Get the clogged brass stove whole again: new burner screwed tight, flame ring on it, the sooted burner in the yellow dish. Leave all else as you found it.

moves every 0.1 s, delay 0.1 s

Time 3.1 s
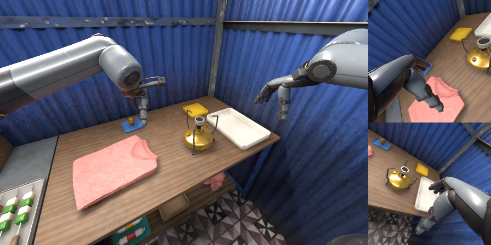C536 R580560354500600500479500598096t517487622i529606624m506607625r482607621e617513245 L466570361500600500522500402096t517513622i529394623m506393625r482393621e403533279

hold
B501500497
B505500489
B511500477
R501501501 B517499465
R502502502 L502501503 B522499455
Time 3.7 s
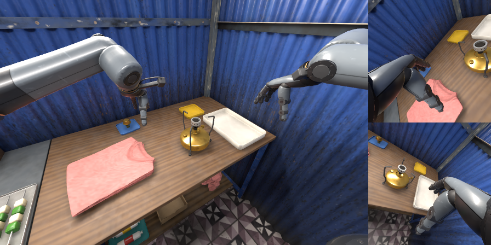C536 R580559354500600500479500598096t517487622i529606624m506607625r482607621e617513246 L466570361500600500522500402096t517513622i529394623m506393625r482393621e404533279

B526499447
L502500501 B529498440
B532498432
R501499499 B535498428
R502500500 B537497426
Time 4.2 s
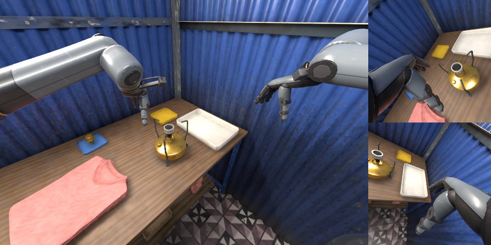C536 R581559353500600500479500598096t517487622i529606623m506607625r482607621e617513245 L467570361500600500522500402096t517513622i529394623m506393625r482393621e404533279

L501501501 B538497422
B539497422
B538497425
B536497427
B534498431
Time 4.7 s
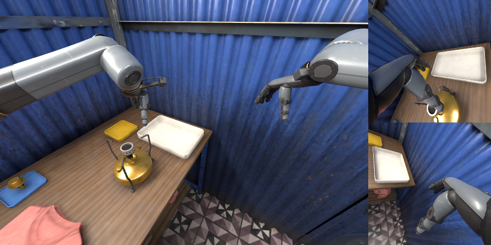C537 R581560353500600500479500598096t517487622i529606623m506607625r482607621e616513245 L467570361500600500522500402096t517513622i529394623m506393625r482393621e403533274

B531498438
B527498445
L499499499 B523499453
R499499499 B519499463
B514499473
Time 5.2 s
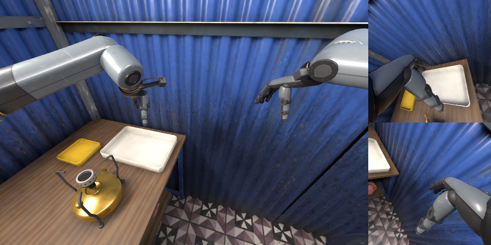C537 R580560353499600500479500598096t517487622i529606623m506607625r482607621e616513244 L466570361500600500522500402096t517513622i529394623m506393625r482393621e404533279

L498499498 B508499483
R499499499 L498499498
hold
R499499498
hold
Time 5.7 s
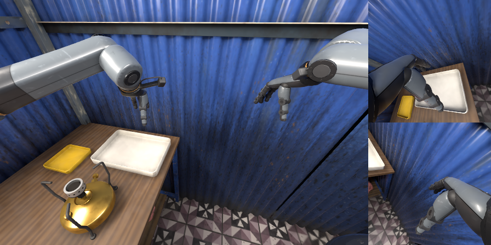C536 R580559354500600500479500598096t517487622i529606623m506607625r482607621e617514245 L466570361500600500522500402096t517513622i529394623m506393625r482393621e404533279

L500501501
hold
hold
hold
hold
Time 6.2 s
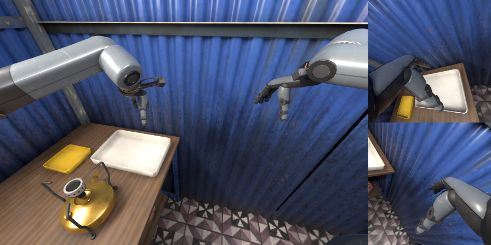C536 R580560354500600500479500598096t517487622i529606623m506607625r482607621e617514245 L466570361500600500522500402096t517513622i529394623m506393625r482393621e403533279

hold
B500500500
Lr500502501
Lr502525501
Lr505554485
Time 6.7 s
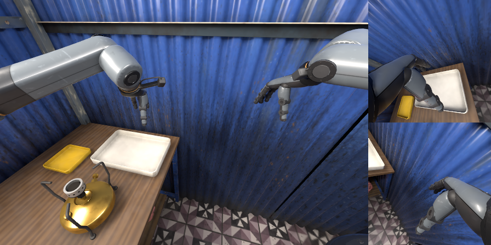C536 R580560354500600500479500598096t517487622i529606623m506607625r482607621e617514245 L466570361500600500522500402096t517513622i529394623m506393625r483400623e403533279

Lr504559459
Lr502538447
hold
hold
Lr500500496
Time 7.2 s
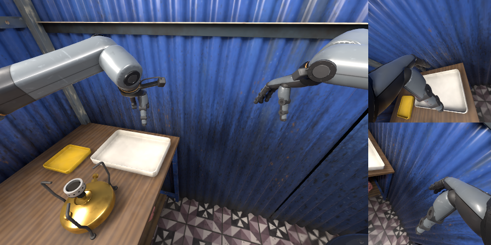C536 R580560354500600500479500598096t517487622i529606623m506607625r482607621e617514245 L466570361500600500522500402096t517513622i529394623m506393625r487460568e403533279

L498500498500498500500t500497501i500503501m500503500
L493502493500489500500t500492502i499508501m500509500
L487505486500479500500t500488502i499511501m500512500
L479508478500467500500t500492501i499505500m500510500
L473510471500458500500t500496500i500504500m500505500
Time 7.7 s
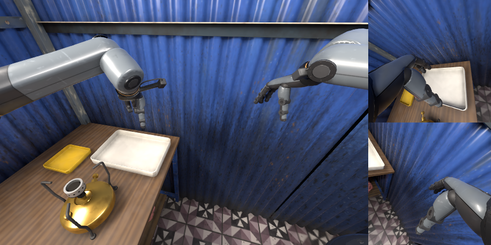C536 R580560354500600500479500598096t517487622i529606623m506607625r482607621e617514245 L459573353501600500557500418080t517502624i528404625m506406625r487460567e402532277

L471511469500454500500i500501500m500501500
L471511469499453501500t500491501i500506501m500505500r500500498e504483497
L470512468499453501500t500499500i500502500m500501500r500500499e507469493
L470511468499453501500t500492500i500504500m500504500e507468491
L470511468499453500500t500483499i499508500m500508499r500500498e508471491
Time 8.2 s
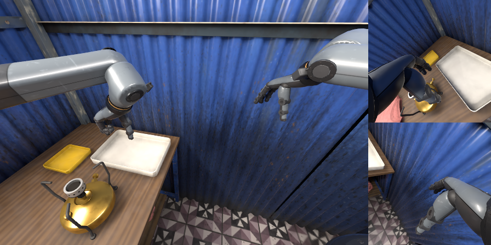C536 R580560354500600500479500598096t517487622i529606623m506607625r482607621e617514245 L443580336500600501600500492068t517495624i528410625m506410625r487460566e404521274

L470510468499452500500t500503499i500498500m500498500r500500501e506473489
L469510468499452500500e505476488
L469511468498452500500e499484487
L470511468499452499500e488498486
L470511469499452499500e479508483
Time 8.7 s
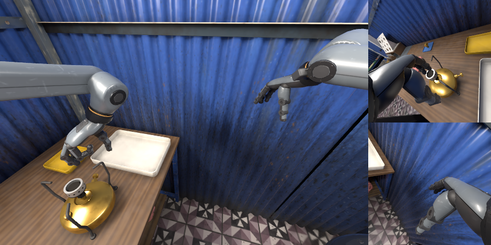C536 R580560354499600500479500598096t517487622i529606623m506607625r482607621e616514245 L428585320500600501574499567075t517499623i528407625m506407625r487460567e403512267

L470511469499454500500
L472510472499458500500
L479508478499468500500
L487505485499479500500
L495502493499489500500
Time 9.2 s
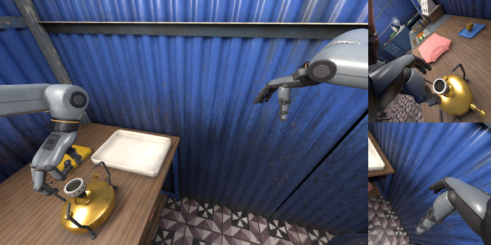C536 R580560354500600500479500598096t517487622i529606623m506607625r482607621e617514245 L416590307500600500516500599076t517499623i528407625m506407625r487460567e392517256

hold
L500500500
hold
L500501500t500495500i500502500m500503500
L501506501t500494500i500503500m500505500
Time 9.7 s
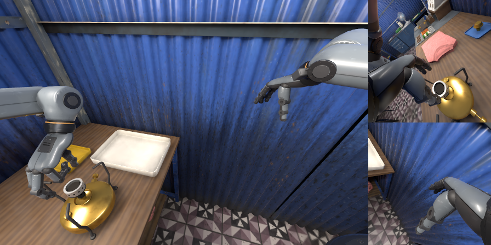C536 R580560354500600500479500598096t517487622i529606623m506607625r482607621e617514245 L415590307500600500513500599072t517497623i528408625m506408625r487460567e392518256

L503511503501500499500t500494500i500503500m500505500
L504515504t500494500i500503500m500505500
L503516503500500500500t500495500i500503500m500505500
L501517501t500495500i500503500m500505500
L500518500t500496500i500503500m500505500e502503506
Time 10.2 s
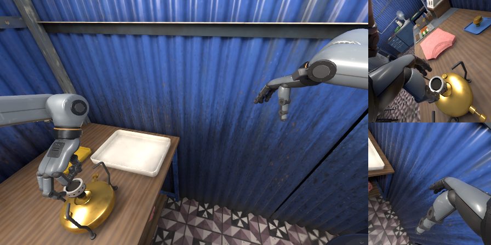C537 R580560354500600500479500598096t517487622i529606623m506607625r482607621e617513245 L417598308500600500513500599059t517490623i527412625m506416625r487460567e392520259

L500517500t500496500i500503500m500505500
L501514500t500496500i500504500m500505500
L500509500t500496500m500505500
Lt500496500i500504500m500505500
Li500504500m500502500
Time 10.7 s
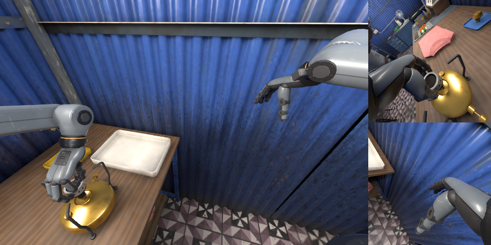C537 R580560354500600500479500598096t517487622i529606623m506607625r482607621e617513245 L417604308500600500513500599048t517484623i527417625m506423625r487460567e392522261

Lt500502500i500504500m500499500
Li500505500m500499500
Li500505500
Li499506500
Lt500496500i500502499m500502499r500500499
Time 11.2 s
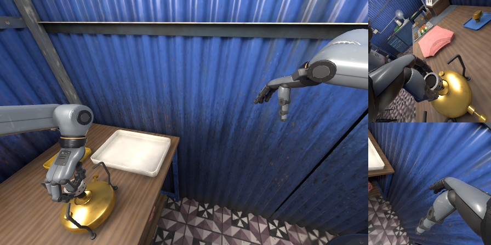C536 R580560354500600500479500598096t517487622i529606623m506607625r482607621e617513245 L417604308500600500513500599048t517487623i526423625m506422625r487460567e392522261

Lt500491499i500503499m500504499r500500498
Lt500488499i500504499m500505499r500500497
Li500505499r500500497
Lt501490499i499507499m500505499r500500497
Lr500500497
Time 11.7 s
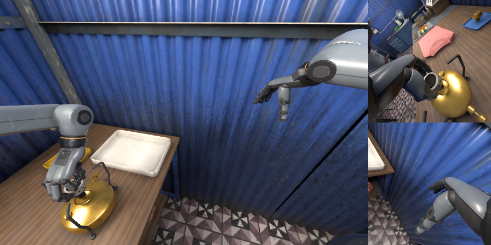C536 R580560354500600500479500598096t517487622i529606623m506607625r482607621e617513245 L417604308500600500513500599044t516484623i526423624m506424624r487460563e392522261

Lr500500497
Lm500505499r500500497
L500498500
L500489500r500499498
L500478500
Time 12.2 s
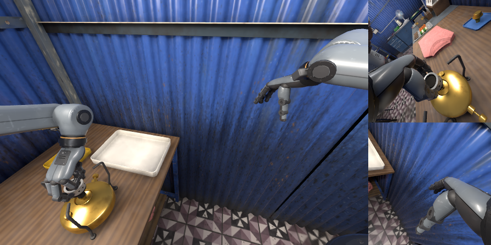C537 R580560354500600500479500598096t517487622i529606623m506607625r482607621e617513245 L417602308500600500513500599044t516484623i526423624m506424624r487460559e392521260

L498465501500502500500
L491458505500505500500t502490499r500499498
L474470515500506500500
L458487525500507500500e505498507
L450497530499507500500e507502513
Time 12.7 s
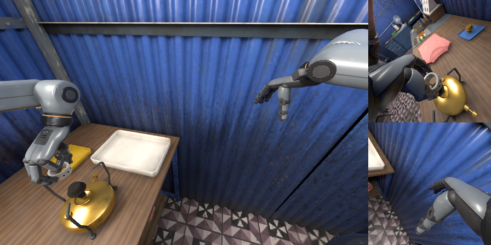C536 R580560354500600500479500598096t517487622i529606623m506607625r482607621e616514245 L406586315501600501522499598044t517484624i526423624m506425624r487458557e393518259

L449501531500507501500e508506517
L450506530500507501500
L454513527501506501500
L466532520501505501500
L479549513501504501500
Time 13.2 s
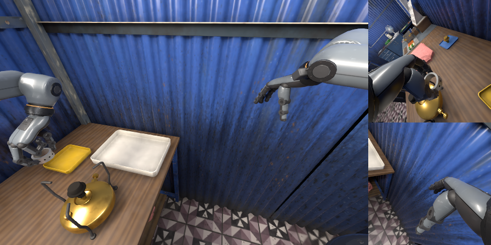C536 R580560354500600500479500598096t517487622i529606623m506607625r482607621e617513245 L381596329501600500533500594044t518484624i526423624m506425624r487458557e397525269

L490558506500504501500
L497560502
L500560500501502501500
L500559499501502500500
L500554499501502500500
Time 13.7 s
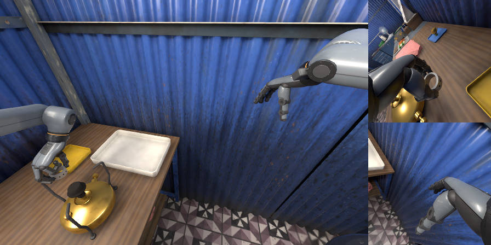C536 R580560354500600500479500598096t517487622i529606623m506607625r482607621e617514245 L379625330500600499537500593044t518484624i526423624m506425624r487458557e398541276

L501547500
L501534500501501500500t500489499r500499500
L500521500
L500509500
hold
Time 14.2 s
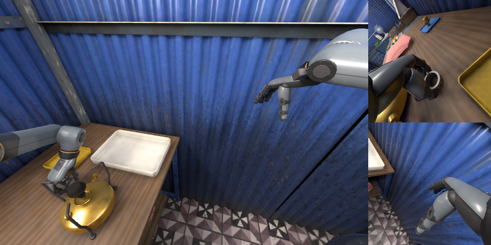C536 R580560354500600500479500598096t517487622i529606623m506607625r482607621e617514245 L379641330500600500538500592034t517478623i526427624m506428623r486457556e400551278

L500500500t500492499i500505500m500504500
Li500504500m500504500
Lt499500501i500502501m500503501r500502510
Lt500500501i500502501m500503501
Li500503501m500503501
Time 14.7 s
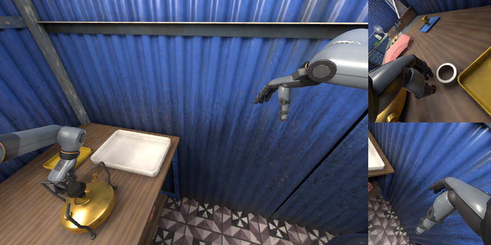C536 R580560354500600500479500598096t517487622i529606623m506607625r482607621e617514245 L379641330500600500539499592022t517472623i525432625m506433624r487460565e400551278

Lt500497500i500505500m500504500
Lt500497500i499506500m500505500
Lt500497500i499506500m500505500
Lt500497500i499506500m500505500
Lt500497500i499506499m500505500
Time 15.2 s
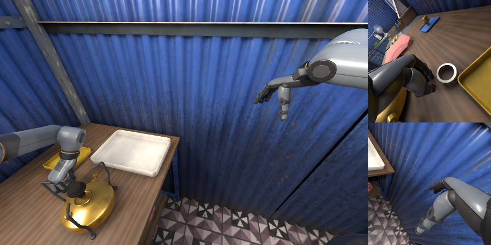C536 R580560354500600500479500598096t517487622i529606623m506607625r482607621e617514245 L379641330500600500539499592010t517468623i525441625m506441625r487459566e400550278

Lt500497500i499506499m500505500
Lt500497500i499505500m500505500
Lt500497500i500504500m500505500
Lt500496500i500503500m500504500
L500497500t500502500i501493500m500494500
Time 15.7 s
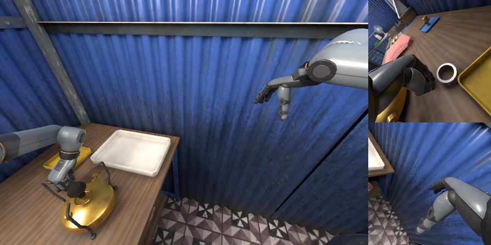C536 R580560354500600500479500598096t517487622i529606623m506607625r482607621e617514245 L379641330500600500539499592000t517463623i524448625m506448625r487459566e400550278

L500485500500501500500t500509500i501486500m500487500
L500469500500504500500t500515500i502483500m500482500
L500453499500512500500t500517500i502482500m500482500
L500442499500519501500t500518500i502482500m500482500
L500437499500523501500t500517500i502483500m500484500
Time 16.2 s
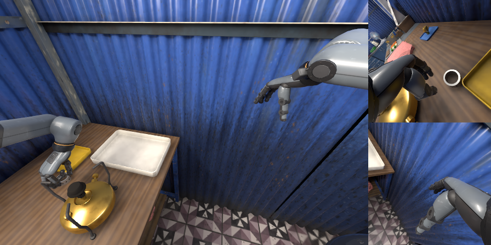C536 R580560354500600500479500598096t517487622i529606623m506607625r482607621e617514245 L379618331500600501557499582047t517485623i526421625m506421625r487459566e396536273

L500436499499524500500m500489500
L500437500499524500500
L505441497500524500500e496466472
L522457487500526500500e495470468
L539474476499527500500
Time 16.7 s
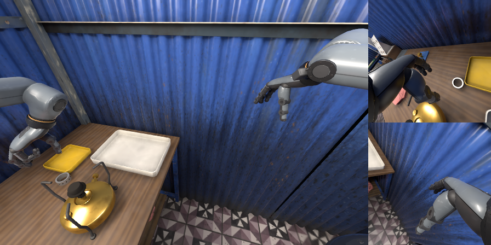C536 R580560354500600500479500598096t517487622i529606623m506607625r482607621e617514245 L386590327500600501589499546064t517493623i527413625m506413625r487459566e393517257

L549488470499526501500
L553496469500525501500
L551501470500526500500
L546503473499526499500
L535505478499517499500
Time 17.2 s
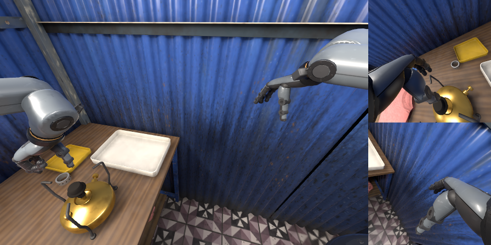C536 R580560354500600500479500598096t517487622i529606623m506607625r482607621e617514245 L410588312499600501600500503064t517494623i527413625m506413625r487459566e389512242

L524506485499507499500
L512504493499502500500
hold
hold
L500500500
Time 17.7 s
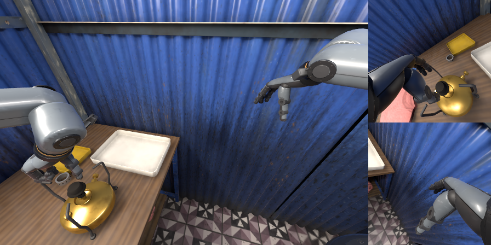C537 R580560354500600500479500598096t517487622i529606623m506607625r482607621e617514245 L417589308500600500600500496064t517494623i527413625m506413625r487459566e389512242

L500502500500504499500t500495500i500504500m500503500
L500507500500521499500t500493500i499505500m500505500e493504483
L499513500499538499500i499505500m500505500e487511468
L499516499500545500500t500496500i500505500m500505500e484519458
L499517499501546500500t500495500i500503500m500502500
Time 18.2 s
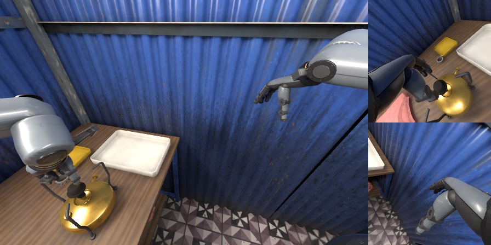C536 R580560354500600500479500598096t517487622i529606623m506607625r482607621e617514245 L416594308500600499587499450052t517487623i527419625m506418625r487459566e384516231

L499519500501546499500t501483498i499508499m500508498r500500498
L500520500500546499500t500497500i500502500m500503500r500501500
L501519500500547499500t499504500i500499500m500500501
L500516500501542499500t499509501m500497501r500500501
L499509500502525500500
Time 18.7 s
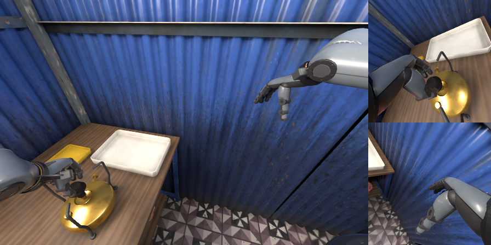C536 R580559354500600500479500598096t517487622i529606623m506607625r482607621e617514245 L416605308500600499516499401047t517484623i526422624m506421625r487460566e381530210

hold
hold
Lt500498500m500501500
L498501500t500493500i500505500m500505500
Lt500494500
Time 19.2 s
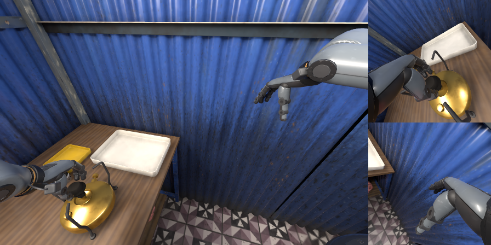C536 R580560354500600500479500598096t517487622i529606623m506607625r482607621e617514245 L416605308500600499513499401041t517482624i526424624m506424625r487460566e380531208

L498500500501499500500t500495500m500505500
Lt500501500i500504500m500505500
L500501500500499500500i500504500m500505500
L500502500i500504500m500505500
L500503500i500504500m500505500
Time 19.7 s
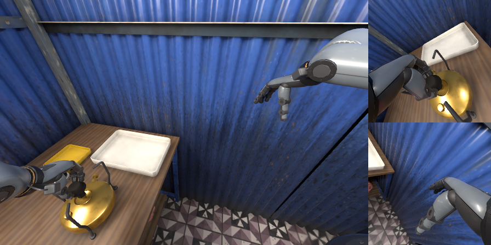C536 R580560354500600500479500598096t517487622i529606623m506607625r482607621e617514245 L416606308500600500514500401035t517482624i526429624m506430625r487460566e380531208

L500504500500499500500i500504500m500505500
L500504499500495500500i500504500m500505500
L500504498499491499500i500504500m500505500
L500504498499482499500i500499500m500506500
L500504497498472500500
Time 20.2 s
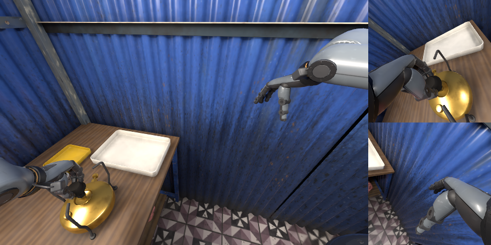C536 R580560354500600500479500598096t517487622i529606623m506607625r482607621e617514245 L416606309500600501534501406034t516483624i525432625m506434625r487460566e380530211

L500504496498461500500t501489499i500504499m500504499
L500504496498452499500t502474494i499513497m500511495r500500498
L501503497499446499500t504463487i498519494m500519491r500500497
L501502498499443500500t506462486i498521493m500522490r500500497
L501501498498441500500t509461486i498521493m500523490r500500497e521488564
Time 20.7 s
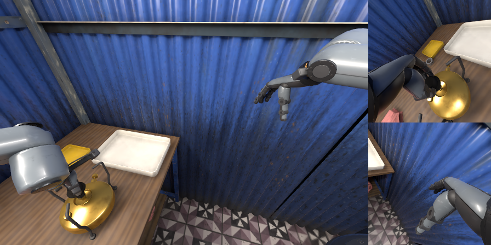C537 R580560354500600500479500598096t517487622i529606623m506607625r482607621e617513245 L416605308501600501596500472029t513478623i525434624m506432625r487460563e384520239

L502501498498441500500r500500497
L502501499499442500500r500500497
L503501499499442499500r500500497
L502501500499442499500e508510524
R501500500 L502501501499442499500i498522492r500499497
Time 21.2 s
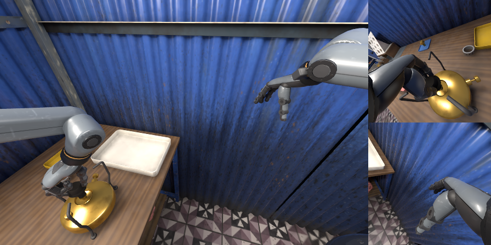C536 R580560354500600500479500598096t517487622i529606623m506607625r482607621e617513245 L416606308500600500576500565029t515478623i525433625m506432625r487459559e392522260

L502501502499443499500
L502501503499442499500
L501501503500442499500t507462485r500499499e492510493
L500500502500442499500
L499500501500442499500
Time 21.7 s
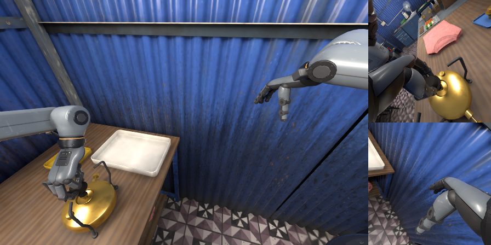C536 R580560354500600500479500598096t517487622i529606623m506607625r482607621e617513245 L416606308501600500468500595029t516478623i525433625m506432625r487458557e388528258

R499500501 L498500501500442500500
L498500501500442500500e485502464
L498500501500443499500
L499500500500451499500
R499500500 L499500500500463499500
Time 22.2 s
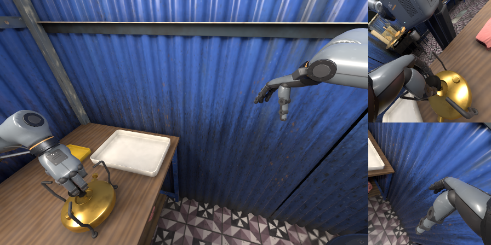C536 R580559354499600500479500598096t517487622i529606623m506607625r482607621e617514245 L416605308500600500405500532029t516478623i525433625m506432625r486458557e380529240

L498500500500478499500
hold
hold
L499499501t505467489i498519494m500520492
L499498502500501500500t502486497i499508498m500509497
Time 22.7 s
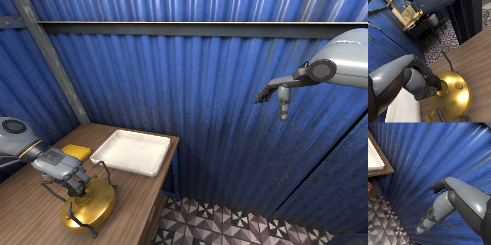C536 R580560354500600500479500598096t517487622i529606623m506607625r482607621e617514245 L416605308501600500401501514029t516478623i525433625m506432625r486458557e379530235

L499498502501503500500t500501500i500499500m500499500
L499497502501505500500
L499496502500512500500t499502500i500499500m500499500
R500500500 L499496501500521500500t499502499i500499499m500499499
L499498501501535500500t500504499i500497499m500496499r500500501e508497530
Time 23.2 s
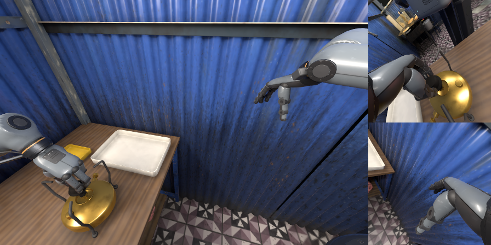C536 R580559354500600500479500598096t517487622i529606623m506607625r482607621e617514245 L416604309501600500405501532035t516481623i526429625m506429625r486458557e381530240

L499500501501547500500t500506500i501492499m500491499r500501505
L499501501500552501500t501504501i501492500r500502506
L500501501500553501500t501501501i500496500m500496500r500502506e516496534
L501500501500553501500m500501500r500501505
L501499500500553501500t500499500i500502500m500501500r500500504
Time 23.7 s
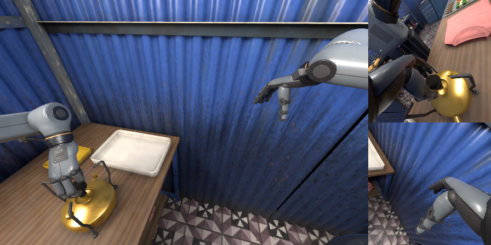C537 R580560354500600500479500598096t517487622i529606623m506607625r482607621e617513245 L416604309502600501471500596047t517485624i526421624m506422625r487460564e388528257

L501500499500553501500t500499500
L501500499500553501500e510488509
L501500499501553501500
L501500499501554501500
L501500499500554501500
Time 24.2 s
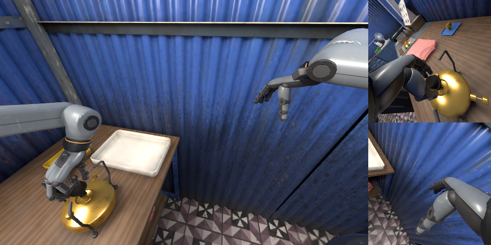C537 R580560354500600500479500598096t517487622i529606623m506607625r482607621e617514245 L416604309501600500573499568045t517484624i526423624m506422625r487460566e392523260

L501499499500553500500e497487485
L500500499501552500500
L500500499501552500500
L500500499500553500500
L500500499501553500500
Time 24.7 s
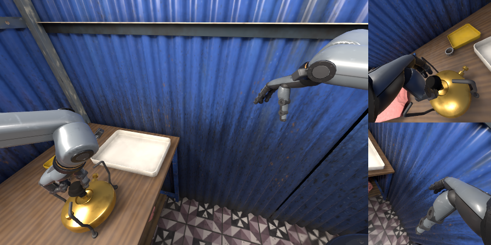C536 R580560354500600500479500598096t517487622i529606623m506607625r482607621e617514245 L417604309501600499599499484045t517484624i526423624m506422625r487460566e386519246

L499500499501552500500
L499500499501552500500
L499501499500551500500
L499502499500548500500
L499502500501541499500
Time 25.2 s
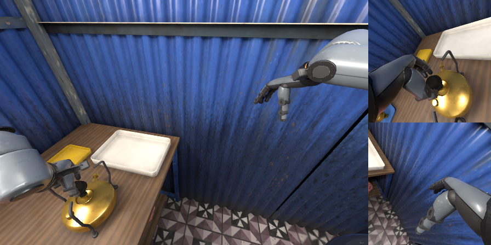C536 R580560354500600500479500598096t517487622i529606623m506607625r482607621e617514245 L416605309499600499536500407045t517484624i526423624m506422625r487460566e380528216

L499502501501532499500
L499501501501519499500
L499500501
hold
hold
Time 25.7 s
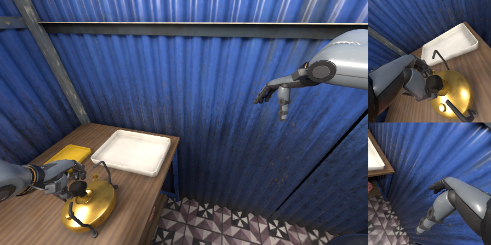C536 R580560354500600500479500598096t517487622i529606623m506607625r482607621e617514245 L416605309500600500513500401045t517484624i526423624m506422625r487460566e381530209

Lt500498500i500501500m500502500
L501500500t500495500i500505500m500505500
hold
L501500500499499499500t500495500i500504500m500505500
L500500500t500501500i500504500m500505500
L500500500500499500500i500504500m500505500
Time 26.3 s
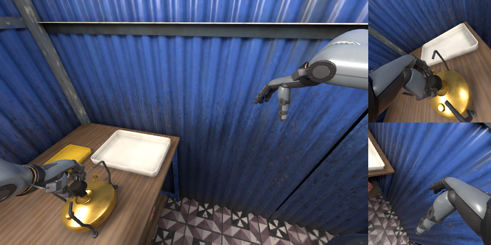C536 R580560354500600500479500598096t517487622i529606623m506607625r482607621e617514245 L416605309501600499514499401035t517480624i526428624m506429625r487460566e381530209

L500500500500495500500i500504500m500505500
L500500500500488500500i500499500m500505500
L500501499500474500500t500494499i500502500m500502499
L501500498499461500500t501486498i500505499m500505498r500500498
L502500499499453501500t502479495i499510497m500508496r500500497e503478553
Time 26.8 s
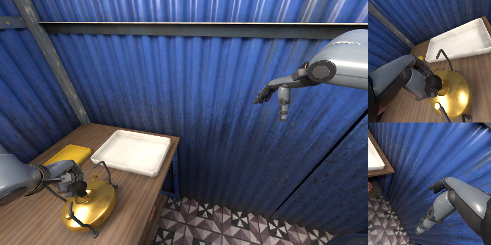C536 R580560354500600500479500598096t517487622i529606623m506607625r482607621e617514245 L416605309501600499549499413032t516479623i526430625m506432625r487460566e380527217

L502500500500448501500t502480495i499511497m500510496
L501499500499446501500t503480495i499512497m500512496r500500497
L502499500499445501500r500500497e519485562
L502499501499445501500
L501499501499445500500r500500497
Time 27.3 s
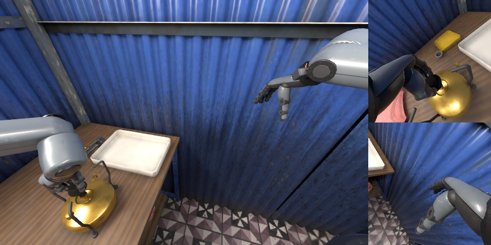C536 R580559354500600500479500598096t517487622i529606623m506607625r482607621e617513245 L417605308501600500600499506030t516478623i526430624m506432625r487460561e388518249

L501499501499445500500
L501499502499446500500e511507527
L501499502499445500500t504480495r500499498
L500499502500445500500
L500499502500446500500
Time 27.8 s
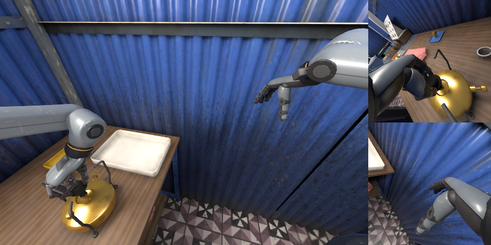C536 R580560354500600500479500598096t517487622i529606623m506607625r482607621e617514245 L417605309500600500547500588030t516478623i526430624m506432625r487459558e392524261

L499499502500445499500r500499499e495509498
L498499502500445499500
L498499502500445499500
L498499501500445499500
L498499501500445500500
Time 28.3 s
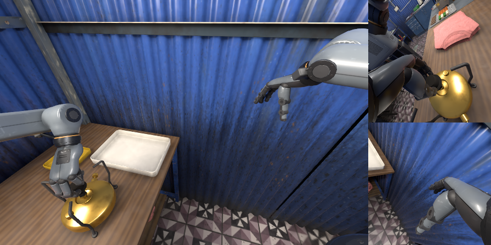C536 R580560354500600500479500598096t517487622i529606623m506607625r482607621e617514245 L417605309501600500457500590030t516478623i526430625m506432625r487458557e386529256

L498498500500445500500e485501465
L499498500500444499500
L499498500500451499500
L500498499500463499500
L500498499500477499500
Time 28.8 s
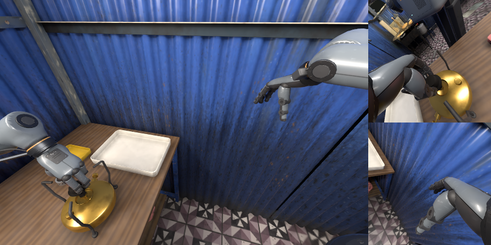C536 R580560354500600500479500598096t517487622i529606623m506607625r482607621e617514245 L417605309500600500402500522030t517478623i526430624m506432625r487458557e380530238

L500498499501490499500
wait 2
Lt503481495m500510496r500499499
Lt502491498i500505499m500505498
L500498499500501500500t500501500i500499500m500500501r500501500
L499498499500502500500m500499500r500501501
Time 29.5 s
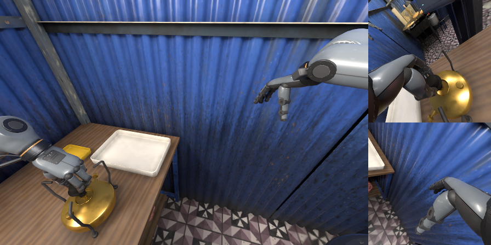C537 R580560354500600500479500598096t517487622i529606623m506607625r482607621e617513245 L417605309500600500401500513031t516479623i526430625m506432625r486457556e380530235

L499498500500505499500t500501500i500498500m500498500
L499498500500513499500t500501500i500498500m500498499
L499498500500521500500t500503500i500497500m500497499
L499499501501535501500t500505500i500495500m500491499r500501504e508496529
L499499501501547500500t500503500r500501505
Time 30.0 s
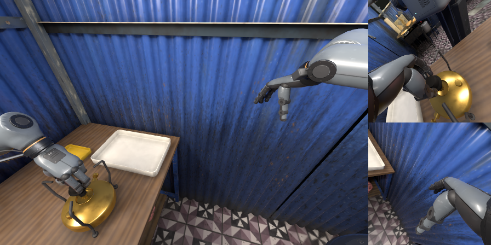C536 R580560354500600500479500598096t517487622i529606623m506607625r482607621e617513245 L416604309501600500408501539038t516482623i526426625m506428625r487458557e382529243

L500499502500552500500m500495500r500501505
L501500501500553501500t501500500i500499500m500500501r500501505
L501500500501553501500m500501500r500501504e516493528
L501500500501553501500m500501500r500500503
L501499500500553501500
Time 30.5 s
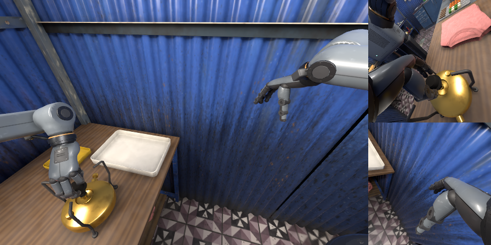C537 R580560354500600500479500598096t517487622i529606623m506607625r482607621e617513245 L416604309501600501491499600045t517484623i526423625m506422625r487460566e389527259

L501500500500553501500r500500501
L501500499500553500500e507488503
L501500499500553500500
L501500499501553501500
L501499499501553501500e496488484
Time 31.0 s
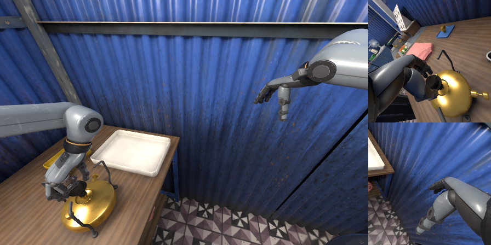C537 R580560354500600500479500598096t517487622i529606623m506607625r482607621e617514245 L417604309501600499579499561045t517484623i526423625m506422625r487460567e391522259

L500499499501553500500
L500500499501553500500
L500500499501553500500e487496462
L499500499500552500500
L499500499500552500500
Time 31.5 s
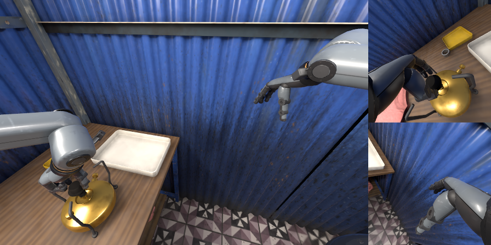C536 R580560354500600500479500598096t517487622i529606623m506607625r482607621e617514245 L417604309501600499597499474045t517484623i526423625m506422625r487460567e385519241

L499500499501552500500
L499501500501550499500
L499502500500548499500
L499502501500541499500
L499501501501532499500
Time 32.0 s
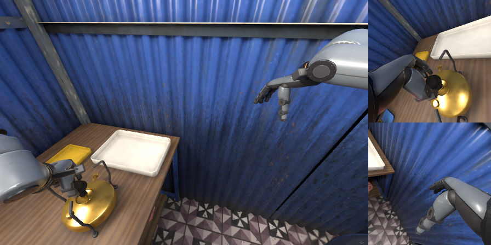C536 R580560354500600500479500598096t517487622i529606623m506607625r482607621e617514245 L417605309499600499529499404045t517484623i526423625m506422625r487460567e380529213

L499500501501519499500
hold
hold
hold
L500501500t500496500i500504500m500504500
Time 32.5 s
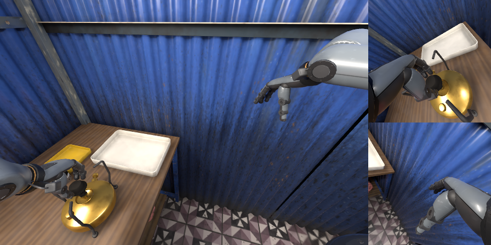C536 R580560354500600500479500598096t517487622i529606623m506607625r482607621e617514245 L416605309500600500513500401045t517484623i526423625m506422625r487460567e381530209

Lt500495500i500505500m500505500
Li500505500m500505500
L500500500500499499500t500496500i500505500m500505500
Lt500501500i500505500m500505500
L500500500500498500500i500505500m500505500
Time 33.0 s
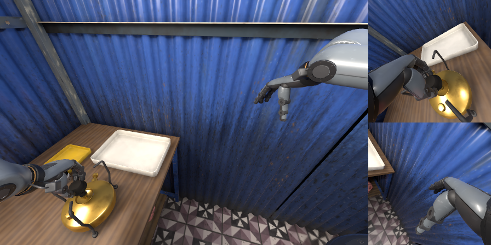C536 R580560354500600500479500598096t517487622i529606623m506607625r482607621e617514245 L416605309501600500514500401034t517480624i526429625m506430625r487460567e381530209

L500500500500494500500i500500499m500505500
L500500499500489500500i500499500m500505500
L501500498499475500500t500494499i500504499m500502499
L501500498499461500500t501486498i499508499m500505498r500500498
L502500499500453501500t501480496i499512497m500509496r500500497e503479552
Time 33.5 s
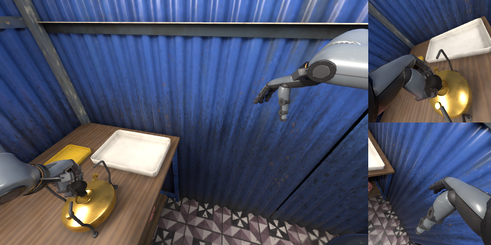C536 R580560354500600500479500598096t517487622i529606623m506607625r482607621e617513245 L416605309502600499557499418031t516478623i526430625m506432625r487460565e380527217

L502500499500448501500t502481496i499513497m500511496r500500497
L502500500499445501500r500500497
L502500500499445501500r500500497e519486564
L502500500499446500500i499512497m500510496r500500497
L502500500499445500500t504481496r500500497
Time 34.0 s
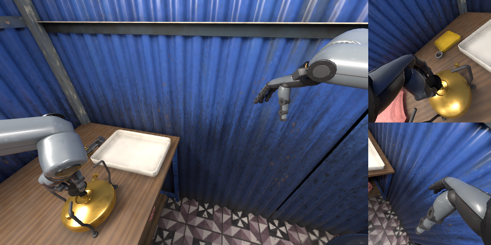C536 R580560354500600500479500598096t517487622i529606623m506607625r482607621e617513245 L417605309501600500600499495030t515478623i526431625m506432625r487460561e387519248

L502500501499445500500e515505537
L501500501499445500500r500499497
L501500502499446500500
L500500502499446499500
L500499502499445499500r500499499e498512505
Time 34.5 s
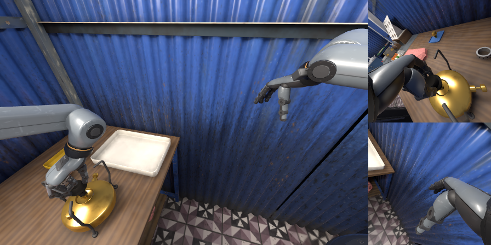C536 R580560354500600500479500598096t517487622i529606623m506607625r482607621e617513245 L417605309501600500556500583030t516478623i526431625m506432625r487459557e391524261

L499499502500445500500
L499500502500445500500
L499499502500445499500e489507486
L498499502500444499500
L498499501500444499500
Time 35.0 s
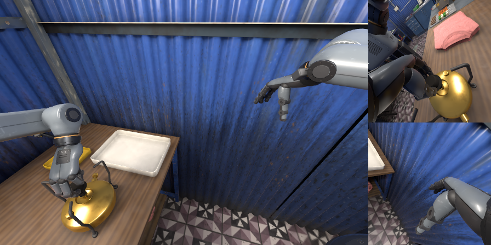C536 R580560354500600500479500598096t517487622i529606623m506607625r482607621e617514245 L417605309500600500448500585030t516478623i526430625m506432625r487458557e386529256

L498499501500445499500
L498499501500445499500
L499499500500452499500
L500499500500462499500e494497468
L500499500500477499500
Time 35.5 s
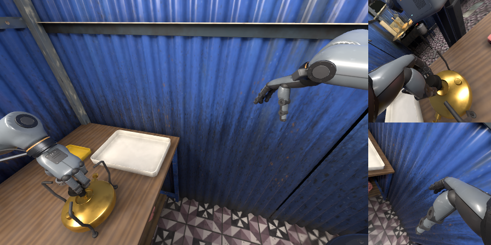C536 R580560354500600500479500598096t517487622i529606623m506607625r482607621e617514245 L417605309500600500402500521030t516478623i526431625m506432625r487458557e380530237

L500499500501490499500
hold
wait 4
L500498499
Lt504481496r500499500
hold
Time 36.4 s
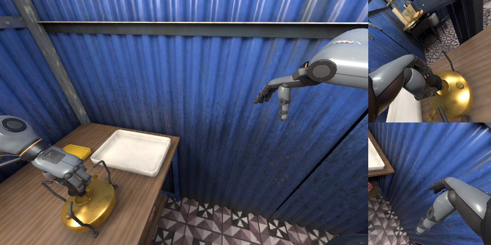C537 R580560354500600500479500598096t517487622i529606623m506607625r482607621e617514245 L417605309501600501401500513030t516478623i526431625m506432625r487458557e380529234

hold
Lt503487497i499509498m500507498
L500499499500501500500t501496499i500503499m500502499
L500498499500503500500t500501500i500499500m500499500
L499498500500505500500t500501500i500499500m500498500
L499497500500512500500t500501500i500498500m500498500
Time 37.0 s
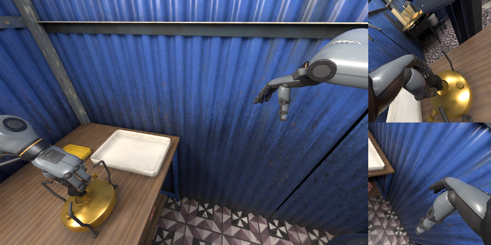C537 R580560354500600500479500598096t517487622i529606623m506607625r482607621e617514245 L416604309500600501401500516033t517480623i526429625m506431625r486457557e380529236

L499497500500521500500t500502500i500498500m500498500
L499499500500535500500t500506500i501494500m500493500r500501502
L499500501500547500500t500505500i501494500m500492499r500501505
L500500502500552500500t500502500i500496500r500501505e514497538
L501501501500553501500m500498500r500501506
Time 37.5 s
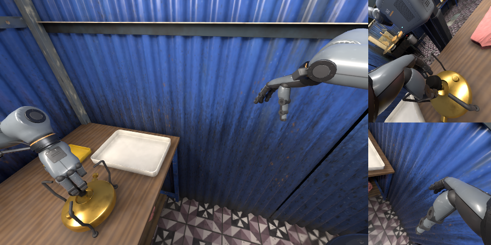C536 R580560354500600500479500598096t517487622i529606623m506607625r482607621e617513245 L416604309502600501428501570046t516485623i526422625m506422625r487458560e384529251

L501500500501553501500m500501500r500501505
L501500499501553501500r500501504
L501500499500553501500e513489516
L501500500500554501500
L501500500501554501500
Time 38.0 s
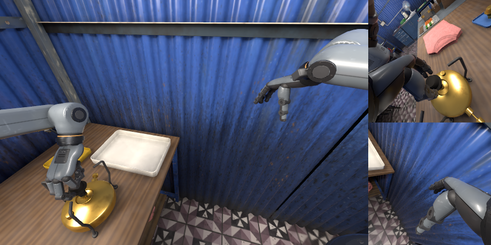C536 R580560354500600500479500598096t517487622i529606623m506607625r482607621e617513245 L417604309502600500521500598045t517484623i526422625m506422624r487460566e391526261

L501500499501553501500
L501500498501553501500e501487491
L500499499501553501500
L500499499500553500500
L500500499500552500500
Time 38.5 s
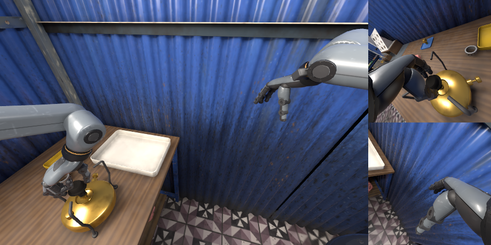C536 R580560354500600500479500598096t517487622i529606623m506607625r482607621e617514245 L417604309501600499597499524045t517484623i526422625m506423624r487460566e389520254

L500500499501552500500e487496462
L500500499501552500500
L499500499501553500500
L499500499501553500500
L498501500500551500500
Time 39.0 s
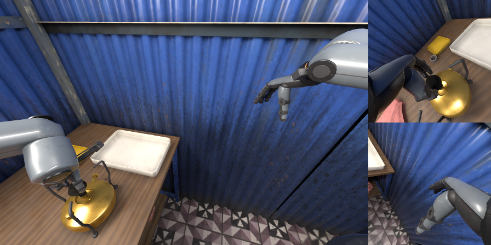C536 R580560354499600500479500598096t517487622i529606623m506607625r482607621e617514245 L417604309500600499579499439045t517484623i526422625m506423624r487460566e381523227

L498502500500549500500
L499502501501541499500
L499501501501531498500
L499500501501518499500
L499500501
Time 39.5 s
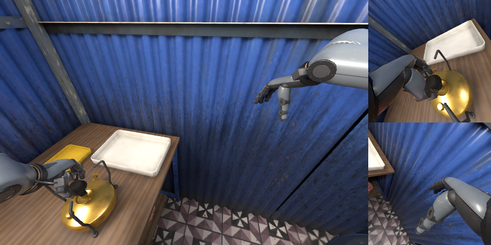C536 R580560354500600500479500598096t517487622i529606623m506607625r482607621e617514245 L416604309499600500514500401045t517484623i526422625m506423624r487460566e381530209

hold
hold
hold
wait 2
L500501500
hold
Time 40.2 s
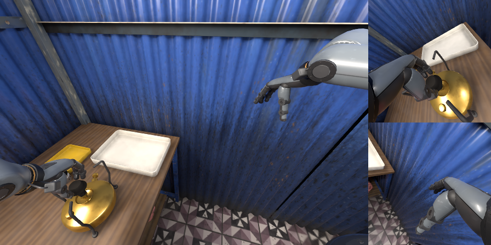C536 R580560354500600500479500598096t517487622i529606623m506607625r482607621e617514245 L416605309500600500513500401045t517484623i526422625m506423624r487460566e381530209

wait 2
Lt500495500i499506500m500505500
hold
Li499506500m500505500
Lt500501500i499506500m500505500
L500499500i499506500m500505500
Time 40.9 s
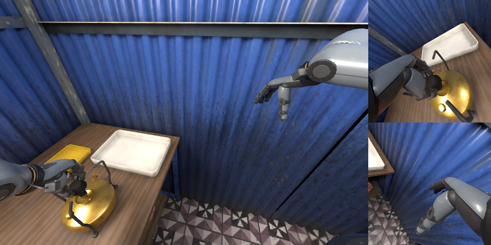C536 R580560354500600500479500598096t517487622i529606623m506607625r482607621e617514245 L416605309500600500513500401036t517481624i526429625m506428624r487460566e381530209

L500499500500498500500i500502499m500505500
L500500500500494500500i500501499m500505500
L500500499499489500500t500499500i500503499m500499500
L501500498499475500500t501491499i499507499m500502499r500500499
L501500498500461500500t501483497i499510498m500507497r500500497
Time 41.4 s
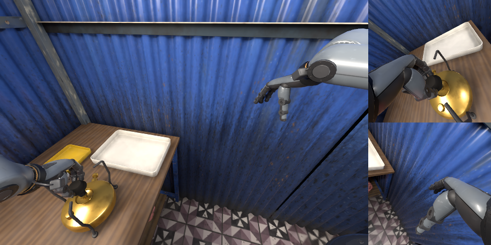C536 R580560354500600500479500598096t517487622i529606623m506607625r482607621e617514245 L416605309501600499534499406033t517480623i526430625m506432625r487460566e380529213

L501500498500453500500t502479495i499514497m500510496e503480550
L501500499499448500500m500510496r500500497
L502500499499446501500r500500497
L502500499499445501500r500500497
L502500500499445501500r500500497e519493555
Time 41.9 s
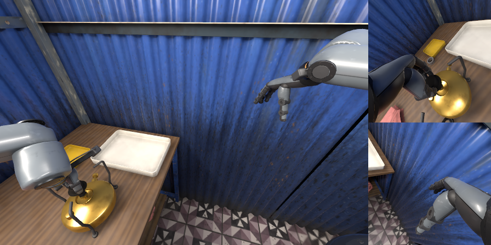C537 R580560354500600500479500598096t517487622i529606623m506607625r482607621e617513245 L417605308501600500597499474030t516478623i526431625m506432624r487460561e385520243

L502500500499445500500r500500497
L502500500499446500500
L501500501499445499500e511508527
L501499501499445499500r500499498
L501499501499446499500
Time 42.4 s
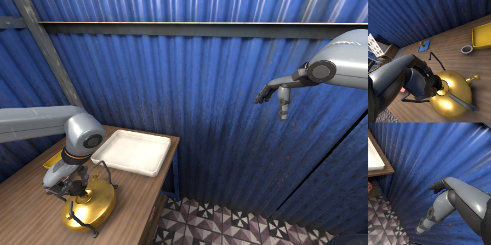C536 R580560354500600500479500598096t517487622i529606623m506607625r482607621e617513245 L417605309500600500578499563030t516478623i526431625m506432624r487460558e392523260

L500499502499446499500
L500499502500445499500t503482496i499514496r500498499
L499499502500445499500e492509492
L499499502500445499500
L499499502500445500500
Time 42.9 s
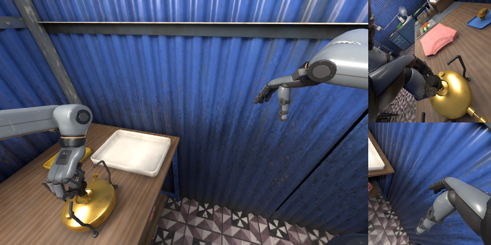C536 R580560354500600500479500598096t517487622i529606623m506607625r482607621e617514245 L417604309500600500487500599030t516478623i526431625m506432624r486457556e388529258

L498499501500444499500
L498499501501444499500e485501465
L499499501501445499500
L499499500500452499500
L499499500500462499500
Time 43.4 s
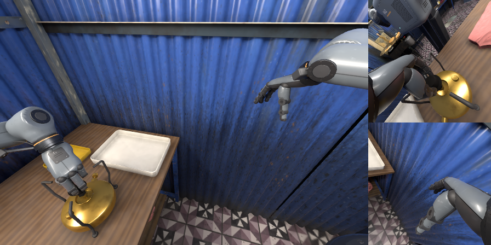C536 R580560354500600500479500598096t517487622i529606623m506607625r482607621e617514245 L417605309500600500406500534030t516478623i525431625m506432624r486457556e381530240

L499499500500477499500
L500499500501490499500t504481496m500509497
hold
Lt504484497i499512497m500507498
Lt503488498i499510498m500506498
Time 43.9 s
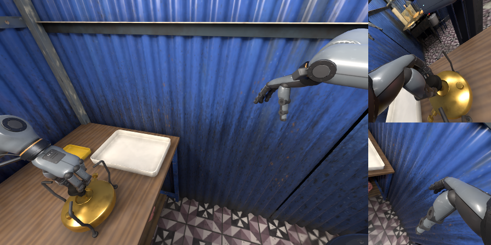C536 R580560354500600500479500598096t517487622i529606623m506607625r482607621e617514245 L417605309501600500401501513030t516479623i525431625m506433624r486457556e380530235

L499499500500500500500t501494499i500505499m500503499
L499499500500501500500t499500500i500500499m500500499
L499499500500502500500t500501500i500499500m500499500
L499499500500503500500t500501500i500499500m500499500
L499498500500509500500t500502500i500499500m500498500
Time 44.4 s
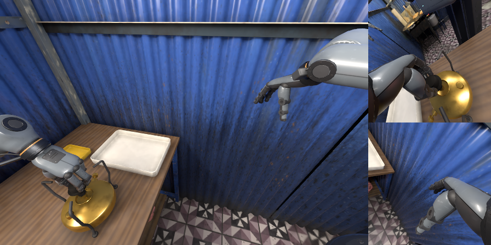C536 R580560354500600500479500598096t517487622i529606623m506607625r482607621e617514245 L416604309501600500401500515034t516480624i526429625m506431625r486457556e380530236

L499498500500517500500t500503500i500498500m500497500
L499498500500530500500t500505500i501492500m500492500r500502504
L499499500501543500500t500503500m500492499r500501505e510497535
L500500501501551500500i500496500m500495500r500501505
L501500501500553501500m500499500r500501506
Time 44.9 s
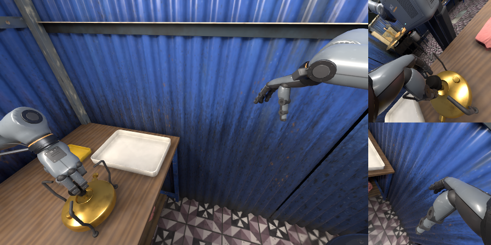C536 R580560354500600500479500598096t517487622i529606623m506607625r482607621e617513245 L416604309501600501423500564046t516484624i526421625m506422624r487458560e384530250

L501500500500553501500i500501499
L501500500500553500500m500501500r500501504e515493524
L501500500500553501500
L501499500501554501500
L502499500501554501500
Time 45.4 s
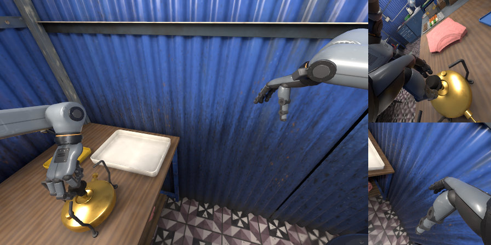C537 R580560354500600500479500598096t517487622i529606623m506607625r482607621e617514245 L416603309502600500523499597046t516485624i526422624m506422625r487460566e390526260

L501500499500553501500e505487500
L501500499500553501500
L501500499500553500500
L501500499501553500500
L500500498501553500500e491490472
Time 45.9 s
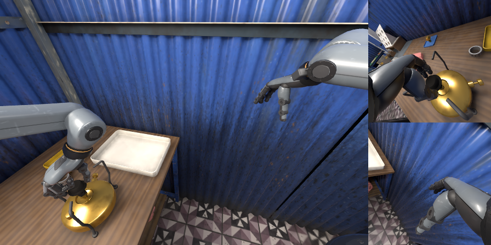C537 R580560354500600500479500598096t517487622i529606623m506607625r482607621e617514245 L417604309501600499591499541046t516485624i526422624m506422625r487460566e389521255

L500500498501553500500
L500499499501552500500
L499500499500552500500
L498500500500552500500
L498501500501552500500
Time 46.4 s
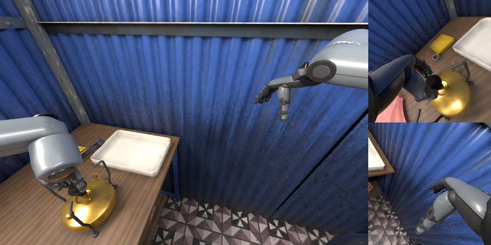C536 R580560354499600500479500598096t517487622i529606623m506607625r482607621e617514245 L417604309501600499584499445046t516485624i526422624m506422625r487460566e381523230

L498502500501551500500
L499502500501545499500
L499501501500535499500
L499501502500523499500
L499501501501510499500
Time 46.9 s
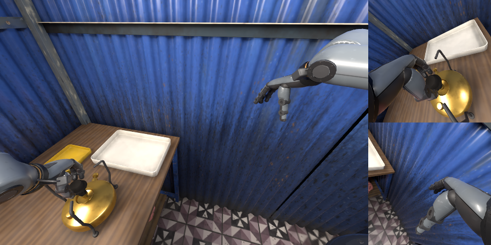C536 R580560354500600500479500598096t517487622i529606623m506607625r482607621e617514245 L416604309499600499517499402046t516485624i526422624m506422625r487460566e381530210

L499500500
hold
hold
Lt501495500i500504500m500505500
hold
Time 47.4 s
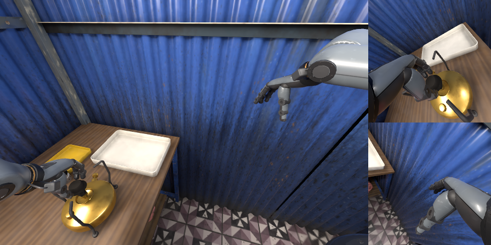C536 R580560354500600500479500598096t517487622i529606623m506607625r482607621e617514245 L416604309500600500513500401046t516485624i526422624m506423625r487460566e381530209

L501500500t500495500i500504500m500505500
L501500500500499500500t500496500i500504500m500505500
Lt500501500i500504501m500505500
L500500500500498500500m500505500
L500500500500495500500i500504500m500505500
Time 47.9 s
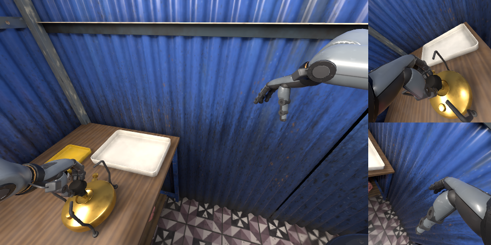C536 R580560354500600500479500598096t517487622i529606623m506607625r482607621e617514245 L416604309500600500514500401034t516481624i526429625m506431625r487460566e381530209

L500500500499489500500t500499500i500502500m500501500
L501500499499474499500t501491499i500504499m500503499r500500499
L501500498500461500500t501484497i499507498m500506497r500500497
L501500498500453501500t502480495i499511497m500511495e503481550
L502500499499448501500m500512495r500500497
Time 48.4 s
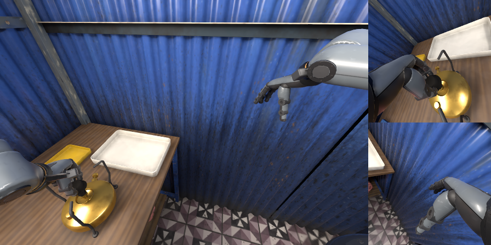C536 R580560354500600500479500598096t517487622i529606623m506607625r482607621e617514245 L417605309501600500556499417031t516478623i526430625m506431625r487460564e381525223

L502499499499446501500i499512497r500500497
L502499500499445500500
L502499500499445500500r500500497e518494554
L502499500499445500500
L502499500499445500500r500499497
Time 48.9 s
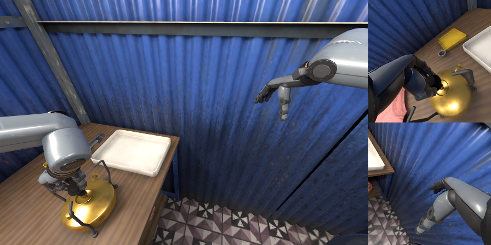C537 R580560354500600500479500598096t517487622i529606623m506607625r482607621e617513245 L417604309501600500600499505030t516478623i526431625m506432624r487460560e389520252

L501499501499445500500e511508527
L501499501499445500500
L501499501499445500500i499511497m500511496r500499499
L500499501500446499500
L500499501500446499500e495510498
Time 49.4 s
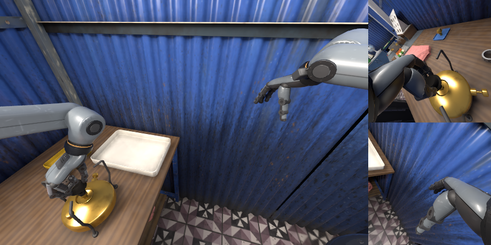C536 R580560354500600500479500598096t517487622i529606623m506607625r482607621e617513245 L417604309500600500546500589030t516478623i526431625m506432624r487458557e391526261

L499499501500445499500
L499499501500445499500
L499499501500445499500
L498499501500445499500e486503473
L499498501500445500500
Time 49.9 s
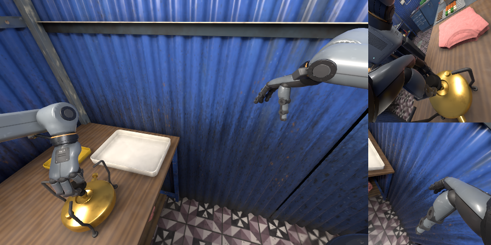C536 R580559354500600500479500598096t517487622i529606623m506607625r482607621e617513245 L417604309500600500448500585030t516478623i526431625m506432624r487458557e385530252

L499498501500445500500
L499498501500451499500
L500498500501462499500
L500498500501477499500
L500498500501491499500
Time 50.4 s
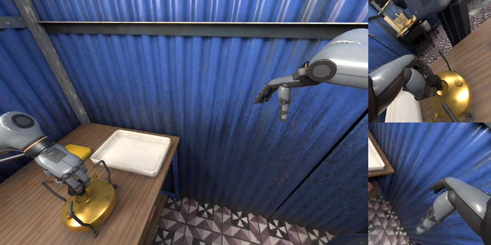C536 R580560354500600500479500598096t517487622i529606623m506607625r482607621e617514245 L417604309500600500401500517030t516478623i526431624m506432625r487458557e380530235

hold
hold
Lt503483496r500499499
Lt501492499i500505499m500505499
L500498500500501500500t499500500i500499500m500499500r500501500
L500498500500502500500t500501500r500501501
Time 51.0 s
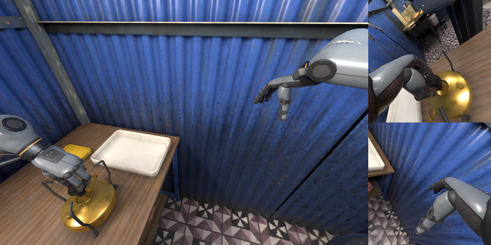C536 R580560354500600500479500598096t517487622i529606623m506607625r482607621e617514245 L417604309500600500401500514033t516479623i526429625m506430625r487458557e380530235

L500498500500505500500t500501500i500499500m500499500
L499498500500512500500t500502500i500498500m500498500
L499498500500522500500t500503500i500497500m500497500e504498518
L499499500500536500500t500505500i501494500m500492499r500501504
L499500501500548500500t501503500r500501505
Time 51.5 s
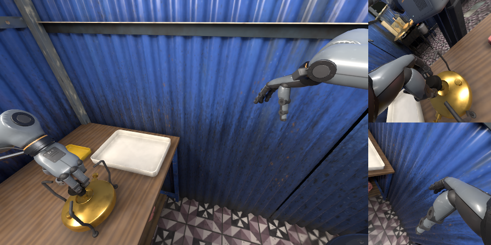C536 R580560354500600500479500598096t517487622i529606623m506607625r482607621e617514245 L416603309501600501417500555043t516484623i526424625m506424624r487459559e381530243

L500501502500554500500m500496500r500501505e515496539
L501500501500555501500r500501505
L502499500501556501500r500501504
L502500499501556501500r500500503
L501500499500555501500
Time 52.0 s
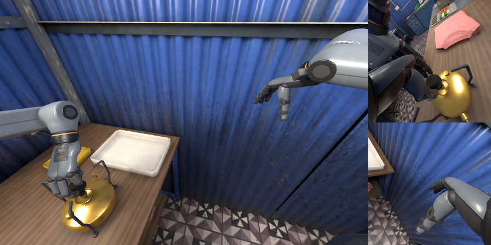C536 R580560354500600500479500598096t517487622i529606623m506607625r482607621e617514245 L417603309502600501496499600046t517484623i526422625m506422625r487460566e389528259

L500500500500555501500e510488509
L500500500500555501500
L501500499501556501500
L501500498501555500500
L501500498501555500500e495488480
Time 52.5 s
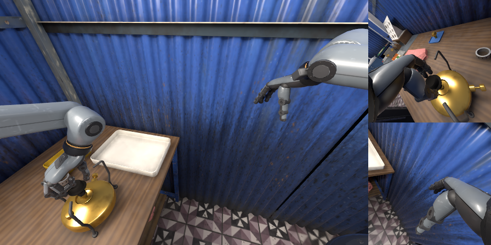C537 R580560354500600500479500598096t517487622i529606623m506607625r482607621e617514245 L417603309501600499584499554046t517484623i526422625m506422625r487460566e390522258

L500500499501555500500
L500500499501555501500
L500500499501555500500
L499500499500555500500
L498501499500555500500
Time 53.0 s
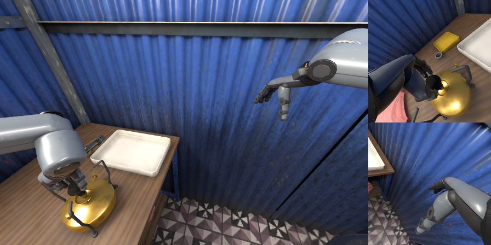C536 R580560354499600500479500598096t517487622i529606623m506607625r482607621e617514245 L417603309501600499588499453046t517484623i526422625m506422625r487460566e383521236

L498502500501553500500
L499502500501544499500
L499501501501532499500
L499500501501517499500
hold
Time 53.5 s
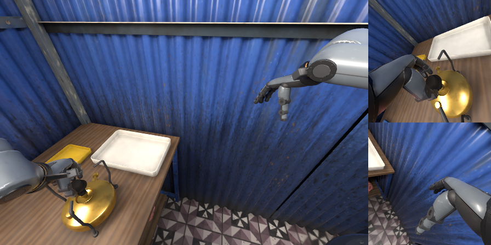C536 R580559354500600500479500598096t517487622i529606623m506607625r482607621e617514245 L416604309500600500537500407046t517484623i526422625m506422625r487460566e380528214

hold
hold
L500500500500500500500t500497500i500503500m500503500
Lt500495500i500505500m500505500
L501501500i500505500m500505500
Lt500496500i500505500m500505500
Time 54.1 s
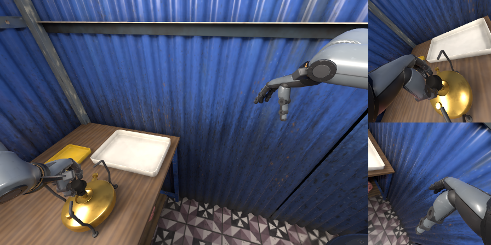C536 R580560354500600500479500598096t517487622i529606623m506607625r482607621e617514245 L416604309500600500536500407038t517481623i526426625m506426625r487460566e380529213

L500500500500499500500t500502500i500505500m500505500
L500500500500498500500t500502500i500505500m500505500
L500500500500495500500i500501500m500505500
L500500499500488500500t500499500i500501500m500501500
L501500498499471500500t501493500i500504499m500503499e501487532
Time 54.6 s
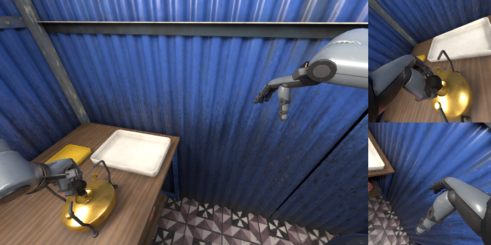C536 R580560354500600500479500598096t517487622i529606623m506607625r482607621e617514245 L416604309501600500550499414034t517481623i526430625m506431625r487460566e380528216

L502500498499454500500t501487498i499507498m500505497r500500497
L502500499500446500500t501485497i499510498m500508497
L502500500499443501500r500500497e517485567
L502500500499443501500r500500497
L502500500499443501500r500500497
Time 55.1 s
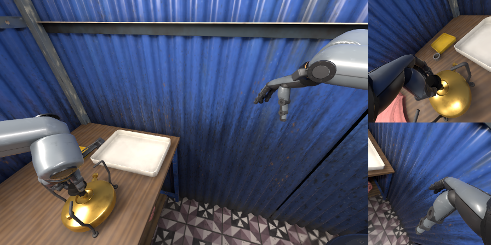C537 R580560354500600500479500598096t517487622i529606623m506607625r482607621e617513245 L417604309501600500599499487030t516478623i526430625m506431625r487460563e386520246

L502500500499442500500r500500497e516504540
L501500501499443500500r500500497
L501500501499443500500
L501500501500443499500t502488498r500499498
L500500501500443499500e499511506
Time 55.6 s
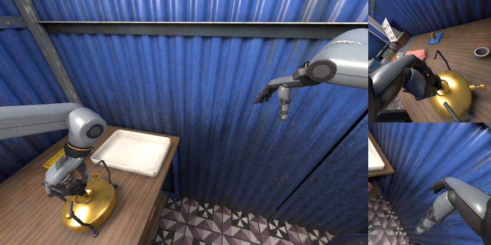C536 R580560354500600500479500598096t517487622i529606623m506607625r482607621e617513245 L417604309500600500558500582030t516478623i526430625m506431625r487459558e391525261

L500499501500443499500
L499499501500443499500t503487497r500499499
L499499501500443499500
L499499501500442499500e487506479
L498499501500442499500
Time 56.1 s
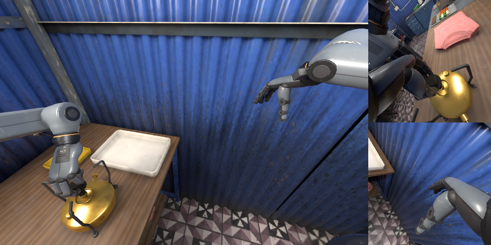C536 R580560354500600500479500598096t517487622i529606623m506607625r482607621e617514245 L417604309500600500456500590030t517478623i526430625m506431625r487458557e386530255

L499498500500443500500
L499498500500444500500
L499497500500453499500
L500496500501465499500
L500494500
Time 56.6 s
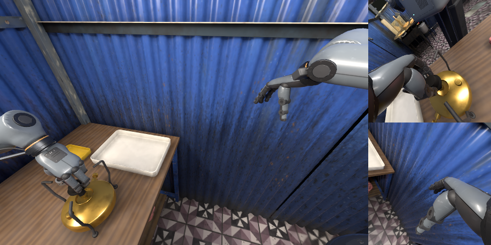C536 R580560354500600500479500598096t517487622i529606623m506607625r482607621e617514245 L417604309500600500401500517030t517478623i526430625m506432625r487458557e380531237

L500492500501500499500
hold
hold
hold
Lt500487497r500499499
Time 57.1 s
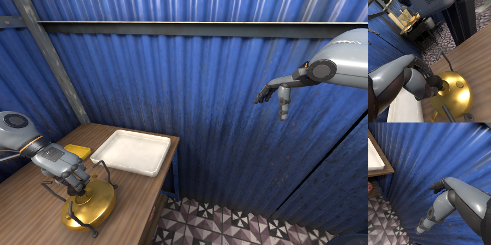C537 R580560354500600500479500598096t517487622i529606623m506607625r482607621e617514245 L417603309501600500402501520030t518478623i526430625m506432625r487458557e380531236

hold
L500500499500501500500
L500506499i499511498m500506499
L499509499t500494500i499506499m500504500r500501501
Lt500496500i500504499m500502500r500501503
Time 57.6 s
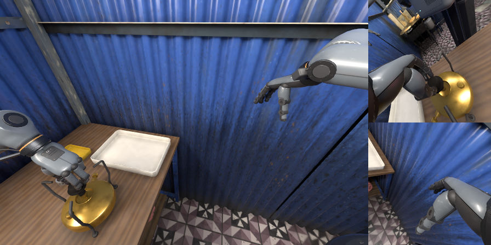C536 R580560354499600500479500598096t517487622i529606623m506607625r482607621e616514245 L417602309501600501402501521026t517477623i525433625m506435624r486457556e379531237

hold
Lm500501500r500501503
Lt501496500
Lt500498500i500501500m500501500r500500499
L499508499499501500500t500501500i500499500m500499500
L498508499499503500500t500501500e501498504
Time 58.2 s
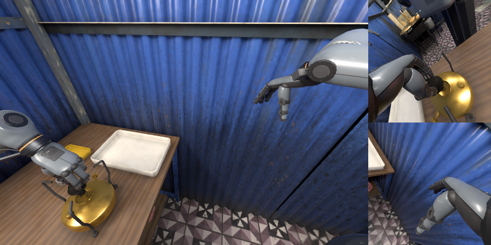C536 R580560354500600500479500598096t517487622i529606623m506607625r482607621e616514245 L417602309501600501402500521029t517478623i525432625m506435624r487458559e379531237

L498507499499505500500t500502500i500498500m500498500
L498503500500512500500t500501500i500499500m500498500
L498500500500521500500t500504500i500495500m500495500r500500501
L498499500500535501500t500506500i501492500m500490500r500501504
L499500501500548501500t500504500i501492499m500489499r500501505
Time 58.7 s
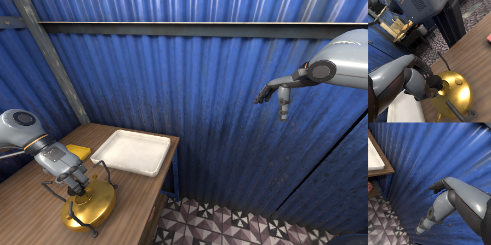C536 R580560354500600500479500598096t517487622i529606623m506607625r482607621e617514245 L416603309501600501411501545039t517482623i526426625m506428625r487458559e382531245

L500501501500555500500t500501500i500497499m500494499r500501505e515498538
L501501501500557500500t500499500m500499500r500501504
L501501500501557501500i500502500m500502500r500500503
L501502498501556501500m500502501r500500502e513490518
L501502498500546501500
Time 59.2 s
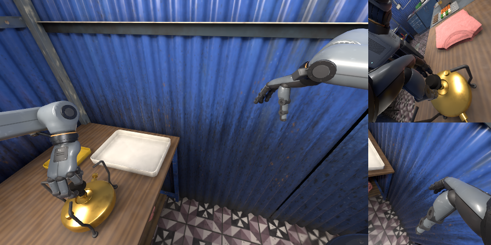C537 R580560354500600500479500598096t517487622i529606623m506607625r482607621e617513245 L416604309502600501494499600046t517484623i526422624m506422624r487460566e389528259

L500501498500534501500
L500501499500519501500
L500500500500507500500
hold
hold
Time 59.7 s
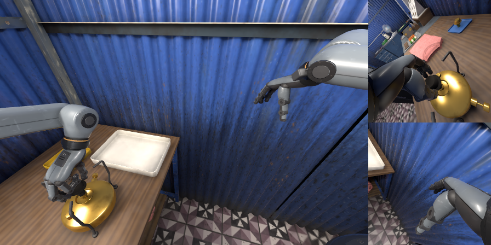C536 R580560354500600500479500598096t517487622i529606623m506607625r482607621e617514245 L416604309501600500537500593045t517484623i526423624m506422625r487460566e390527261

L500500500500499501500t500498500i500501500m500503499
L500500499t500495500i500504500m500505499
Lm500505500
L500500500500499500500t500496500i500504500m500504500
Lt500501500i500504500m500504500
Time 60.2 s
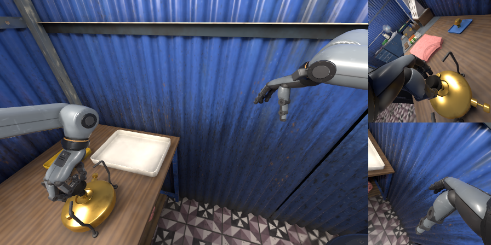C536 R580560354500600500479500598096t517487622i529606623m506607625r482607621e617514245 L416604308500600500536500593037t517481623i526426624m506427624r487460566e390527261

L500500500500499500500m500505500
L500500500500495500500i500503500
L500500500500488500500i500503500m500499500
L500500501500474500500i500503500m500499500
L501500502500460500500t501494500i500501500m500503499
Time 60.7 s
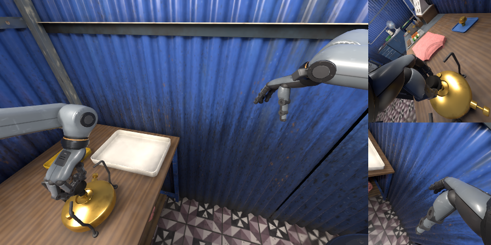C536 R580560354500600500479500598096t517487622i529606623m506607625r482607621e617514245 L416604309500600500522500598035t517482623i526430624m506430625r487460566e389528261

L500500501500454500500t501488498i500503499m500507498r500500497e492505488
L500499500500453499500t501484497i499507498m500509497
L499499500500453499500r500500497
L499499500500452500500t502486497i499508498m500510497r500500497
L500498500501453500500r500500497
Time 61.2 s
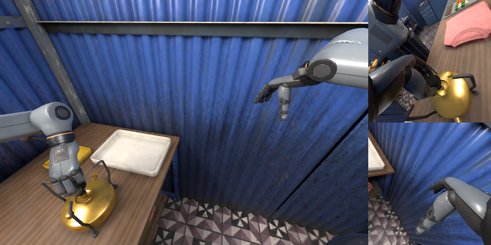C536 R580559354500600500479500598096t517487622i529606623m506607625r482607621e617514245 L416604309500600500439500579031t516478623i526430624m506431624r487460563e384531250

L500498499501455500500i499507499r500500497
L500498499500462499500t501486497r500500497e492497468
L501497499500473499500
L501496500501490500500r500499498
L501495500501503500500
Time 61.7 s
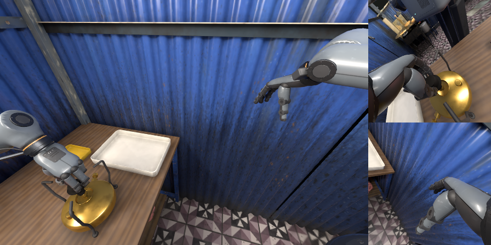C536 R580560354500600500479500598096t517487622i529606623m506607625r482607621e617514245 L416603309500600500403500524031t517478623i526431624m506432624r487459558e380530237

Lt500490498i500505499m500506498r500499498
L500498500500502500500r500499499
Lt500489498r500499499
Lt501487498i500506499m500507498
L500498500500501500500t501485497i499507499m500508498
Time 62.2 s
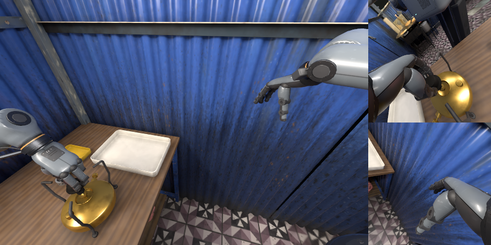C536 R580560354500600500479500598096t517487622i529606623m506607625r482607621e617514245 L416602309500600500404500528031t517478623i526431624m506431624r486458557e380530238

L500489500500506500500
L500478500500513500500
L499463501500525500500
L496453504500535500500
L487459513500542501500e515488535
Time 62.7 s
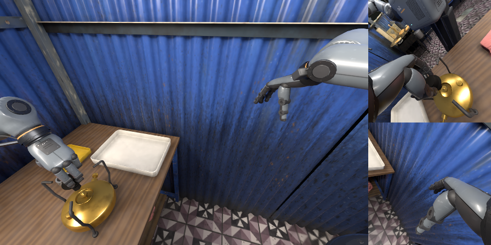C536 R580560354500600500479500598096t517487622i529606623m506607625r482607621e617514245 L416590309501600501416500554031t517478623i526431625m506431625r486458557e383527244

L478472522500544501500e520489542
L473485527499541501500e521494541
L472496527499537501500e526488537
L469501529500537500500e534478535
L462499535501540501500e538480535
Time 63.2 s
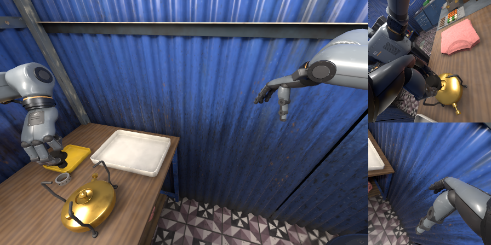C537 R580559354500600500479500598096t517487622i529606623m506607625r482607621e617513245 L401580323502600500483500599031t517478623i526431625m506431625r486458556e396520264

L457501539501544502500e533494533
L457510540501545502500e524506527
L460522537501546501500
L464531532501547501500
L467537528501547501500e494512500
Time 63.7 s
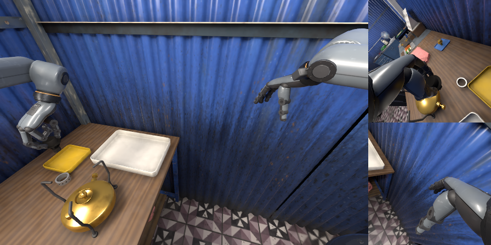C537 R580560354500600500479500598096t517487622i529606623m506607625r482607621e617513245 L380588343502600499563500578031t517478623i526431625m506431625r486458556e407522277

L469541527502547501500e485517495
L469544528502547501500e483518492
L469545528502547501500
L472542526502546501500
L478532519502544501500
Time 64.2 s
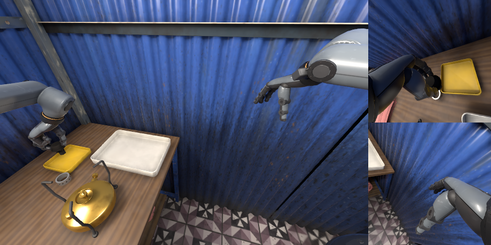C537 R580560354500600500479500598096t517487622i529606623m506607625r482607621e617513245 L365609356501600498599499511031t517478623i526431625m506431625r486458556e399533275

L484528513502538501500
L486535511502524500500
L487541511501511500500
L492535508501505500500
L497523503501503500500
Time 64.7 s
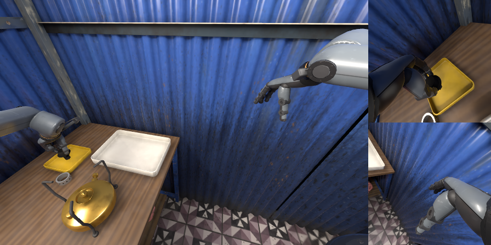C536 R580560354500600500479500598096t517487622i529606623m506607625r482607621e617513245 L357628364500600499593499464031t517478623i526431625m506431625r486458556e397545275

L500509500
L500504498501501501500
hold
hold
Lt501491498i500504499m500505498
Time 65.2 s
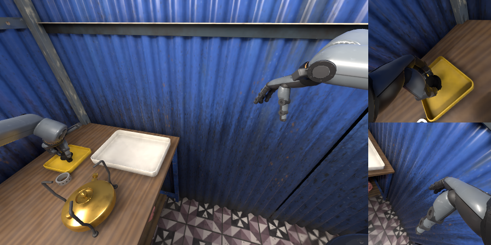C536 R580560354500600500479500598096t517487622i529606623m506607625r482607621e617514245 L357631365499600500592501462030t516478623i526431625m506432625r486458556e396546275

Lt500498500i500501500m500501500
Lt500501500i500499500m500499500
L500502499t500501500i500498500m500498500
L500490499499499500500t500501500i500497500m500497500
L499476498499496500500t500502500i500497500m500497500
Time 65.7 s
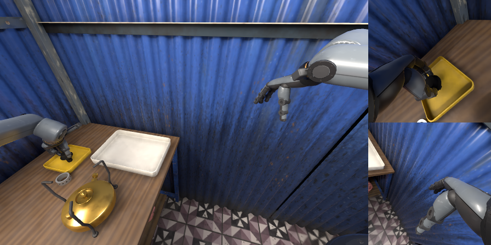C536 R580560354500600500479500598096t517487622i529606623m506607625r482607621e617514245 L357630364499600500592501462035t516481623i526429625m506430625r486458556e396545275

L495466489500489500500t500507500i501492500m500492500r500501503
L491465476500482500500t500511500i501488500m500487500r500502506
L484478463500477499500t501511500i501487500m500486500r500502506
L479493453500474499500m500491500r500501506
L475500446499473500500t500503500r500500504
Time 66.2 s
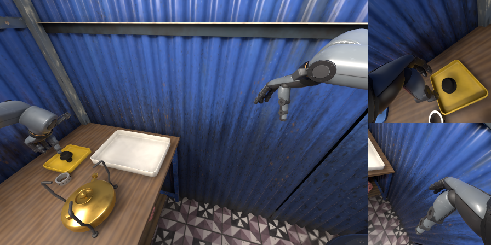C536 R580560354499600500479500598096t517487622i529606623m506607625r482607621e616514245 L351616352500600501600500491060t517492624i527415625m506415625r487460562e391534267

L475500444499474500500r500500503
L475499443499474500500
L475499442499474500500r500500501
L475500442499474499500
L474500442499474499500e487504469
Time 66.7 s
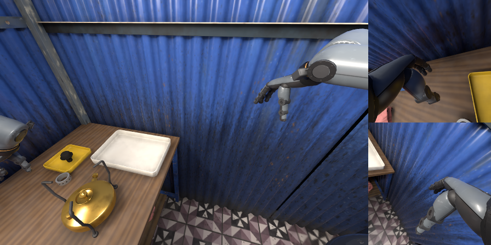C536 R580560354500600500479500598096t517487622i529606623m506607625r482607621e617514245 L338616322500600501592500539064t517494624i527413625m506413625r487460566e384530252

L474500442499475500500
L474500441499475500500
L475499443499475499500
L475499443499474499500
L475499443499475500500
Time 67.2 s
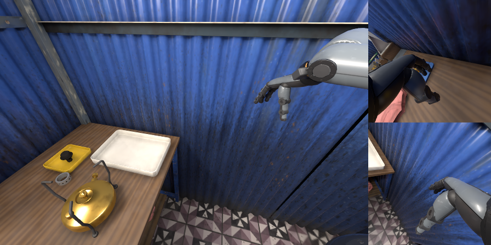C536 R580559354500600500479500598096t517487622i529606623m506607625r482607621e617514245 L323615287500600500560499580064t517494624i527413625m506413625r487460566e379532237

L475500444499475500500
L476499447500476500500
L478499451500479500500
L484499463500484500500
L490499477499489500500
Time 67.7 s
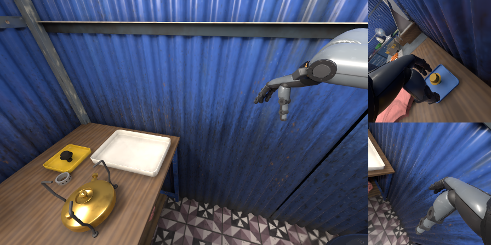C536 R580559354500600500479500598096t517487622i529606623m506607625r482607621e617514245 L311614262500600500525500597064t517494624i527413625m506413625r487460566e378535229

L495499489
L499500497500499500500
hold
hold
L503506497t500497500i500502500m500503500
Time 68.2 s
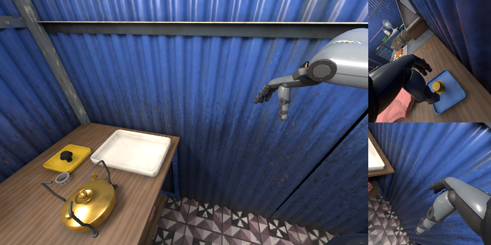C536 R580559354500600500479500598096t517487622i529606623m506607625r482607621e617514245 L310614257500600500518500598064t517494624i527413625m506413625r487460566e378535228

L505513494t500495500i500504500m500505500
L505516493t500495500i500504500m500505500
L505517494t500495500i500504500m500505500
L504518496t500496500i500505500m500505500
L501519498t500496500i500505500m500505500
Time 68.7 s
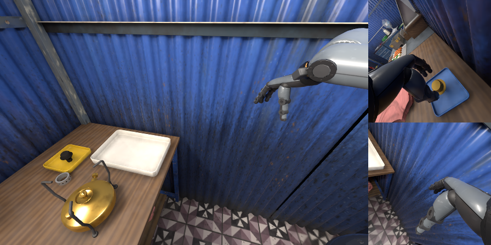C536 R580559354500600500479500598096t517487622i529606623m506607625r482607621e617514245 L312623254500600500518500598051t517487624i527419625m506420625r487460566e377536227

L500519500t500496500i500505500m500505500
L500517500t500496500i500505500m500505500
L500510500t500496500i500505500m500505500
Lt500496500i499505500m500505500
Lt500496500i499506500m500505500
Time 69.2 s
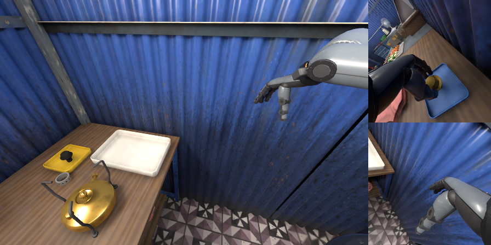C537 R580559354500600500479500598096t517487622i529606623m506607625r482607621e617514245 L312630254500600500518500598039t517482624i526426625m506427625r487460566e377539230

Lt500496500i499506500m500505500
Lt500499500i499506500m500506500
Lt500497499i500502499m500502499
Lt501490498i500504498m500503498r500500499
Lt501483497i500505498m500505498r500500497
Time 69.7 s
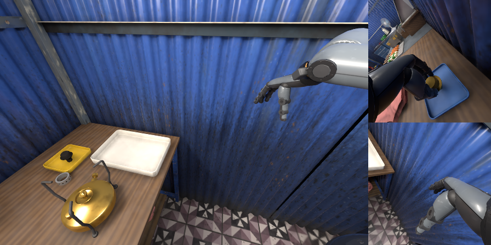C536 R580559354500600500479500598096t517487622i529606623m506607625r482607621e617514245 L312630254500600500518500598032t517480623i526431624m506432625r487460566e377539230

Lt501483497i499507499m500506498
Li499508499m500507498r500500497
Li499509498m500508497r500500497
Lr500500497
L500493500r500500497
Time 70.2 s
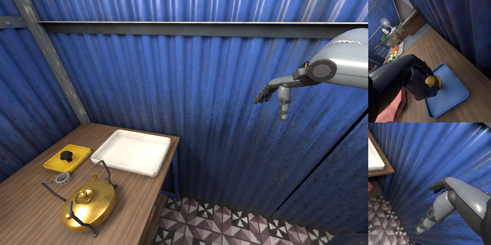C536 R580559354500600500479500598096t517487622i529606623m506607625r482607621e617514245 L312630254500600500518500598031t516479623i525431625m506432624r487460562e377539230

L500481500500499500500
L508468504500495500500r500499497
L521459511500490500500
L533458517499485500500
L544463523499479500500m500507498r500499499
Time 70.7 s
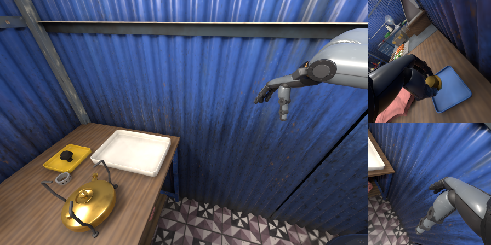C536 R580559354500600500479500598096t517487622i529606623m506607625r482607621e617514245 L320613259500600500504500600030t516479623i525431625m506432624r487459558e378533224

L550468526499476499500
L552470527500477499500
L551470526500479499500
L552469526499480499500
L552470526499480499500e502492504
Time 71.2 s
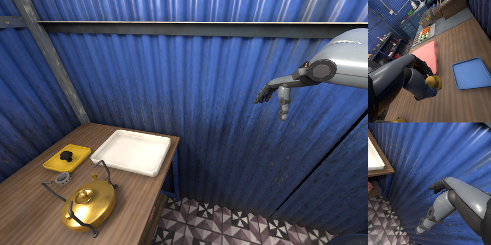C536 R580559354500600500479500598096t517487622i529606623m506607625r482607621e617514245 L345598271499600501467499594030t516479623i525431625m506432625r487458557e379530223

L553470527500480499500e503488506
L553470528500479499500e504488506
L553471527500477499500
L554476527500478498500
L556483528500481498500
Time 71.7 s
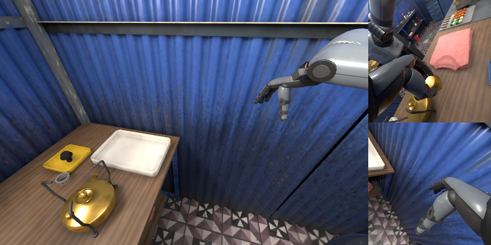C536 R580560354500600500479500598096t517487622i529606623m506607625r482607621e617514245 L373583286499600500433499574030t516479623i525431625m506432625r487458557e380526225

L557490529500482499500
L558496530500482499500
L559501530500479499500e503494514
L558505530500475499500e503494512
L549518525501475499500
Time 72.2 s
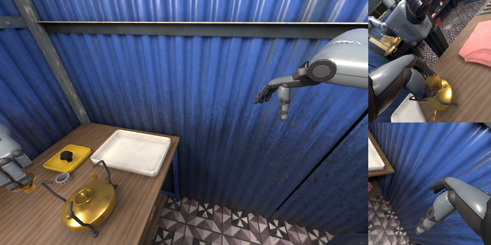C537 R580560354500600500479500598096t517487622i529606623m506607625r482607621e617513245 L404580302499600500411499545030t516479623i525431625m506432625r487458557e382523233

L533538516501479499500
L518545509501483498500
L507538504501487498500
L501525500501492499500t503484497r500499499
L500511499
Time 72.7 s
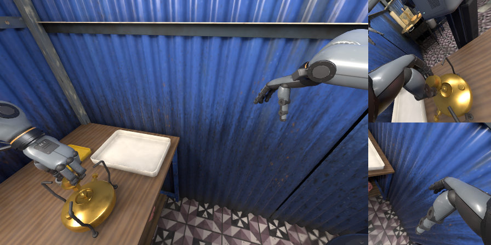C537 R580560354500600500479500598096t517487622i529606623m506607625r482607621e617513245 L417598309500600500401500514030t516479623i525431625m506432625r487458557e381527234

hold
hold
hold
L500502499
L501504499501500499500
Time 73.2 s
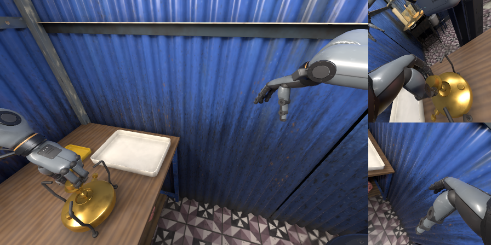C536 R580560354500600500479500598096t517487622i529606623m506607625r482607621e617514245 L416600309500600501401500513030t517479624i526431625m506432625r486457556e380527234

L501506499
L500507500501500500500
L500507500
L500506500t501484497
L500504500500502500500
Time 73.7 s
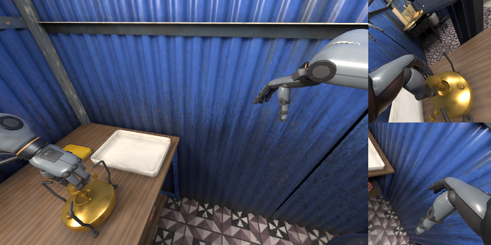C536 R580560354500600500479500598096t517487622i529606623m506607625r482607621e617514245 L417603309500600502401500513030t517479624i525431625m506432625r486457556e380528234

L500501500500505500500
L500501500500514500500e504496514
L499501500500525500500
L499501500500538500500
L499501500500548500500
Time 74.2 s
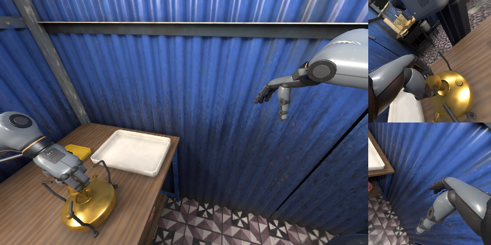C536 R580560354500600500479500598096t517487622i529606623m506607625r482607621e617514245 L416604309501600502413500549030t517478624i526431625m506432625r486457556e382527244

L499501500500552500500
L499501501500552501500e516496534
L499501501500552501500
L499501501500553501500t500485496
L500501501500553501500e514490516
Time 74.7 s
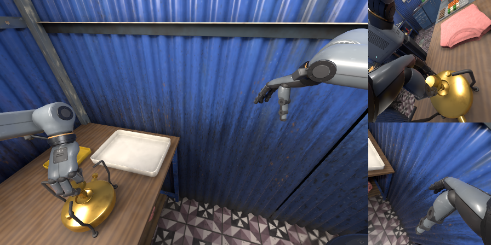C536 R580560354500600500479500598096t517487622i529606623m506607625r482607621e617514245 L416604309502600500483500598030t517478624i526431625m506432625r486457556e390525259

L500501501500553501500
L500501500500553500500
L500501500500553500500e505487498
L501501500501553500500
L501501500501553500500
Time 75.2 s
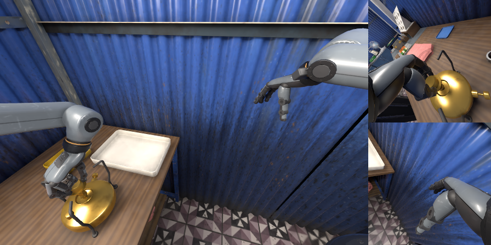C536 R580560354500600500479500598096t517487622i529606623m506607625r482607621e617514245 L416604309501600498574500568030t517478623i526431625m506432625r486457556e393518260

L501501500501553500500
L501501500500553500500e490492472
L501501500500552500500
L501501499501552500500
L500501499501553499500
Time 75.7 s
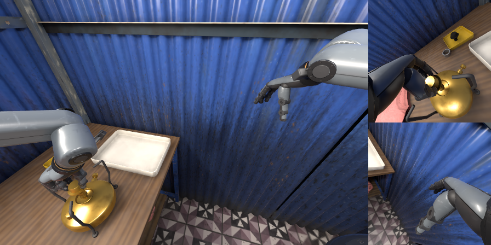C536 R580560354499600500479500598096t517487622i529606623m506607625r482607621e617514245 L416604309499600498597501475030t516478623i526431625m506432625r486457556e386517243

L500501500500553499500
L500501500500551499500
L499501500500548499500
L500501500501541499500
L500501500501532499500
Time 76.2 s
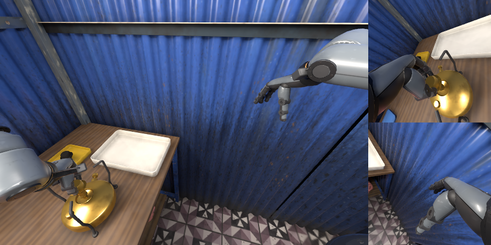C536 R580560354499600500479500598096t517487622i529606623m506607625r482607621e617514245 L416604309497600498536499407030t517479623i525431624m506432624r486457556e380528213

L499501501501519499500
hold
hold
hold
L499501500500499498500t501486498i500507499m500505498
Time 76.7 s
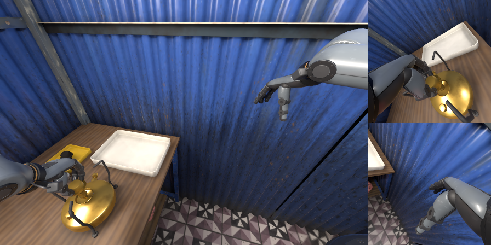C536 R580560354499600500479500598096t517487622i529606623m506607625r482607621e616514245 L416604309497600500513500401030t517479623i525432624m506433624r486457556e380530209

Lt500494499i500503499m500502499
L499501500500497498500t500501500i500499500m500499500
L499500499500494498500t500501500m500499500
L499499499500487499500t500502500i500498500m500498500
L500498499500479500500t500502500i500498500m500498500
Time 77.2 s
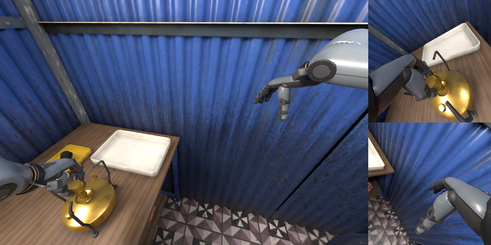C536 R580560354500600500479500598096t517487622i529606623m506607625r482607621e617514245 L416604309500600500520500402034t517481623i526429625m506431624r486457556e380530210

L501498499499467500500t500504500i500496500m500495500r500500501
L502499499499457500500i501493500m500493500r500501505
L502499500500451501500t500502500m500494500e508473560
L502500501500448501500i500497500r500501505
L501500501500446501500r500501505
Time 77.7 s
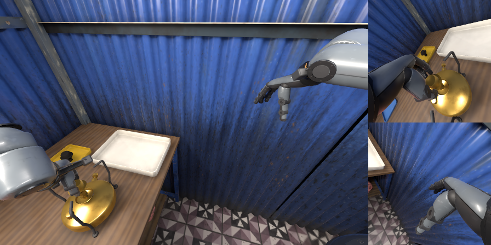C536 R580560354500600500479500598096t517487622i529606623m506607625r482607621e617513245 L417604308500600499580499440045t517484623i526422625m506423625r487458561e383520235

L501500501499446500500i500501500r500501504
L501500501499446500500r500501504e519496547
L501500500499447500500
L501499500499447500500
L500500500500447500500
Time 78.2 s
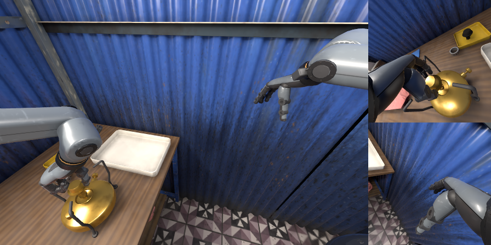C536 R580560354500600500479500598096t517487622i529606623m506607625r482607621e617513245 L417603309500600500589500546046t517485623i526422625m506423625r487459567e392519257

L499500501500447500500e504510515
L499500501499447500500
L499500500500448499500
L499501500500447499500
L499500500500447499500e490508489
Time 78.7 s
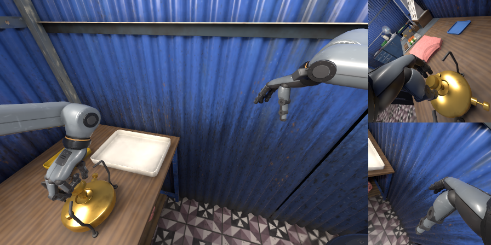C537 R580560354500600500479500598096t517487622i529606623m506607625r482607621e617513245 L417603309500600500509500600046t517485623i526423625m506423625r487459567e391526261

L499500500500447500500
L499500500501447500500
L499501499501447499500
L499501499501447499500
L499502499500448499500e487500461
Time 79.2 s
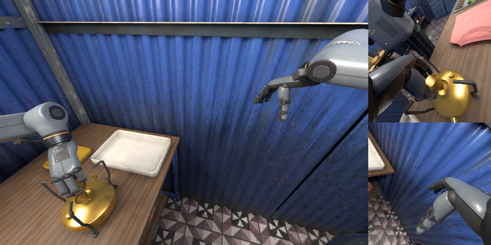C537 R580560354500600500479500598096t517487622i529606623m506607625r482607621e617514245 L416604309500600500427500568046t517485623i526423625m506423625r487459567e383529247

L500501499500456499500
L501500500501467500500
L501501500501481500500
L501501500501493499500
hold
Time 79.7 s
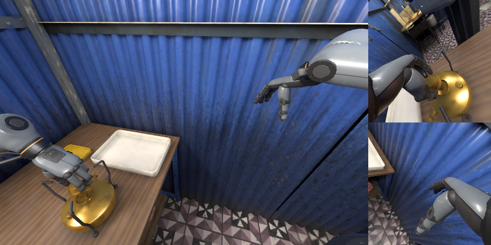C536 R580560354500600500479500598096t517487622i529606623m506607625r482607621e617514245 L416604309500600500401500513046t517485623i526423625m506423625r487459567e380529235

hold
L500499500t500498500i500502500m500502500
L500499499500501501500t500495500i500505500m500505500
hold
L500500500500501500500t500496500i500505500m500505500
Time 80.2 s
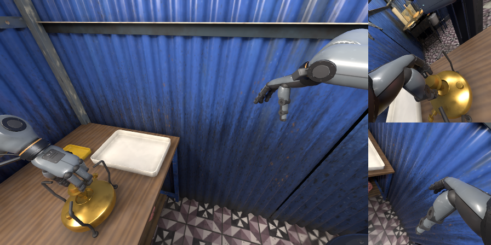C536 R580560354500600500479500598096t517487622i529606623m506607625r482607621e617514245 L416604309500600500401499513039t517482623i526426625m506426625r487459567e380529235

Lt500496500i500505500m500505500
L500500500500502500500i500505500m500505500
L500500500500506500500t500501500i500501500m500502500
L499500500500512500500t501493499i500504499m500503499r500500499
L499500501500529500500t501485497i499507498m500506498r500500497
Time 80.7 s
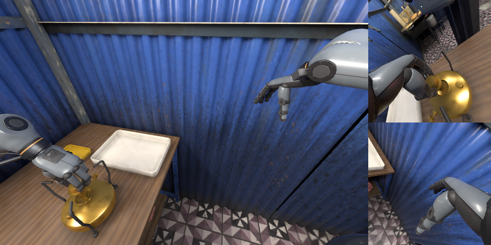C536 R580560354500600500479500598096t517487622i529606623m506607625r482607621e617514245 L416604309500600500402500520034t517480624i526429625m506431625r487459567e380529238

L499500501500546500500e511498538
L499501501500553500500t501486497i499509498m500508497r500500497
L500500501500554501500t501485497i499511498m500509497r500500497
L500500501500554501500t501483496i499512497m500510496r500500497e516494531
L500500501500554501500t501481495i499513497m500511496r500500497
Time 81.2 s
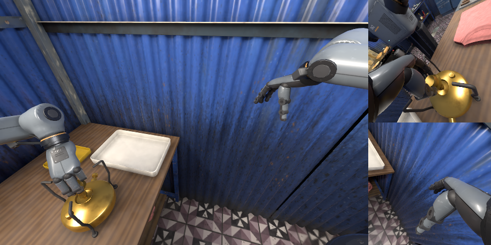C536 R580560354500600500479500598096t517487622i529606623m506607625r482607621e617513245 L416604309500600500454500589030t517477623i526430625m506431625r487459562e387527257

L500501501500554501500r500500497
L501501501500555500500i499512497e511490511
L501500500501555500500r500499498
L501500500501555501500
L501501500500555501500e502486493
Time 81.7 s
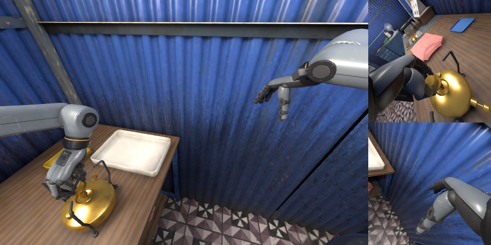C536 R580560354500600500479500598096t517487622i529606623m506607625r482607621e617514245 L417604309501600500552500585030t517477623i526430625m506431624r487459558e392522261

L501501500500555500500t502481495r500499499
L501501500500554500500
L501501500501554500500
L501501499501555500500e486495462
L501501499500555500500
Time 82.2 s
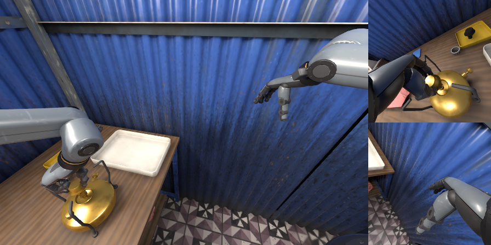C536 R580560354500600500479500598096t517487622i529606623m506607625r482607621e617514245 L417604309500600500600500499030t517477623i526430625m506431624r486458557e388518248

L500501500500555499500
L500501500500554499500
L500501500501553500500
L499501500500550500500
L499500501500542499500
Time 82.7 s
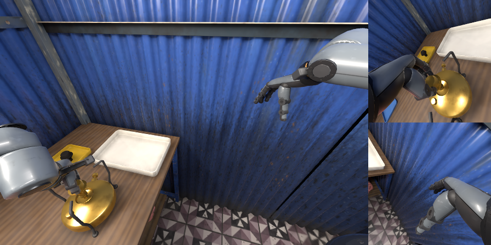C536 R580559354500600500479500598096t517487622i529606623m506607625r482607621e617514245 L417604309499600499552500414030t517477623i526430625m506431624r486458557e380527217

L499500501501533499500
L500500501501519499500
L500500501501507499500
hold
hold
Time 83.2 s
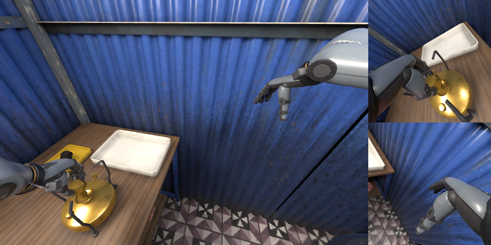C536 R580559354500600500479500598096t517487622i529606623m506607625r482607621e617514245 L416604309499600500513500401030t517478623i526431624m506432624r486458557e381531209

Lt501482496i499509498m500507498
L500500501500499500500t500493499i500504499m500503499
L500500501500498500500t500501500i500499500m500499500
L500500500500495500500t500501500i500499500
L500498500500488500500t500501500i500498500m500498500
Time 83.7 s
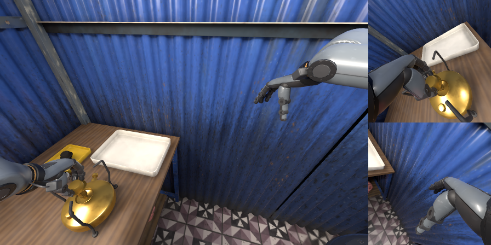C536 R580560354500600500479500598096t517487622i529606623m506607625r482607621e617514245 L416604309499600500517500401033t517480623i526429625m506431624r486458557e380530209

L500497499500479500500t500501500i500498500m500498500
L500499499500466500500t500504500i500495500m500495500
L502500499499456500500t500505500i501495500m500493500r500501504e502477548
L502500500499450500500t500503500r500502506
L501499501500448501500i500498500r500502507
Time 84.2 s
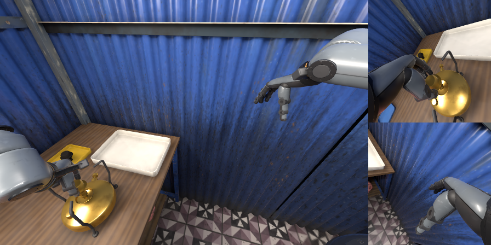C536 R580560354500600500479500598096t517487622i529606623m506607625r482607621e617514245 L417604309501600500580499441045t517484623i526423625m506423624r487459562e382522228

L501500500500447501500r500501505e519482563
L501500500499446501500r500500503
L500500500499447501500r500500502
L500501500499447500500e516503538
L500501500499447500500
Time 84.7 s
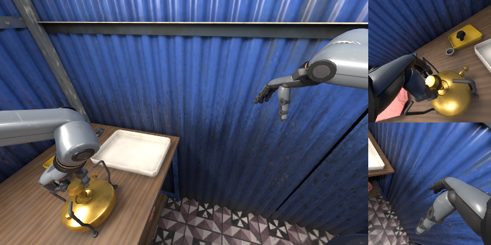C536 R580560354500600500479500598096t517487622i529606623m506607625r482607621e617513245 L417603309500600500596500526045t517485623i526423625m506423624r487460566e391518255

L500500501499446500500
L499500501499447499500
L499500500500447499500e499510507
L499500499500447500500
L499500500500448500500
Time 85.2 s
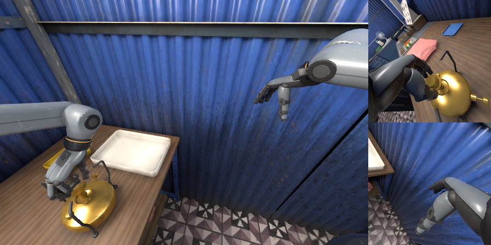C536 R580560354500600500479500598096t517487622i529606623m506607625r482607621e617513245 L417604309500600500519500598045t517485623i526423625m506423624r487460566e392524262

L498500500500447499500
L498500500500447499500e487507482
L499501499501447499500
L499501499501447500500
L499501499500447500500
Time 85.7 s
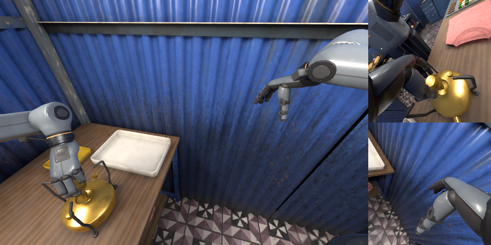C537 R580560354500600500479500598096t517487622i529606623m506607625r482607621e617513245 L416604309499600500434499575045t517485623i526423625m506423624r487460566e385528252

L500501499500448499500
L501501499501455499500e490499462
L501501499501467499500
L501501499501481499500
hold
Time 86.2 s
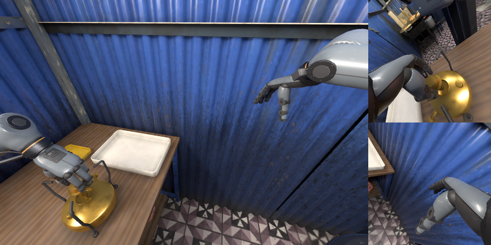C536 R580560354500600500479500598096t517487622i529606623m506607625r482607621e617514245 L417605309500600500401500514045t517485623i526423625m506423624r487460566e380529236

hold
hold
Lt500498500i500502500m500501500
Lt500495500i500505500m500505500
L500499500t500495500
L500499500500501500500t500495500i500505500m500505500
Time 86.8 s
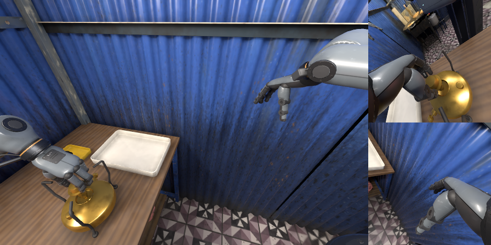C536 R580560354500600500479500598096t517487622i529606623m506607625r482607621e617514245 L416605309500600500401500513039t517482623i526426625m506426624r487460566e380529235

Lt500496500i500505500m500505500
L500500500500502501500t500501500i500505500m500505500
L500500500500506500500i500500499m500505500
L499500500500512500500t500496499i500502499m500501499
L498501501500529500500t501486498i500506499m500503499r500500498
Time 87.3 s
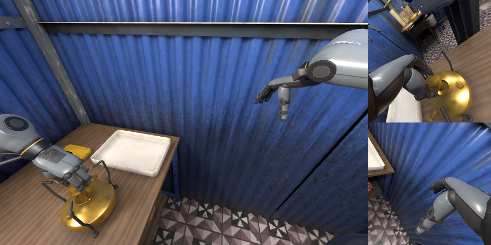C536 R580560354500600500479500598096t517487622i529606623m506607625r482607621e617514245 L416604309500600500403500523033t517480623i526430624m506431625r487460566e380529238

L498501501500546500500t501483497i499508499m500505498r500500497
L499501501500553501500i499509499m500507498e515497542
L500501501500554501500t501484497i499511498m500509497r500500497
L500501501500554501500t501483495i499512497m500510496r500500497
L500501501500555501500t502481495i499512497r500500497e516493525
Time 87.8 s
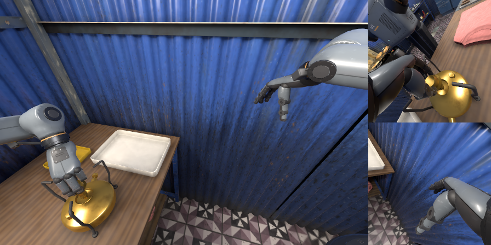C536 R580560354500600500479500598096t517487622i529606623m506607625r482607621e616514245 L416604309501600500453500588030t517477623i526429625m506431625r487460562e387528257

L500501501500555501500r500500497
L501501501500555500500
L501501501501555500500r500499497e508488505
L501501500501555501500
L501501500501554501500
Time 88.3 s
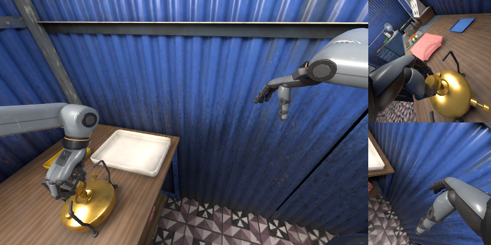C536 R580560354500600500479500598096t517487622i529606623m506607625r482607621e617514245 L417604309501600500552500585030t517477623i526430625m506431624r487459558e393522261

L501501500500555500500t501481495m500509497r500499499e498488486
L501501500500555500500
L501501500500554500500
L501501500500554500500
L501501499501555500500e483501453
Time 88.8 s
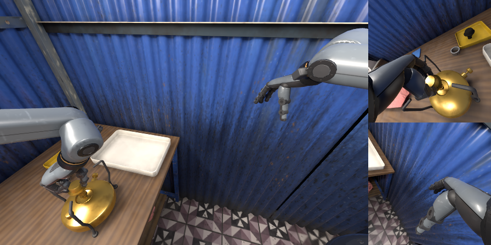C536 R580560354500600500479500598096t517487622i529606623m506607625r482607621e617514245 L417604309500600499599500489030t516477623i526430625m506431624r487458557e388518248

L500501499501556499500
L500501500500555499500
L499501500500552500500
L499501500500550500500
L499501501501543500500
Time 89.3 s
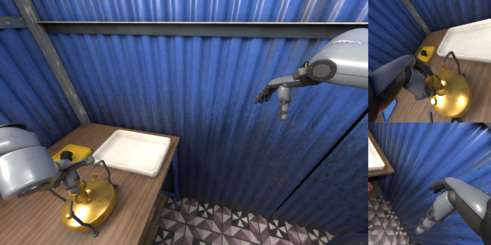C536 R580559354500600500479500598096t517487622i529606623m506607625r482607621e617514245 L417604309499600499552500415030t516477623i526430625m506431624r487458557e380527217

L499501501501533499500
L499501501501519499500
hold
L499501501500501499500
hold
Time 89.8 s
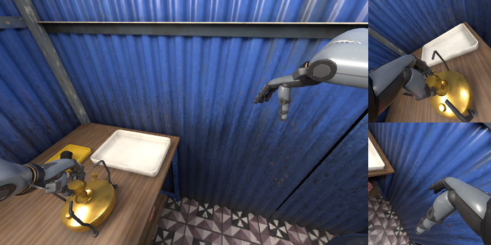C536 R580559354500600500479500598096t517487622i529606623m506607625r482607621e617514245 L416604309499600501513501401030t516478623i526431625m506432624r487458557e380531209

hold
Lt502483496i499509498m500507498r500499500
Lt501493499i500504499m500503499
L500500501500497500500t500501500i500499500m500499500r500501500
L500500501500494500500t500501500r500501500
L500499500500487499500t500501500i500498500m500498500
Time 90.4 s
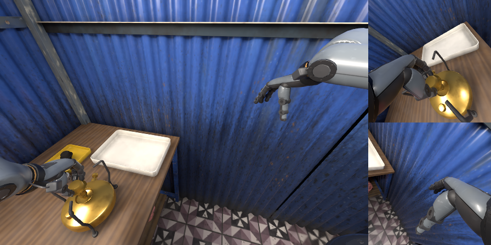C536 R580559354500600500479500598096t517487622i529606623m506607625r482607621e617514245 L416604309499600500517501401034t516480623i526430625m506430624r487458557e380530209

L500498499500479499500t500501500i500497500m500498500
L500498499500467500500t500504500i500495500m500495500
L502499499499456500500t500505500i501495500m500494500r500501505e503476549
L502500501499450500500t500503500m500495500
L501499502500448501500i500498500m500497500r500501505
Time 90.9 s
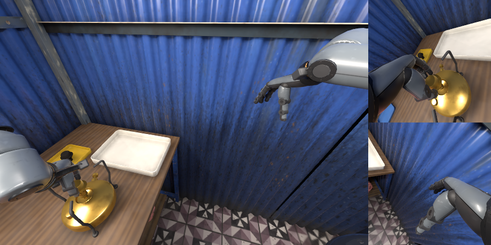C536 R580559354500600500479500598096t517487622i529606623m506607625r482607621e617514245 L417604309501600500574499433044t516485623i526423625m506424624r487459560e382522228

L501501500499447501500r500500505
L501500500499446501500r500500505e520489557
L501500500499446500500t501499500
L501500500499447500500
L500500500499447500500
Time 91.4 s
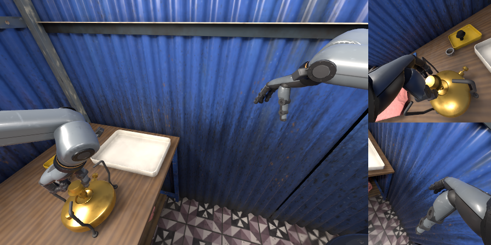C536 R580560354500600500479500598096t517487622i529606623m506607625r482607621e617513245 L417604309500600500593500536045t517484623i526423625m506423624r487459566e390518255

L499500501500447500500e508508521
L499501500500447500500
L499500500499447499500
L499500500500447499500
L499500500500447500500e493509495
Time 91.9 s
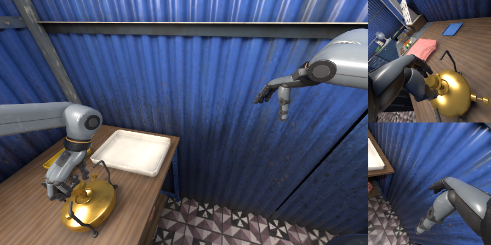C537 R580560354500600500479500598096t517487622i529606623m506607625r482607621e617513245 L417604309500600500519500598045t517484623i526423625m506423624r487459566e392524261

L499500500500447499500
L499500500500447499500
L499500499500448499500
L499500499501448499500e485503471
L499501499501447500500
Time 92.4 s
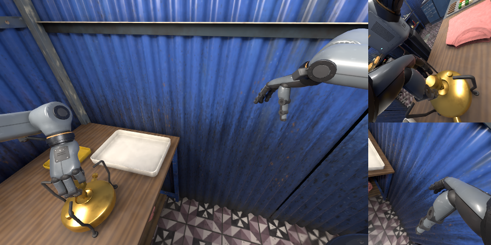C537 R580560354500600500479500598096t517487622i529606623m506607625r482607621e617514245 L417604309500600500435500576045t517484623i526423625m506423624r487459566e385528252

L500502499500447499500
L501502499501455499500
L501501499501467499500
L501500499501481499500
hold
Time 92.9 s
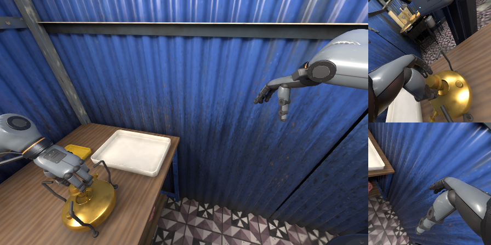C536 R580560354500600500479500598096t517487622i529606623m506607625r482607621e617514245 L417605309500600500401500514045t517484623i526423625m506423624r487459566e380529236

hold
L500501500500500500500
hold
Lt500498500i500502500m500501500
Lt500495500i500505500m500505500
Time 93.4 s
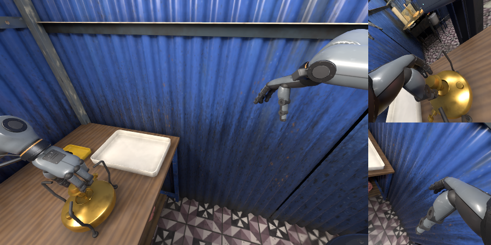C536 R580560354500600500479500598096t517487622i529606623m506607625r482607621e617514245 L417605309500600501401500513044t517484623i526423625m506423624r487459566e380529235

L499500500500501500500
Lt500496500i500505500m500505500
L500500500500501500500t500496500i500505500m500505500
Li500505500
L500500500500501500500t500501500i500499500m500505500
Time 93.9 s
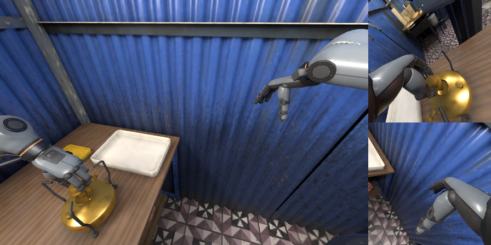C536 R580560354500600500479500598096t517487622i529606623m506607625r482607621e617514245 L416605309500600501401500514033t517479624i526430625m506430625r487459566e380529235

L500500500500505500500t500494499i500503499m500502499
L499500500500510500500t501486497i499507498m500505498r500500497
L499500501500525500500t501482496i499509498m500506497e506497523
L499500501500543501500t501486497i499508499m500506498r500500497
L499500501500552501500t501485497i499509498m500507498r500500497
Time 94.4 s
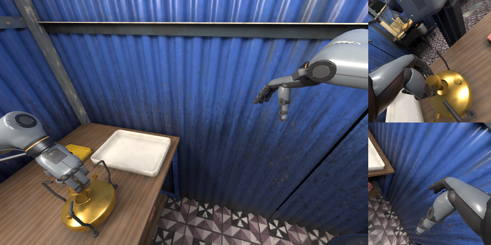C536 R580560354500600500479500598096t517487622i529606623m506607625r482607621e617514245 L416605309500600501414500550031t517477623i526429625m506430624r487459564e382528245

L500500501500555500500t501484496m500508497r500500497
L500500501500555500500t501482495i499511497m500509497r500500497e517494533
L500500501500554501500t501481495r500500497
L500500501501554501500
L501500500501555501500r500499498
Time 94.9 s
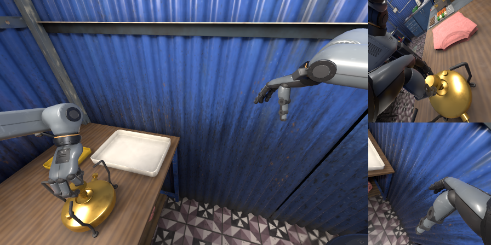C536 R580560354500600500479500598096t517487622i529606623m506607625r482607621e617514245 L416605309501600500499500600030t517477623i526430624m506430624r487459559e390526260

L501500500500555501500e510487507
L501500500500555501500
L501500500501555501500t502481495r500499499
L501500500501555500500e498487487
L501500499500554500500
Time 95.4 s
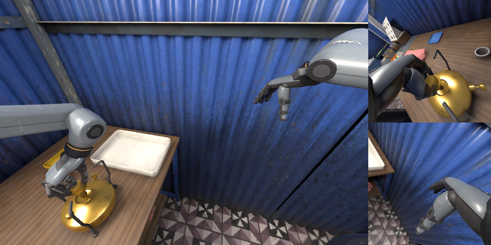C536 R580560354500600500479500598096t517487622i529606623m506607625r482607621e617514245 L417605309500600500586500552030t517477623i526430624m506430624r487458557e392520259

L501500499500555500500
L501500499500555500500
L500500499501555500500e483500454
L500501499501555500500
L500501499500555499500
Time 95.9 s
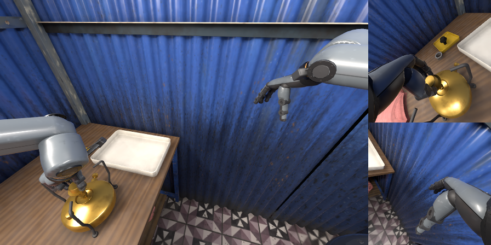C536 R580560354499600500479500598096t517487622i529606623m506607625r482607621e617514245 L417605309499600499588500453030t517477623i526430624m506431624r486458557e384519238

L499500500500553499500
L499500500501551499500
L499500500501544500500
L499500501501535500500
L499500501501522499500
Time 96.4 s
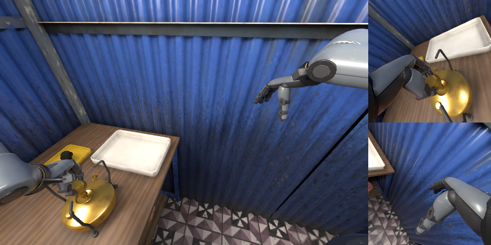C536 R580560354500600500479500598096t517487622i529606623m506607625r482607621e617514245 L416605309498600499521500402030t517477623i526430624m506431624r486458557e380530211

L499500501501509499500
hold
hold
L499500501500500499500t500486497i499507499m500506498
Lt500496500i500502500m500502500
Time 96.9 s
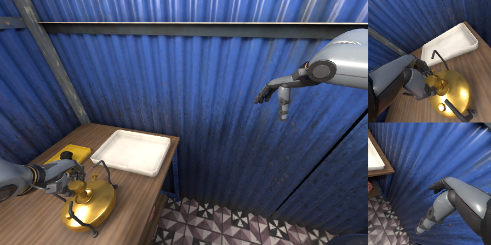C536 R580560354500600500479500598096t517487622i529606623m506607625r482607621e617514245 L416605309499600500513500401031t518478623i526430624m506431624r486458557e380530209

L499500501500498499500t500501500i500499500m500499500
L500499501500494499500t500501500i500499500m500498500
L500498500500487500500t500501500i500498500m500498500
L500498500500479500500t500501500i500497500m500497500
L501498500500467500500t500504500i501495500m500494500r500501502
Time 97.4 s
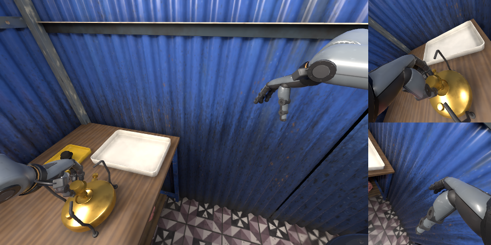C536 R580560354500600500479500598096t517487622i529606623m506607625r482607621e617514245 L416604309500600500531500405036t517480624i526427625m506428624r486458557e380529212

L502499499500457500500t500505500r500501505e503478546
L502500500500450500500t500503500i500497500m500496500r500501505
L501499501500447501500r500501506
L501501500499447501500r500501505
L501500500499447501500e520489556
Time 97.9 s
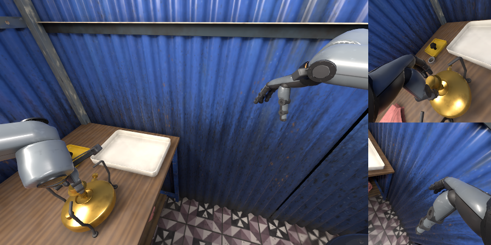C537 R580560354500600500479500598096t517487622i529606623m506607625r482607621e617513245 L417604309500600500597500476045t517484624i526423625m506423624r487460565e385518241

L501500500499446500500
L501500500500446500500
L500501500499446500500
L499500501499447500500e508508521
L499500500500447500500
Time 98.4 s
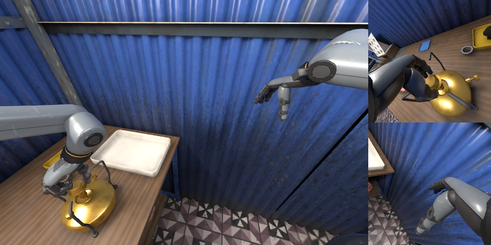C536 R580560354500600500479500598096t517487622i529606623m506607625r482607621e617513245 L417604309500600500578500563045t517484624i526423625m506423624r487460566e392520260

L500500500500447499500
L499500500500448499500
L498500500500448499500e493509496
L499501500500447499500
L499500500500447499500
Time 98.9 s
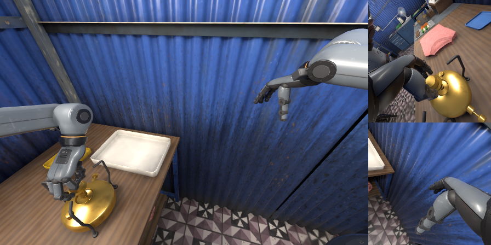C536 R580560354500600500479500598096t517487622i529606623m506607625r482607621e617513245 L417604309500600500479500598045t517484624i526423625m506423624r487460566e390526260

L499500499500447499500
L499500499501447499500
L499501499501447500500e486501465
L500502499500447500500
L501501499501455499500
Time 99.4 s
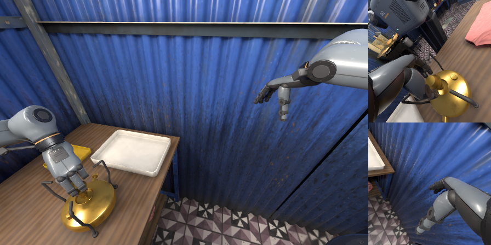C536 R580559354500600500479500598096t517487622i529606623m506607625r482607621e617514245 L416604309499600500410499544045t517484624i526423625m506423624r487460566e382528244

L501501499501467499500
L501501499501481499500
hold
hold
hold
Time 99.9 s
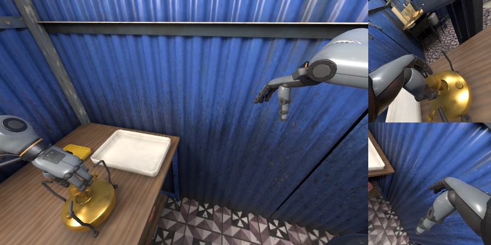C536 R580560354500600500479500598096t517487622i529606623m506607625r482607621e617514245 L416605309500600500401500513045t517484624i526423625m506423624r487460566e380529235

hold
Lt499495500i500504500m500504500
Li500505500
L500500501500501500500t500495500i500505500m500504500
Lt500495500i500505500m500504500
L500500500i500505500m500504500
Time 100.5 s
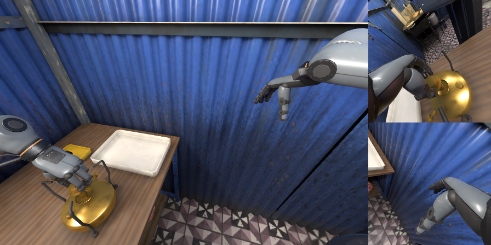C536 R580559354500600500479500598096t517487622i529606623m506607625r482607621e617514245 L416605309500600501401500514036t517480624i526428625m506427624r487460566e380529236

L500500499500501500500t500501500i500501500m500504500
L500500500500506500500i500499500m500504501
L499500500500513500500t500495499i500503499m500501500
L498500501500529500500t501486497i499507498m500503498r500500498
L499501501500545501500t501482496i499509498m500505497r500500497e511497538
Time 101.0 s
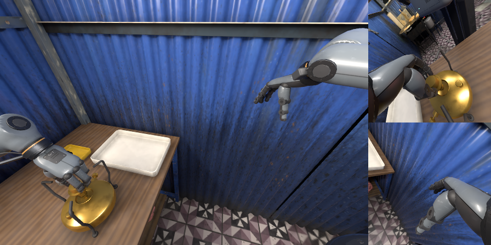C536 R580559354500600500479500598096t517487622i529606623m506607625r482607621e617514245 L416605309500600501404500529033t517479624i526429625m506430625r487460566e381529241

L500501501500553501500i499509498m500507497
L500500501500555501500t501483496i499511498m500508497r500500497
L500500501500555501500t501481495i499512497m500509497r500500497e516495531
L500500500500554501500t501480495m500510497
L500500500500554501500r500500497
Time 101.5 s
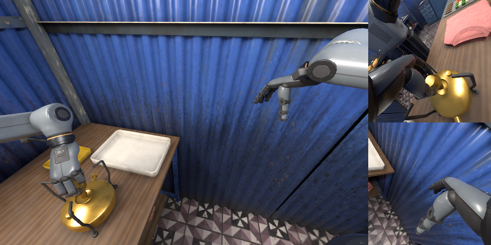C536 R580560354500600500479500598096t517487622i529606623m506607625r482607621e617513245 L416605309501600501473499596030t517476623i526429624m506430624r487460561e389527259

L500500500500554501500e512489512
L501500500500555501500
L501500500500555501500t502480495r500499498
L501501500500555500500e502487493
L501501500500554500500
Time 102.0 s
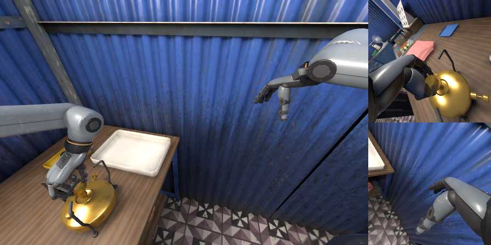C536 R580560354500600500479500598096t517487622i529606623m506607625r482607621e617514245 L417605309500600500569500573030t516476623i526429624m506430624r487459558e393521260

L501500499501554500500r500499499
L500501499501555500500e489491471
L500501499500555500500
L500501499500554500500
L500501500500554500500
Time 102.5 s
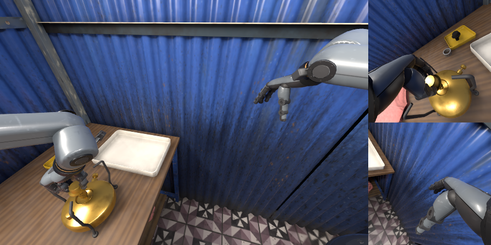C536 R580560354500600500479500598096t517487622i529606623m506607625r482607621e617514245 L417605309500600499598500478030t516476623i526429624m506431624r487458557e386518243

L499501500500554500500
L499501500501553500500
L498501501501550499500
L498500501500542499500
L499500502501532500500
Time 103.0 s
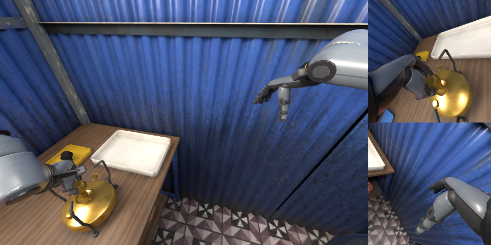C536 R580560354500600500479500598096t517487622i529606623m506607625r482607621e617514245 L416605309499600499536500407030t517477623i526430624m506431624r487458557e380529213

L499500502501520500500
hold
hold
hold
Lt502482496i499509499m500507498r500499500
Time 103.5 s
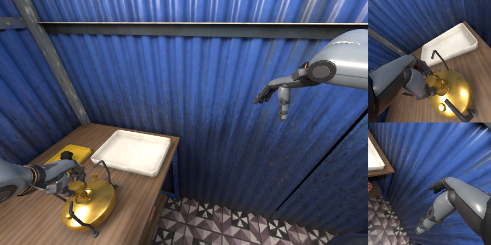C536 R580560354500600500479500598096t517487622i529606623m506607625r482607621e617514245 L416605309499600500513500401030t517477624i526430625m506431624r486457557e380530209

L499500501500499499500t501492499i500504500m500503499
L499500501500497499500t500501500i500500499m500499500r500501500
L499500501500494499500t500501500i500499500r500501500
L500499501500487500500t500501500i500498500m500498500
L500498500500479500500t500501500i500498500m500498500
L501498499500467500500t500503500i500496500m500495500
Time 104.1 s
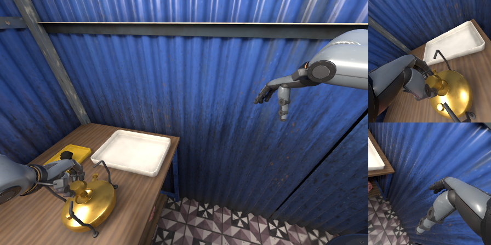C536 R580560354500600500479500598096t517487622i529606623m506607625r482607621e617514245 L416605309500600500531500405036t517481624i526428624m506429624r487458557e380529212

L502499499500456500500t500505500i500496500m500494500r500501505e503478547
L502500500500450500500t500503500i500496500m500495500r500502506
L501499501500448501500m500497500r500501507
L501500500499447500500r500500505
L501500500499446500500e521489557
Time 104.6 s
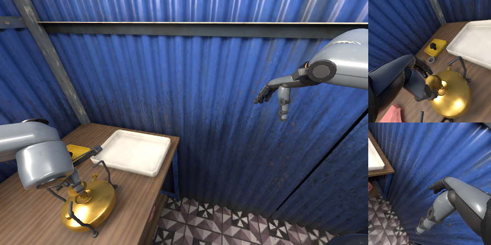C537 R580560354500600500479500598096t517487622i529606623m506607625r482607621e617513245 L417604309501600500594500466045t516484624i526423624m506423624r487460564e385519241

L500500500499446500500r500500502
L500500501499446501500
L500500500499446500500
L500500500499447500500e508509521
L499500500500447500500
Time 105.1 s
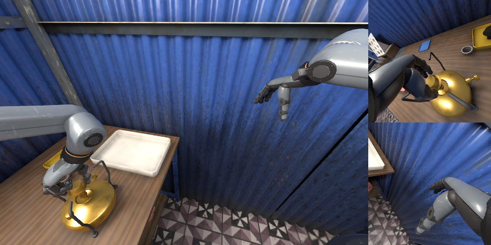C537 R580560354500600500479500598096t517487622i529606623m506607625r482607621e617513245 L417604309500600500571500570045t516484624i526423624m506423624r487460566e393520260

L499500501500448500500
L499500500500447499500
L499500500500447499500e493508495
L499500500500447499500
L499500500500447499500
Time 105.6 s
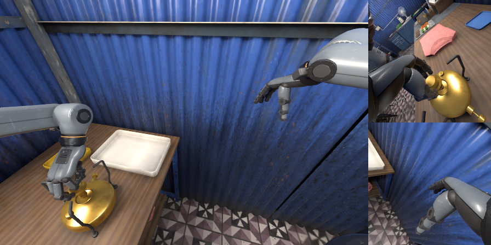C537 R580560354500600500479500598096t517487622i529606623m506607625r482607621e617514245 L417604309500600500488500599045t516484624i526423624m506423624r487460566e390526260

L499501499500448499500
L499500499501448499500
L499501499501447500500
L500502499501447500500e487499461
L501501499501456499500
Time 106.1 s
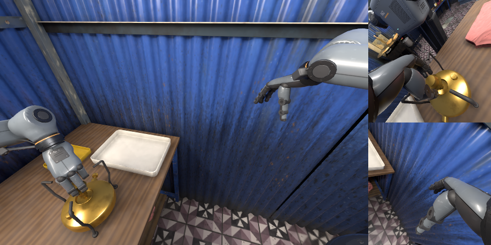C536 R580560354500600500479500598096t517487622i529606623m506607625r482607621e617514245 L416605309499600500410499544045t516484624i526423624m506423624r487460566e382528244

L501500499501467499500
L501501499501481499500
L501501500501493499500
hold
hold
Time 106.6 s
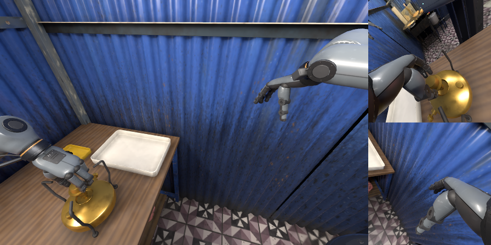C536 R580560354500600500479500598096t517487622i529606623m506607625r482607621e617514245 L416605309500600501401500512045t516484624i526423624m506423624r487460566e380529235

L500500499500501500500t500498500i500501500m500501500
Lt500495500i500505500m500505500
L500500499500501500500t500494500
L500500500t500495500i500504500m500505500
L500500500500501500500t500495500i500504500m500505500
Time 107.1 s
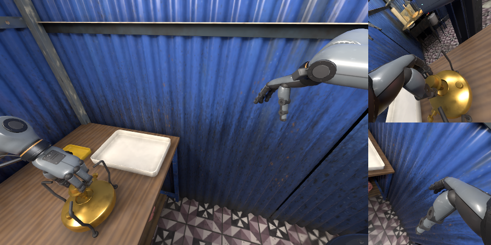C536 R580560354500600500479500598096t517487622i529606623m506607625r482607621e617514245 L416605309500600501401500514035t517479624i526428624m506428624r487460566e380529235

Lt500501500i500504500m500505500
L500499500500501500500i500499500m500505500
L500500500500502500500t501495499i500501500m500501500
L499500500500505500500t501489498i500502499m500501499r500500498
L499500500500512500500t501492499r500500497
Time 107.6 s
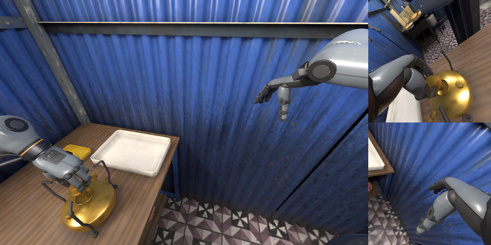C536 R580560354500600500479500598096t517487622i529606623m506607625r482607621e617514245 L416605309500600501402500521032t517478624i526429624m506430625r487460565e380529236

L499500501500529500500t500495499i500502500m500502499
L500500501500545501500m500503499r500500497
L500500501500553501500r500500497e515497542
L500500501500554501500t500495499i500504499m500504499
L500500500500554501500r500499497
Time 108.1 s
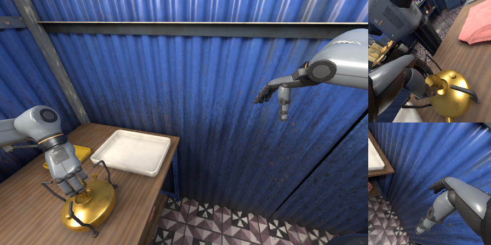C537 R580560354500600500479500598096t517487622i529606623m506607625r482607621e617513245 L416605309501600501445500583032t517477623i526428625m506430625r487460561e386528254

L500500500500554501500t500494499i500505499m500505499
L500500500500554501500m500504499r500499498e514490518
L500500500500553501500r500499498
L500501500500554501500r500499498
L500501500500554500500e506487500
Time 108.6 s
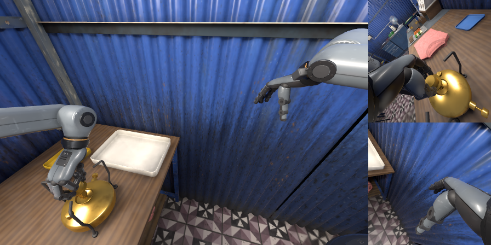C536 R580560354500600500479500598096t517487622i529606623m506607625r482607621e617514245 L417605309500600500552500586031t517477623i526428624m506430624r487458557e392524262

L500500500500554500500
L500500500500553501500
L500501500500553501500
L500501500500553500500e490491473
L499501500500554500500
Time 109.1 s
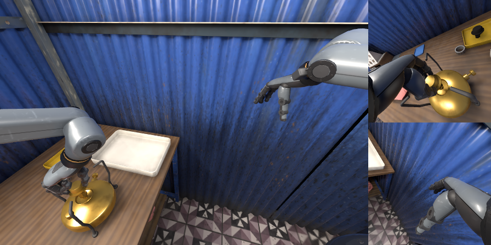C536 R580560354500600500479500598096t517487622i529606623m506607625r482607621e617514245 L417605309500600500599500511031t517477623i526429624m506430624r486458557e390518253

L499501500500552500500
L498500500500542500500
L498500500500530500500t498494499i500503499m500503499
L499500501501516500500t498493499
L499500501500505500500
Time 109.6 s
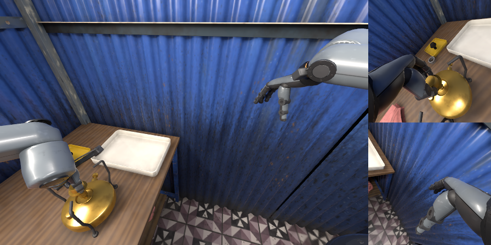C536 R580560354500600500479500598096t517487622i529606623m506607625r482607621e617514245 L417605309500600500584500445032t518478624i526429624m506431624r486458557e383520235

Lt498492499i500503500
L499500500500500500500
hold
Lt498488497i500504499m500504498
L499502500t500476493i499510497m500510496r500500501
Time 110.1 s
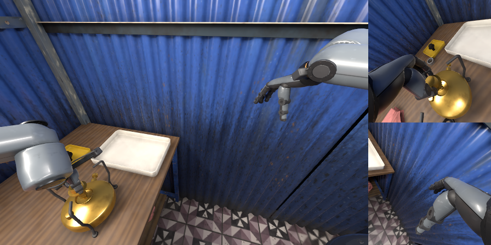C536 R580560354500600500479500598096t517487622i529606623m506607625r482607621e617514245 L416605309500600500583500445031t517478624i526430624m506431624r486458557e383520234

L499504500500501500500t502463486i499517495m500516494
L499505500t503461485i499517495m500517494
L498505500500501500500t503461485i499518495r500500499
L498506500499505500500m500518493
L498506500499510500500
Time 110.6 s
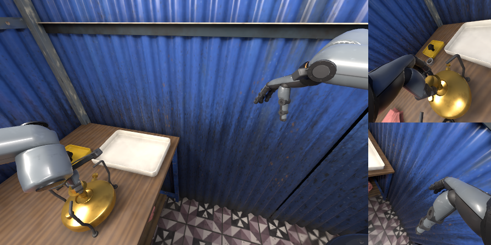C536 R580560354499600500479500598096t517487622i529606623m506607625r482607621e616514245 L416606309499600500580501440029t517477623i526431624m506431624r486458557e382521234

L498506500499515500500
L498506500500520500500
L498505500500521500500
L498505500499521500500
L498506500499522499500
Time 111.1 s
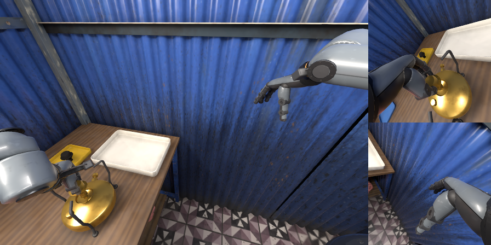C536 R580560354499600500479500598096t517487622i529606623m506607625r482607621e616514246 L416606309499600500557501418029t518477623i526431624m506432624r486458557e380525222

L498505500500522499500
L498505501500524500500
L499505501499524500500t498462484
L501505501499516500500t497461484m500515494
hold
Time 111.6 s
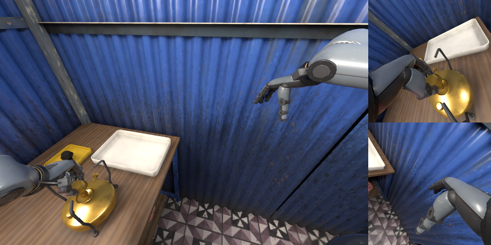C536 R580559354500600500479500598096t517487622i529606623m506607625r482607621e617514246 L416606309499600500524501403028t522477623i526430624m506434623r486458557e380530212

hold
R501501501 L502505502499506499500t494461484i499520494m500513495
L502505502499510499500
R499500502 L501505500499511499500
L500505500499511500500
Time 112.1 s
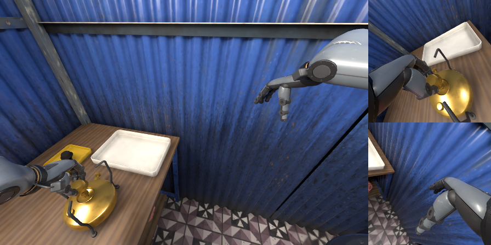C536 R580560354499600500479500598096t517487622i529606623m506607625r482607621e617514245 L416606309499600501512501401028t517476623i526429624m506434623r486458557e380530210

L500505499499508500500
hold
Lt507466487m500513495
L503504499t512470488i498521493
Lt510477493i499516496m500509497
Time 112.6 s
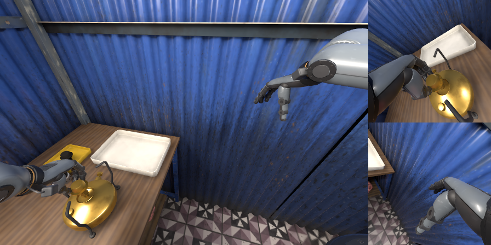C536 R580560354500600500479500598096t517487622i529606623m506607625r482607621e617514245 L416606310499600502508502400021t505471621i526430624m506436623r486458557e381531208

L503504499498500500500t503492498i500505499m500503499
Lt499500500i500499500m500499500
Lt500501500i500498500m500498500
Lt500501500i500498500m500498500
L502503498t501502500i500497501m500498500
L502501498t503507500i501493501m500494500r500501502
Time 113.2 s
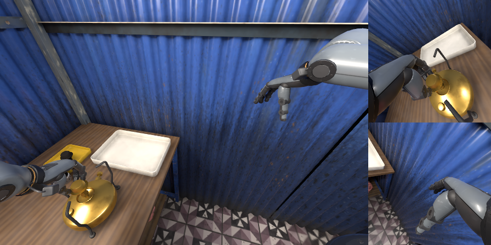C536 R580560354500600500479500598096t517487622i529606623m506607625r482607621e617514245 L416606309499600501508501400028t505474621i526426624m506432623r486458557e381531208

L502491499499499500500t508514502i501486501m500486501r500501505
L501476500499495500500t508517502i502480500m500479501r500502506
L496461502499485500500t507518502i502482500m500480501r500501506
L489455506500475500500t505514501r500501505
L477469514500467500500i500498500
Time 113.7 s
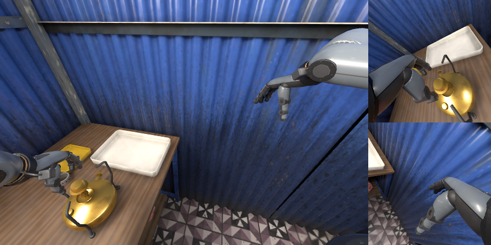C536 R580559354500600500479500598096t517487622i529606623m506607625r482607621e617514245 L413589311499600500535501406075t515497624i528404625m506408625r487460565e381530208

L464487522500462499500i500502500r500500502
L455498528500463500500t501501500i500503500e501481537
L451501531500464500500
L449502531500462501500
L451509528499460501500
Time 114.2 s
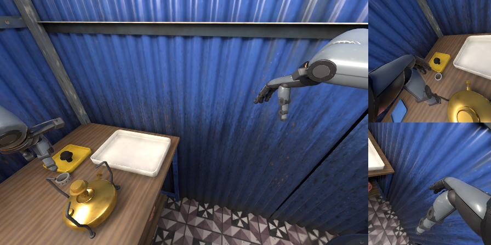C536 R580560354500600500479500598096t517487622i529606623m506607625r482607621e617514245 L390588324501600500584499445076t516500624i528407625m506407625r487460567e382521228

L457522526500460501500
L464536523500462501500
L472546517500463501500
L478550513500463501500e516519553
L483548510501466501500e516524547
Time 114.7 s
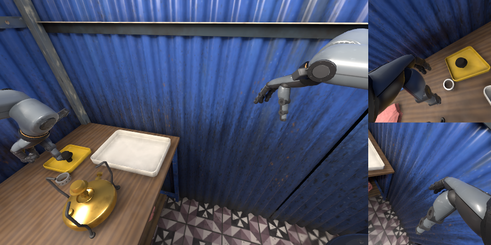C536 R580560354500600500479500598096t517487622i529606623m506607625r482607621e617514245 L372607335500600499599500514076t517500624i528407625m506407625r487460567e389524257

L488543507501472501500
L492536504500480500500
R500500499 L496527502500488500500
L498514500
L500504500501499500500
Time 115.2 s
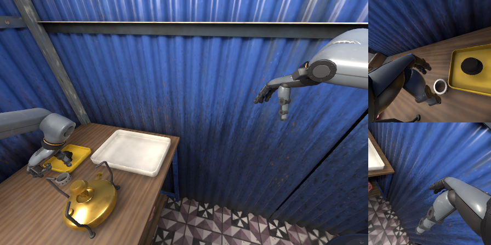C537 R580560354500600500479500598096t517487622i529606623m506607625r482607621e617513245 L369624337500600500589500546076t517500624i528407625m506407625r487460567e394536270

hold
hold
L499506499t500498500i500502500m500503500
L498513499t500496500i500505500m500505500
L498517499m500505500
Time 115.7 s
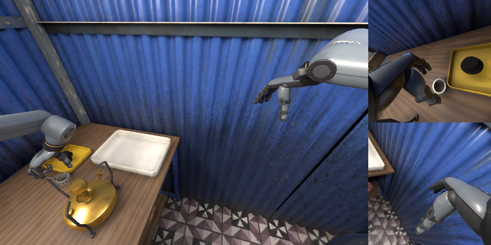C536 R580560354500600500479500598096t517487622i529606623m506607625r482607621e617514245 L368627337500600500589500546072t517498624i528409625m506409625r487460567e394537270

L499518500t500496500i500505500m500505500
L500519499t500496500i500505500m500505500
L500519500t500496500i500505500m500505500
L500519500t500496500i500505500m500505500
L500517500t500496500i500505500m500505500
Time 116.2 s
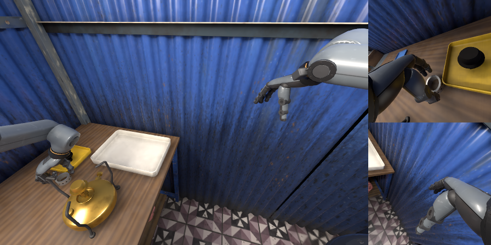C536 R580560354500600500479500598096t517487622i529606623m506607625r482607621e617514245 L368637337500600500589500546059t517492624i527417625m506417625r487460567e395543273

L500509500t500496500i500505500m500505500
Lt500496500i500505500m500505500
Lt500496500i500505500m500505500
Lt500496500i500505500m500505500
Lt500496500i500505500m500505500
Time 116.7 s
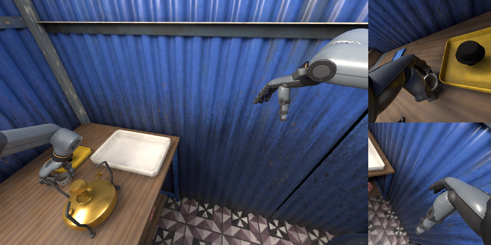C536 R580560354500600500479500598096t517487622i529606623m506607625r482607621e617514245 L368640337500600500589500546046t517487624i526425625m506425625r487460567e395545273

Lt500499500i500501500m500501500
Lt500494499i500502499m500502499r500500499
Lt501490499i500503499m500503498r500500497
L500499500t501489498i500504499m500505498
L500490500t501488499i500506500m500506499r500500497
L500477499r500500497
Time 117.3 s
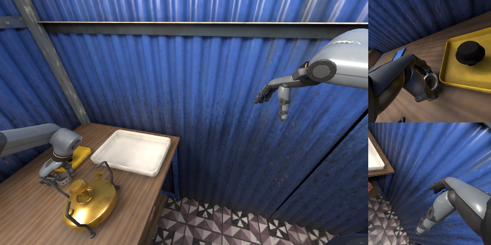C537 R580560354500600500479500598096t517487622i529606623m506607625r482607621e617514245 L368638337500600500589500546044t517486623i526425625m506425624r487460563e395544273

L503461498t500489499r500500497
L506449496r500500497
L511444494499501500500
L515443492t501489499r500499497e498467483
L516442491
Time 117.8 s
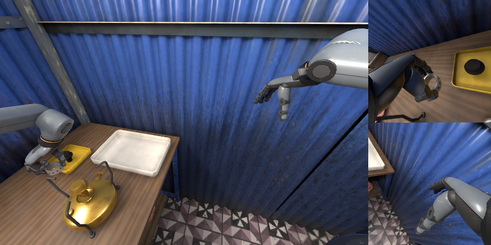C536 R580560354500600500479500598096t517487622i529606623m506607625r482607621e617514245 L372612335500600500589500545044t516486623i526425625m506425625r487459559e392529265

L518443490
L524449486r500499499
L532457481
L542473476
L550488472
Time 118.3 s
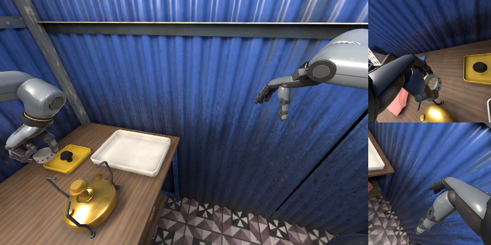C536 R580560354500600500479500598096t517487622i529606623m506607625r482607621e617514245 L388588326500600500589500545044t517486623i526425625m506425625r487458557e391517254

L552496471
L552501471499499500500e504492498
L549510472
L542519476
L526524485
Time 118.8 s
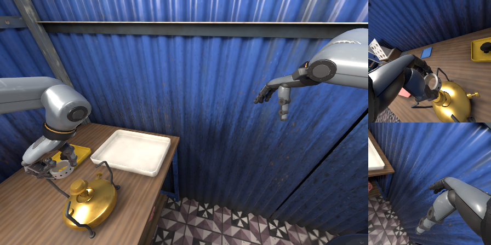C536 R580560354500600500479500598096t517487622i529606623m506607625r482607621e617514245 L414590311500600501589500545044t517486623i526425625m506425625r487458557e392514254

L511524494
L503516498
hold
hold
hold
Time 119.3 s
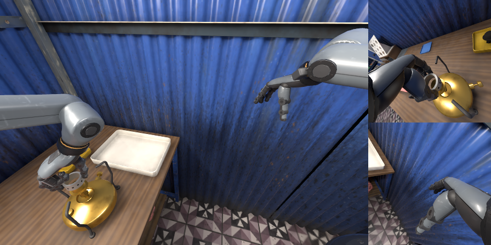C536 R580560354500600500479500598096t517487622i529606623m506607625r482607621e617514245 L417597309500600500589500546044t517486623i526425625m506425625r487458557e393516256

L500501500501500501500
L499504500501500502500
L499507500
L499509500
L500510500
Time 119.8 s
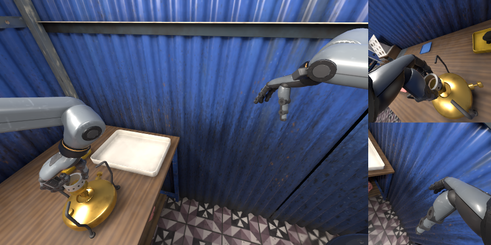C536 R580560354500600500479500598096t517487622i529606623m506607625r482607621e617514245 L417600309498600501589501546044t517486623i526425625m506425625r487458557e393517257

L500510499
L500509500501500500500
L500508500
hold
L500502500
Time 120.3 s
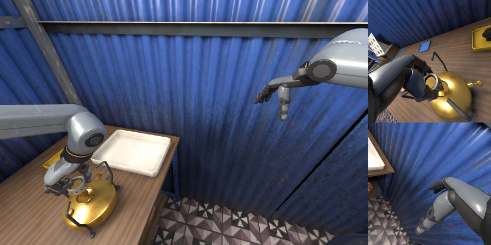C536 R580560354500600500479500598096t517487622i529606623m506607625r482607621e617514245 L417604310498600502589501546044t517486623i526425625m506425625r487458557e393518258

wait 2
Lt501492499i500505499m500505499r500499499
Lt500497500i500502500m500502500r500499500
Lt500501500i500499500m500499500r500501500
L500499500t500501500i500498500r500501501
L500487500499500499500t500502500i500498500m500498500
L500472499498501499500t500502500i500498500m500497500
L501457496499506499500t500505500i501493500m500493500r500500501e498484481
L503448490500511499500t500509500i501488500m500488500r500501505e497481472
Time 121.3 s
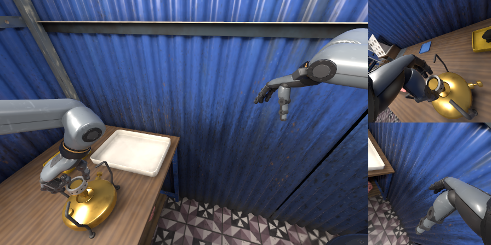C537 R580560354500600500479500598096t517487622i529606623m506607625r482607621e617513245 L417596309500600500590501544050t516489624i526422625m506422625r487458558e392515253

L509452475500514500500t500512500i501486500m500486500r500502506
L513464463499514501500t500507500r500501506
L512476465499511501500r500500504
L509485475499507500500r500500503
L505493487499504500500
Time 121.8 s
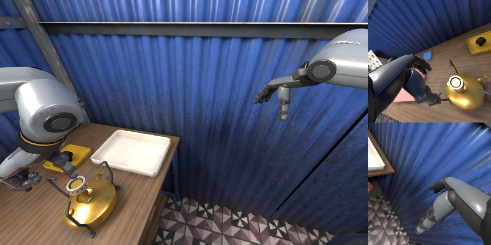C536 R580560354500600500479500598096t517487622i529606623m506607625r482607621e617514245 L422576295500600500597500523076t516500624i528407625m506407625r487460565e388511238

hold
hold
hold
hold
hold
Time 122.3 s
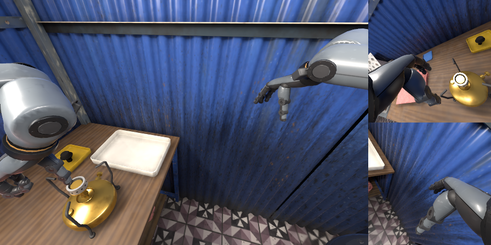C536 R580560354500600500479500598096t517487622i529606623m506607625r482607621e617514245 L423575293500600499598500520076t516500624i528407625m506407625r487460566e388511237

hold
hold
hold
hold
hold
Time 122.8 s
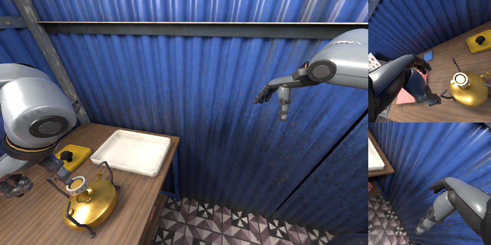C536 R580560354500600500479500598096t517487622i529606623m506607625r482607621e617514245 L423575293500600499598500520076t516500624i528407625m506407625r487460566e388511237

hold
hold
hold
hold
hold
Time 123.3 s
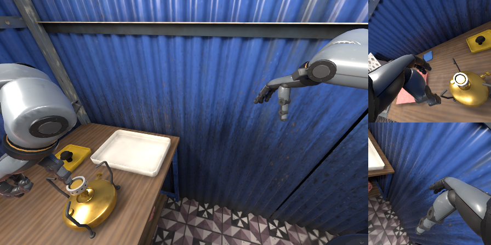C536 R580560354500600500479500598096t517487622i529606623m506607625r482607621e617514245 L423575293500600499598500520076t516500624i528407625m506407625r487460566e388511237

done
